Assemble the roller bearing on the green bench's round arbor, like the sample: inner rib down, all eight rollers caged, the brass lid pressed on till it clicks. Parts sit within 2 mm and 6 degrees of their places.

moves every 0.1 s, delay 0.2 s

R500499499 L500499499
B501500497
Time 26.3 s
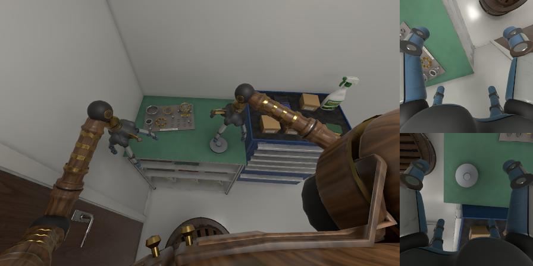C557 R542694387488599508563501578195t500390679i609500679m500609679r391500679e631629316 L422687353512599507532502405195t500610679i610500679m500390679r390500679e387654254

R499499498 L499500498 B503499490
B506497479
B510496469
B513495459
B516493450
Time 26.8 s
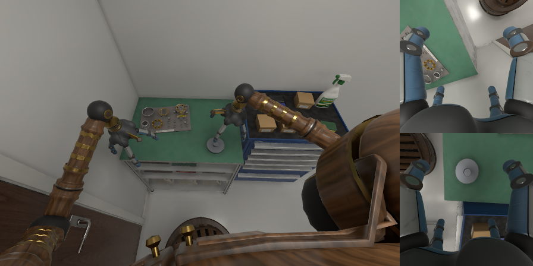C557 R542694388489599509563500578195t500390679i609500679m500609679r391500679e632629317 L422687353513599507532503405195t500610679i610500679m500390679r390500679e387654255

B518492442
B520491436
B521490430
B522490425
B523490422
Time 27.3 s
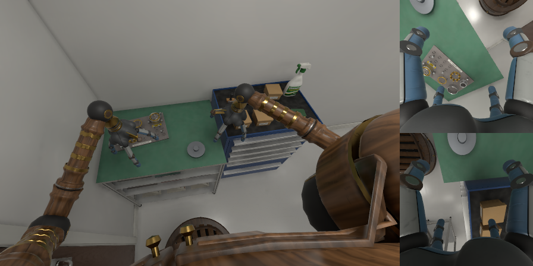C557 R542694387489599508563501578195t500390679i609500679m500609679r391500679e632629316 L422688353513599507532502405195t500610679i610500679m500390679r390500679e387654254

B524489421
B525489421
B524489422
B523489425
B521490429
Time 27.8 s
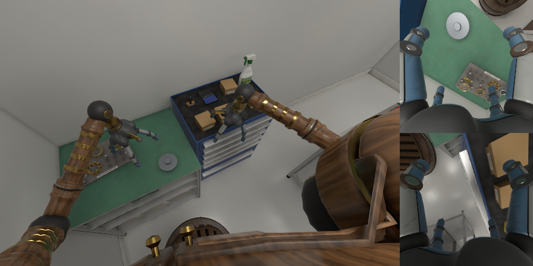C557 R542694387488599508563501578195t500390679i609500679m500609679r391500679e632629315 L422688353512599506532502405195t500610679i610500679m500390679r390500679e387654253

B520491434
B518492441
L499499498 B515494449
B513495458
B510496467
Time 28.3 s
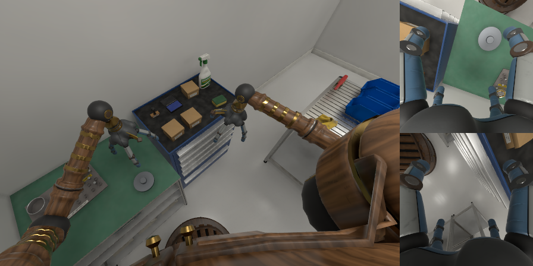C557 R542694387488599508563501578195t500390679i609500679m500609679r391500679e631629315 L422687352512599506532502405195t500610679i610500679m500390679r390500679e386654253

B507497478
B504499488
hold
hold
hold
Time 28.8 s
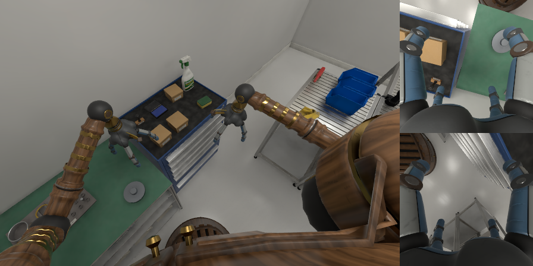C557 R542694387488599508563501578195t500390679i609500679m500609679r391500679e631629315 L422687352512599506532502405195t500610679i610500679m500390679r390500679e386654253

hold
hold
L491502492t500497500i497500500m500503500r503500500e490496493
L481505482t500492500i491500500m500509500r509500500e479491482
L470508473500501501500t500488500i488500500m500512500r512500500e467484472
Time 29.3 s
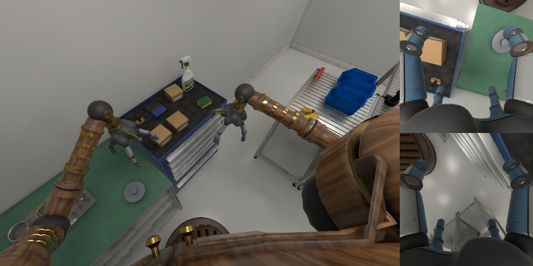C557 R542694387488599508563501578195t500390679i609500679m500609679r391500679e631629316 L421688352512599506531502405195t500609679i609500679m500391679r391500679e385653252

L463510467t500490500i489500500m500511500r511500500e460478466
L459511463499501500500t500492500i489500500m500511500r511500500e469483461
L459512462498501500500t500495500i489500500m500511500r511500500e483492459
L460512464499500501500t500495500i489500500m500511500r511500500e491496460
L461511465499500501500t500494500i489500500m500511500r511500500e493495461
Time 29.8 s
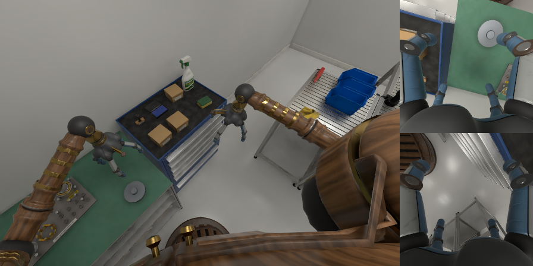C557 R542694387488599508563501578195t500390679i609500679m500609679r391500679e632629316 L403694335511599506530503405165t500594679i591500679m500409679r409500679e371646231

L461511464498501501500t500492500i489500500m500511500r511500500
L460512464t500492500i488500500m500512500r511500500
L460512464499501502500t500491500i488500500m500512500r512500500
L460512464t500491500i488500500m500512500r512500500
L461511464499501501500t500491500i488500500m500512500r512500500e487479467
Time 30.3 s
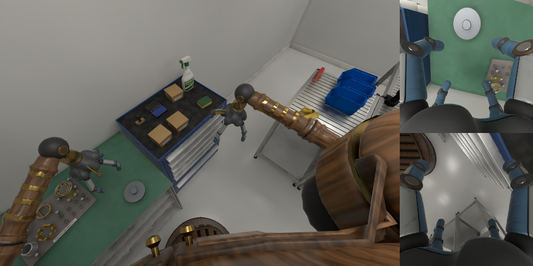C557 R542694388488599508563501578195t500390679i609500679m500609679r391500679e632629316 L381701315509600505528502404136t500582679i573500679m500427679r426500679e369643208

L461511464499501501500t500491500i488500500m500512500r512500500e480471469
L460511464499500501500t500491500i488500500m500512500r512500500e488476470
L461512464499500501500t500489500i488500500m500512500r512500500
L461512464499501502500t500488500i488500500m500512500r513500500e493479474
L462511465t500488500i488500500m500512500r512500500e479461477
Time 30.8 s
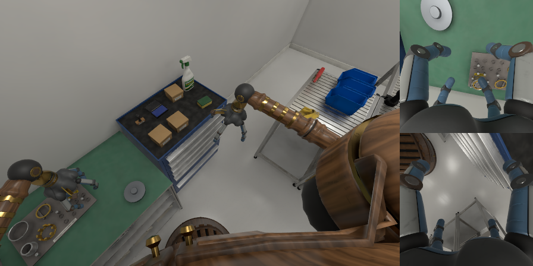C557 R542694388488599508563501578195t500390679i609500679m500609679r391500679e632629316 L360708296507600503527501404103t500567679i556500679m500444679r444500679e365633189

L462511464499501501500t500487500i494500500m500506500r506500500e472448481
L461511464t500487500i495500500m500505500r504500500e473445485
L461511464500501501500t500495499r502500499e476446489
L461510464t500493498i487500496m500513496r513500496e477446496
L461510464500500501500t500497500i499500500m500501500r501500500e485459497
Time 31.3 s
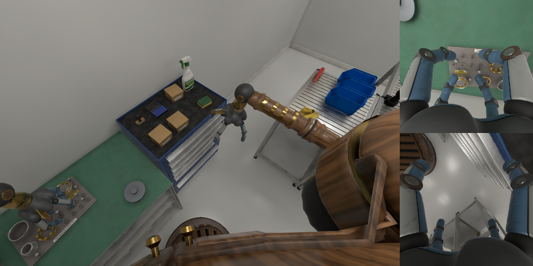C557 R542694388489599508563501578195t500390679i609500679m500609679r391500679e632629317 L339715277504600502525501403073t500548679i544500679m500456679r455500679e353607179

L461510465500500502500t500495499i494500498m500506498r505500499e496481493
L462510465499501501500t500488497i487500495m500513495r514500495
L462511464499501501500t500499501i504500501m500496501r496500501
L462511464500501502500
L463511464e504502494
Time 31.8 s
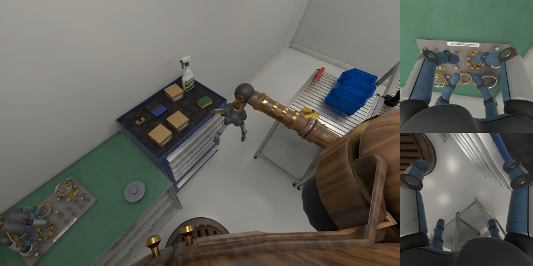C557 R542694388489599508563501578195t500390679i609500679m500609679r391500679e632629317 L317721257503600501524500403051t500538677i532500675m500468675r468500675e351596175

L463511466499501502500t500502500e502502498
L465510468e501504501
L473508475i501500500m500499500e501506502
L481504482500500502500e501503501
L492501490
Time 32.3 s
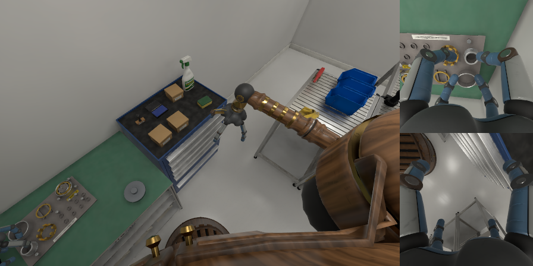C557 R542694388489599508563501578195t500390679i609500679m500609679r391500679e632629317 L298727239501600500523500403067t500544679i543500679m500457679r456500679e353598173

L499499496
hold
hold
hold
hold
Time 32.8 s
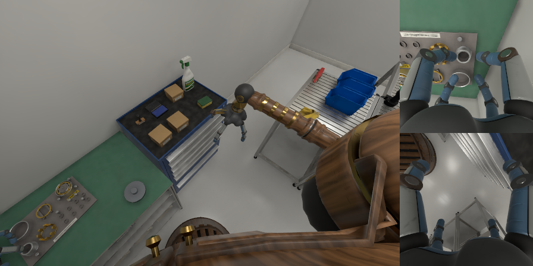C557 R542694388489599508563501578195t500390679i609500679m500609679r391500679e632629317 L295728237500600500523500403068t500544679i544500679m500456679r456500679e353599173

hold
L502498499
hold
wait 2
R501502499e499503501 L502501500e499503502
R501509499e499510501 L502508500e499509502
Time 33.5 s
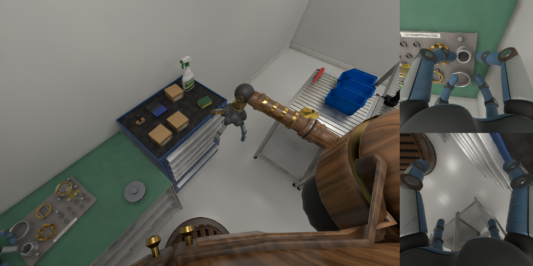C557 R542694388489599508563501578195t500390679i609500679m500609679r391500679e632629317 L295728237500600500523500403068t500544679i544500679m500456679r456500679e353598173

R501516499e499517501 L501515499e499517502
R501519499e499520502 L501518499e499520502
R502516499e500517502 L501516500e499518501
R502509499e500510502 L501509500e499511502
L501501499e499504502
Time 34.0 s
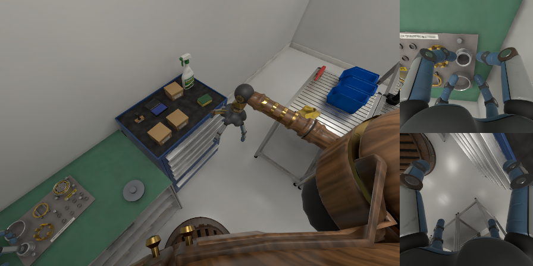C557 R542694388489599508563501578195t500390679i609500679m500609679r391500679e632630317 L296728237500600500523500403068t500544679i544500679m500456679r456500679e353599173

hold
hold
hold
R501500500 L501500500
L501502503
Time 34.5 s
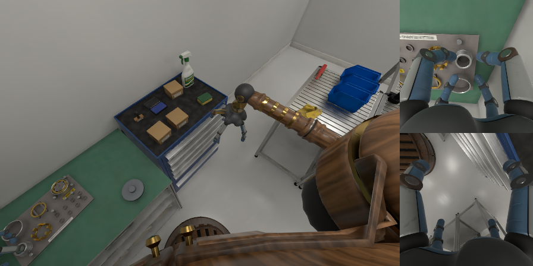C557 R542694388489599508563501578195t500390679i609500679m500609679r391500679e632629317 L295728237500600500523500403068t500544679i544500679m500456679r456500679e353598173

L500504506499500500500
L500505507
L500504506
L500502503
hold
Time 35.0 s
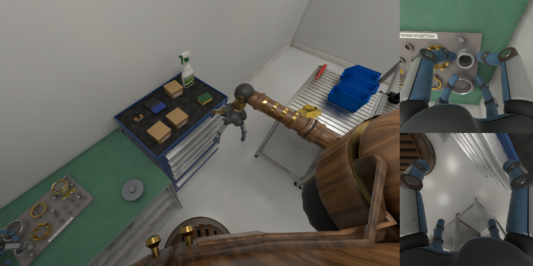C557 R542694388489599508563501578195t500390679i609500679m500609679r391500679e632629317 L295731240500600499523499403068t500544679i544500679m500456679r456500679e352600176

hold
hold
hold
L501507500
L501516500
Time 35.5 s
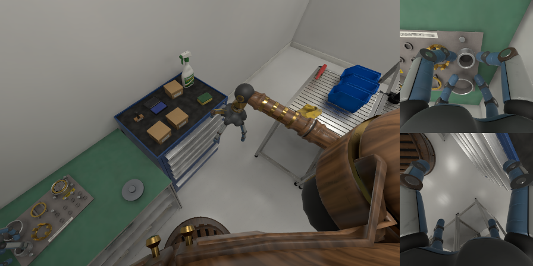C557 R542694388489599508563501578195t500390679i609500679m500609679r391500679e632629317 L295731240500600499523499403068t500544679i544500679m500456679r456500679e352601177

L502520500
L501519499
L501515499
L502510499
L501504499
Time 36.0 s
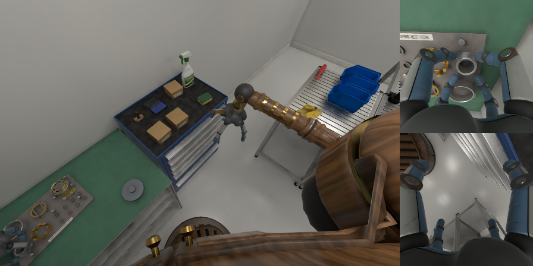C557 R542694388489599508563501578195t500390679i609500679m500609679r391500679e632629317 L295741240500600499523499403068t500544679i544500679m500456679r456500679e353608180

hold
hold
Lt500498500i497500500m500503500r503500500
Lt500492500i492500500m500508500r508500500
Lt500489500i488500500m500512500r512500500
Lt500489500i488500500m500512500r512500500
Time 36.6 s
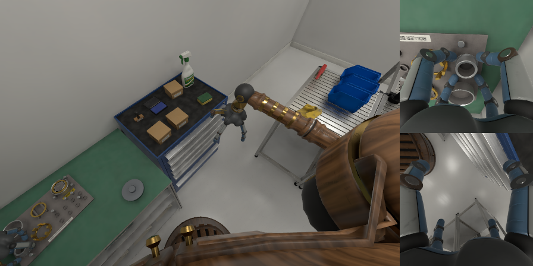C557 R542694388489599508563501578195t500390679i609500679m500609679r391500679e632629317 L295742240500600499523499403062t500541679i541500679m500459679r459500679e353609181

Lt500497499i495500498m500505498r505500498
Lt500491495i486500493m500513493r513500493
Lt500484491i476500487m500524487r523500487
Lt500481491i472500485m500527486r527500486
Li473500486r525500487
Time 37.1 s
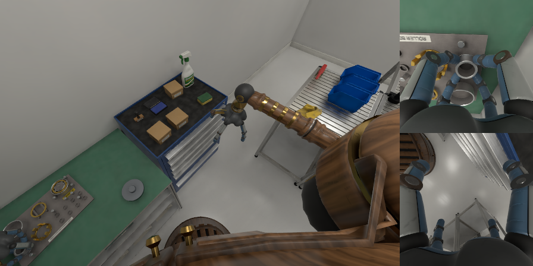C557 R542694388489599508563501578195t500390679i609500679m500609679r391500679e632629317 L295742240500600499523499403046t500533678i533500678m500467678r467500678e353609181

Lt500483492
hold
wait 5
L502485499e496488496
L503472500
L506463503
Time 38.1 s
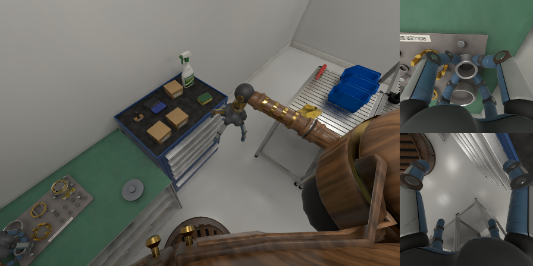C557 R542694388489599508563501578195t500390679i609500679m500609679r391500679e632629317 L295740240500600499523499403046t500533678i533500678m500468678r468500677e353607180

L515462508
L529475516e498485492
L542490524e499494498
L547498528e499501503
L547499528e499503504
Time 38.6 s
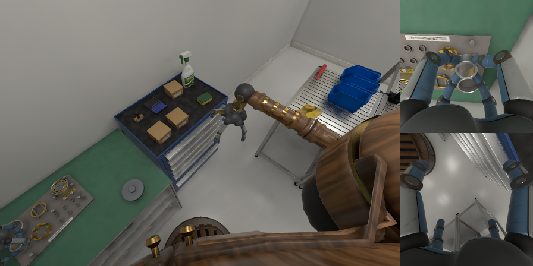C557 R542694388489599508563501578195t500390679i609500679m500609679r391500679e632629317 L306727248500600499523499403045t500533678i533500678m500468678r468500677e352598174

L548499527e499506506
L548498527e499508508
L547498527e498509512
L548499527e498510513
L548499527
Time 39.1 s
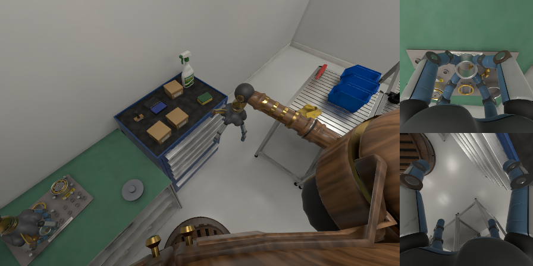C557 R542694388489599508563501578195t500390679i609500679m500609679r391500679e632629317 L331726263499600499523499403045t500533678i533500678m500468678r468500677e351601177

L547498528
L547498528501501499500
L547499527
L548499527
L548498527
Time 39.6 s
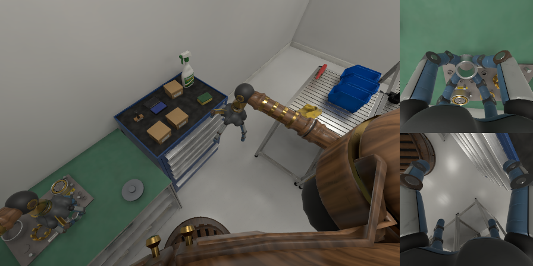C557 R542694388489599508563501578195t500390679i609500679m500609679r391500679e632629317 L356727279500600500522500402045t500533678i533500678m500468678r468500677e351609186

L547498527e501520531
L547499528e502520534
L547499528e504522534
L547498527e507523535
L547498526t500483491i473501486m501525487r525501488e510524536
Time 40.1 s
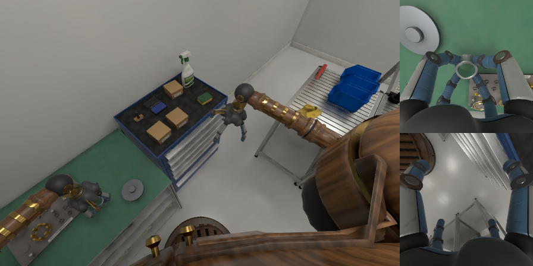C557 R542694388489599508563501578195t500390679i609500679m500609679r391500679e632629317 L381727295500600500522500402045t500533678i533500678m500468678r468500677e352621201

L548499526e512524538
L545501526e513523538
L540503523
L526510515
L513515506
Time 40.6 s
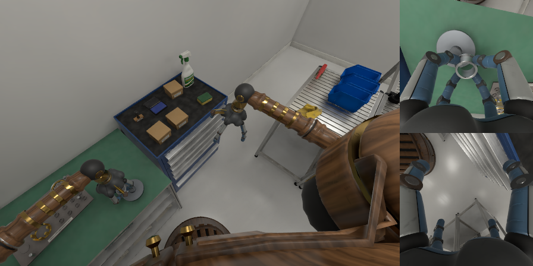C557 R542694388489599508563501578195t500390679i609500679m500609679r391500679e632629316 L405727310500600500522500402045t500533677i533500678m500468678r468500678e358633220

L504510501
L501502499
L499499498
hold
hold
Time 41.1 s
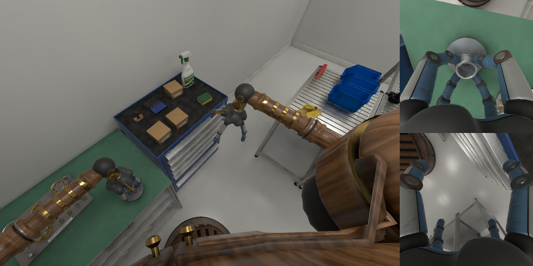C557 R542694388488599508563501578195t500390679i609500679m500609679r391500679e632629316 L408732312500600500522500402045t500533677i533500678m500468678r468500678e360636223

hold
L500500499
hold
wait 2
L500506499
L501513500i473500486m500525487r524502488
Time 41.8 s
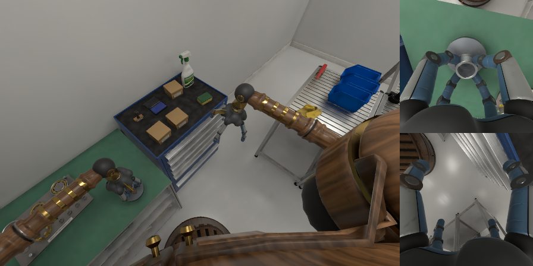C557 R542694388488599508563501578195t500390679i609500679m500609679r391500679e632629316 L408732312500600500522500402045t500533677i533500678m500468678r468500678e360636222

L501516500
L500514500t500487494i479500490m500519491r518502492
L500508499t500495498i493500497m500507497r507500497
L500502499t500501500i501500500m500499500r500499500
Lt500501500i501500500r499500500
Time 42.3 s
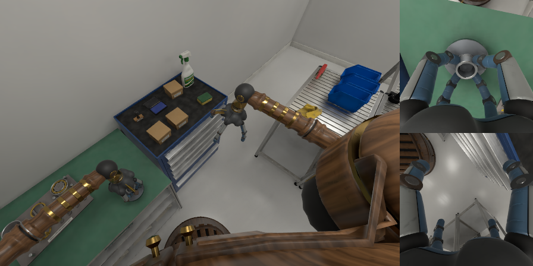C557 R542694387488599508563501578195t500390679i609500679m500609679r391500679e632629316 L408740312500600500522500402046t500533678i533500678m500468678r468500678e363638223

Lt500502500i501500500m500499500r499500500
Lt500502500i502500500m500498500r498500500
Lt500505500i505500500m500495500r495500500
Lt500505500i506500500m500494500r493500500
hold
Lt500502501m500497501r497500501
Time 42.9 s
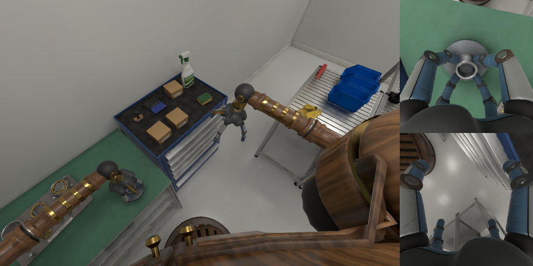C557 R542694388488599508563501578195t500390679i609500679m500609679r391500679e632629316 L408740312500600500522500402056t500538678i538500678m500463678r463500678e363639223

hold
hold
L500488499
L498477498500499500500t500503500i503500500m500497500r497500500
L487474492500498501500t500509500i508500500m500492500r491500500
L474478485500497500500t500514500i514500500m500486500r486500500
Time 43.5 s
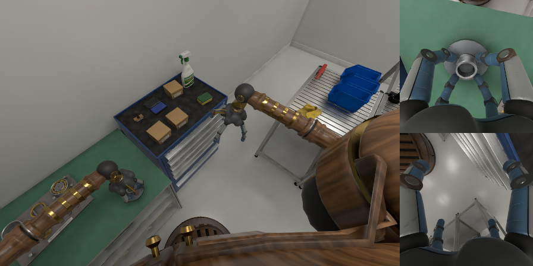C557 R542694388488599508563501578195t500390679i609500679m500609679r391500679e632629316 L408736312500600500522500402063t500541679i542500678m500458679r458500679e361637222

L462487480500496500500
L455496476499496500500
L453500475499495500500
L452500475500495500500e491480471
L453499476500495500500
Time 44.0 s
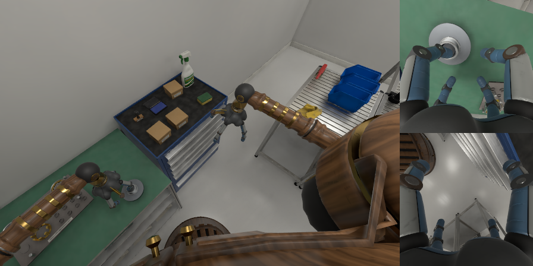C557 R542694388488599508563501578195t500390679i609500679m500609679r391500679e632629316 L391729303500600500528500404091t500556679i556500679m500445679r445500679e356628207

L453499476500495500500
L453499475500495500500
L453499475500495500500
L453499475500495500500
L454499475500495500500
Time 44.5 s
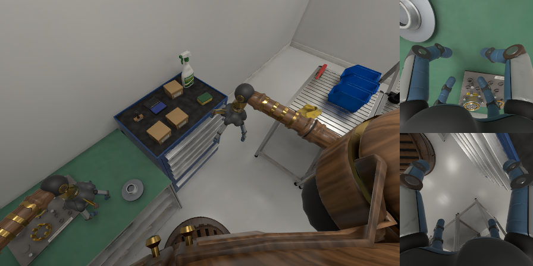C557 R542694388488599508563501578195t500390679i609500679m500609679r391500679e632629316 L365729289500600500537500407092t500556679i556500679m500444679r444500679e354618192

L454499475500495501500e498486485
L454499475500495501500e497486488
L453499475500495500500
L453499476500495500500
L454499476500495501500
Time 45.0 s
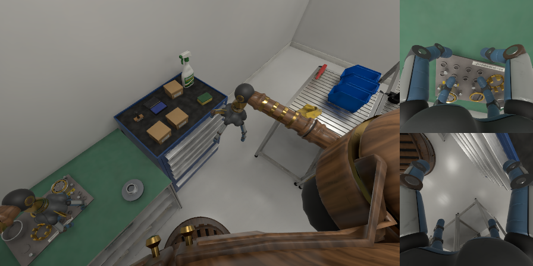C557 R542694388488599508563501578195t500390679i609500679m500609679r391500679e632629317 L339729276500600500546500411092t500556679i556500679m500444679r444500679e353611183

L454498475500495501500
L456498476500495501500e498493497
L459499478500496501500e497494501
L469502483500497501500e498498503
L481504489500498501500
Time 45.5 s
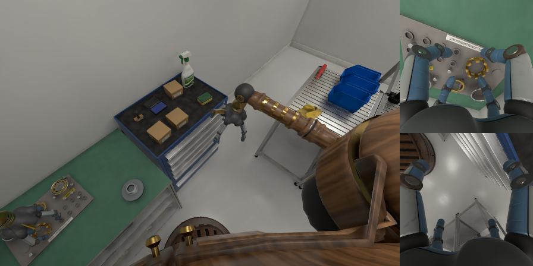C557 R542694388489599508563501578195t500390679i609500679m500609679r391500679e632629317 L314729262500600500554500416092t500556679i556500679m500444679r444500679e353608180

L492503495500499501500
hold
hold
hold
hold
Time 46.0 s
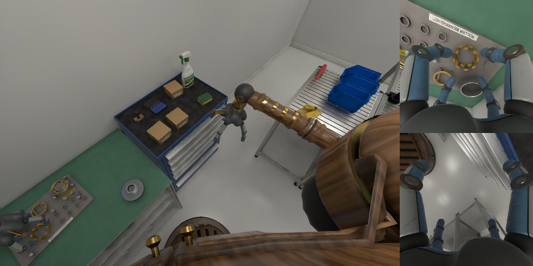C557 R542694388489599508563501578195t500390679i609500679m500609679r391500679e632629317 L307731258500600500556500417092t500556679i556500679m500444679r444500679e353608180

hold
hold
L502498500
hold
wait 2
L501508499
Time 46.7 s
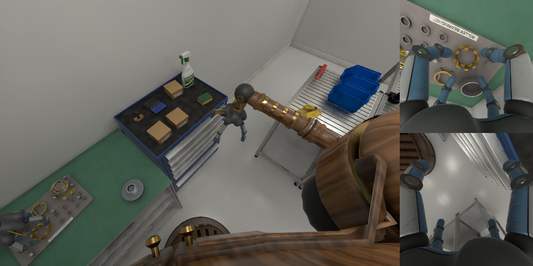C557 R542694388489599508563501578195t500390679i609500679m500609679r391500679e632629317 L307730259500600500556500417092t500556679i556500679m500444679r444500679e353608180

L501518499
L501522500
L500521500500501500500
L501517499
L501511498
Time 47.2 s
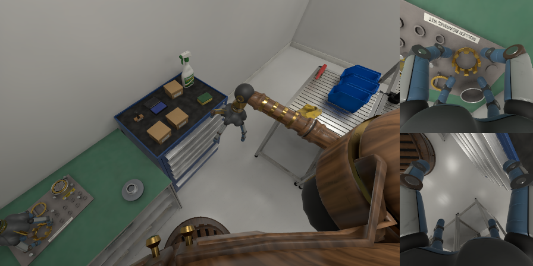C557 R542694388489599508563501578195t500390679i609500679m500609679r391500679e632629317 L307740259500600500556500417092t500556679i556500679m500444679r444500679e355614184

L502504499
hold
hold
Lt500497500i498500500m500503500r503500500
Lt500492500i492500500m500509500r509500500
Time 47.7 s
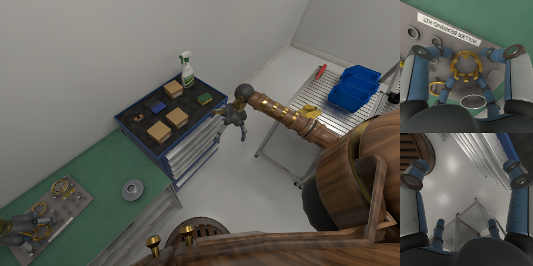C557 R542694388489599508563501578195t500390679i609500679m500609679r391500679e632629317 L307743258500600500556500417092t500556679i556500679m500444679r444500679e355616185

L501500500t500488500i489500500m500513500r513500500
Lt500489500i489500500m500512500r512500500
Lt500495500i496500500m500506500r506500500
Lm500504499r504500499
Lt500493497i491500497m500511496r511500496
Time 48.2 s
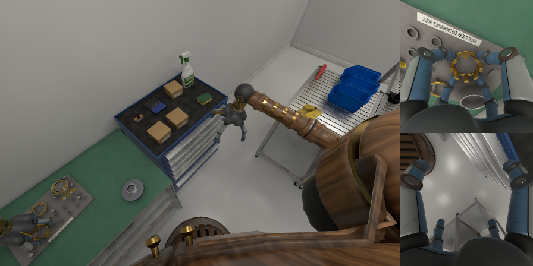C557 R542694388489599508563501578195t500390679i609500679m500609679r391500679e632629317 L307743258500600500556500417072t500546680i547500679m500454680r455500680e355616185

Lt500488495i484500494m500518493r517500493
Lt500486495i482500494m500520493r519500493
Lm500519493
L501498499
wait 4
L501497499
hold
hold
hold
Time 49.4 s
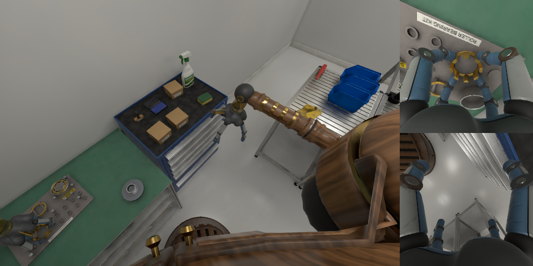C557 R542694388489599508563501578195t500390679i609500679m500609679r391500679e632629317 L307743258500600500556500417070t500545679i546500678m500455679r456500679e355616185

L501486500e495490497
L502472500e494483492
L507462502e494479488
L515460505e495480488
L530473513500501500500e497489494
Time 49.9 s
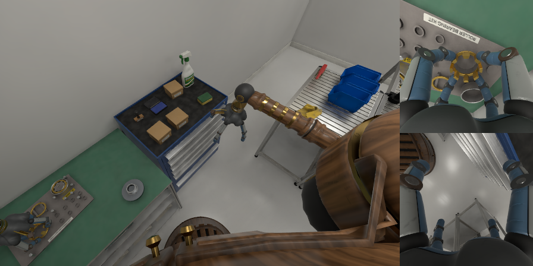C557 R542694388489599508563501578195t500390679i609500679m500609679r391500679e632629317 L308733259500600500556500417070t500545679i546500678m500455679r456500679e354609181

L544490521500502499500e500501502
L550499525500502499500e501508507
L551499525e500509509
L551499525500502500500e500510511
L552499525e500512513
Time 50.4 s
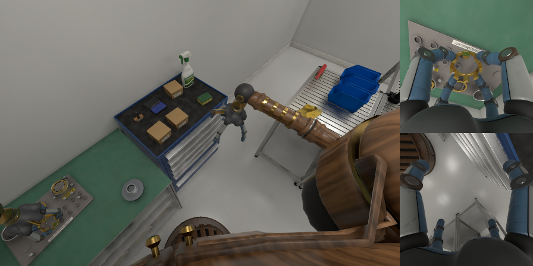C557 R542694388489599508563501578195t500390679i609500679m500609679r391500679e632629317 L329726270500600500554500416070t500545679i546500678m500455679r456500679e354609180

L551498525500502499500e500513515
L551498524500502499500m499519493r518501493e501515518
L551499525500502499500e501516520
L550499524500502500500e501516523
L551499524500502500500e502518525
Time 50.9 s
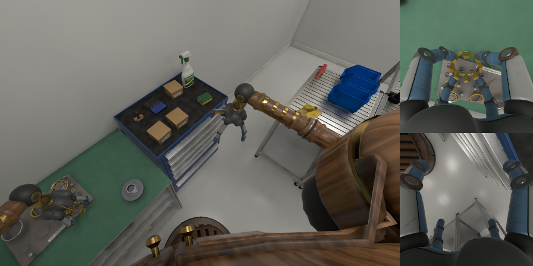C557 R542694388489599508563501578195t500390679i609500679m500609679r391500679e632629317 L356726285500600500551500414070t500545679i546500678m500455679r456500679e354616188

L550498525501502499500e504519527
L551499525501502499500e505520529
L551499524500502500500
L550499524500502500500
L550498524500502500500
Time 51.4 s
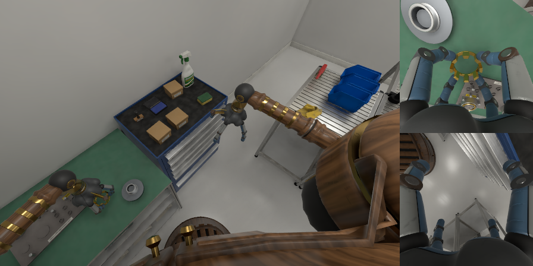C557 R542694388489599508563501578195t500390679i609500679m500609679r391500679e632629317 L383726299500600500548500412070t500545679i546500678m500455679r456500679e356626203

L549499523500502500500
L545500522501502500500
L533505515
L519510508
L508508502
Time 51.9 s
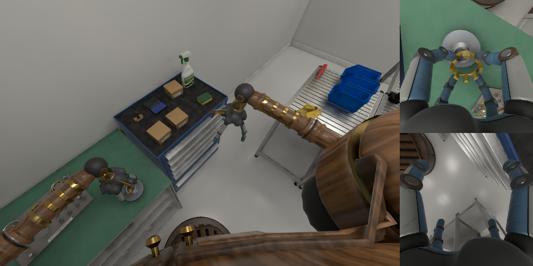C557 R542694387489599508563501578195t500390679i609500679m500609679r391500679e631629316 L407727311500600500545500411070t500545679i546500678m500455679r456500679e362637219

hold
hold
hold
hold
hold
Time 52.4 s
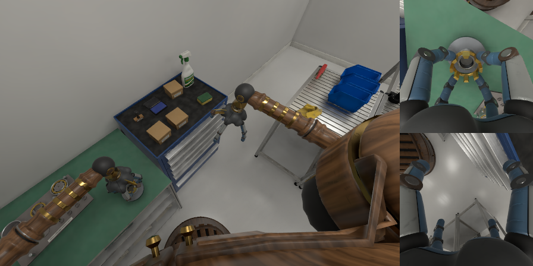C557 R542694388488599508563501578195t500390679i609500679m500609679r391500679e632629316 L409730312500600500545500411070t500545679i546500678m500455679r456500679e363639220

L500499499
L499500499
hold
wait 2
L500506499
L500513499
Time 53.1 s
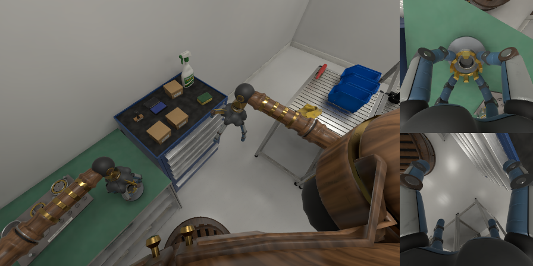C557 R542694388488599508563501578195t500390679i609500679m500609679r391500679e632629316 L408730312500600500545500411070t500545679i546500678m500455679r456500679e363639220

L500515499
L500514499
L500514499
L500513498500501500500t500490497i487501496m500514495r513501496
L500507498t500497499i496500499m500505499r505500499
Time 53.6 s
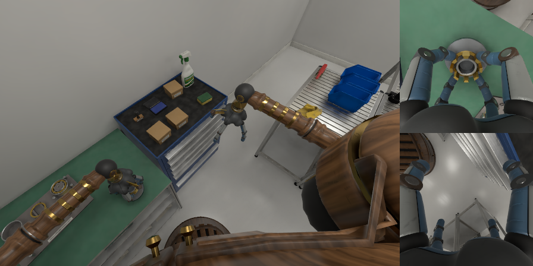C557 R542694388488599508563501578195t500390679i609500679m500609679r391500679e632629316 L408738312500600500545500411070t500545679i546500678m500455679r456500679e365641221

L500502499t500501500i501500500m500499500r499500500
Lt500501500i501500500m500499500r499500500
Lt500502500i502500500m500498500r498500500
Lt500502500i502500500m500498500r498500500
Lt500505500i506500500m500493500r493500500
Lt500506500i506500500
Lt500504500i503500500
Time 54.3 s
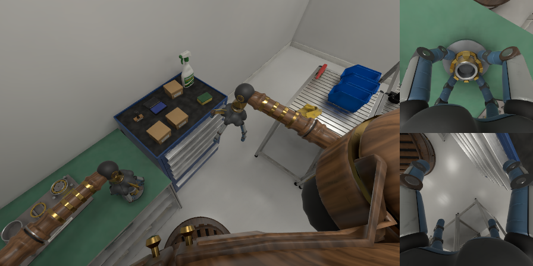C557 R542694388488599508563501578195t500390679i609500679m500609679r391500679e632629316 L408740312500600500544500410077t500549679i549500679m500452679r453500679e366642221

Li501500500
hold
hold
L500487499
L498475498t500502499i502500500m500498499r498500499e491491501
L486472494t500508499i508500500m500492499r492500499e486485495
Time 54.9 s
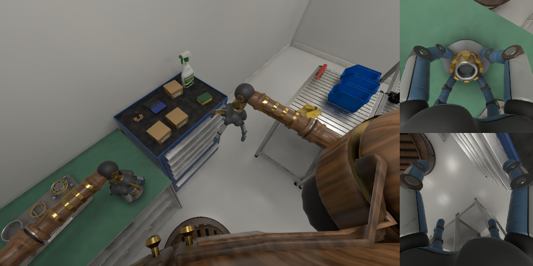C557 R542694388488599508563501578195t500390679i609500679m500609679r391500679e632629316 L408740312500600500544500410087t500554679i554500679m500446679r447500679e365641221

L472476489t500509500i509500500m500491500r491500500e485481486
L459485484500499501500m500493500e485479478
L451495480e486479475
L448500479e487480475
L448500480500500501500e489480476
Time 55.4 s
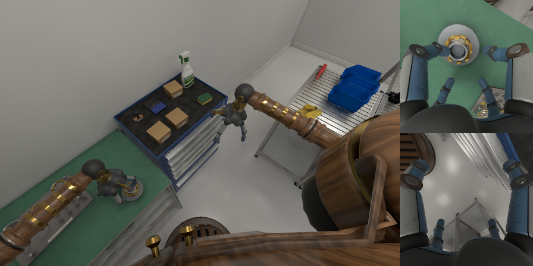C557 R542694388488599508563501578195t500390679i609500679m500609679r391500679e631629316 L395729307499600500545501411105t500562679i562500679m500438679r438500679e357631211

L448499480e491481478
L449499480e492481479
L449499480500499501500e493482481
L449499480e493482484
L449499479501500502500
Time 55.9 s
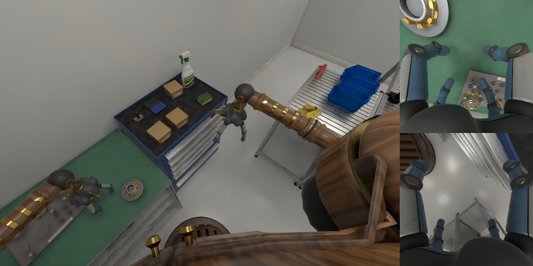C557 R542694388488599508563501578195t500390679i609500679m500609679r391500679e632629316 L366729296498600500545501411106t500563679i562500679m500437679r438500679e353620198

L449499479
L449499479500499501500
L449499480500499501500
L449499480e495487495
L450499480500500502500e495487497
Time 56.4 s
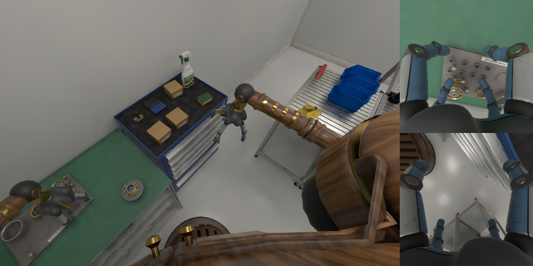C557 R542694388488599508563501578195t500390679i609500679m500609679r391500679e632629317 L338729285496600501546502411106t500563679i562500679m500437679r438500679e351613190

L450499480e496491498
L449499480e497493499
L449498480501499502500e497494501
L450498480e497495504
L450498480e496497507
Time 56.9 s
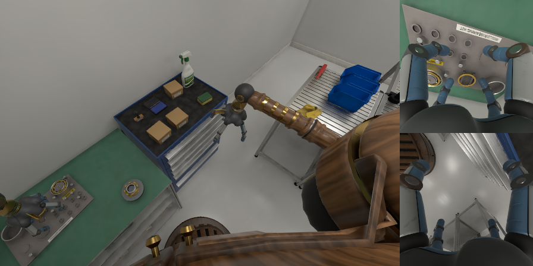C557 R542694388489599508563501578195t500390679i609500679m500609679r391500679e632629317 L310729273495600501546503411106t500563679i562500679m500437679r438500679e349607188

L450499480500500502500e496499510
L451498481e496500513
L455499482500499502500e496501516
L466501486
L479504490
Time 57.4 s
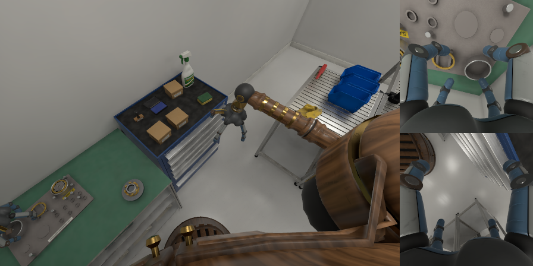C557 R542694388489599508563501578195t500390679i609500679m500609679r391500679e632629317 L282729262493600501546504411106t500563679i562500679m500437679r438500679e347607194

L491503495
hold
L501498499
hold
hold
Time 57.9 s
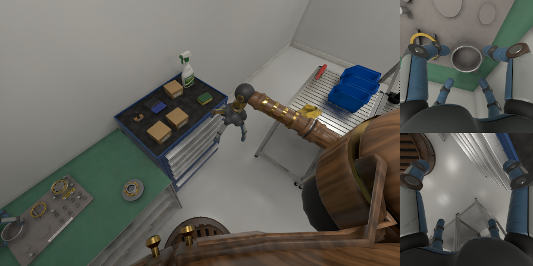C557 R542694388489599508563501578195t500390679i609500679m500609679r391500679e632629317 L274731259492600501547505412106t500563679i562500679m500437679r438500679e347608197

hold
hold
L502498500
hold
hold
hold
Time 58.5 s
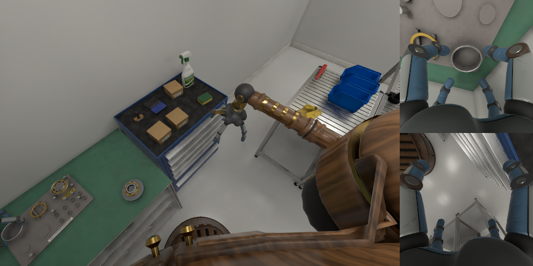C557 R542694388489599508563501578195t500390679i609500679m500609679r391500679e632629317 L274730259492600501547505412106t500563679i562500679m500437679r438500679e347608197

L500507499
L500516499
L501520500
L501519500501500501500
L501515500
L501510498500500501500
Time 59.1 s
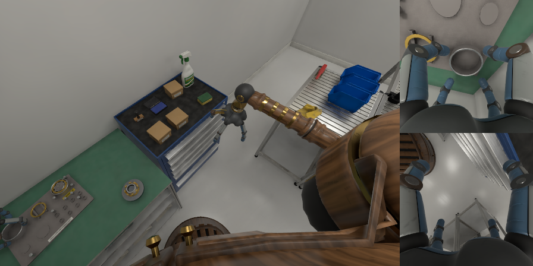C557 R542694388489599508563501578195t500390679i609500679m500609679r391500679e632629317 L274737259492600501547505412106t500563679i562500679m500437679r438500679e349614201

L501504498
hold
hold
Lt500497500i497500500m500503500r503500500
Lt500492500i492500500m500508500r509500500
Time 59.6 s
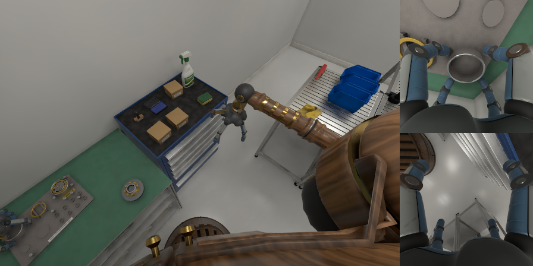C557 R542694388489599508563501578195t500390679i609500679m500609679r391500679e632629317 L273742259491600502547506412106t500563679i562500679m500437679r438500679e349616203

L501499500t500488500i488500500m500512500r512500500
Lt500489500i488500500m500512500r511500500
Lt500495499i492500499m500508499r508500498
Lt500488496i483500495m500517495r518500494
Lt500481493i472500490m500528490r529500489
Lt500480493i471500489m500529489r530500489
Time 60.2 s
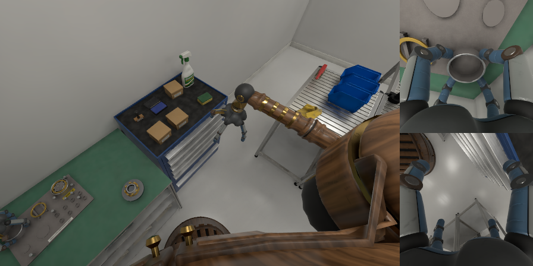C557 R542694388489599508563501578195t500390679i609500679m500609679r391500679e632629317 L273742259491600502547506412086t500553679i553500679m500447679r448500679e349616203

Lr529500489
Lm500528490
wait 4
L501497499
hold
hold
hold
L502485499e495490496
L503473500e493482488
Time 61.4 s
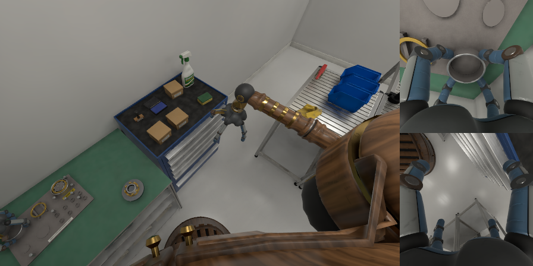C557 R542694388489599508563501578195t500390679i609500679m500609679r391500679e632629317 L273742259491600502547506412084t500551678i552500678m500448678r449500678e350616203

L506462500e493477481
L514460503e495478478
L528472509e498484481
L544489516e502494485
L552498519e503499490
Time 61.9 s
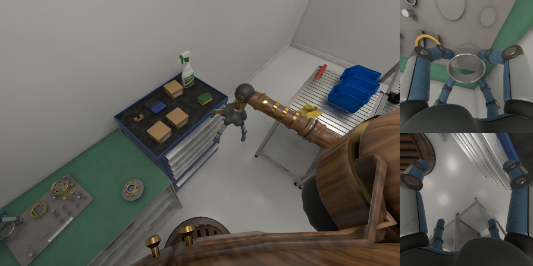C557 R543694388489599508563501578195t500390679i609500679m500609679r391500679e632629317 L280726261491600502547506412084t500551678i552500678m500448678r449500678e347605192

L552499518e503501492
L552499518e503503495
L551498518e503505497
L551498518r528501490e503506500
L552498518e502507503
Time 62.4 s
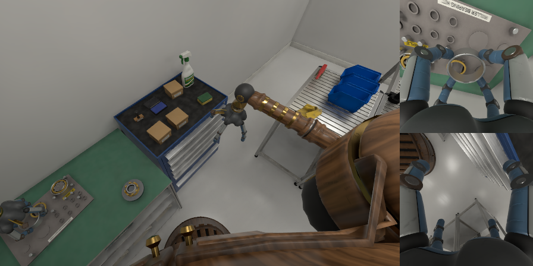C557 R542694388489599508563501578195t500390679i609500679m500609679r391500679e632629317 L307726272490600502547506412084t500551678i552500678m500448678r449500678e349605186

L552499518e502508505
L551499518e502510507
L551498518e502512509
L552498518e502513512
L551498518
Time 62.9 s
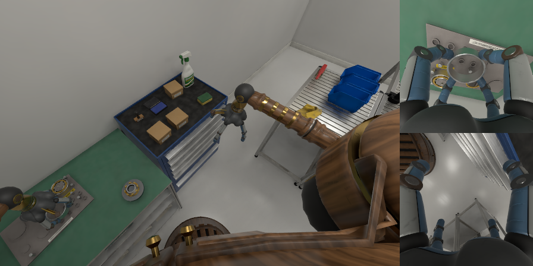C557 R542694388489599508563501578195t500390679i609500679m500609679r391500679e632629317 L334726283491600502547506412084t500552678i552500678m500448678r449500678e351610188

L551499518
L551499518
L551498518
L551499518e504517523
L551499518e505518526
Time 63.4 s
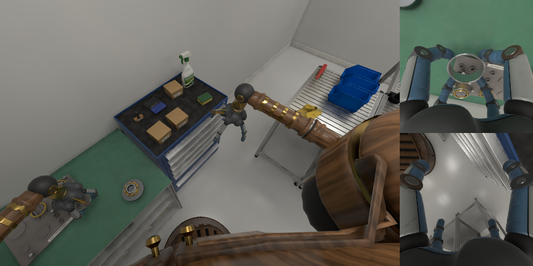C557 R542694388489599508563501578195t500390679i609500679m500609679r391500679e632629317 L361726294491600502547506412084t500551678i552500678m500448678r449500678e353620195

L551499518e507520526
L551499518e509522528
L551499517e511522529
L551498517e513522530
L549498517e514522531
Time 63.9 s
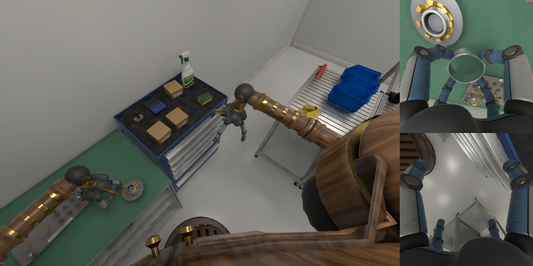C557 R542694388489599508563501578195t500390679i609500679m500609679r391500679e632629316 L389726304491600502547506412084t500552678i552500678m500448678r449500678e357630209

L545500516e515521530
L533505511e514516522
L520509506
L508506502
hold
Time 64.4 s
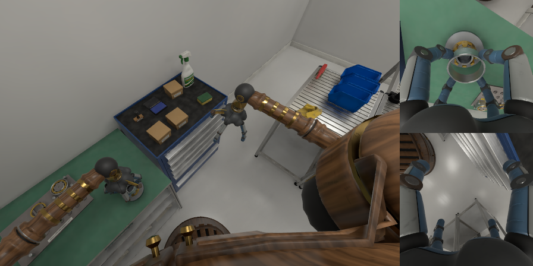C557 R542694387488599508563501578195t500390679i609500679m500609679r391500679e631629316 L408728312491600501547505412084t500552678i552500678m500448678r449500678e364640221

Li471501489
L500499499
hold
hold
L500499499
L499500499
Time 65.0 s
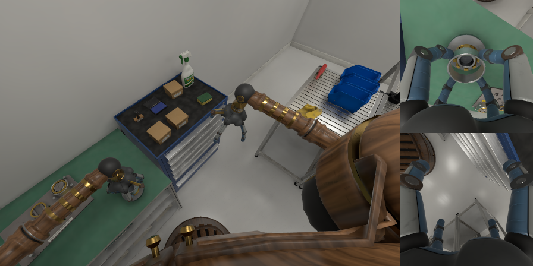C557 R542694388488599508563501578195t500390679i609500679m500609679r391500679e632629316 L409729312491600502547506412084t500552678i552500678m500448678r449500678e364640222

hold
L500499498
hold
hold
L500505499
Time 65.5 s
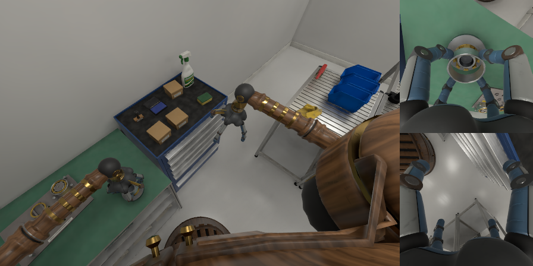C557 R542694388488599508563501578195t500390679i609500679m500609679r391500679e632629316 L409730312491600502547506412084t500552678i552500678m500448678r449500678e364640221

L500512499
L500515499
L500514499
L500513499
L500512499t500485495i478501493m500521493r521501493
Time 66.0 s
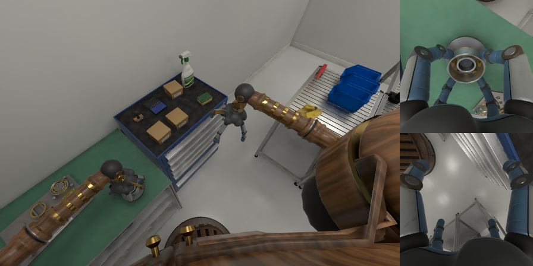C557 R542694388488599508563501578195t500390679i609500679m500609679r391500679e632629316 L409736312491600502546505412084t500552678i552500678m500448678r449500678e366642222

L500507499t500495498i492500498m500507498r507500498
Lt500501500i501500500m500499500r499500500
Lt500501500i501500500m500499500r499500500
Lt500501500i501500500m500499500r499500500
Lt500502500i502500500m500498500r498500500
L500500499t500506500i505500500m500495500r494500500
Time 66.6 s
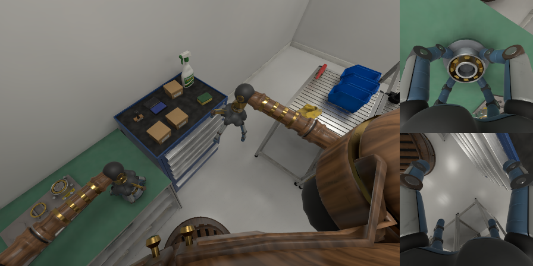C557 R542694388488599508563501578195t500390679i609500679m500609679r391500679e631629316 L409739312491600502547506412089t500554678i555500679m500446679r446500679e367643222

Lt500507500i507500500m500493500r493500500
Lt500505500i505500500m500495500r495500500
hold
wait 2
L500487499
L498475498t500498500i498500500m500502500r502500500
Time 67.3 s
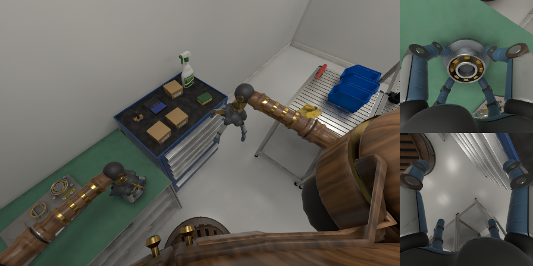C557 R542694388488599508563501578195t500390679i609500679m500609679r391500679e631629316 L409740312491600502547506412102t500561678i561500679m500440679r440500679e367643222

L483474496500500499500t500492500i492500500m500508500r508500500
L467479494t500489500i488500500m500512500r512500500
L454488493499500498500t500489500i488500500m500512500r512500500
L447496491t500489500i489500500m500512500r512500500
L444499491500500498500t500489500i489500500m500512500r512500500e484478483
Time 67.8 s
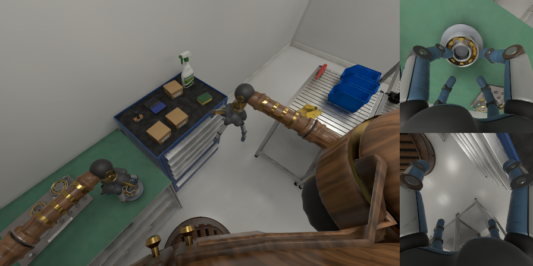C557 R542694388488599508563501578195t500390679i609500679m500609679r391500679e631629316 L396729310493600501546505412081t500550679i550500679m500450679r450500679e360636216

L445500491500500498500t500489500i489500500m500512500r512500500e485479485
L445499491500500498500t500489500i488500500m500512500r512500500e488481487
L446499491500500498500t500489500i488500500m500512500r512500500e490483489
L446499491t500489500i488500500m500512500r512500500
L446499491500499499500t500492500i491500500m500508500r507500500
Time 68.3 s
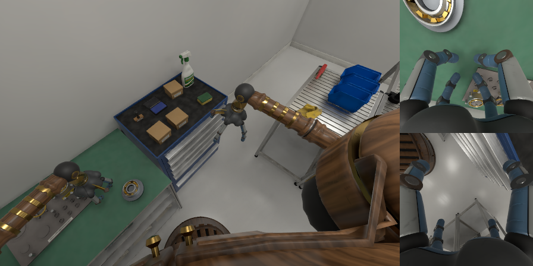C557 R542694388488599508563501578195t500390679i609500679m500609679r391500679e632629316 L367729305497600501546502411046t500533679i534500679m500467679r468500679e354625207

L447499491500500498500t500495498i492500497m500508497r508500497
L450499492500500498500t500499500i498500500m500502500r503500500
L463502494t500499500i497500499m500503499r503500499e495492504
L477504496500500500500t500492497i488500495m500512495r511500495
L490502498t500499501i499500501m500501501r501500501
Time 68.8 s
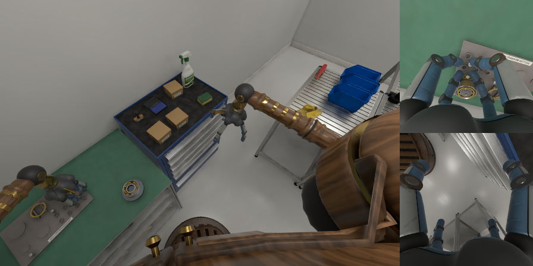C557 R542694388489599508563501578195t500390679i609500679m500609679r391500679e632629316 L340729301500600500547500412029t500525678i524500678m500476678r477500678e351619204

L498500498t500499499i498500499m500502499r502500499
Lt500493497i491500495m500510495r510500495
Lt500499500i499500500m500501500r501500500
Lt500496498i494500497m500507497r507500497
Lt500505504i508500505m500491505r491500505
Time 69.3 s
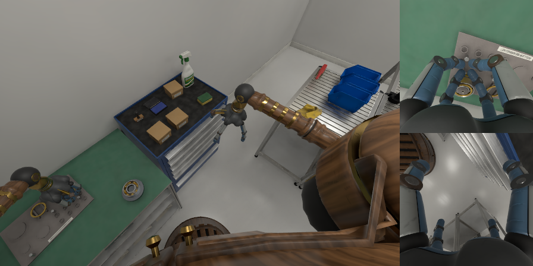C557 R542694388489599508563501578195t500390679i609500679m500609679r391500679e632629316 L337730300500600500547500412011t500517676i514500674m500487674r487500674e350618205

L501504499t500504503
L501512499
L501519499
L501521499
L502518499m500499500
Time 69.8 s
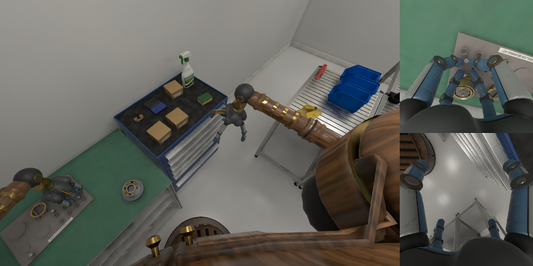C557 R542694388489599508563501578195t500390679i609500679m500609679r391500679e632629316 L337736300500600500547500412024t500522679i522500679m500479679r478500679e352621206

L501513499
L501507500
L501502499
L501500499
hold
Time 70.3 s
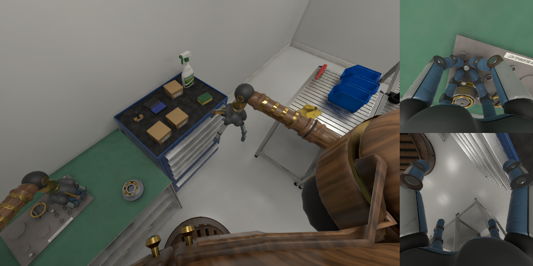C557 R542694388489599508563501578195t500390679i609500679m500609679r391500679e632629316 L337742300500600500547500412025t500522679i522500679m500478679r478500679e353625208

hold
Lt500496500i497500500m500503500r503500500
Lt500494500i495500500m500505500r505500500
Lt500494500i495500500m500505500r506500500
Lt500494500i495500500m500506500r506500500
Lt500494500i495500500m500506500r506500500
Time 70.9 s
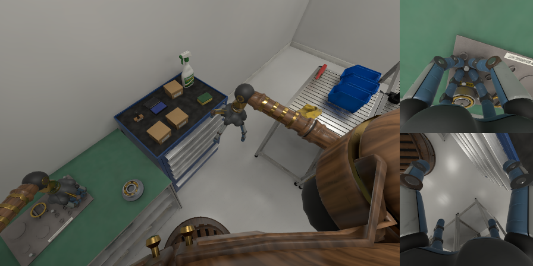C557 R542694388489599508563501578195t500390679i609500679m500609679r391500679e632629316 L337742300500600500547500412018t500518679i519500679m500481679r481500679e354625208

Lt500494500i494500500m500506500r506500500
Lt500497498i498500498m500503498r503500498
Lt500495496i493500496m500508495r507500495
Lt500492494i489500493m500513492r512500492
hold
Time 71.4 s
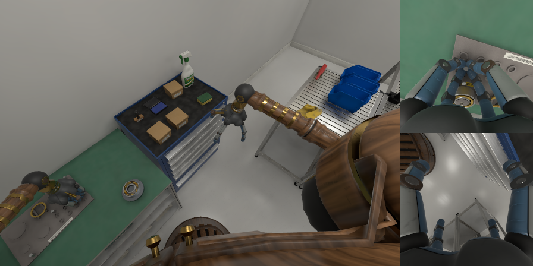C557 R542694388489599508563501578195t500390679i609500679m500609679r391500679e632629316 L337742300500600500547500412010t500514680i516500680m500484680r485500680e353625208

Lr511500494
hold
hold
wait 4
L501486499e494492501
L502473499
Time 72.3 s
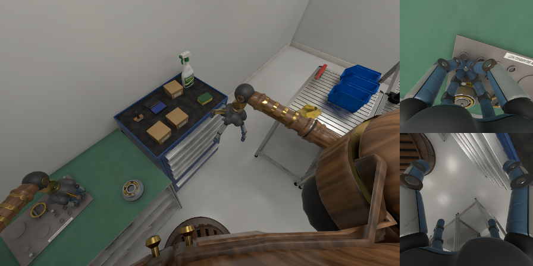C557 R542694388489599508563501578195t500390679i609500679m500609679r391500679e632629316 L337742300500600500547500412009t500513679i515500679m500485679r486500679e354625208

L508464501
L517463503
L533476506
L548491510e501505510
L556499512499500500500
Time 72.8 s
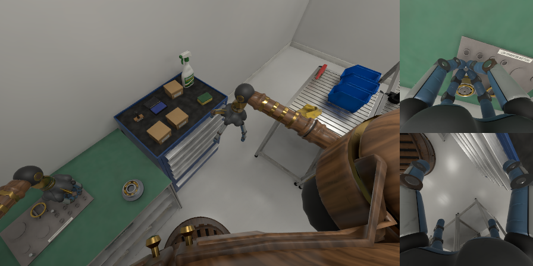C557 R542694388489599508563501578195t500390679i609500679m500609679r391500679e632629317 L345727302500600501547501412009t500513679i515500679m500485679r486500679e351619204

L556500512
L556500511
L555500511e507515519
L555500511e508515521
L555499511e510517523
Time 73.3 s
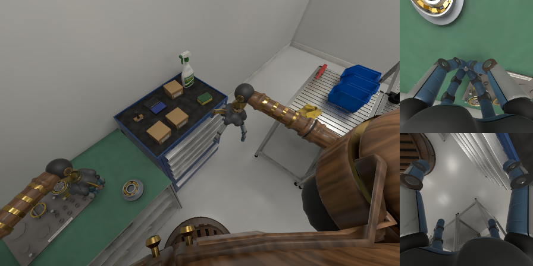C557 R542694388489599508563501578195t500390679i609500679m500609679r391500679e632629316 L374726309499600500547500412009t500513679i515500679m500485679r486500679e354626211

L556499511500500499500
L555500511
L553500511
L549500510
L535506507
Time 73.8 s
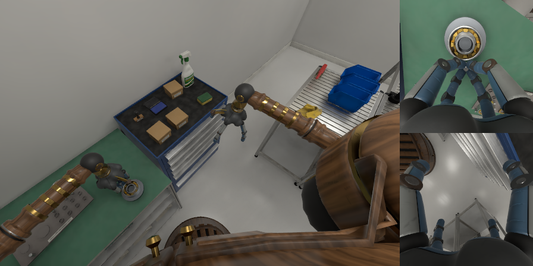C557 R542694388489599508563501578195t500390679i609500679m500609679r391500679e632629316 L404727316500600500547500412009t500513679i515500679m500485679r486500679e361636223

L520511503
L508509500i489499494r510501494
hold
hold
hold
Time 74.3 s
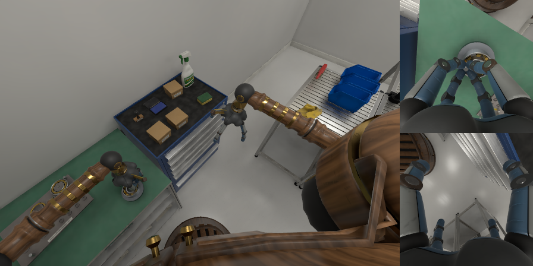C557 R542694387488599508563501578195t500390679i609500679m500609679r391500679e631629316 L414730318500600500547500412009t500513679i515500679m500485679r486500679e365641228

hold
hold
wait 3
L499504499
L499508499m499513493r510501495
L500508499e500500505
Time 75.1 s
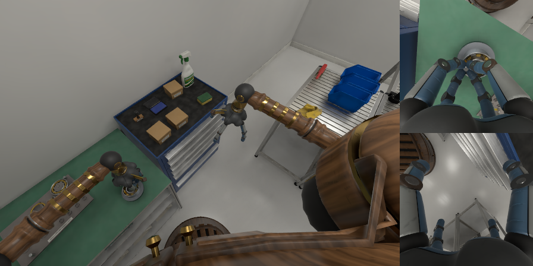C557 R542694388488599508563501578195t500390679i609500679m500609679r391500679e632629316 L414730318500600500547500412009t500513679i515500679m500485679r486500679e365641228

L500506499e500500505
L500504499
Lt500495497i492499495m500510494r508500496
Lt500498499i497500499m500503498r503500499
Lt500501500i501500500m500499500r499500500
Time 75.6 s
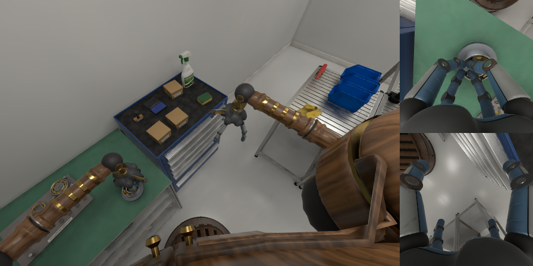C557 R542694387488599508563501578195t500390679i609500679m500609679r391500679e632629316 L414734319500600500547500412009t500513679i514500679m500485679r486500679e365641228

L500500499t500501500i501500500m500499500
Lt500502500i502500500m500498500r498500500
Lt500502500i502500500m500497500r497500500
Lt500506500i506500500m500494500r494500500
Lm500493500r492500500
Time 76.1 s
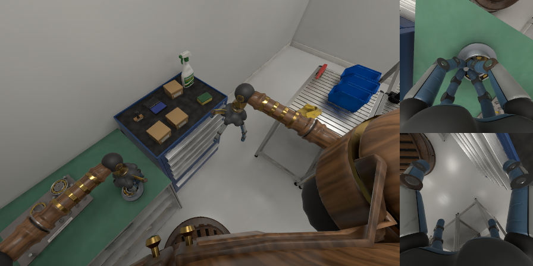C557 R542694388488599508563501578195t500390679i609500679m500609679r391500679e631629316 L414734319500600500547500412013t500516679i517500679m500483679r484500679e365641229

Li503500500m500493500
Lm500497500r497500500
Lm500500501r500499500
Lm500502500r501500500
hold
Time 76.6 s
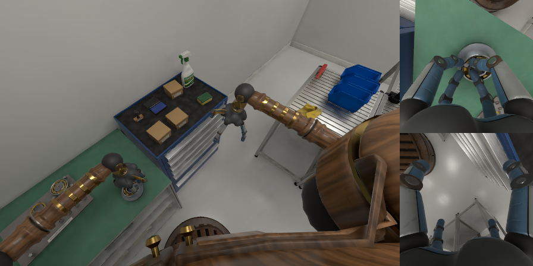C557 R542694388488599508563501578195t500390679i609500679m500609679r391500679e632629316 L414734319500600500547500412025t500522679i521500679m500477679r478500679e365641229

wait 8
L495490497t500501499i501500500
L488482495500501500500m501500500
L473485490500503500500
L459494485500505500500m500500501
L451498483500506500500m499500500
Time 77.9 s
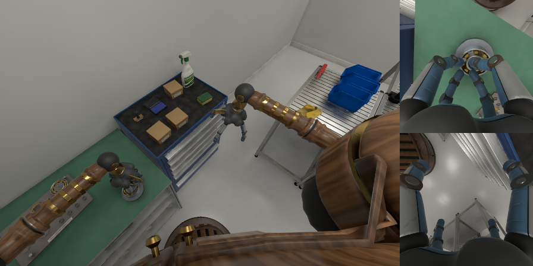C557 R542694387488599508563501578195t500390679i609500679m500609679r391500679e631629316 L408729316500600500545500411025t500522678i522500679m501478679r478500679e361638225

L449499482500506500500
L448499482500506500500e483475480
L449499482500506500500e484475482
L450499483500506500500e487477483
L450499483500505500500e489479484
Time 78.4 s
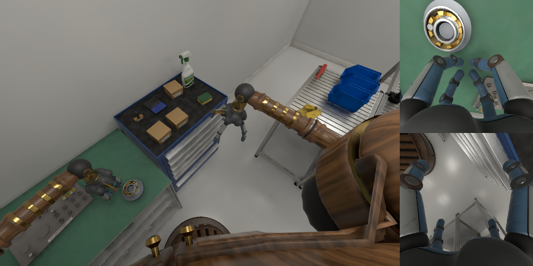C557 R542694388488599508563501578195t500390679i609500679m500609679r391500679e632629316 L381728307500600500535500406025t500522678i522500679m500478679r478500679e353624212

L449499482500505500500
L450499482500506500500
L450499482500506500500
L450499482500506500500
L450499483500505500500e494484494
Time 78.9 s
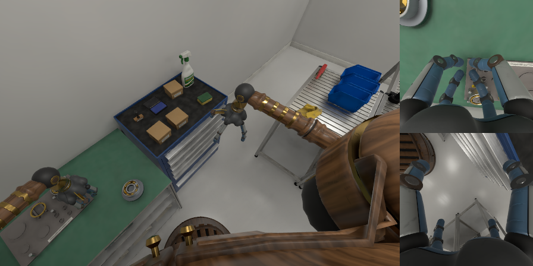C557 R542694388488599508563501578195t500390679i609500679m500609679r391500679e632629316 L353728297500600500524500403025t500522678i522500679m500478679r478500679e348614203

L450499483500505501500e494484496
L450499482500506501500e495487497
L451499482500506501500e496490498
L452498483500505501500e496492500
L455499484500505500500e497495502
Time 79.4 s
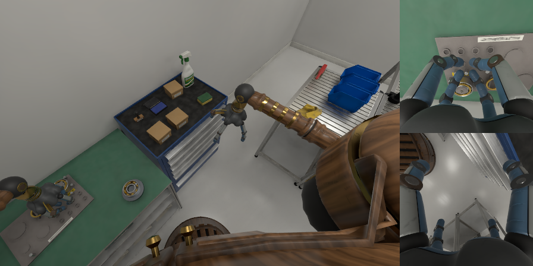C557 R542694388489599508563501578195t500390679i609500679m500609679r391500679e632629316 L326729288500600500513500401025t500522678i522500679m500478679r478500679e346606199

L467502488500504500500e499499504
L480503493500502501500e500501505
L491502496500501501500e500502504
Le500501502
L502499499
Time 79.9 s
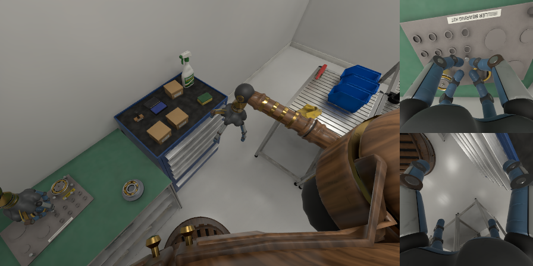C557 R542694388489599508563501578195t500390679i609500679m500609679r391500679e632629317 L310730282501600500507500400025t500522678i522500679m500478679r478500679e345605200

hold
hold
hold
L502499500
hold
hold
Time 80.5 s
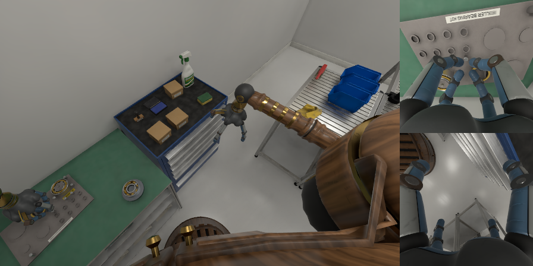C557 R542694388489599508563501578195t500390679i609500679m500609679r391500679e632629317 L310730282500600500507500400025t500522678i522500679m500478679r478500679e345605200

hold
L502508499
L502517499
L502521499
L500520500
L501517500
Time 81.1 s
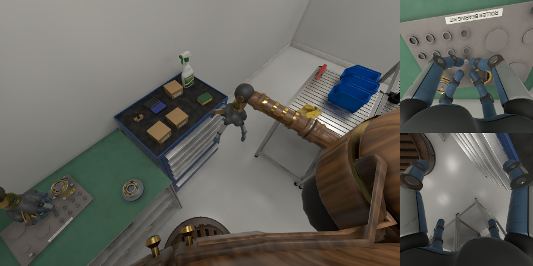C557 R542694388489599508563501578195t500390679i609500679m500609679r391500679e632629317 L310735282500600500507500400025t500522678i522500679m500478679r478500679e346610202

L501510499
L502504499
L501501499
L501499499e498498503
hold
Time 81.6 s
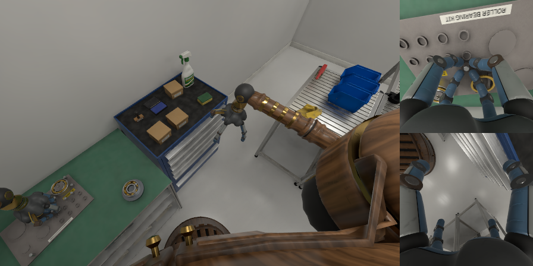C557 R542694388489599508563501578195t500390679i609500679m500609679r391500679e632629316 L310742282500600500507500400025t500522678i522500679m500478679r478500679e348613204

hold
Lt500498500i497500500m500503500r502500500
Lt500496500i495500500m500505500r505500500
Li495500500
Lt500496501i494500500m500505500r505500500
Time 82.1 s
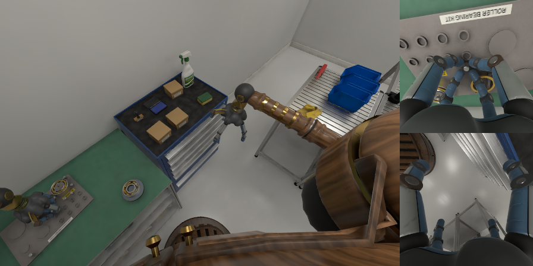C557 R542694388489599508563501578195t500390679i609500679m500609679r391500679e632629317 L310742282500600500507500400021t500521678i520500679m500480679r480500679e347612204

Lt500496501i494500500m500505500r505500500
Lt500495500i494500500m500505500r505500500
Lt500494500m500506500r503500500
L501500499t500498499i496500498m500503498r503500498
Lt500495497i491500495m500508495r508500495
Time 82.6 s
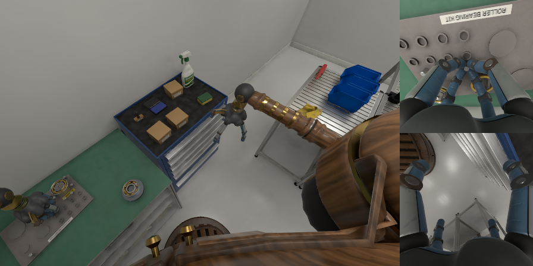C557 R542694388489599508563501578195t500390679i609500679m500609679r391500679e632629317 L310742282500600500507500400010t500515680i515500681m500485680r484500680e347612204

Lt500493495i487500492m500512492r512500493
hold
hold
L501487499
L502474500
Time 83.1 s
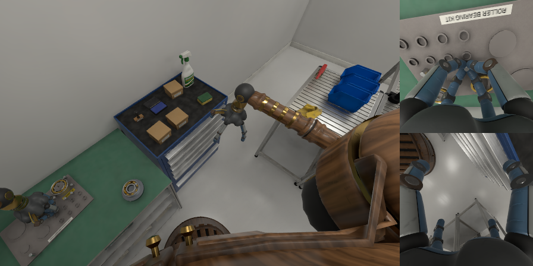C557 R542694388489599508563501578195t500390679i609500679m500609679r391500679e632629317 L310742282500600500507500400009t500514679i513500679m499486679r485500679e347612204

L505463501
L512461502e493477489
L528474505e496485492
L544490509e500498497
L553499512e501504501
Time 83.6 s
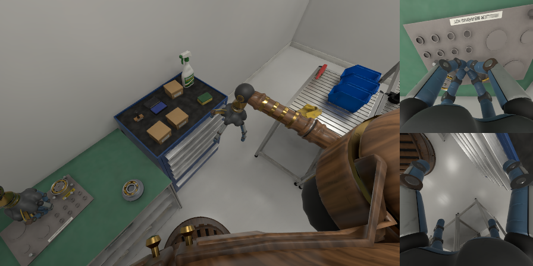C557 R542694388489599508563501578195t500390679i609500679m500609679r391500679e632629317 L316727283500600500507500400009t500515679i513500679m499486679r485500679e345604198

L553499513e502507504
L553499512e502508505
L553499512e502509507
L553500511e503511509
L553500511e504513511
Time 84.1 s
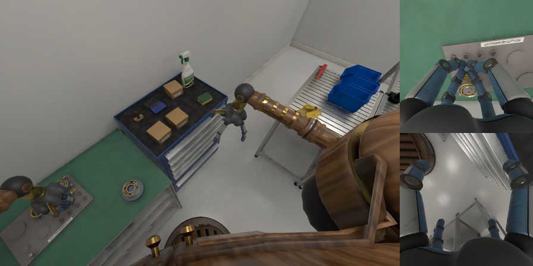C557 R542694388489599508563501578195t500390679i609500679m500609679r391500679e632629317 L344726291500600500507500400009t500515679i513500679m499486679r485500679e346607198

R501500499 L552499512e504515513
L553499512e505517515
L552499511e505517517
L552500511e506518520
L552500512e508519522
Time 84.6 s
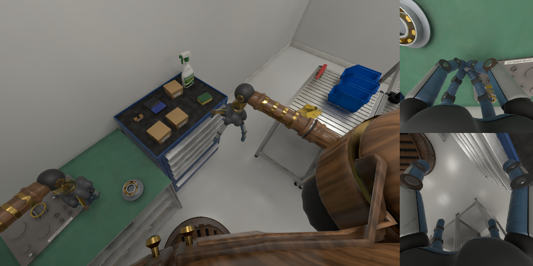C557 R542694388489599508563501578195t500390679i609500679m500609679r391500679e632629316 L372726298500600500507500400009t500515679i513500679m499486679r485500679e348615205

L552499512e509520523
L551499511
L546501510
L533507506
L518513503
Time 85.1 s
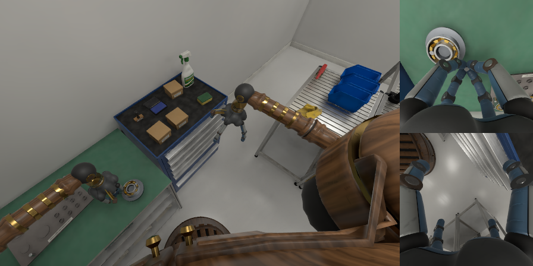C557 R542694388489599508563501578195t500390679i609500679m500609679r391500679e632629316 L399727305500600500507500400009t500515679i513500679m499486679r485500679e353626216

L506510501
hold
hold
L500499498
hold
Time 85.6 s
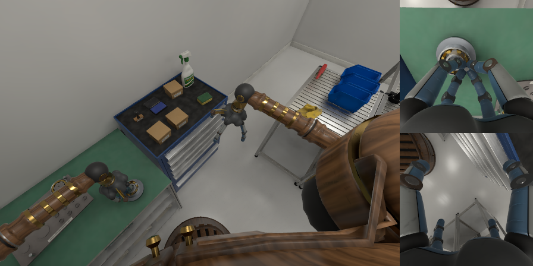C557 R542694388488599508563501578195t500390679i609500679m500609679r391500679e632629316 L403730306500600500507500400009t500515679i513500679m499486679r485500679e355629219

hold
hold
L499499499
hold
hold
hold
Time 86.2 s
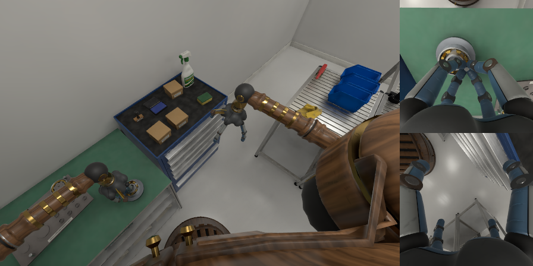C557 R542694388488599508563501578195t500390679i609500679m500609679r391500679e632629316 L403730306500600500507500400009t500515679i513500679m499486679r485500679e355629219

L500504499
L501507499
L501507499
L500506499
hold
L500501499t500495497i491499496m500508496r509499496
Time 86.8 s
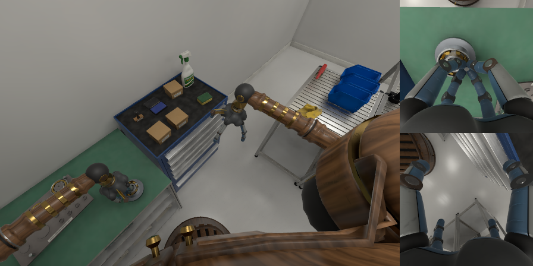C557 R542694388488599508563501578195t500390679i609500679m500609679r391500679e632629316 L403733306500600500507500400009t500515679i513500679m499486679r485500679e356630219

Lt500498499i497500499m500503499r503500499
Lt500501500i501500500m500499500r499500500
L501501499t500501500i501500500
Lt500502499i502500499m500498499r498500499
Lt500502500i503500500m500498500r498500500
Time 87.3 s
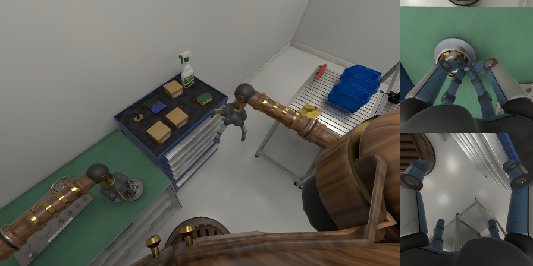C557 R542694388488599508563501578195t500390679i609500679m500609679r391500679e632629316 L403734306500600500507500400011t500516679i514500680m499485680r484500680e356630219

Lt500505500i508500500m500494500r494500500
Li509500500m501493500r493500500
Li509500500m501492500r493500500
Lr497500500
Lm501496501r501500501
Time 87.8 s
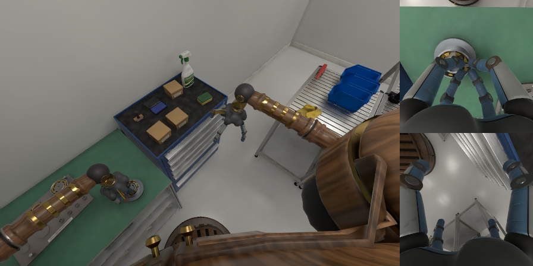C557 R542694388488599508563501578195t500390679i609500679m500609679r391500679e632629316 L403734306500600500507500400022t500521679i521500678m500480678r478500679e356631219

Li502499501r502500500
Li501499501
Li500499501m500499501
Li499499501m500500501
hold
Li499499500
Li499500500m500501500
Li498500500
Lm500501500
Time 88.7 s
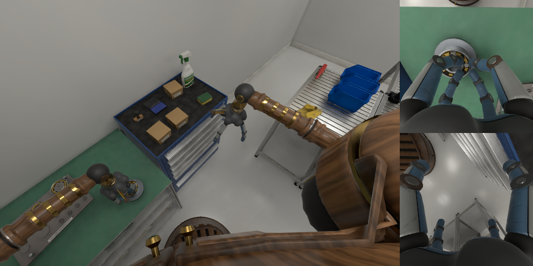C557 R542694388488599508563501578195t500390679i609500679m500609679r391500679e632629316 L403734306500600500507500400025t500521679i523500679m500477679r478500679e356630219

Lm500501500
L499498498t500501500
L496490496
L490483492
L477486483
L464493474
L459498469
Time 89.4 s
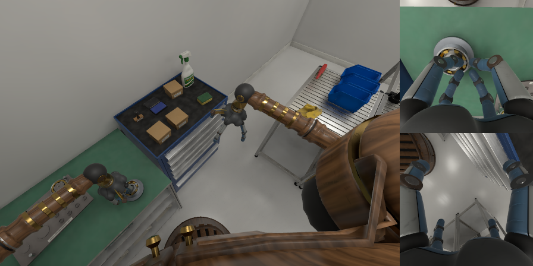C557 R542694387488599508563501578195t500390679i609500679m500609679r391500679e632629316 L400729304500600500507500400025t500522679i522500679m500478679r478500679e353626214

L458500468
L458500469500500500500i501500500e492474469
L458499469
L458499469
L458499469
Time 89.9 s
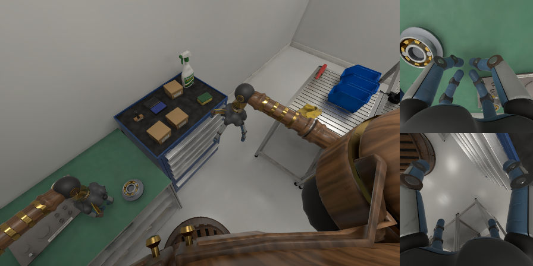C557 R542694388488599508563501578195t500390679i609500679m500609679r391500679e632629317 L378729287500600500507500400025t500522679i522500679m500478679r478500679e349613196

L458499468
L459499468
L459500469
L458499470
L458499469e499481485
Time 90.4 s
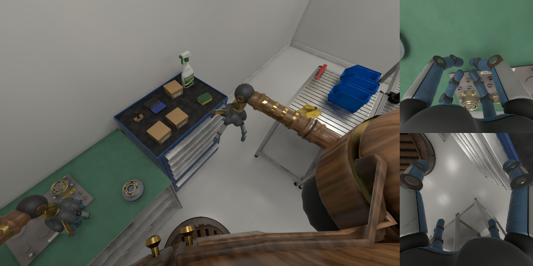C557 R542694388488599508563501578195t500390679i609500679m500609679r391500679e632629317 L355729270500600500507500400025t500522679i523500679m500478679r478500679e350601181

L458499469e500482486
L458499469e501485487
L459499469e502487488
L459499469e502490490
L459498469e502491492
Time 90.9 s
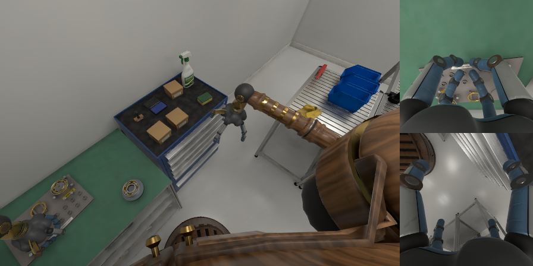C557 R542694388489599508563501578195t500390679i609500679m500609679r391500679e632629317 L332729253500600500507500400025t500522679i523500679m500478679r478500679e350592173

L460499470e502495494
L464500473e501498497
L474502480e501499498
L485503488e501503500
L494503494500500501500e500504502
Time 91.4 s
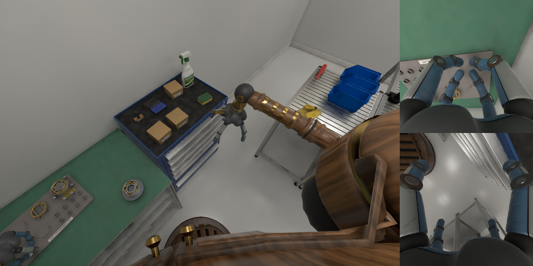C557 R542694388489599508563501578195t500390679i609500679m500609679r391500679e632629317 L311729238500600500507500400025t500522679i523500679m500478679r478500679e352590170

Le499500502
hold
hold
hold
hold
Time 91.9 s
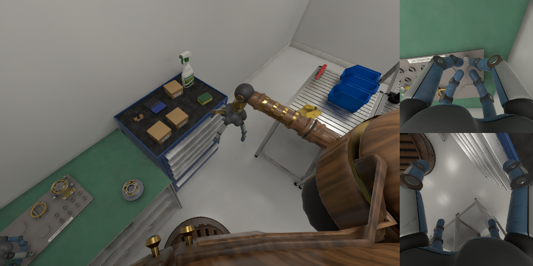C557 R542694388489599508563501578195t500390679i609500679m500609679r391500679e632629317 L308730235500600500507500400025t500522679i523500679m500478679r478500679e352590170

L502498500
hold
hold
L502501499
L502508499
L502517498
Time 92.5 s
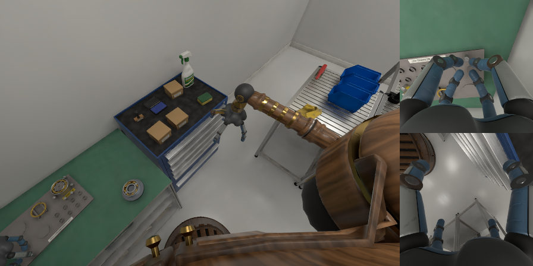C557 R542694388489599508563501578195t500390679i609500679m500609679r391500679e632629317 L308730235500600500507500400025t500522679i523500679m500478679r478500679e352590170

L502521498
L501521499
L501516499
L501510499
L501504499
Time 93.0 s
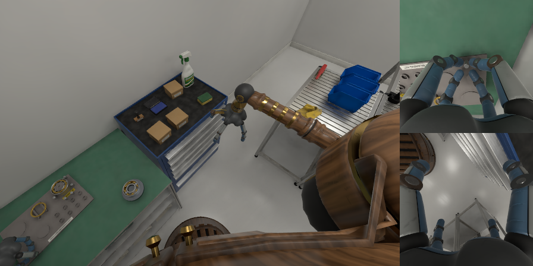C557 R542694388489599508563501578195t500390679i609500679m500609679r391500679e632629317 L309741235500600500507500400025t500522679i523500679m500478679r478500679e353599173

hold
hold
L501499499
Lt500495500i494500500m500505500r505500500
L501500500
Lt500494500i494500500m500506500r505500500
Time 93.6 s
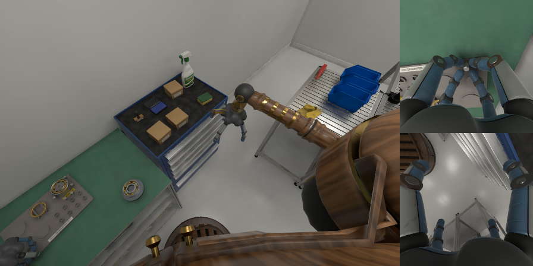C557 R542694388489599508563501578195t500390679i609500679m500609679r391500679e632629317 L309742235500600500507500400023t500521679i522500679m500479679r479500679e353600174

Lt500494500i493500499m500506500r505500500
Lt500494500i494500500m500506500r505500500
Lt500498499i494500499m500504499r506500499
L501499499t500497498i495500497m500505497r504500497
Lt500494496i491500494m500510494r509500495
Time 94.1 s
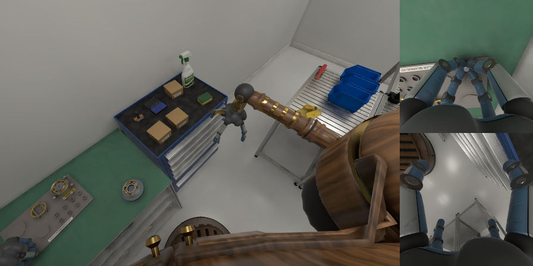C557 R542694388489599508563501578195t500390679i609500679m500609679r391500679e632629317 L308742235500600500507500400011t500515680i515500681m500484681r484500680e353600174

Lt500491495i489500492m500512492r511500493
Lm500511494
Lt500492496i490500494
Lt500493496
Lm499511494
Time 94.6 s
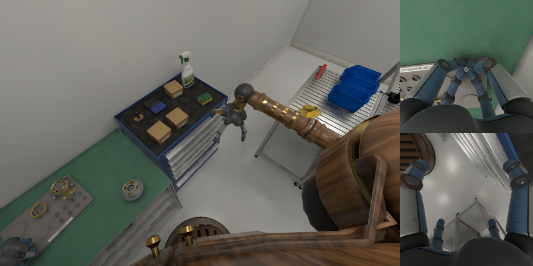C557 R542694388489599508563501578195t500390679i609500679m500609679r391500679e632629317 L309743235500600500507500400009t500514679i514500679m500485679r485500679e353600174

hold
hold
L501486499
L502473500e496479493
L505463503e494471493
L513462508e495470493
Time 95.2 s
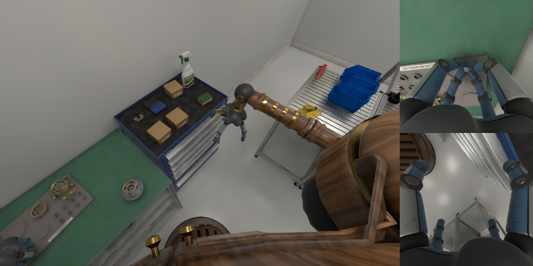C557 R542694388489599508563501578195t500390679i609500679m500609679r391500679e632629317 L309737235499600500507500400009t500514679i514500679m500485679r485500679e353595172

L525474519e495482500
L537491530e494496509
L543499536
L544500536
L543499536
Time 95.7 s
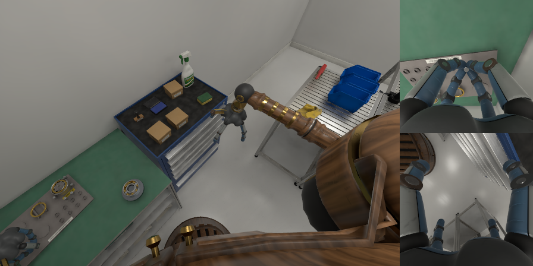C557 R542694388489599508563501578195t500390679i609500679m500609679r391500679e632629317 L323727247499600500507500400009t500514679i514500679m500485679r485500679e349588173

L543499535
L544499534e495514521
L544499535e494514524
L544499535
L543499535
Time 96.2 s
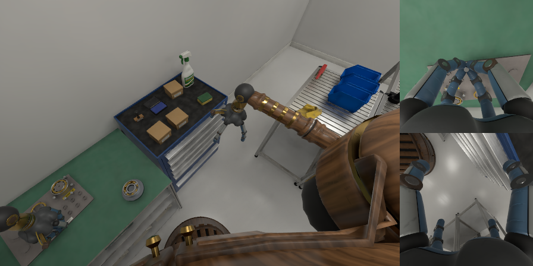C557 R542694388489599508563501578195t500390679i609500679m500609679r391500679e632629317 L345727268499600500507500400009t500514679i514500679m500485679r485500679e347595183

L542499535
L543499535
L543499535
L543499534
L543500534e502521539
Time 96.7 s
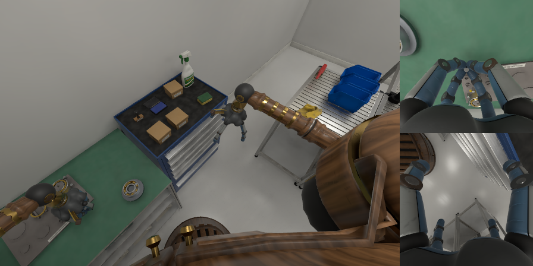C557 R542694388489599508563501578195t500390679i609500679m500609679r391500679e632629317 L368726287500600500507500400009t500514679i514500679m500485679r485500679e346607198

L543499535
L543499535
L543499534i490499495
L541499534
L538501531
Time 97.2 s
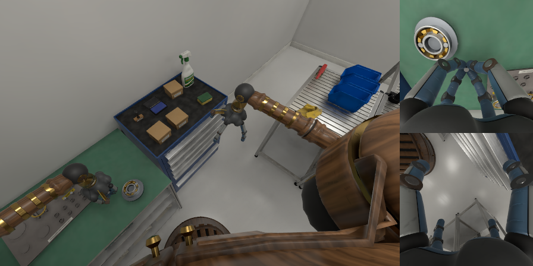C557 R542694388489599508563501578195t500390679i609500679m500609679r391500679e632629316 L391726307500600500507500400009t500514679i514500679m500485679r485500679e349619219

L527507521
L515512511e508510518
L506509503
L501503500
hold
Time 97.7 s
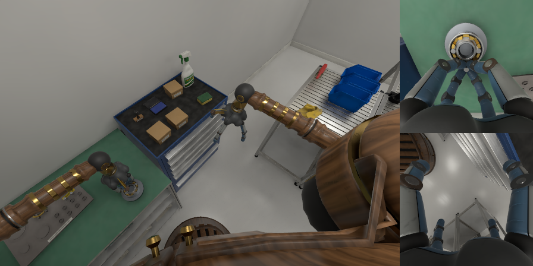C557 R542694387488599508563501578195t500390679i609500679m500609679r391500679e632629316 L403730317499600500507500400009t500514679i514500679m500485679r485500679e353626232

hold
hold
L500499499
L499499499
hold
hold
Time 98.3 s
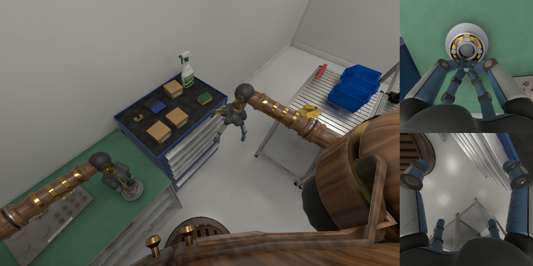C557 R542694387488599508563501578195t500390679i609500679m500609679r391500679e632629316 L402730318500600500507500400009t500514679i514500679m500485679r485500679e353626232

hold
L499503498
L499507498
L500507499
L500506499
hold
L501501499t500495497i493499496m499509495r508501495
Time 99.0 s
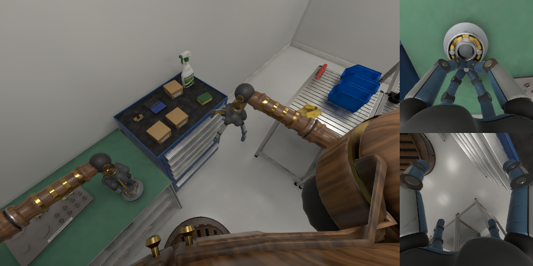C557 R542694387488599508563501578195t500390679i609500679m500609679r391500679e632629316 L402733317500600500507500400009t500514679i514500679m500485679r485500679e354627232

Lt500498499i497500499m500503499r503500499
L500500499t500501500i501500500m500499500r499500500
Lt500501500i501500500m500498500r499500500
Lt500502500i502500500m500498500r498500500
Lt500502500i503500500m500497500r498500500
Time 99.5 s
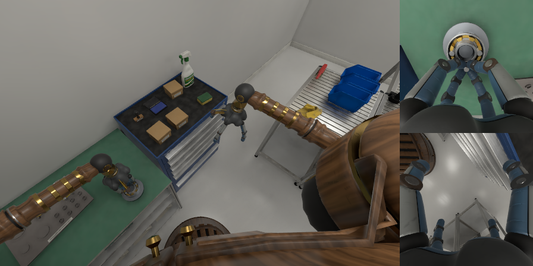C557 R542694387488599508563501578195t500390679i609500679m500609679r391500679e632629316 L402734317500600500507500400011t500515679i515500679m500484679r484500679e354627232

Lt500506500i507500500m500494500r495500500
Lt500507500m500494500
Lt500506500i504500500m500496500
Lt500504500
hold
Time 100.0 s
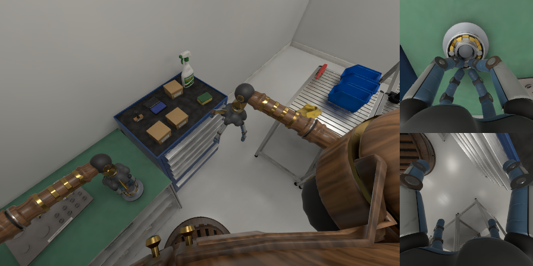C557 R542694387488599508563501578195t500390679i609500679m500609679r391500679e632629316 L402734317500600500507500400023t500522679i521500679m500479679r479500679e354627232

Lt500499500
Lt500499499i499500499m500501499r501500499
Lt500496498i494500497m500506497r506500497
Lt500499500i501500500m499500500r500499500
L500498499t500501500i501500500m499500500r500499500
L496490498t500501502i504500502m500497502r496500502
L489482497500501500500t500500501i502500501m500498501r497500501
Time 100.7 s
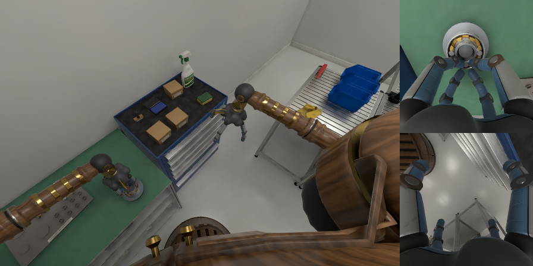C557 R542694387488599508563501578195t500390679i609500679m500609679r391500679e632629316 L402734317500600500507500400022t500522678i519500677m500480678r481500678e354627232

L473485494
L458493490500502500500r499500500
L451499488500503499500e487479483
L449500488500503500500
L448499489500502500500
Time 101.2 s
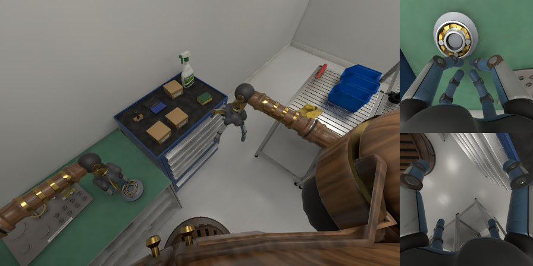C557 R542694387488599508563501578195t500390679i609500679m500609679r391500679e632629316 L388728314500600500504500400024t500522679i522500679m500478679r478500679e348619224

L449499489500502500500
L449499489500502500500
L449499488500502500500e493484490
L450499488500503500500e494486493
L449499488e495487494
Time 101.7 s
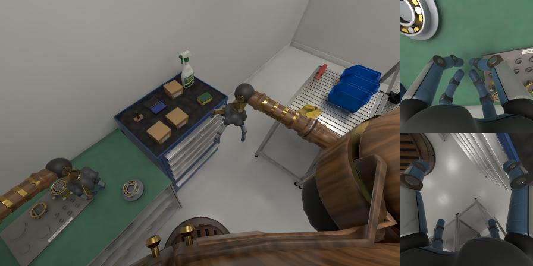C557 R542694388488599508563501578195t500390679i609500679m500609679r391500679e632629316 L360729308500600500500500400024t500522679i522500679m500478679r478500679e344610215

L450499489500502501500e496490495
L450499489501503501500e496491498
L452499489
L455499489500502500500
L467502491
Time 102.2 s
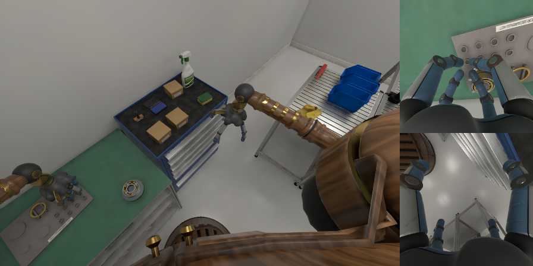C557 R542694388489599508563501578195t500390679i609500679m500609679r391500679e632629316 L333729302500600500495500400024t500522679i522500679m500478679r478500679e342604212

L479503495500501501500
L491502498
hold
L502499499
hold
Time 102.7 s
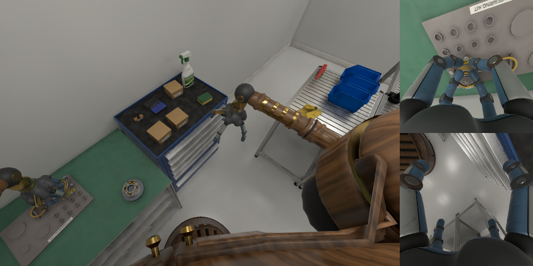C557 R542694388489599508563501578195t500390679i609500679m500609679r391500679e632629316 L319730299501600500493500400024t500522679i522500679m500478679r478500679e343605212

L501499499
hold
hold
L502499500
hold
hold
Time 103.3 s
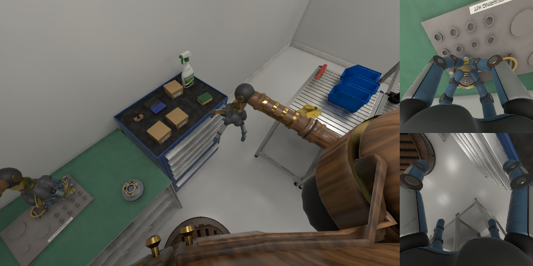C557 R542694388489599508563501578195t500390679i609500679m500609679r391500679e632629316 L319730299500600500493500400024t500522679i522500679m500478679r478500679e342605212

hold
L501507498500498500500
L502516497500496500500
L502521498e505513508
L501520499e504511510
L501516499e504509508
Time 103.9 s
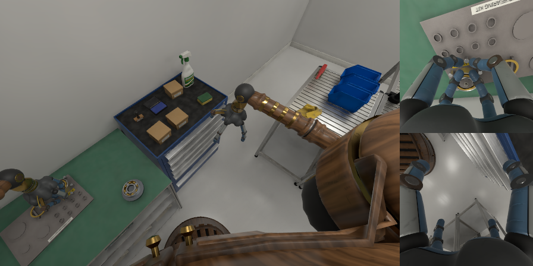C557 R542694388489599508563501578195t500390679i609500679m500609679r391500679e632629316 L320735298500600500496500400024t500522679i522500679m500478679r478500679e344609214

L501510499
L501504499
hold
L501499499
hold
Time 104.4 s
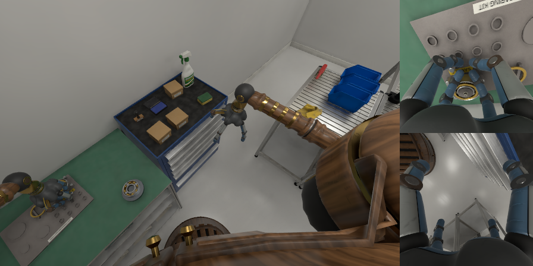C557 R542694388489599508563501578195t500390679i609500679m500609679r391500679e632629316 L320742298500600500496500400024t500522679i522500679m500478679r478500679e345612216

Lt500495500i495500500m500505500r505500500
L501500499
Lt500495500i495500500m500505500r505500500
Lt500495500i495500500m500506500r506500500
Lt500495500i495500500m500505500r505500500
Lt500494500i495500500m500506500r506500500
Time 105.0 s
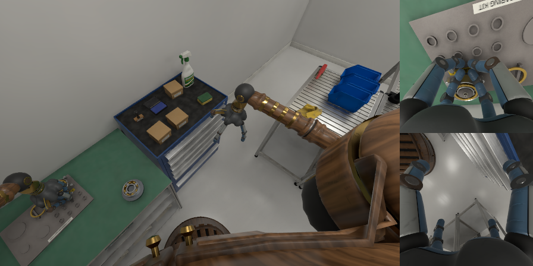C557 R542694388489599508563501578195t500390679i609500679m500609679r391500679e632629316 L320742298500600500496500400014t500517679i517500679m500483679r482500679e345612216

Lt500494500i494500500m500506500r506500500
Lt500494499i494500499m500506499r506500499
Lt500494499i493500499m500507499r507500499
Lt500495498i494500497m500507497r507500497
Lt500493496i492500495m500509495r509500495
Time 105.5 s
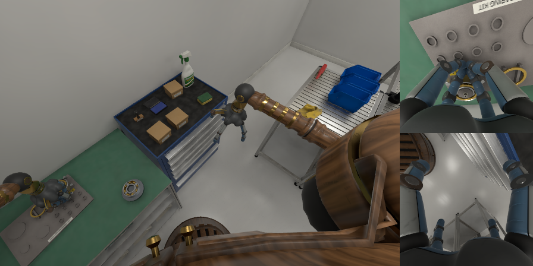C557 R542694388489599508563501578195t500390679i609500679m500609679r391500679e632629316 L320742298500600500496500400003t500511680i512500680m500488681r488500681e345612216

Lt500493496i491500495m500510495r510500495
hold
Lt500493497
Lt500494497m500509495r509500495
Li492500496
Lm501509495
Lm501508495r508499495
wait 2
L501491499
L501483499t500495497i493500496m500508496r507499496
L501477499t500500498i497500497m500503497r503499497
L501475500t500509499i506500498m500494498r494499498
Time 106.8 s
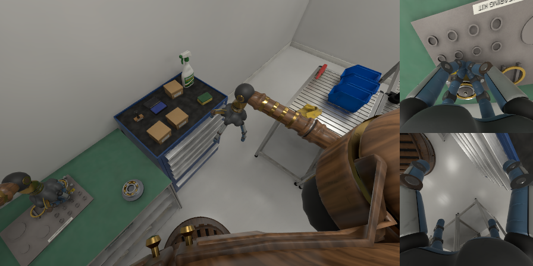C557 R542694388489599508563501578195t500390679i609500679m500609679r391500679e632629316 L320739298500600500496500400001t500509680i512499680m500489680r488499680e345610214

L501477500t500516501i511500499m500488499r488499499e495486497
L501482500t500512500i511500500e496489499
L501490499r492500501e498495501
Lt500500499m500497500e499499502
Li501500500r499501500
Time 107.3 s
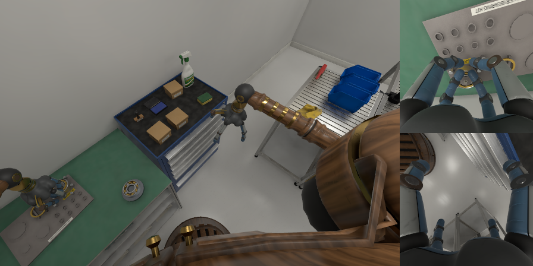C557 R542694388489599508563501578195t500390679i609500679m500609679r391500679e632629316 L320729298500600500496500400026t500524679i523499679m500478679r477498679e342604212

Li499500500r500501500
L500499499r501501500
L497499496500504500500
L493498493500509500500t500499500i499501500m500501500r501501500
L489498489500513500500
L487498487501516500500
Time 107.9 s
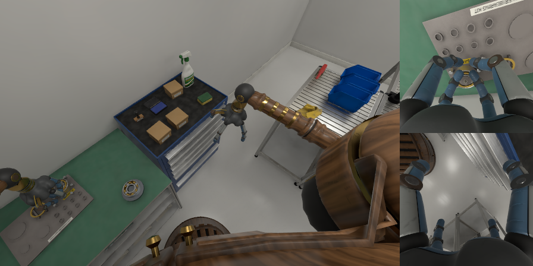C557 R542694388489599508563501578195t500390679i609500679m500609679r391500679e632629316 L318729297500600500492500400027t500523679i523499679m500477679r477499679e342603211

L485498486501517500500
L486498486500516500500
L490501489500512500500e499496501
L494504493500507501500
L498503496500503501500
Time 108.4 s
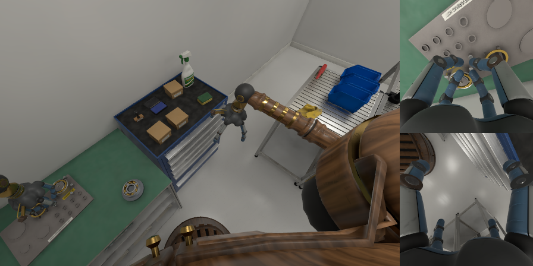C557 R542694388489599508563501578195t500390679i609500679m500609679r391500679e632629316 L311729290500600500464501407025t500522679i522500679m500478679r477500679e342601208

hold
L501498499500500500500
hold
hold
L502508500
L502517500
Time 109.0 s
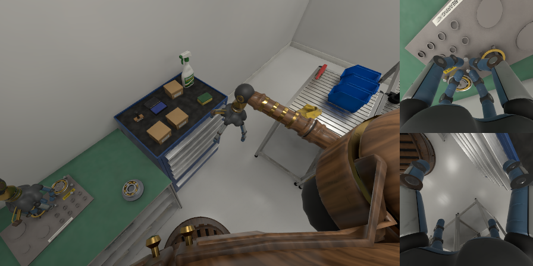C557 R542694388489599508563501578195t500390679i609500679m500609679r391500679e632629316 L310730289500600500459500409025t500522679i522500679m500478679r477500679e342601208

L503522500
L502520500
L501516500
L501510499
L502505499
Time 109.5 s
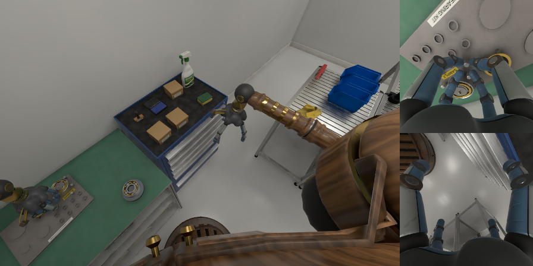C557 R542694388489599508563501578195t500390679i609500679m500609679r391500679e632629316 L310740289501600500459500409025t500522679i522500679m500478679r477500679e344609212

L501501499
hold
Lt500497500i497500500m500503500r503500500
Lt500495500i494500500m500505500r506500500
L501499499t500494500m500505500
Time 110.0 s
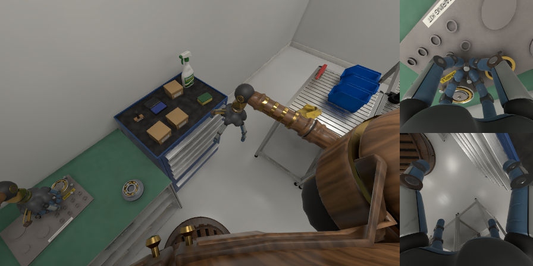C557 R542694388489599508563501578195t500390679i609500679m500609679r391500679e632629316 L310743289500600500459500409024t500522679i522500679m500478679r478500679e345610212

Lt500494500i494500500m500505500r506500500
Lt500494500i494500500m500505500r506500500
Lt500494500i494500500m500506500r506500500
Lt500498498i497500498m500503498r503500498
Lt500495496i493500495m500507495r507500495
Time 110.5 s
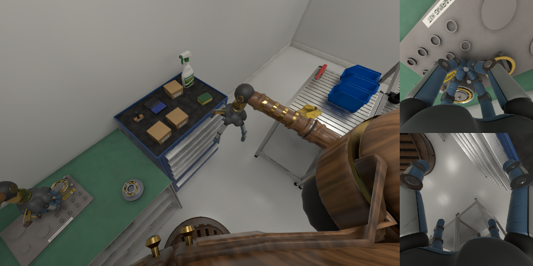C557 R542694388489599508563501578195t500390679i609500679m500609679r391500679e632629316 L310742289500600500459500409010t500514680i515500681m500484680r485500681e345610212

Lt500492494i488500492m500511492r512500492
Lt500492496m500511494
Lr511500494
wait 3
L501487499e495491501
L502475500
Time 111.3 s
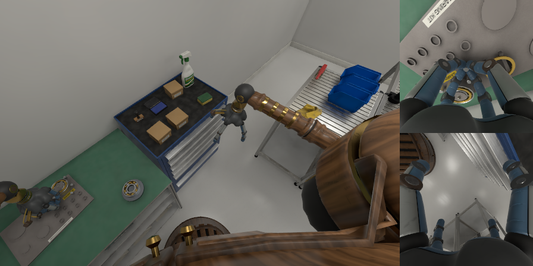C557 R542694388489599508563501578195t500390679i609500679m500609679r391500679e632629316 L310743289500600500459500409009t500513679i514500679m500485679r486500679e345610212

L505464500
L512461501
L527472503e494482493
L545489506
L553498508
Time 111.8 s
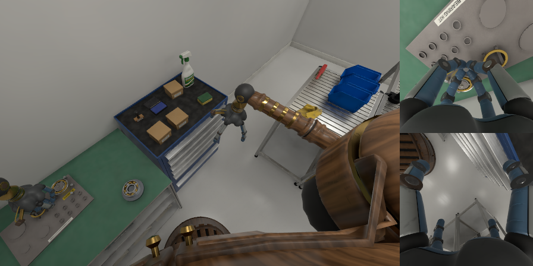C557 R542694388489599508563501578195t500390679i609500679m500609679r391500679e632629316 L313728290499600501460500409009t500513679i514500679m500485679r486500679e341599206

L554500507
L553500507e501505506
L553499507
L553499507
L553499507
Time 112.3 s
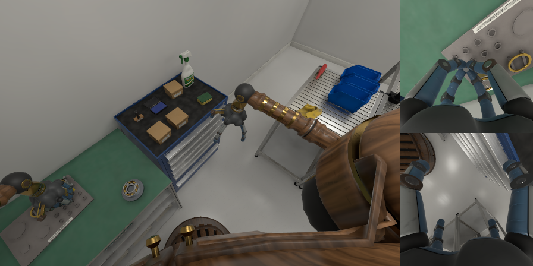C557 R542694388489599508563501578195t500390679i609500679m500609679r391500679e632629316 L341727294499600500460500409009t500513679i514500679m500485679r486500679e342601206

L553499507
L553500507e503513516
L552500507
L552499507
L553499507
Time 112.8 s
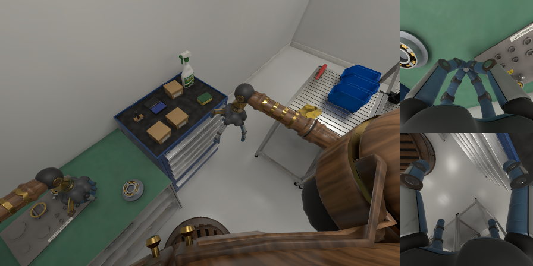C557 R542694388489599508563501578195t500390679i609500679m500609679r391500679e632629317 L369726299500600500460500409009t500513679i514500679m500485679r486500679e344608211

L553499506
L553499506
L552500507
L550500507
L546501506
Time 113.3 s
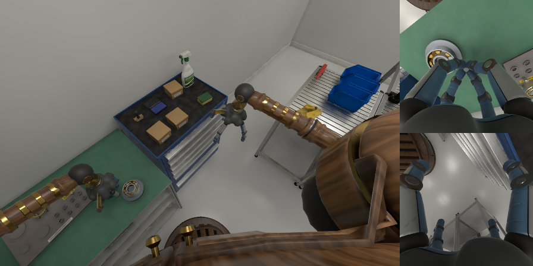C557 R542694388489599508563501578195t500390679i609500679m500609679r391500679e632629316 L398726304500600500460500409009t500513679i514500679m500485679r486500679e349619221

L533507504
L517512501
L506509499
hold
hold
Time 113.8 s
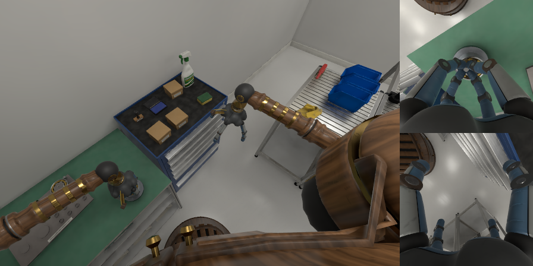C557 R542694387488599508563501578195t500390679i609500679m500609679r391500679e631629316 L415730307500600500460500409009t500513679i514500679m500485679r486500679e354627228

hold
hold
hold
hold
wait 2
L500504499
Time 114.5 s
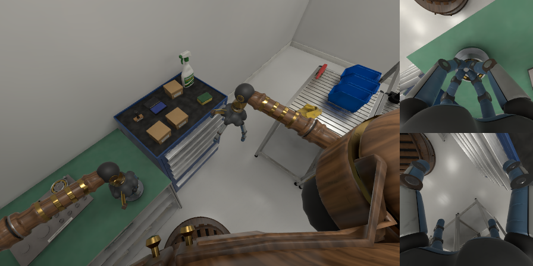C557 R542694388488599508563501578195t500390679i609500679m500609679r391500679e632629316 L415730307500600500459500409009t500513679i514500679m500485679r486500679e354627228

L499507499
L500508499
L500506498
L500503498
L500501499t500495497i492500496m500508496r508501496
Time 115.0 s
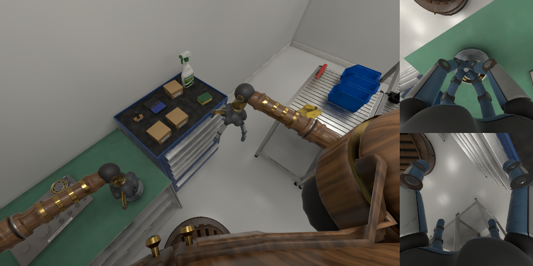C557 R542694388488599508563501578195t500390679i609500679m500609679r391500679e632629316 L415733307500600500459500409009t500513679i514500679m500485679r486500679e355629228

Lt500498499i497500499m500503499r503500499
L500500499t500501500i501500500m500499500r499500500
Lt500501500i501500500m500499500r499500500
Lt500502500i502500500m500498500r498500500
Lt500503500m500498500r497500500
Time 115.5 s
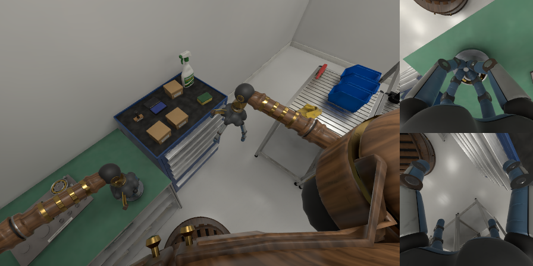C557 R542694388488599508563501578195t500390679i609500679m500609679r391500679e631629316 L415734307500600500459500409012t500515679i516500680m500483679r485500679e355629228

Lt500507500i506500499m500494499r493500500
Lt500508500r492500500
Lt500507500m500497500r494500500
Lt500505500i502500500r498500500
Lr501500500
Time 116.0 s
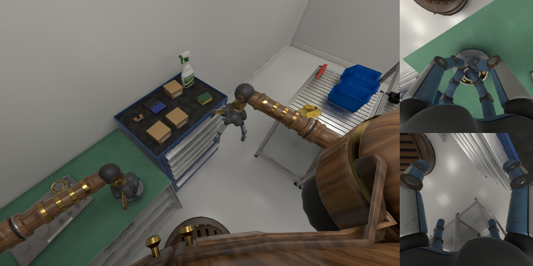C557 R542694388488599508563501578195t500390679i609500679m500609679r391500679e632629316 L415734307500600500459500409025t500522678i521500679m500478678r477500679e355629228

hold
Lt500498500
hold
Lt500497500
L500499499
L500493500t500497500
L501488500t500498500
L501488499t500500501
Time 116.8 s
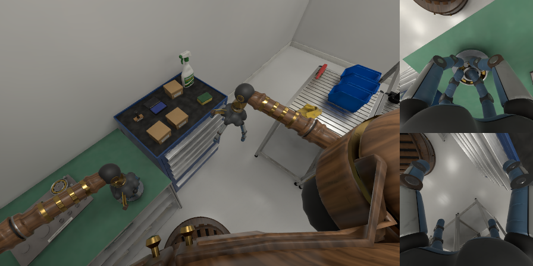C557 R542694388488599508563501578195t500390679i609500679m500609679r391500679e632629316 L415734307500600500460500409024t500522679i522500679m500478679r478500679e354628228

L500491499t500501500
L500495499
hold
hold
Li501500501r499500501
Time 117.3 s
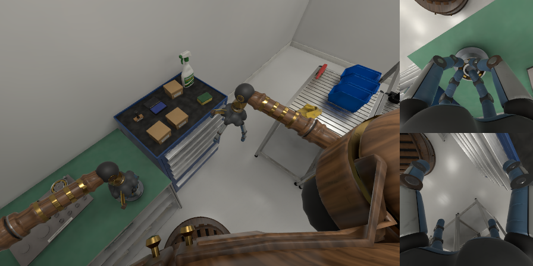C557 R542694388488599508563501578195t500390679i609500679m500609679r391500679e632629316 L415729307500600500459500409024t500522679i522500679m500478679r478500679e353627228

Lt500513504i517500506m500487504r483500506
Lt500541509i554500509m500459509r446500509
Lt500563506i599500493m500433505r407500496
Lt500562498i601500476m500431497r404500480
Lt500548491i563500476m500449491r430500472
Lt500527492i527500484
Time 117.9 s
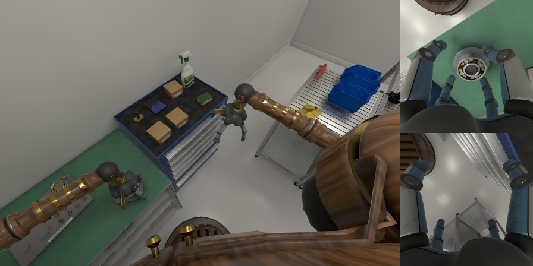C557 R542694388488599508563501578195t500390679i609500679m500609679r391500679e632629316 L415729307500600500459500409146t500583686i612500680m500417686r392500682e353627228

Li511500491r485500488
Lt500504499i510500492r492500493
Li505500495
Li505500496
L498498499500501500500t500493500i503500497m500503500
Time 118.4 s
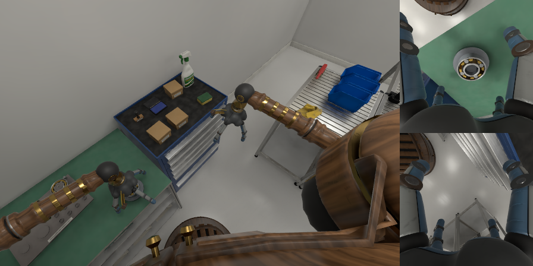C557 R542694388488599508563501578195t500390679i609500679m500609679r391500679e632629316 L415729307500600500459500409195t500611679i643500661m500391679r355500658e353627228

L492494499500502500500t500487500m500509500
L483491499500503500500t500488500m500512500
L471493499500505500500t500491500m500511500
L462497499500508500500t500494500m500511500
L458499499500509500500t500495500m500511500
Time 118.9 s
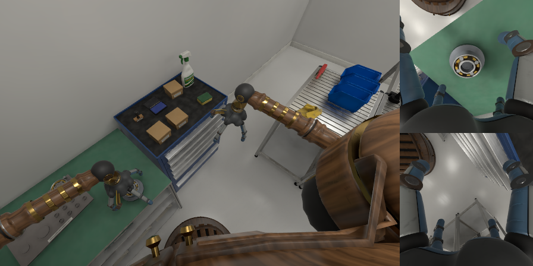C557 R542694388488599508563501578195t500390679i609500679m500609679r391500679e631629316 L407726307500600500455500411174t500596679i646500658m500403679r355500658e350622226

L458500500500508500500t500495500m500511500
L458500500500508500500t500494500m500511500
L458499500500508500500t500493500m500512500
L458499500500508500500t500492500m500512500e490477499
L458499499500508500500t500492500m500512500
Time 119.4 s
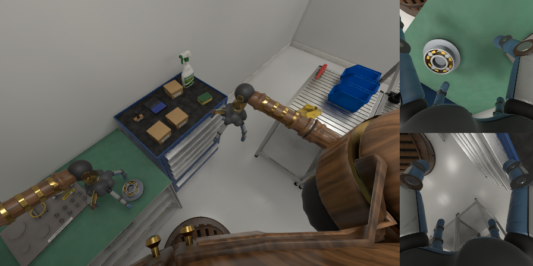C557 R542694388488599508563501578195t500390679i609500679m500609679r391500679e632629316 L384726307500600500441500419147t500587679i646500658m500420679r355500658e343609223

L458499499500508500500t500492500m500512500
L458499499500508500500t500492500m500512500
L458499500500509500500t500492500m500512500
L458499500500508501500t500492500m500512500
L459499500501508501500t500490500m500512500
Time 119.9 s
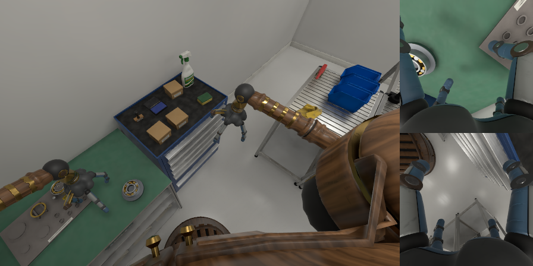C557 R542694388488599508563501578195t500390679i609500679m500609679r391500679e632629316 L361727306501600499428500430116t500574679i646500658m500438679r354500658e340599221

L459498500501508500500t500489500m500512500e496488503
L458498499500508500500t500488500m500513495
L458499499500508501500t500488499m500513490
L459499500500508501500t500487500m500511488
L462500500500508501500t500488498m500511489
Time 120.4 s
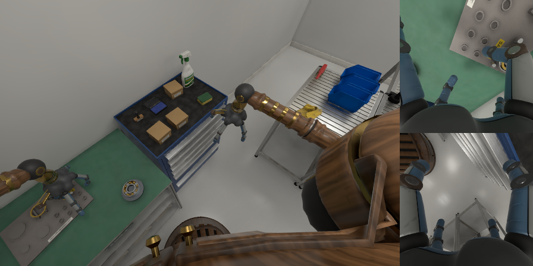C557 R542694388489599508563501578195t500390679i609500679m500609679r391500679e632629316 L338727306500600500418500443079t500557679i646500658m500458674r354500658e338594222

L472505499500506500500t500488494m500511493
L484510499500503500500t500488489m500511497
L494508500t500489487
Lt500489490m500506499
Lt500491495
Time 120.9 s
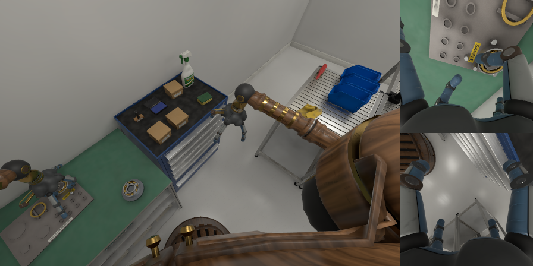C557 R542694387489599508563501578195t500390679i609500679m500609679r391500679e632629316 L325730306501600499413500450043t500537668i646500658m500474664r354500658e339597224

Lt500493498
Lt500495500
Lt500496500
Lt500496500
L502498499t500498499m500502499r500500501
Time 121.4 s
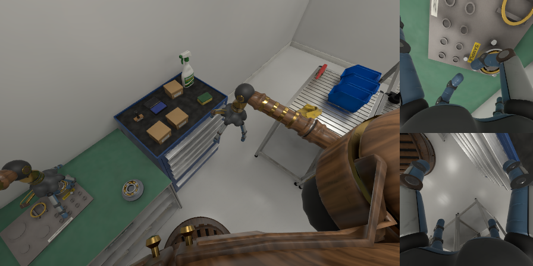C557 R542694387489599508563501578195t500390679i609500679m500609679r391500679e632629316 L325730306500600499413500450029t500525663i646500658m500477663r354500658e339597224

Lt500497498i495500504m500505497r504500504
Lt500499500i501500500m500500501r499500500
Lm500499501r499500499
hold
L501504499i501500499e501501505
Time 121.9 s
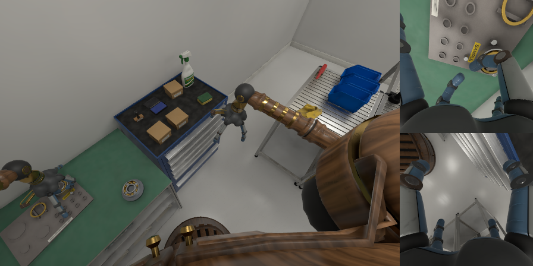C557 R542694387489599508563501578195t500390679i609500679m500609679r391500679e632629316 L325730306500600499413500450024t500522662i645500658m500479662r355500658e339596224

L502512499r497500497
L502518498501500501500
L501521498
L501521499
L501520499500500500500
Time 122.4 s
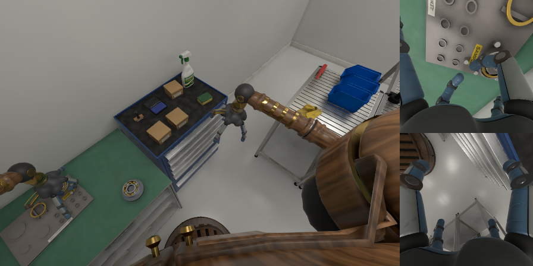C557 R542694387489599508563501578195t500390679i609500679m500609679r391500679e632629316 L325737306500600500413500450025t500522663i646500657m500478663r357500660e340601225

L501516499
L501511499
L501506499e502504507
L501503499
hold
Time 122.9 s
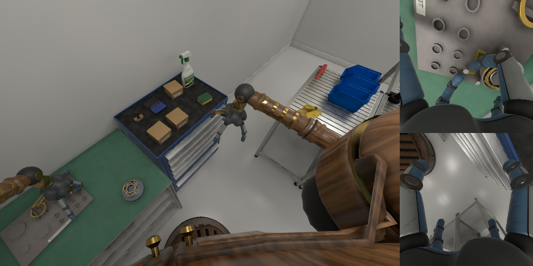C557 R542694387489599508563501578195t500390679i609500679m500609679r391500679e632629316 L325746306500600500413500450025t500522663i646500657m500478663r357500660e343607228

hold
Lt500497500m500503500r497500497
Lt500495500m500505500
Lt500495500
L501499500t500495500m500505500
Lt500495500m500505500
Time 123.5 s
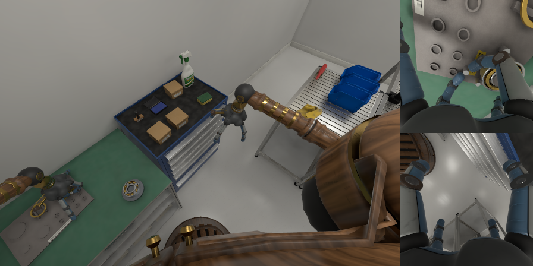C557 R542694387489599508563501578195t500390679i609500679m500609679r391500679e632629316 L325746306500600500413500450016t500518663i646500657m500482663r357500661e343607228

Lt500495500m500505500
Lt500500499m500501499
Lt500498497i498500502m500504496r498500498
Lt500496496i493500506m500507494r502500502
L501499499i492500506r506500505
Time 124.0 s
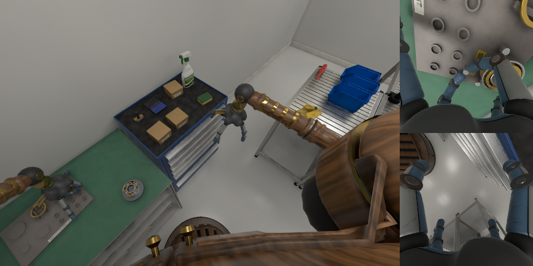C557 R542694387489599508563501578195t500390679i609500679m500609679r391500679e632629316 L325746306500600500413500450011t500515663i646500658m500485663r358500661e343607229

Li492500506r508500506
Li492500506r508500506
Li492500505r507500505
Li492500505r506500504
Li492500505r505500503
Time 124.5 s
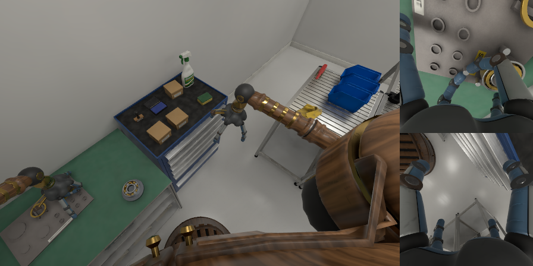C557 R542694387489599508563501578195t500390679i609500679m500609679r391500679e632629316 L325746306500600500413500450009t500514662i633500667m500485662r368500669e343607228

L501497499i492500505
L501488499i492500504r504500502
L501476499i492500504r504500502
L501466499i493500504r505500502
L503460500r505500502e490473494
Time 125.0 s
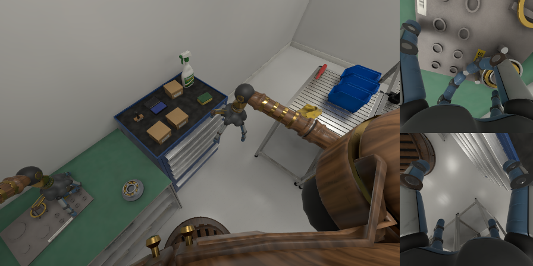C557 R542694387489599508563501578195t500390679i609500679m500609679r391500679e632629316 L325741305500600500413500450009t500514662i621500674m500485662r375500673e342604226

L517466502i496500502r505500502e492476497
L532476504r506500503e495485501
L544488506e499496504
L550496508e501502510
L553500508e502506513
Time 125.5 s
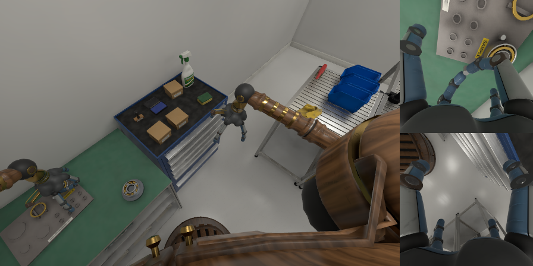C557 R542694388489599508563501578195t500390679i609500679m500609679r391500679e632629316 L337726308499600500413499450009t500514662i615500677m500485662r383500677e338593224

L552499507e503508514
L552499507e504510515
L552499507e505512517
L552500507e505512518
L552500507
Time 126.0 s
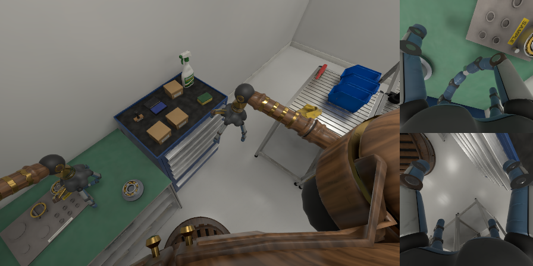C557 R542694387489599508563501578195t500390679i609500679m500609679r391500679e632629316 L365727313499600500413500450009t500514662i615500677m500485662r384500677e339598230

L551500507
L552499507
L551499507
L550500507
L544505506
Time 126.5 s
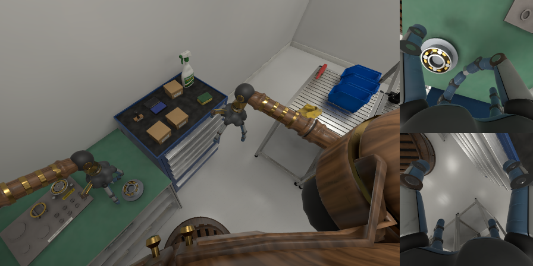C557 R542694387489599508563501578195t500390679i609500679m500609679r391500679e632629316 L392726317500600500413500450009t500514662i615500677m500485662r384500677e343606240

L536511505e514517522
L522516503
L509517500
L503511498
L500503499
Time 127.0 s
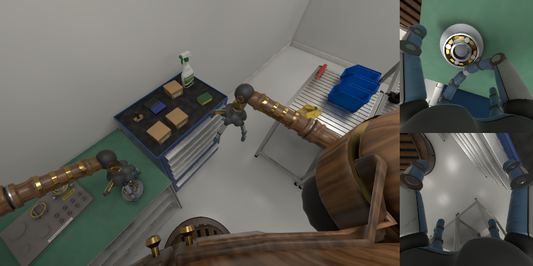C557 R542694387488599508563501578195t500390679i609500679m500609679r391500679e631629316 L408733320500600500413499450009t500514662i615500677m500485662r384500677e349615249

hold
hold
hold
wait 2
L499500498
hold
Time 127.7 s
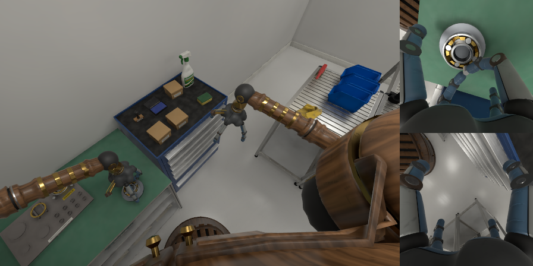C557 R542694387488599508563501578195t500390679i609500679m500609679r391500679e632629316 L408734320500600500413500450009t500514662i615500677m500485662r384500677e350616249

hold
hold
L500503500
L500506500
L500507500
L500506499
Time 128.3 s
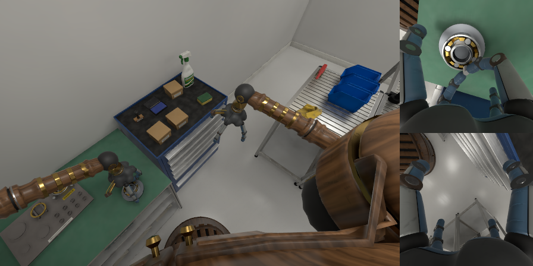C557 R542694387488599508563501578195t500390679i609500679m500609679r391500679e632629316 L408736320500600500413500450009t500514662i615500677m500485662r384500677e350616249

L500503499
L500501499t500497498m500504497
Lt500499499m500502499
L500500499t500501500m500499500
Lt500502500m500499500
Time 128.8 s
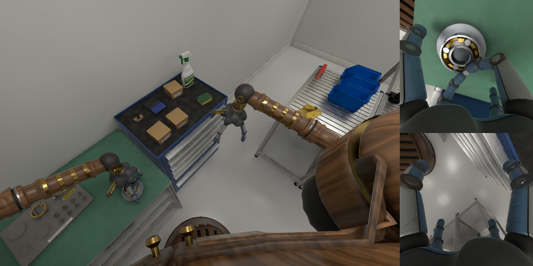C557 R542694387488599508563501578195t500390679i609500679m500609679r391500679e632629316 L408738320500600500413500450009t500514662i615500677m500485662r384500677e351617249

Lt500502500m500498500
Lt500502500m500498500
Lt500504500i506500497m500495500r494500497
Lt500504500i518500490r483500491
Li520500489r480500488
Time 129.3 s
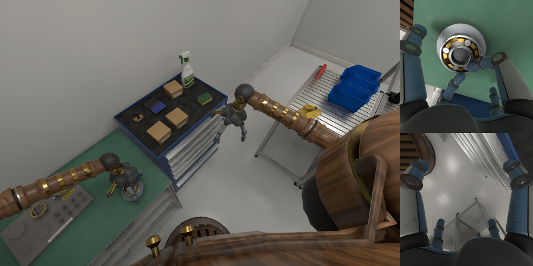C557 R542694387488599508563501578195t500390679i609500679m500609679r391500679e632629316 L408738320500600500413500450015t500517662i615500677m500483663r384500677e351617249

Lt500502500i520500488r481500487
Li514500490m500499500r486500489
Li509500492r490500492
Li505500495r494500495
Li504500497
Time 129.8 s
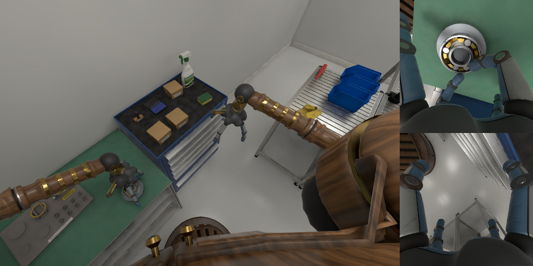C557 R542694387488599508563501578195t500390679i609500679m500609679r391500679e632629316 L408738321500600500413500450023t500522662i641500662m500479663r359500661e351617249

Lr498500499
L500497499
L500488499
L498478499m500499500
L490474498500496500500
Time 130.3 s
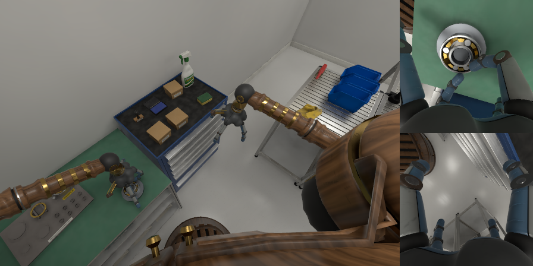C557 R542694387488599508563501578195t500390679i609500679m500609679r391500679e632629316 L408737320500600500413500450024t500522662i646500657m500478663r354500657e350616249

L478476498500491500500
L466486498500487500500
L458495498500484500500
L454500498500482500500e494496480
L453500498500482500500
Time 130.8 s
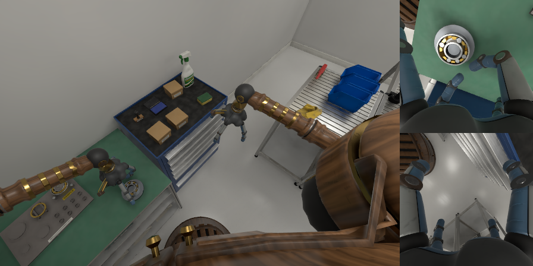C557 R542694387488599508563501578195t500390679i609500679m500609679r391500679e632629316 L396727320500600500422500438024t500522662i646500658m500478663r354500658e345611239

L454499498500482500500
L455499498500482500500
L455499498500482500500
L455500498500482500500e499499489
L455499498501483501500e499498492
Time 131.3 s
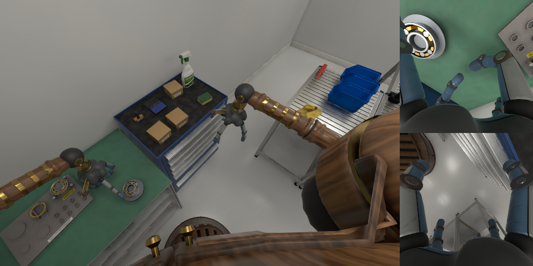C557 R542694387488599508563501578195t500390679i609500679m500609679r391500679e632629316 L371727319500600500448500415024t500522662i646500658m500478663r354500658e344609229

L454499498500483501500e500500493
L454499498500482501500e500501496
L455499498500482501500
L455498498501482501500
L456499498501483500500
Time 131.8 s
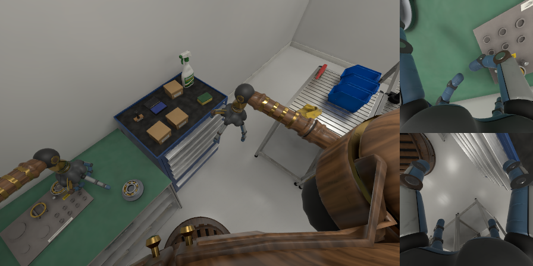C557 R542694387489599508563501578195t500390679i609500679m500609679r391500679e632629316 L346727318500600500480500402024t500522662i646500658m500478663r354500658e344609224

L457499498500483501500e501501506
L461500498500484501500e500499509
L473506499500489501500e502503510
L486511499500495501500
L496508499
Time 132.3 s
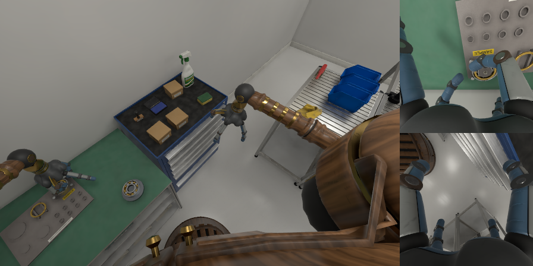C557 R542694388489599508563501578195t500390679i609500679m500609679r391500679e632629316 L323727317501600500511500401024t500522662i646500658m500478663r354500658e344610226

L500501499501500501500
hold
hold
hold
hold
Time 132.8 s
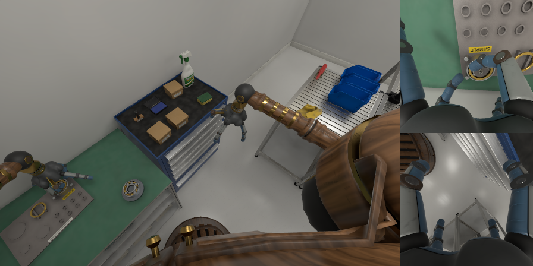C557 R542694387489599508563501578195t500390679i609500679m500609679r391500679e632629316 L320730317500600500514500401024t500522662i646500658m500478663r354500658e345612226

L502499500
hold
hold
hold
L501507499500498500500
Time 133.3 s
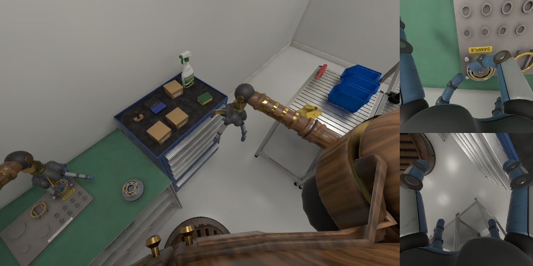C557 R542694387489599508563501578195t500390679i609500679m500609679r391500679e632629316 L321730317500600500514500401024t500522662i646500658m500478663r354500658e345612226

L501515499500496500500
L501520499
L501522499
L501521499
L501518499
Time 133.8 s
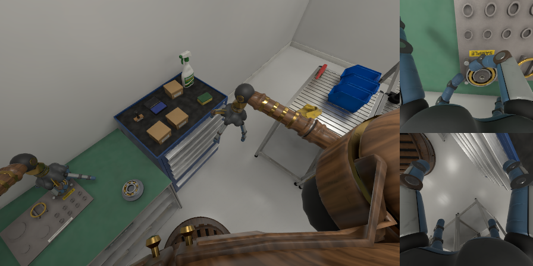C557 R542694387489599508563501578195t500390679i609500679m500609679r391500679e632629316 L320739317500600500517500401024t500522662i646500658m500478663r354500658e348617229

L501513499
L501509499e503503509
L501504499
hold
L501499499
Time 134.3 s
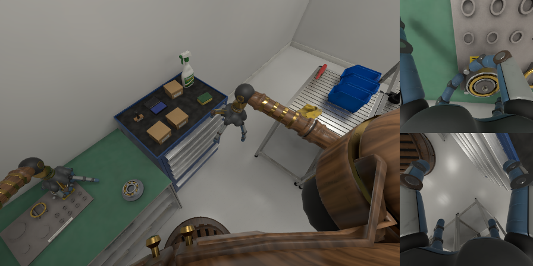C557 R542694387489599508563501578195t500390679i609500679m500609679r391500679e632629316 L320746317500600500517500401024t500522662i646500658m500478663r354500658e350620232

hold
Lt500498500m500502500
Lt500496500m500505500
L501500499t500496500
Lt500496500m500505500
Lt500496500m500505500
Lt500496500m500505500
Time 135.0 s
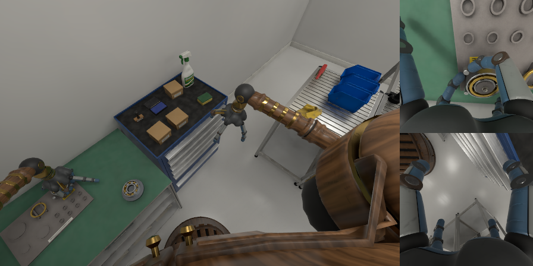C557 R542694387489599508563501578195t500390679i609500679m500609679r391500679e632629316 L320746317500600500517500401015t500517662i646500658m500482663r354500658e350621232

Lt500496500m500505500
Lt500499499m500502498
Lt500498497i497500503m500505495r503500503
Lt500497496i492500506m500507494r508500507
Li492500507m500506495
Lt500496498i492500506m500506496r509500507
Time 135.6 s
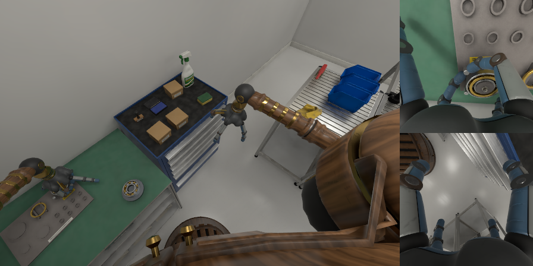C557 R542694387489599508563501578195t500390679i609500679m500609679r391500679e632629316 L320746317500600500517500401010t500515662i645500659m500486662r356500659e350621232

Li492500506r509500507
Li492500506r508500506
Li492500505r506500504
L501496499i492500505r503500502
L501486499
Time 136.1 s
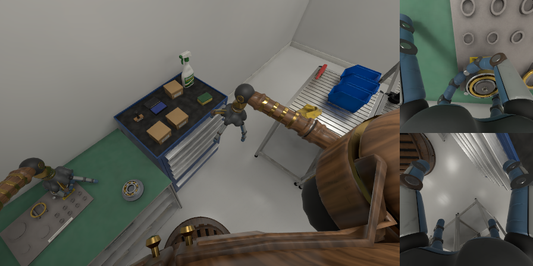C557 R542694387489599508563501578195t500390679i609500679m500609679r391500679e632629316 L320746317500600500517500401009t500515662i632500669m500486662r368500669e350621232

L501475499i494500503r502500501
L501464500
L504459499t500496497i495500502e488480490
L519466496i495500502r503500502e490482488
L537479493e495491487
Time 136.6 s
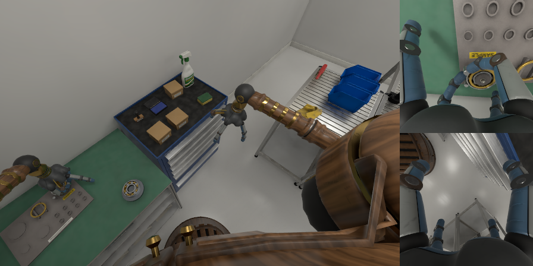C557 R542694387489599508563501578195t500390679i609500679m500609679r391500679e632629316 L321734317499600500517501401009t500515662i622500674m500486662r373500672e346614226

L549490492i496500502r503500502e500501488
L553496491r501500500e502505490
L555499491e503507493
L554500491e504508495
L554500491m500506497r503500501
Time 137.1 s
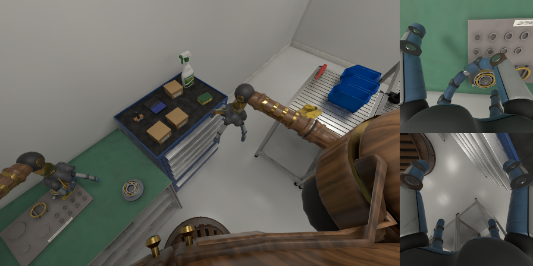C557 R542694388489599508563501578195t500390679i609500679m500609679r391500679e632629316 L342726314499600501517501401009t500514662i616500677m500486662r376500674e345612218

L554500491r505500502
L554499490
L554500490m500506496r505500502e506511503
L553499491
L554500491
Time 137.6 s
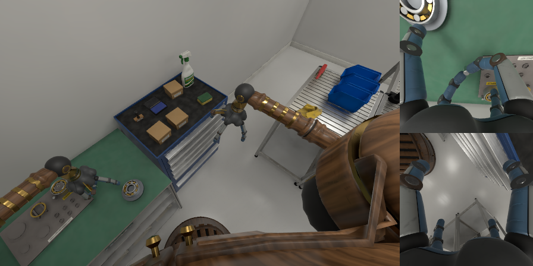C557 R542694388489599508563501578195t500390679i609500679m500609679r391500679e632629316 L372726309499600501517501401009t500514662i616500677m500486663r381500675e348618215

L554500491
L553500491
L547504491
L539510493
L524516495
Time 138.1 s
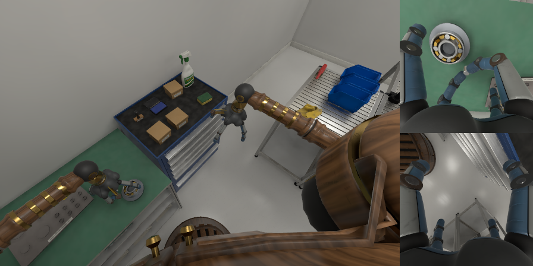C557 R542694388488599508563501578195t500390679i609500679m500609679r391500679e632629316 L401727306500600501517501401009t500514662i616500677m500486663r384500676e354627217

L511518497
L503512498
L500504499
hold
L500499499
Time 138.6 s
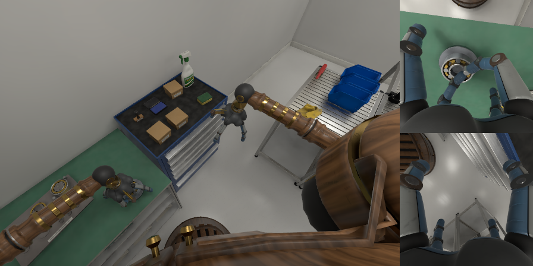C557 R542694388488599508563501578195t500390679i609500679m500609679r391500679e632629316 L410734304500600500517500401009t500514662i616500677m500486663r384500677e357632219

hold
hold
hold
L499500499
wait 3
L501503498
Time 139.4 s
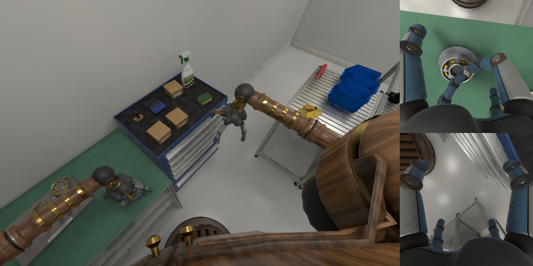C557 R542694388488599508563501578195t500390679i609500679m500609679r391500679e632629316 L409734304500600500517500401009t500514662i616500677m500486663r384500676e357632219

L501507498
L500508498
L500506499
L501503499
L501501499t500497498m500505497
Lt500499499m500502499
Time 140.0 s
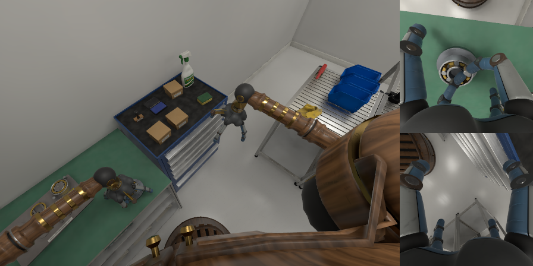C557 R542694388488599508563501578195t500390679i609500679m500609679r391500679e632629316 L409738304500600500517500401009t500514662i616500677m500486662r384500676e358633219

L500500499t500501500m500499500
Lt500501500m500499500
Lt500502500m500498500
Lt500503499m500498499
Lt500505500i506500497m500494500r495500497
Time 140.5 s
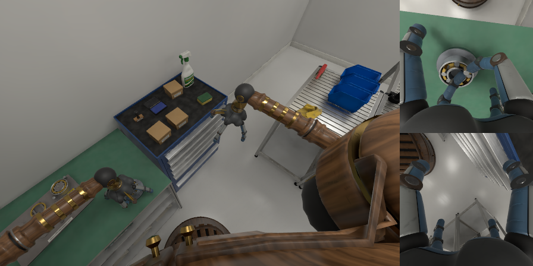C557 R542694388488599508563501578195t500390679i609500679m500609679r391500679e632629316 L409738304500600500517500401012t500516662i616500677m500484663r384500677e358633219

Li517500491m500495500r484500492
Li520500489r483500490
Li518500489r484500490
Li512500491r485500489
hold
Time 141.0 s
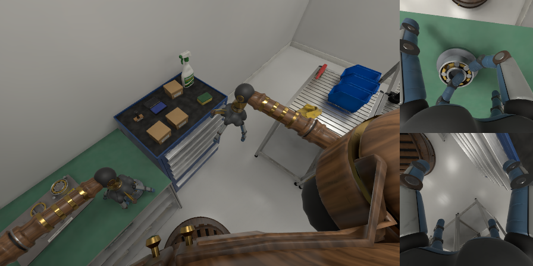C557 R542694388488599508563501578195t500390679i609500679m500609679r391500679e632629316 L409738304500600500517500401023t500521662i634500668m500479663r369500669e358633219

Li505500496r493500494
Li505500496r497500497
Li505500496
L500498499i504500496
L500487499
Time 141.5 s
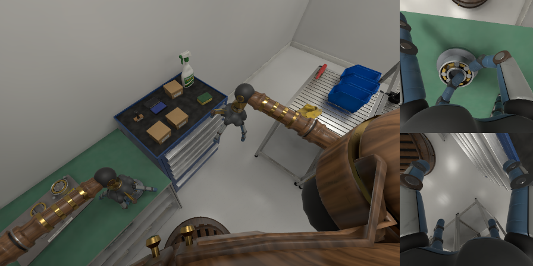C557 R542694388488599508563501578195t500390679i609500679m500609679r391500679e632629316 L409738304500600500517500401023t500521662i642500661m500479663r355500658e358633219

L498476499500499500500t500501500m500499500e492490501
L486474498500495500500
L471478498500491500500
L457487498500488500500
L448495497499485500500
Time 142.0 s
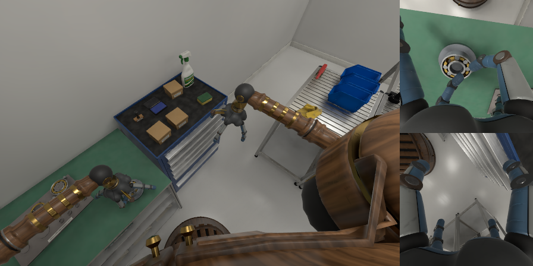C557 R542694388488599508563501578195t500390679i609500679m500609679r391500679e631629316 L405729304500600500522500402024t500522662i646500658m500478663r355500658e355628215

L445499497500484500500
L445499497500484500500
L446500497500484500500
L446500497500484501500e498494491
L446499497500484501500e497494494
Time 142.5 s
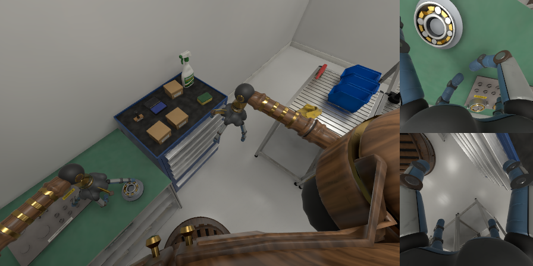C557 R542694388488599508563501578195t500390679i609500679m500609679r391500679e632629316 L377726302500600500549499413025t500522662i646500658m500478663r354500658e354625205

L446498498501484501500e498496496
L446499498501484501500
L446499497500484501500
L447499497500484500500
L446499497500484501500e496497509
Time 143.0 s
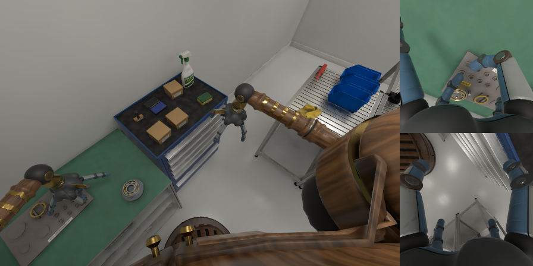C557 R542694388488599508563501578195t500390679i609500679m500609679r391500679e632629316 L347726301500600500573500432025t500522662i646500658m500478663r354500658e353622202

L446499497500484501500e495495512
L447499498500484501500e496496514
L448499498501485501500e496497516
L452500498501486502500e496499518
L467505498500490502500e498501517
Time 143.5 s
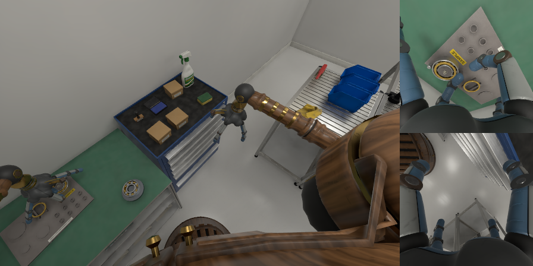C557 R542694388489599508563501578195t500390679i609500679m500609679r391500679e632629316 L317727299501600499590499457025t500522662i646500658m500478663r354500658e351621208

L483510498500495501500e500503514
L494507499500498501500
hold
hold
L502499499
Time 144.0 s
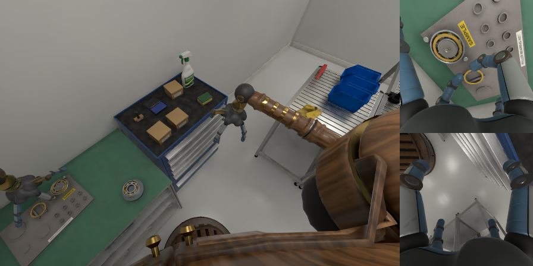C557 R542694388489599508563501578195t500390679i609500679m500609679r391500679e632629316 L304730298501600500595499470025t500522662i646500658m500478663r354500658e351621213

hold
hold
hold
L502499500
hold
L502498500
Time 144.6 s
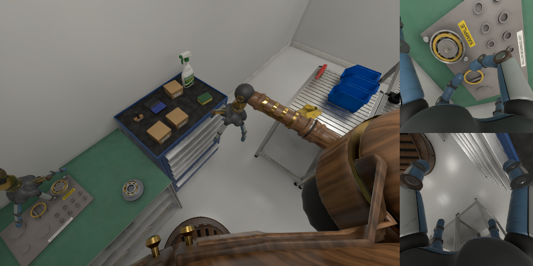C557 R542694388489599508563501578195t500390679i609500679m500609679r391500679e632629316 L304730298500600500595500469025t500522662i646500658m500478663r354500658e351621213

hold
hold
L500506499500497500500
L500513499501495500500
L501519500501495500500
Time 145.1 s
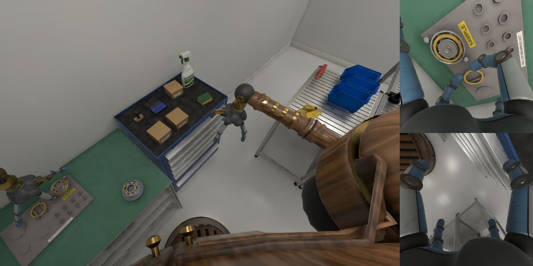C557 R542694388489599508563501578195t500390679i609500679m500609679r391500679e632629316 L304731299500600500596500471025t500522662i646500658m500478663r354500658e351622214

L501521500500497501500
L501522499
L501520499
L501515500e502504510
L501509499
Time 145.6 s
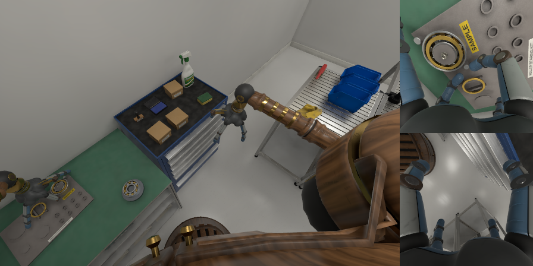C557 R542694388489599508563501578195t500390679i609500679m500609679r391500679e632629316 L304743299500600500597500476025t500522662i646500658m500478663r354500658e355628219

L500503499
L502501499
hold
L501499499
hold
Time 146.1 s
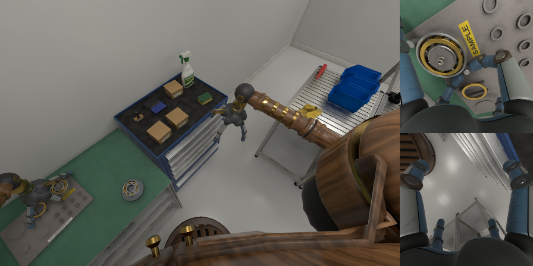C557 R542694388489599508563501578195t500390679i609500679m500609679r391500679e632629316 L304746299500600500597500476025t500522662i646500658m500478663r354500658e355628220

Lt500495500m500505500
hold
Lm500505500
L501499499t500495500m500505500
Lm500505500
Lt500495500m500505500
Lt500500499m500502498
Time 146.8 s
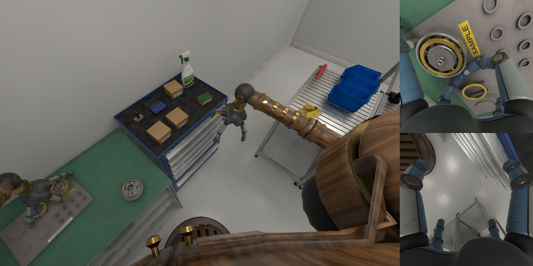C557 R542694388489599508563501578195t500390679i609500679m500609679r391500679e632629316 L304746299500600500597500476012t500515663i646500658m500484663r354500658e355628220

Lt500498497i496500504m500505495r504500504
Lt500496496i492500506m500507494r508500506
hold
Li492500506r508500506
Li492500506r508500506
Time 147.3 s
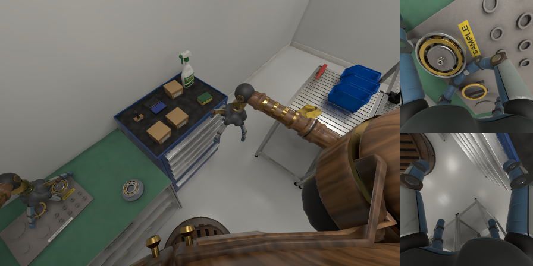C557 R542694388489599508563501578195t500390679i609500679m500609679r391500679e632629316 L304746299500600500597500476010t500515662i640500662m500485662r360500663e355628220

Li492500505r508500505
Li492500505r508500505
Li492500505r508500505
L501493499i492500505r508500505
L501482499i491500505r509500505
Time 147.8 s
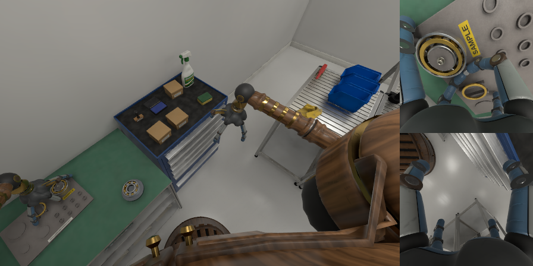C557 R542694388489599508563501578195t500390679i609500679m500609679r391500679e632629316 L304746299500600500597500476009t500514662i629500670m500485662r371500670e355628220

L501470499i492500504r508500504
L501461499i493500503r506500503e491484488
L510462501e492485487
L526471502e497492485
L541483504e502501486
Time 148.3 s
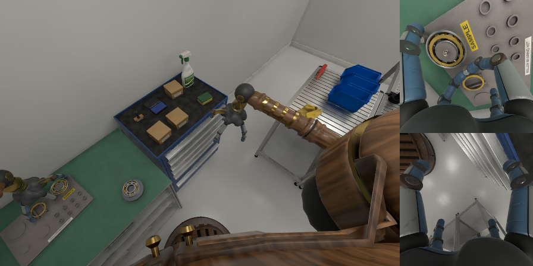C557 R542694388489599508563501578195t500390679i609500679m500609679r391500679e632629316 L304732299499600500597501476009t500514662i617500676m500485662r383500676e352623212

L549492505e505506489
L553499505e508510493
L553500506e508511495
L553499505e508511497
L554500505e508511499
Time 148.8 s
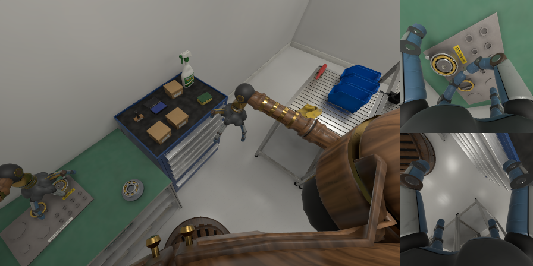C557 R542694388489599508563501578195t500390679i609500679m500609679r391500679e632629316 L327726302499600500597501476009t500514662i616500677m500485662r384500677e355626205

L552499505e509511501
L553500505e509513503
L553500505e509513505
L552499506e509513507
L552499505e510514509
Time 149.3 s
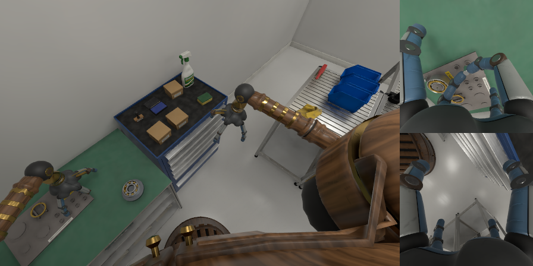C557 R542694388489599508563501578195t500390679i609500679m500609679r391500679e632629316 L356727306499600500597501476009t500514662i616500677m500485662r384500677e360632204

L552500505e510514510
L553500505e511515512
L552499505e512515514
L549502504e512516514
L542508503e512515514
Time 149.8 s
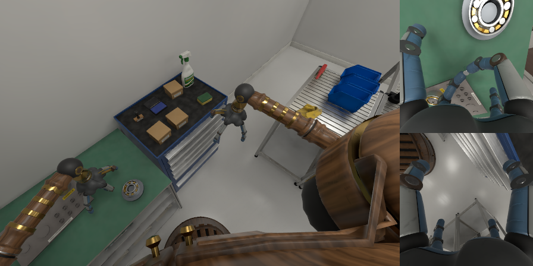C557 R542694388489599508563501578195t500390679i609500679m500609679r391500679e632629316 L384727309499600500597501476009t500514662i616500677m500485662r384500677e366640209

L530513503
L516518501500500499500
L505516499
hold
hold
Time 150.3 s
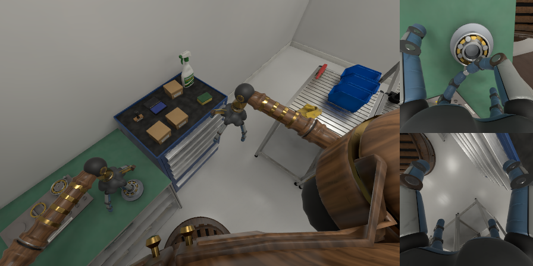C557 R542694388488599508563501578195t500390679i609500679m500609679r391500679e631629316 L400733311500600500597500476009t500514662i616500677m500485662r384500677e370646213

L500499499
hold
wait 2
L499500499
Lt500496497m499505497r501500500
hold
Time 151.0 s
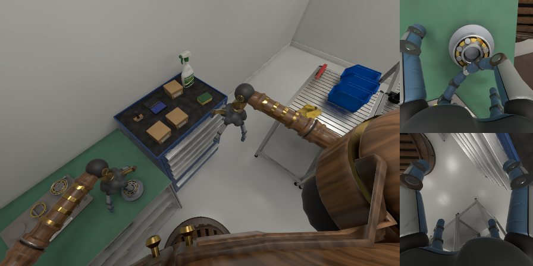C557 R542694388488599508563501578195t500390679i609500679m500609679r391500679e631629316 L400734311500600500597500476009t500514662i616500677m500485662r384500677e371646213

hold
L500503499
L500506499
L500507499
L500506499
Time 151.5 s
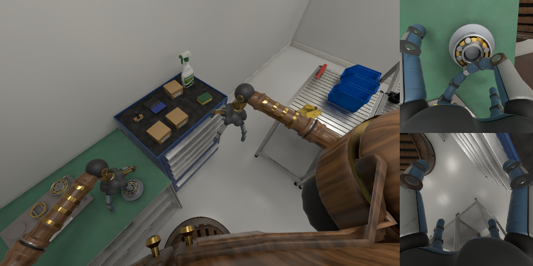C557 R542694388488599508563501578195t500390679i609500679m500609679r391500679e632629316 L400735311500600500597500476009t500514662i616500677m500485662r385500677e371646213

L500504499
Lt500497498m500504498
L500500499t500499499m500502499
Lt500501500m500499500
Lt500502500
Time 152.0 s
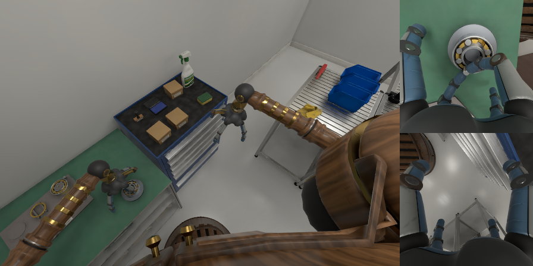C557 R542694388488599508563501578195t500390679i609500679m500609679r391500679e632629316 L400738311500600500597500476010t500514662i616500677m500485663r385500677e372647213

Lt500502500m500498500
Lt500502499m500498499
Lt500504500i506500497m500495500r494500497
Lt500504500i518500491r482500490
Lt500503501i520500488r480500489
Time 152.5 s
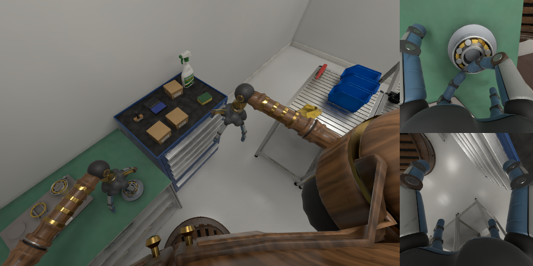C557 R542694388488599508563501578195t500390679i609500679m500609679r391500679e632629316 L400738311500600500597500476015t500517662i616500677m500483662r385500677e372647213

Lt500502501i518500488r480500488
Li514500490m500499500r486500490
Li510500493r491500492
Li506500495r495500495
Lr497500497
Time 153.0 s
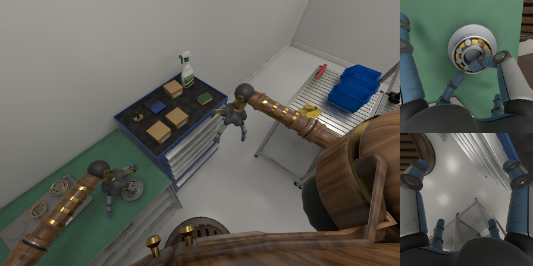C557 R542694388488599508563501578195t500390679i609500679m500609679r391500679e632629316 L400738311500600500597500476023t500522663i642500661m500479663r359500662e372647213

Li502500498r498500498
L500498499i504500496
L500489498
L498479499r499500500
L488474501500499500500
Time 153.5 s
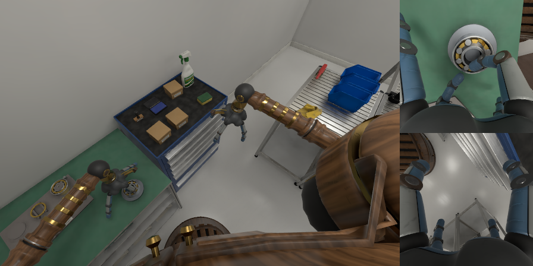C557 R542694388488599508563501578195t500390679i609500679m500609679r391500679e632629316 L400737311500600500597500476024t500522663i643500660m500478663r355500658e371646213

L477475504i505500496
L463485506500498500500e487488503
L454495508500497500500i503500497e488488504
L450500509500496500500e490489505
L449500508500496500500i499500501e490490506
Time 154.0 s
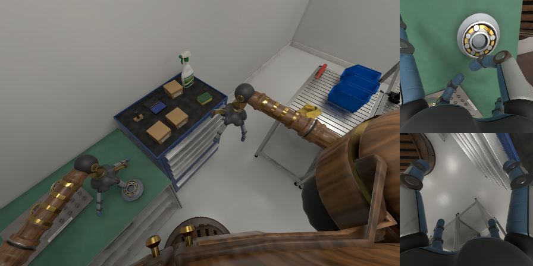C557 R542694388488599508563501578195t500390679i609500679m500609679r391500679e631629316 L387726314500600500598500478024t500522663i646500657m500478663r354500657e366641212

L450499508500497500500e490490508
L451498509501497501500e490490509
L450498508501497501500e490490511
L450499508501497501500e490490513
L451499509501497501500e491490516
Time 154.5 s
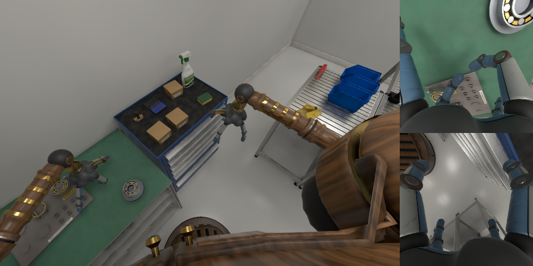C557 R542694388488599508563501578195t500390679i609500679m500609679r391500679e632629316 L360727318500600500599500484024t500522663i646500658m500478663r354500658e360635216

L451499508500497501500e491490518
L451499508501497500500e491489520
L451499509501496500500e492488521
L450498508501496501500e492488524
L452499508500497501500e494488527
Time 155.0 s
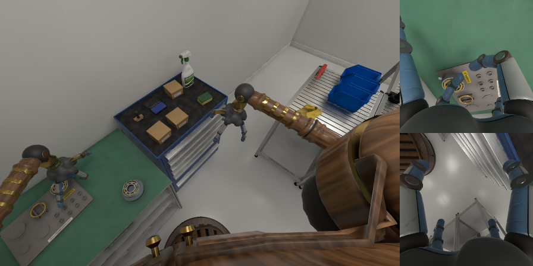C557 R542694387489599508563501578195t500390679i609500679m500609679r391500679e632629316 L333727323501600500600499490024t500522663i646500658m500478663r354500658e355629225

L453498508500497502500e495488529
L457499508501497502500e497489530
L471505505e500494525
L484510502e502499519
L495508499
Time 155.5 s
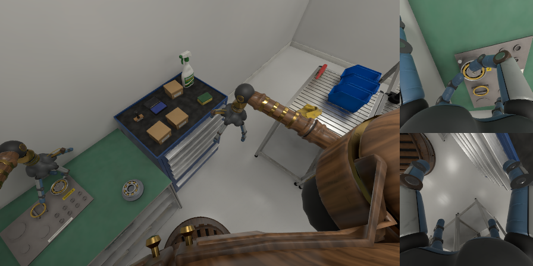C557 R542694387489599508563501578195t500390679i609500679m500609679r391500679e632629316 L307727327501600500600499496024t500522663i646500658m500478663r354500658e353623239

hold
hold
L501499499
hold
L501501500500499500500
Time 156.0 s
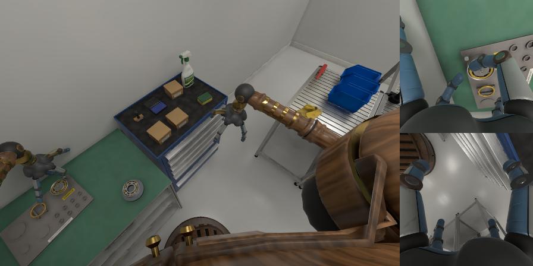C557 R542694387489599508563501578195t500390679i609500679m500609679r391500679e632629316 L305730327500600500600500496024t500522663i646500658m500478663r354500658e353624241

L502507500500498500500
L502514500500497500500
L502520500500497500500
L502522499
L501521499i501499499
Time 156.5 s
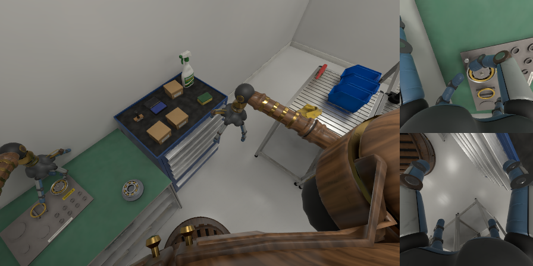C557 R542694387489599508563501578195t500390679i609500679m500609679r391500679e632629316 L305735328500600500600500499024t500522663i645501658m500478663r354500658e355626245

L501518499
L501514499
L501509499i501499499
L501504499i501499499
hold
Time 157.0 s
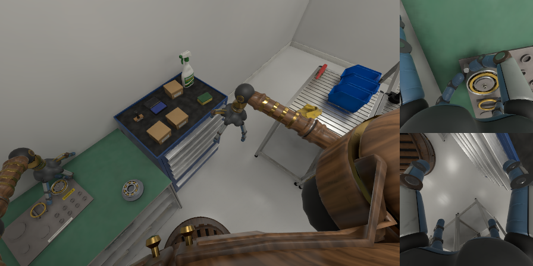C557 R542694387489599508563501578195t500390679i609500679m500609679r391500679e632629316 L305745328500600500600500500024t500522663i646501658m500478663r354500658e359629250

hold
Li501499499
Lt500497500m500503500
L501499500t500495500m500505500
Lt500495500i500499500m500505500
Lt500495500m500505500
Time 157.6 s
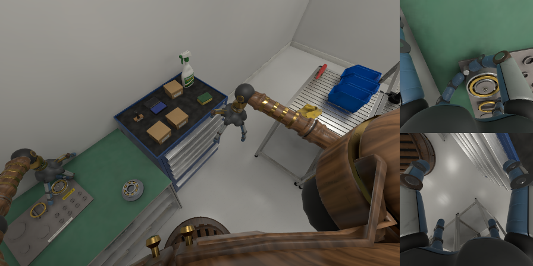C557 R542694387489599508563501578195t500390679i609500679m500609679r391500679e632629316 L305746328500600500600500500019t500519663i646500658m500480663r354500658e359629251

L500499499t500495500m500505500
Lt500495500i501500500m500505500
Lt500499499m500502498
Lt500498497i496499503m500505495r503500502
Lt500496496i493499506m500508493r508500507
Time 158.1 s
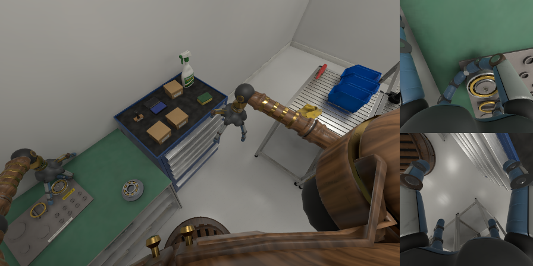C557 R542694387488599508563501578195t500390679i609500679m500609679r391500679e632629316 L305746328500600500600500500010t500514664i645501658m500484664r354500658e359629251

Lt500497497i491499508m500506495
Lt500498499m500504498r508500506
Li498500501m500503499
Li499500500r502500502
Li498500501r504500503
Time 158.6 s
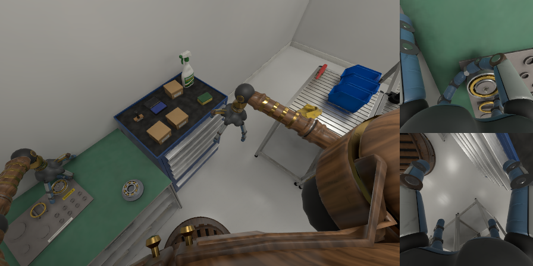C557 R542694387489599508563501578195t500390679i609500679m500609679r391500679e632629316 L305746328500600500600500500010t500515663i634500667m500485663r365500666e359629251

Li497500502
L502498499i497500502m500504497r501500501
hold
hold
Lr497500497
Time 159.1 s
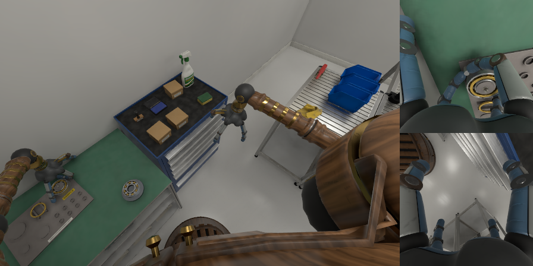C557 R542694387489599508563501578195t500390679i609500679m500609679r391500679e632629316 L305746328500600500600500500010t500514663i631500669m500485663r366500667e359629251

hold
hold
L502487499e494494497
L502474499
L500462498
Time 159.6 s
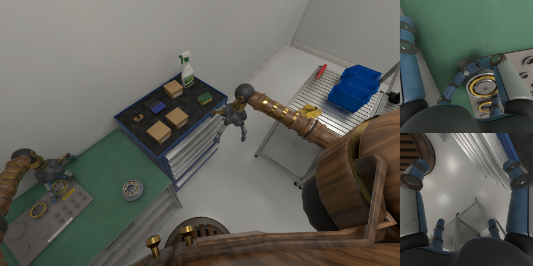C557 R542694387489599508563501578195t500390679i609500679m500609679r391500679e632629316 L305744328500600500600500500010t500514663i631500669m500485663r368500669e358628249

L504458498t500497498i498500501m500504497r495500496
L519465496i496500503m500505497r497500497e491494478
L537478494t500496497i494500504m500506496r498500499e496501475
L548490492i493500504r499500500e503509475
L553497491t500495497m500507496r499500500e507513478
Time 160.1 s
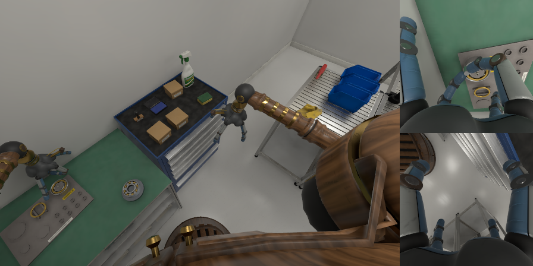C557 R542694387489599508563501578195t500390679i609500679m500609679r391500679e632629316 L313727327499600501600501500009t500514663i628500671m500485663r370500670e353625234

L556500491i496500502r501500500e509515481
L555500491i495500502r502500501e510514484
L555500491t500496497i495500502m500507495e511514487
L554499491i495500502e511514489
L555500491e511514491
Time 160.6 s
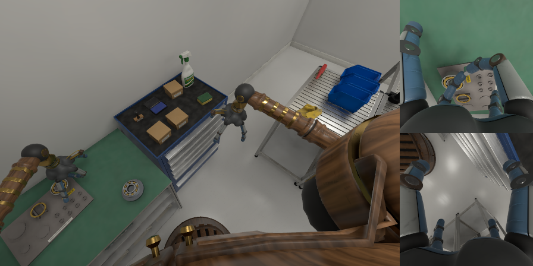C557 R542694387488599508563501578195t500390679i609500679m500609679r391500679e632629316 L341726323499600501600501500009t500514663i619500676m500485663r375500674e358633221

L554500491e511513493
L554500491e512513495
L554499491e513513496
L554499492e513513498
L553500491t500497497i499500501m500506496e513513500
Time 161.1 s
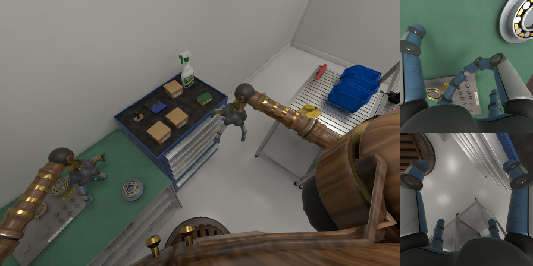C557 R542694388488599508563501578195t500390679i609500679m500609679r391500679e632629316 L371726319499600501600501500009t500514663i616500676m500485663r376500674e365640215

L553500491t500496497m500507496e514514501
L553499491t500497498i501500500m500504497r494500496e514513503
L554500491t500498499i506500497m500503498r492500494e514513505
L552501491i509500495r490500493
L547505492i510500495r490500493
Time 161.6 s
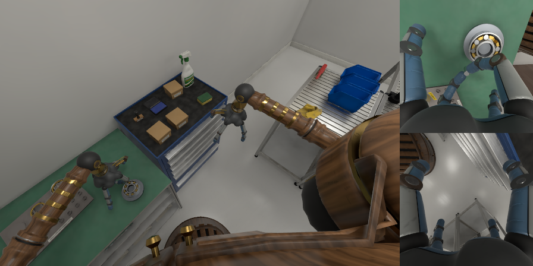C557 R542694388488599508563501578195t500390679i609500679m500609679r391500679e632629316 L400726315499600501600501500010t500514663i618500676m500485663r375500674e372647214

L539509493i508500496r490500493
L524515495i505500497
L510518498i503500498r493500495
L503513499
Lt500497498i500501500m500505497r497500497
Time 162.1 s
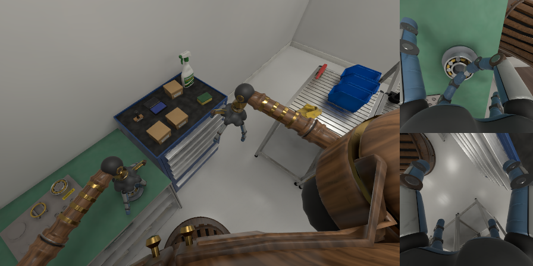C557 R542694388488599508563501578195t500390679i609500679m500609679r391500679e631629316 L417733313499600500600501500010t500514663i629500670m500485663r367500669e379653216

Lt500498498i498500501m500504497r499500499
Li499500500m500503498r499500499
Li501500500
Li502500499
L499500499r495500496
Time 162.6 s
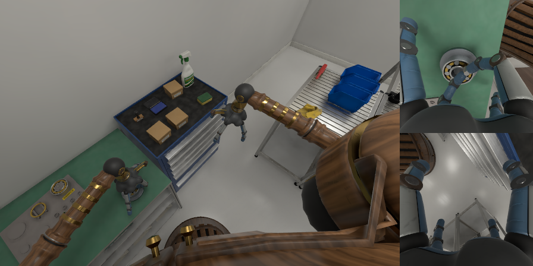C557 R542694388488599508563501578195t500390679i609500679m500609679r391500679e631629316 L417734313500600500600500500010t500514663i629500670m500485663r368500669e379653216

L498500499
hold
L499500498
hold
hold
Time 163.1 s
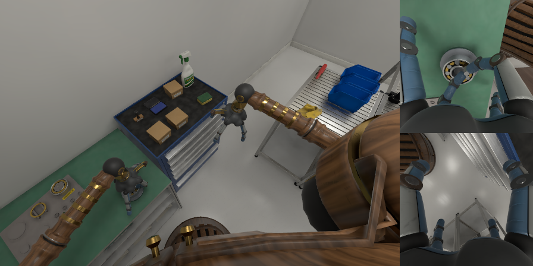C557 R542694388488599508563501578195t500390679i609500679m500609679r391500679e631629316 L417734313500600500600500500010t500514663i630500670m500485663r367500669e379653216

L500503500
L501507500
L501508499
L500506499
L500503499
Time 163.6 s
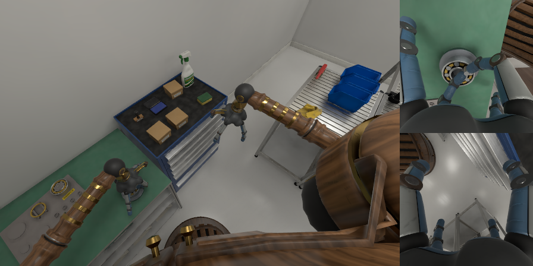C557 R542694388488599508563501578195t500390679i609500679m500609679r391500679e631629316 L417737313500600500600500500010t500514663i630500670m500485663r367500669e380654216

L500501499t500498499i501500499r496500497
Lt500499500i501500500m500501500r499500499
L500500499t500501500i500500501m500499500r499500500
L500500499t500501500i499500501
Lt500502499i499500500m500498499r499500499
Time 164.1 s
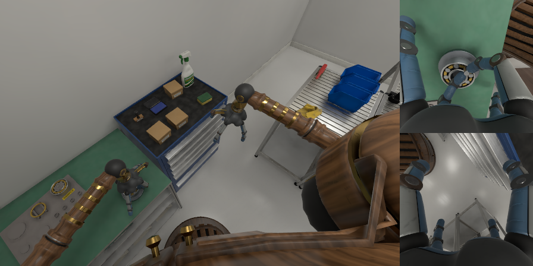C557 R542694388488599508563501578195t500390679i609500679m500609679r391500679e631629316 L417738313500600500600500500011t500515663i632500669m500484664r369500669e380654216

Lt500503499i499500500m500497499r500500501
Lt500506500i505500496m500495500r499500499
Li511500492r493500494
Li513500491r489500491
Li520500485
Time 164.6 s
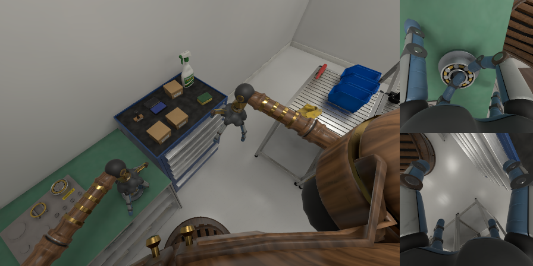C557 R542694388488599508563501578195t500390679i609500679m500609679r391500679e631629316 L417738313500600500600500500022t500521663i627500672m500479663r370500670e380654216

Li515500488r492500494
Li509500492r494500495
Li505500496r495500496
Li505500496r495500496
Li504500496r495500496
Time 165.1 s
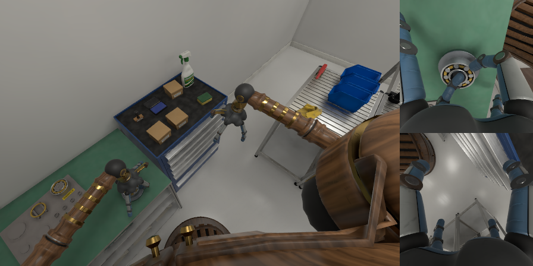C557 R542694388488599508563501578195t500390679i609500679m500609679r391500679e631629316 L417738313500600500600500500024t500522663i642500661m500478663r361500664e380654216

L500498499r495500496
L500491499
L500483499i504500496r498500498
L499475499r498500498
L499473498r497500497e493495504
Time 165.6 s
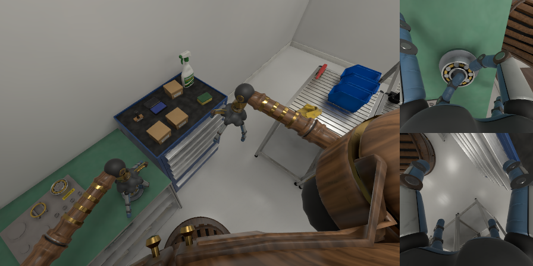C557 R542694388488599508563501578195t500390679i609500679m500609679r391500679e631629316 L417734313500600500600500500024t500522663i642500661m500478663r356500660e379653216

L500487499
L501502499
L501506499
L500502499
hold
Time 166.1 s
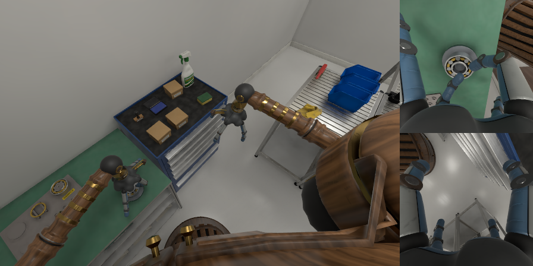C557 R542694388488599508563501578195t500390679i609500679m500609679r391500679e631629316 L417729313500600500600500500024t500522663i643500660m500478663r357500660e378652216

hold
Lt500504503i503500498m500496503r498500498
Lt500522514i494500505m500477514r507500505
Lt500554520i480500513m500448520r520500513
Lt500571513i470500518m500428513r523500514
Lt500561501i473500514m500435501r523500510
Lt500536495
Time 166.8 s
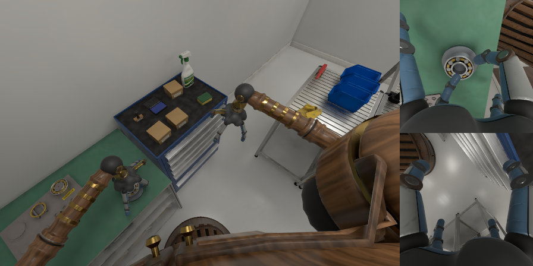C557 R542694388488599508563501578195t500390679i609500679m500609679r391500679e631629316 L417729313500600500600500500097t500560682i632500669m500444682r373500672e378652216

Lm500482496r506500500
hold
hold
L488499497500502500500t500489500i494500500m500506500r505500500
L474499494500503500500t500487500i488500500m500512500r511500500
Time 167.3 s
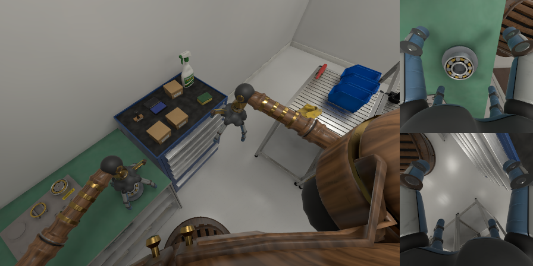C557 R542694388488599508563501578195t500390679i609500679m500609679r391500679e631629316 L417729313500600500600500500195t500609679i610500679m500390679r390500679e378652216

L459500490500504500500t500489500i489500500m500511500r512500500
L451500488500506500500t500494500i489500500m500510500r511500500
L446499487500507500500t500495500i489500500m500511500r511500500
L445499487500507500500t500496500i489500500m500510500r511500500e478476484
L445499487500506500500t500495500i489500500m500510500r511500500e479475486
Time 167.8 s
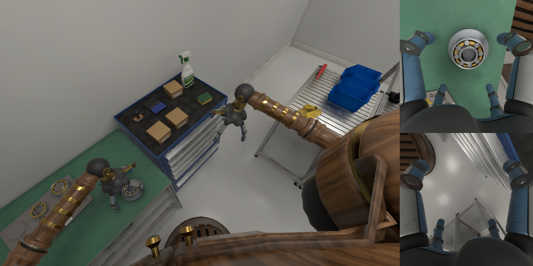C557 R542694388488599508563501578195t500390679i609500679m500609679r391500679e632629316 L398729309500600500600500492170t500595679i595500679m500405679r405500679e369643208

L446499487500506500500t500493500i489500500m500511500r511500500
L446499488500507500500t500492500i489500500m500511500r511500500
L446499488500507500500t500492500i489500500m500511500r511500500
L446499487500506500500t500492500i489500500m500511500r511500500e486479492
L447499487500506500500t500492500i488500500m500511500r512500500e486480494
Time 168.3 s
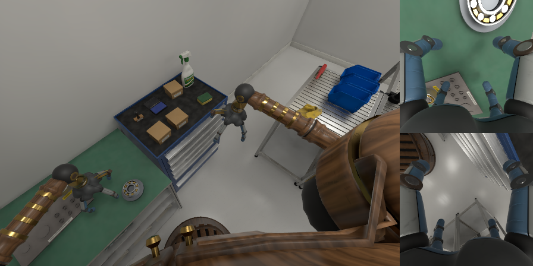C557 R542694388488599508563501578195t500390679i609500679m500609679r391500679e632629316 L369729302500600500598500479143t500584679i578500679m500422679r422500679e360631201

L446498488501507500500t500491500i488500500m500511500r512500500e488482496
L446498488501507500500t500491500i488500500m500512500r512500500e489483498
L446499487500506501500t500490500i488500500m500512500r512500500e490484501
L447499487500506501500t500488500i489500500m500512500r506500500e490486503
L447498487500507501500t500488500i494500500m500506500r506500500e491487505
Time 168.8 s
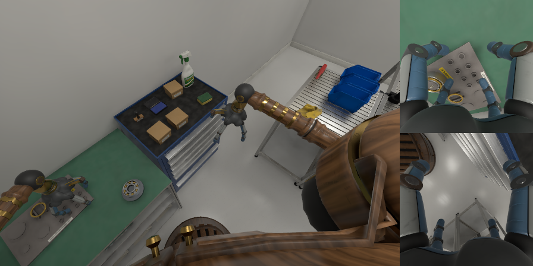C557 R542694388489599508563501578195t500390679i609500679m500609679r391500679e632629316 L339729295501600500594499466113t500571679i561500679m500438679r440500679e353621198

L447498488500507501500t500488500i496500500m500505500r504500500e492489508
L446498488500506501500t500498499i496500499m500505499r505500499e492490511
L447499487500506500500t500496499i491500498m500509498r509500498e493492513
L449498488501506500500t500496500i500500499m500500499r501500500e493493515
L452499489501506501500t500496499i498500499m500502499r503500499e494494517
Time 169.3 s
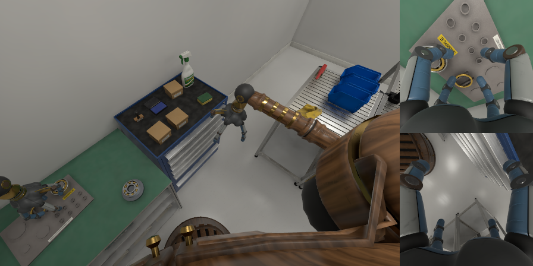C557 R542694388489599508563501578195t500390679i609500679m500609679r391500679e632629316 L309729288501600499589499455088t500557679i551500679m500449679r449500679e349615203

L464501491500505502500t500499500i505500501m500496501r496500501
L477503494500503502500t500499501i503500501
L490502497t500499501
L499500498
hold
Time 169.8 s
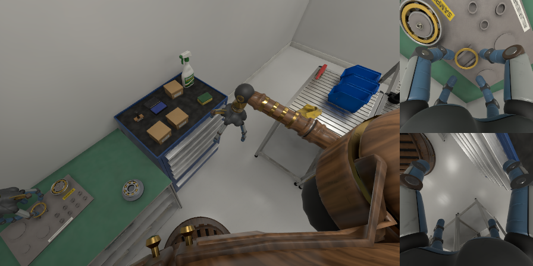C557 R542694388489599508563501578195t500390679i609500679m500609679r391500679e632629316 L289730283501600500585500447084t500553679i551500679m500449679r449500679e347614209

hold
L501499499500500500500
hold
L501503500500501500500
L502511500500503500500
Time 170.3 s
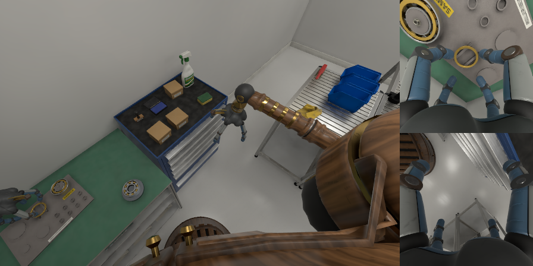C557 R542694388489599508563501578195t500390679i609500679m500609679r391500679e632629316 L289730283500600500585500447083t500552679i551500679m500449679r448500679e347614209

L502518500500503500500
L502520500
L502517499
L501512499
L501507499e500502508
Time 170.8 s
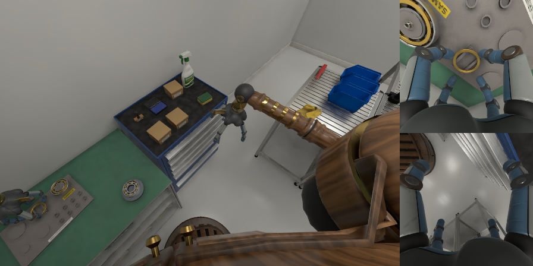C557 R542694388489599508563501578195t500390679i609500679m500609679r391500679e632629316 L289739283501600500583499444083t500552679i551500679m500449679r448500679e349619214

hold
L501499499
hold
Lt500497500i497500500m500503500r503500500
Lt500491500i492500500m500508500r509500500
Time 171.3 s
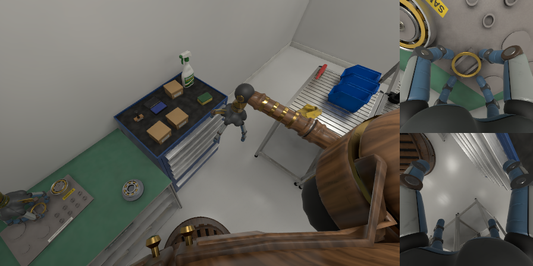C557 R542694388489599508563501578195t500390679i609500679m500609679r391500679e632629316 L289742283500600500583500444083t500552679i551500679m500449679r448500679e349619215

Lt500488500i488500500m500512500r512500500
Lt500487500i488500500m500512500r512500500
Lt500498499i497500499m500503499r503500499
Lt500497497i495500497m500506497r505500497
hold
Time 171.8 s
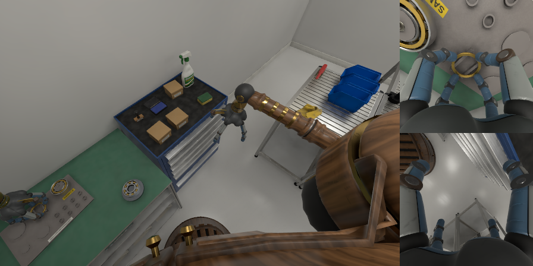C557 R542694388489599508563501578195t500390679i609500679m500609679r391500679e632629316 L289741283500600500583500444062t500540680i541500679m500459679r459500679e349619215

Lt500493499i491500498m500510498r509500498
Lt500493499i490500498m500510498r509500498
L502500499t500494499i489500497m500510497r511500497
Lt500494498i488499496m500511496r512500496
L502499499t500493497i487499495m500512495r513500495
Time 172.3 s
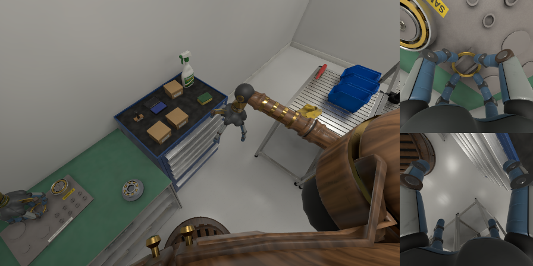C557 R542694388489599508563501578195t500390679i609500679m500609679r391500679e632629316 L289741283500600500583500444055t500536678i539501678m500462678r461500678e349619215

L502489499t500492497i486499495m500514495r514500495
L502476499i485499495
L507465500
L516462503e493481482
L532474506e496488483
L547490509e501499487
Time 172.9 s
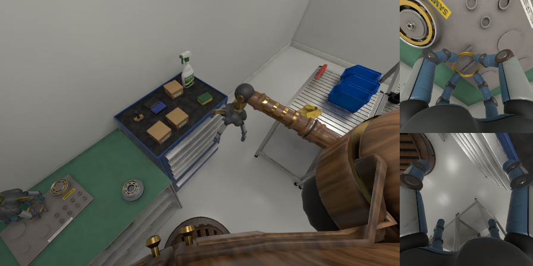C557 R542694388489599508563501578195t500390679i609500679m500609679r391500679e632629316 L291731283500600500583500444055t500536678i539500679m499462679r461501678e348613206

L554499512e504505490
L554499513e505506494
L554500511e505508496
L555500511e505508498
L555499511e504509502
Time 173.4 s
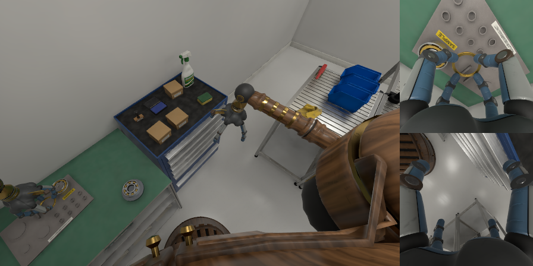C557 R542694388489599508563501578195t500390679i609500679m500609679r391500679e632629316 L316727290499600500583500444055t500536678i539500679m499462679r461501678e349614199

L553498511e504509503
L553499511
L554499511
L554500511
L553499511e505512513
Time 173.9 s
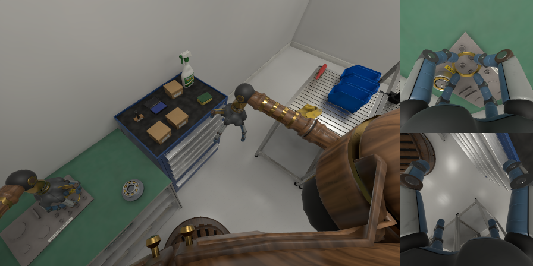C557 R542694388489599508563501578195t500390679i609500679m500609679r391500679e632629317 L345726297500600500583500444055t500536678i539500679m499462679r461501678e352620199

L554499511e504512516
L553499511
L553500511
L553499511
L554499511
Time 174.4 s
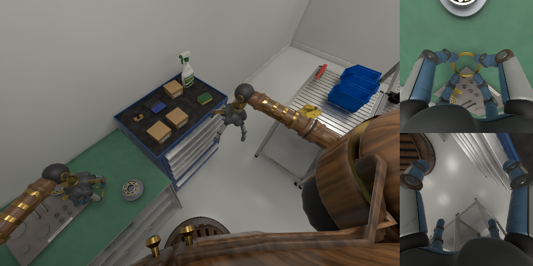C557 R542694388489599508563501578195t500390679i609500679m500609679r391500679e632629316 L374726304500600500583500444055t500536678i539500679m499462679r461501678e356628206

L553499511e511517525
L552500510e511516526
L547502509
L533508506
L516513503
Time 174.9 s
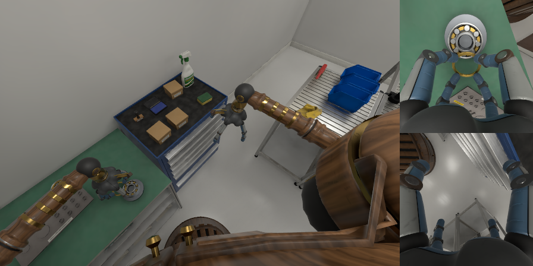C557 R542694388489599508563501578195t500390679i609500679m500609679r391500679e632629316 L402727310500600500583500444055t500536678i539500679m499462679r461501678e362638217

L506510500
hold
hold
hold
L499503500
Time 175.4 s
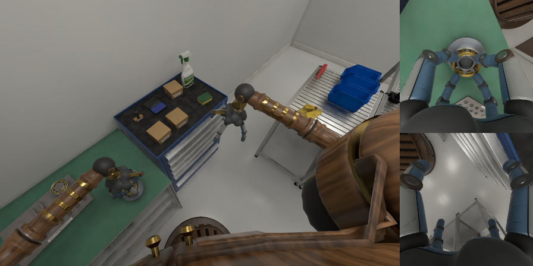C557 R542694388488599508563501578195t500390679i609500679m500609679r391500679e632629316 L409731312500600500583500444055t500536678i539500679m499462679r461501678e365641219

L498506500
L499506500
L500505500
L500503499t500496498i491500496m501509496r510499496
Lt500504500i500500499m501499499r500499499
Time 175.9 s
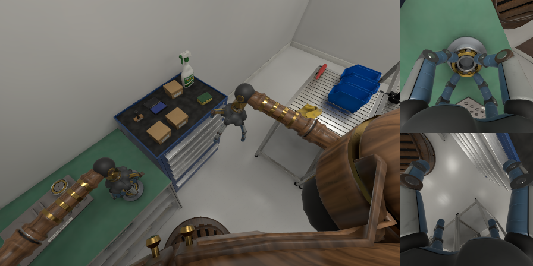C557 R542694388488599508563501578195t500390679i609500679m500609679r391500679e632629316 L408733312500600500583500444055t500536678i539500679m499462679r461501678e365641220

L500500499t500509501i506500500m501493500r494499500
Lt500509502i507499501m500491501r492499501
Lt500506501i506499501
Lt500502500m500497500r497500500
Lm500499500r499500500
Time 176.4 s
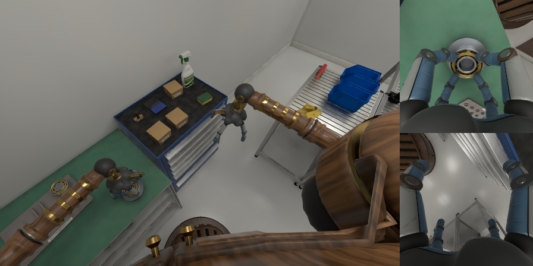C557 R542694388488599508563501578195t500390679i609500679m500609679r391500679e632629316 L408734312500600500583500444069t500545679i544500679m500456679r456500679e365641220

hold
Li501500500
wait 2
L501495498
L501491498t500497500i497500500m500502500r502500500
L500492498t500492500i491500500m500508500r508500500
Lt500495500i495500500m500505500r505500500
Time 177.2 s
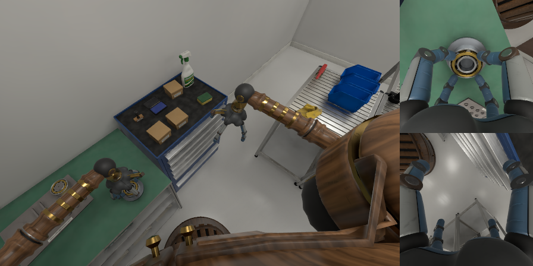C557 R542694388488599508563501578195t500390679i609500679m500609679r391500679e632629316 L408733312500600500583500444072t500546679i546500679m500454679r454500679e365641219

Lt500492497i488500496m500512496r512500496
Lt500498500i498500500m500502500r502500500
Lt500497501i496500501m500503501r503500501
Li499500502m500501502
Lt500499500i498500500m500502500r502500500
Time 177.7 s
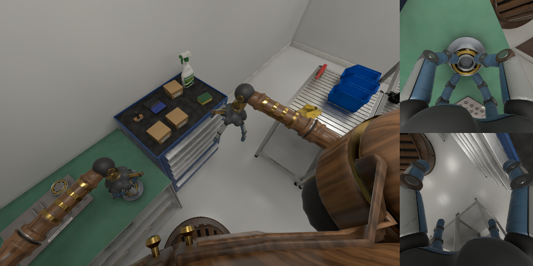C557 R542694388488599508563501578195t500390679i609500679m500609679r391500679e632629316 L408731312500600500583500444054t500537678i536500678m500463678r463500678e365641219

Lt500487494i481500491m500519492r519500492
Lt500498500i499500500m500501500r502500500
L500500499t500496499i493500498m500506498r506500498
L500503499t500506503i509500504m500492504r492500504
L500506499
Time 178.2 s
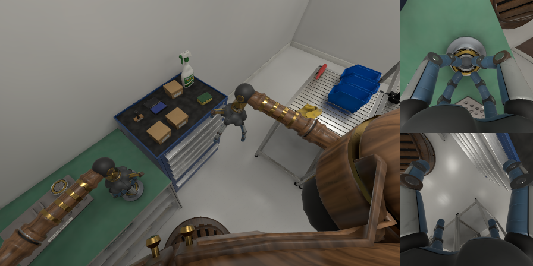C557 R542694388488599508563501578195t500390679i609500679m500609679r391500679e632629316 L408731312500600500583500444039t500530677i528500676m500472676r472500676e365641219

L501507499
L501506499
L500508499
L500510499
L500510500m501498501
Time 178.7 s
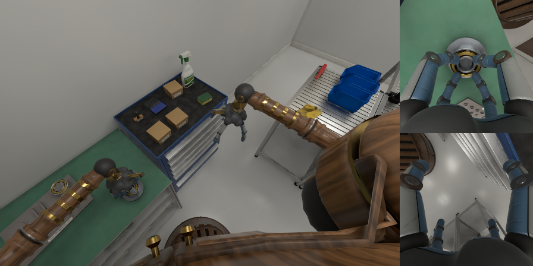C557 R542694388488599508563501578195t500390679i609500679m500609679r391500679e631629317 L408734312500600500583500444047t500534678i533500678m500467678r467500678e365642220

Li502500501r498500501
hold
Lt500502502m501497502
L500509499i503500502r498500502
L500504499
L500498499r497501502
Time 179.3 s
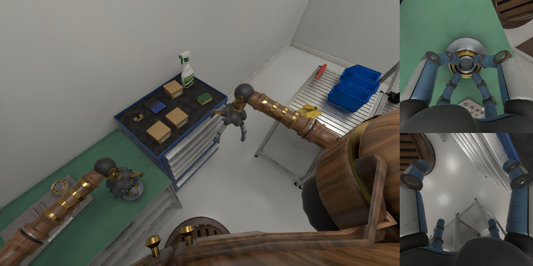C557 R542694388488599508563501578195t500390679i609500679m500609679r391500679e631629317 L408734313500600500583499444047t500533678i533500678m499467678r467500678e365642221

L500492499i504501501
L500487499m501498501
L500490498t500499499i500500499m500501499r501500499
L500496498i498500499
hold
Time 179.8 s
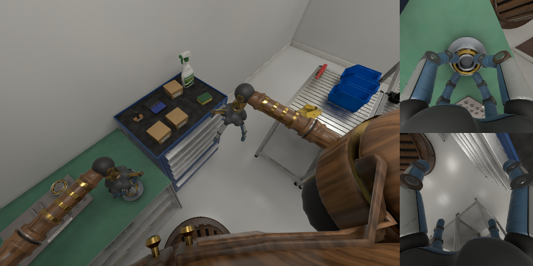C557 R542694387488599508563501578195t500390679i609500679m500609679r391500679e632629316 L408730312500600500583500444051t500535680i536500679m500465680r464501680e365641219

hold
L500489501t500503500i502500500m500497500r497499500
L499479503501501501500t500509500i508500500m500492500r492499500e493493505
L497478506506500503500t500514500i513500500m500486500r487500500
L495482508512500505500t500516500i517500500m500483500r483500500
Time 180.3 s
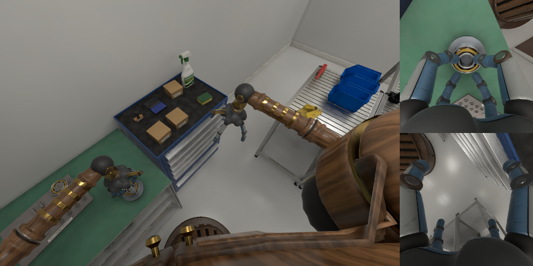C557 R542694388488599508563501578195t500390679i609500679m500609679r391500679e632629316 L408725313500600501583501444055t500538679i537500679m500463679r463500679e363639219

L495483511515500506500t500517500i518500500m500482500r482500500
L494484513516500506500m500487500r487500500
L494485514517500507500i508500500
L494485514517500507500r497500500
L494485514517500507500
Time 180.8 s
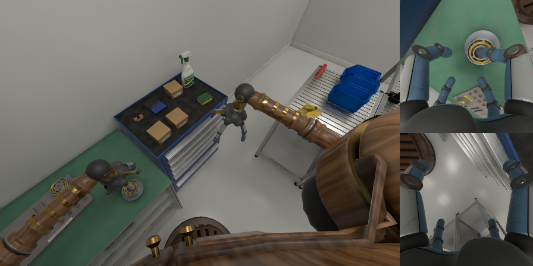C557 R542694388488599508563501578195t500390679i609500679m500609679r391500679e632629316 L404716321488596526582524447098t500559679i558500679m500441679r442500679e363638211

L494485514517500506500
L494485514516500506500e503500486
L493485514516500507500e498495493
L493485514517500507500e494493496
L494486515517500507500e499498494
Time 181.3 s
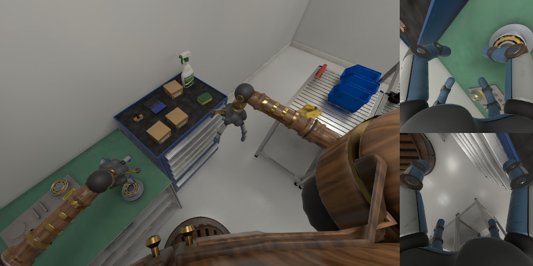C557 R542694388488599508563501578195t500390679i609500679m500609679r391500679e631629317 L400708330477581553577549459099t500560679i560500679m500440679r441500679e364637204

L494487514516501507500e500499495
L494487513515501506500e498497499
L496490509512500504500e500500499
L497493506509500503500e504503497
L499496503505500502500
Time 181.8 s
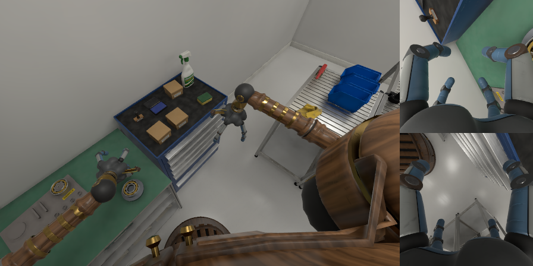C557 R542694388488599508563501578195t500390679i609500679m500609679r391500679e631629316 L397700338469561573570566474099t500560679i560500679m500440679r441500679e363636202

hold
hold
hold
hold
hold
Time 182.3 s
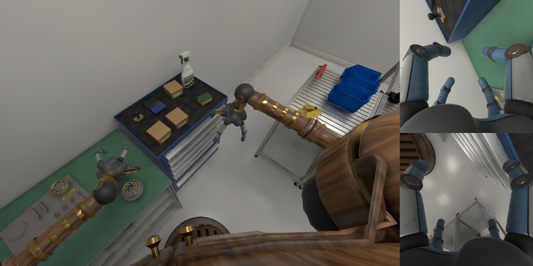C557 R542694388488599508563501578195t500390679i609500679m500609679r391500679e631629316 L396699340468557575569569477099t500560679i560500679m500440679r441500679e364636201

hold
hold
hold
hold
hold
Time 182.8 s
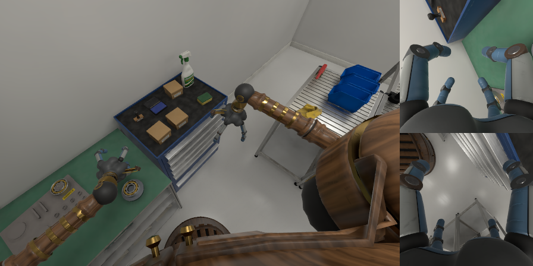C557 R542694388488599508563501578195t500390679i609500679m500609679r391500679e631629316 L396699340468558575569569477099t500560679i560500679m500440679r441500679e364636201

done
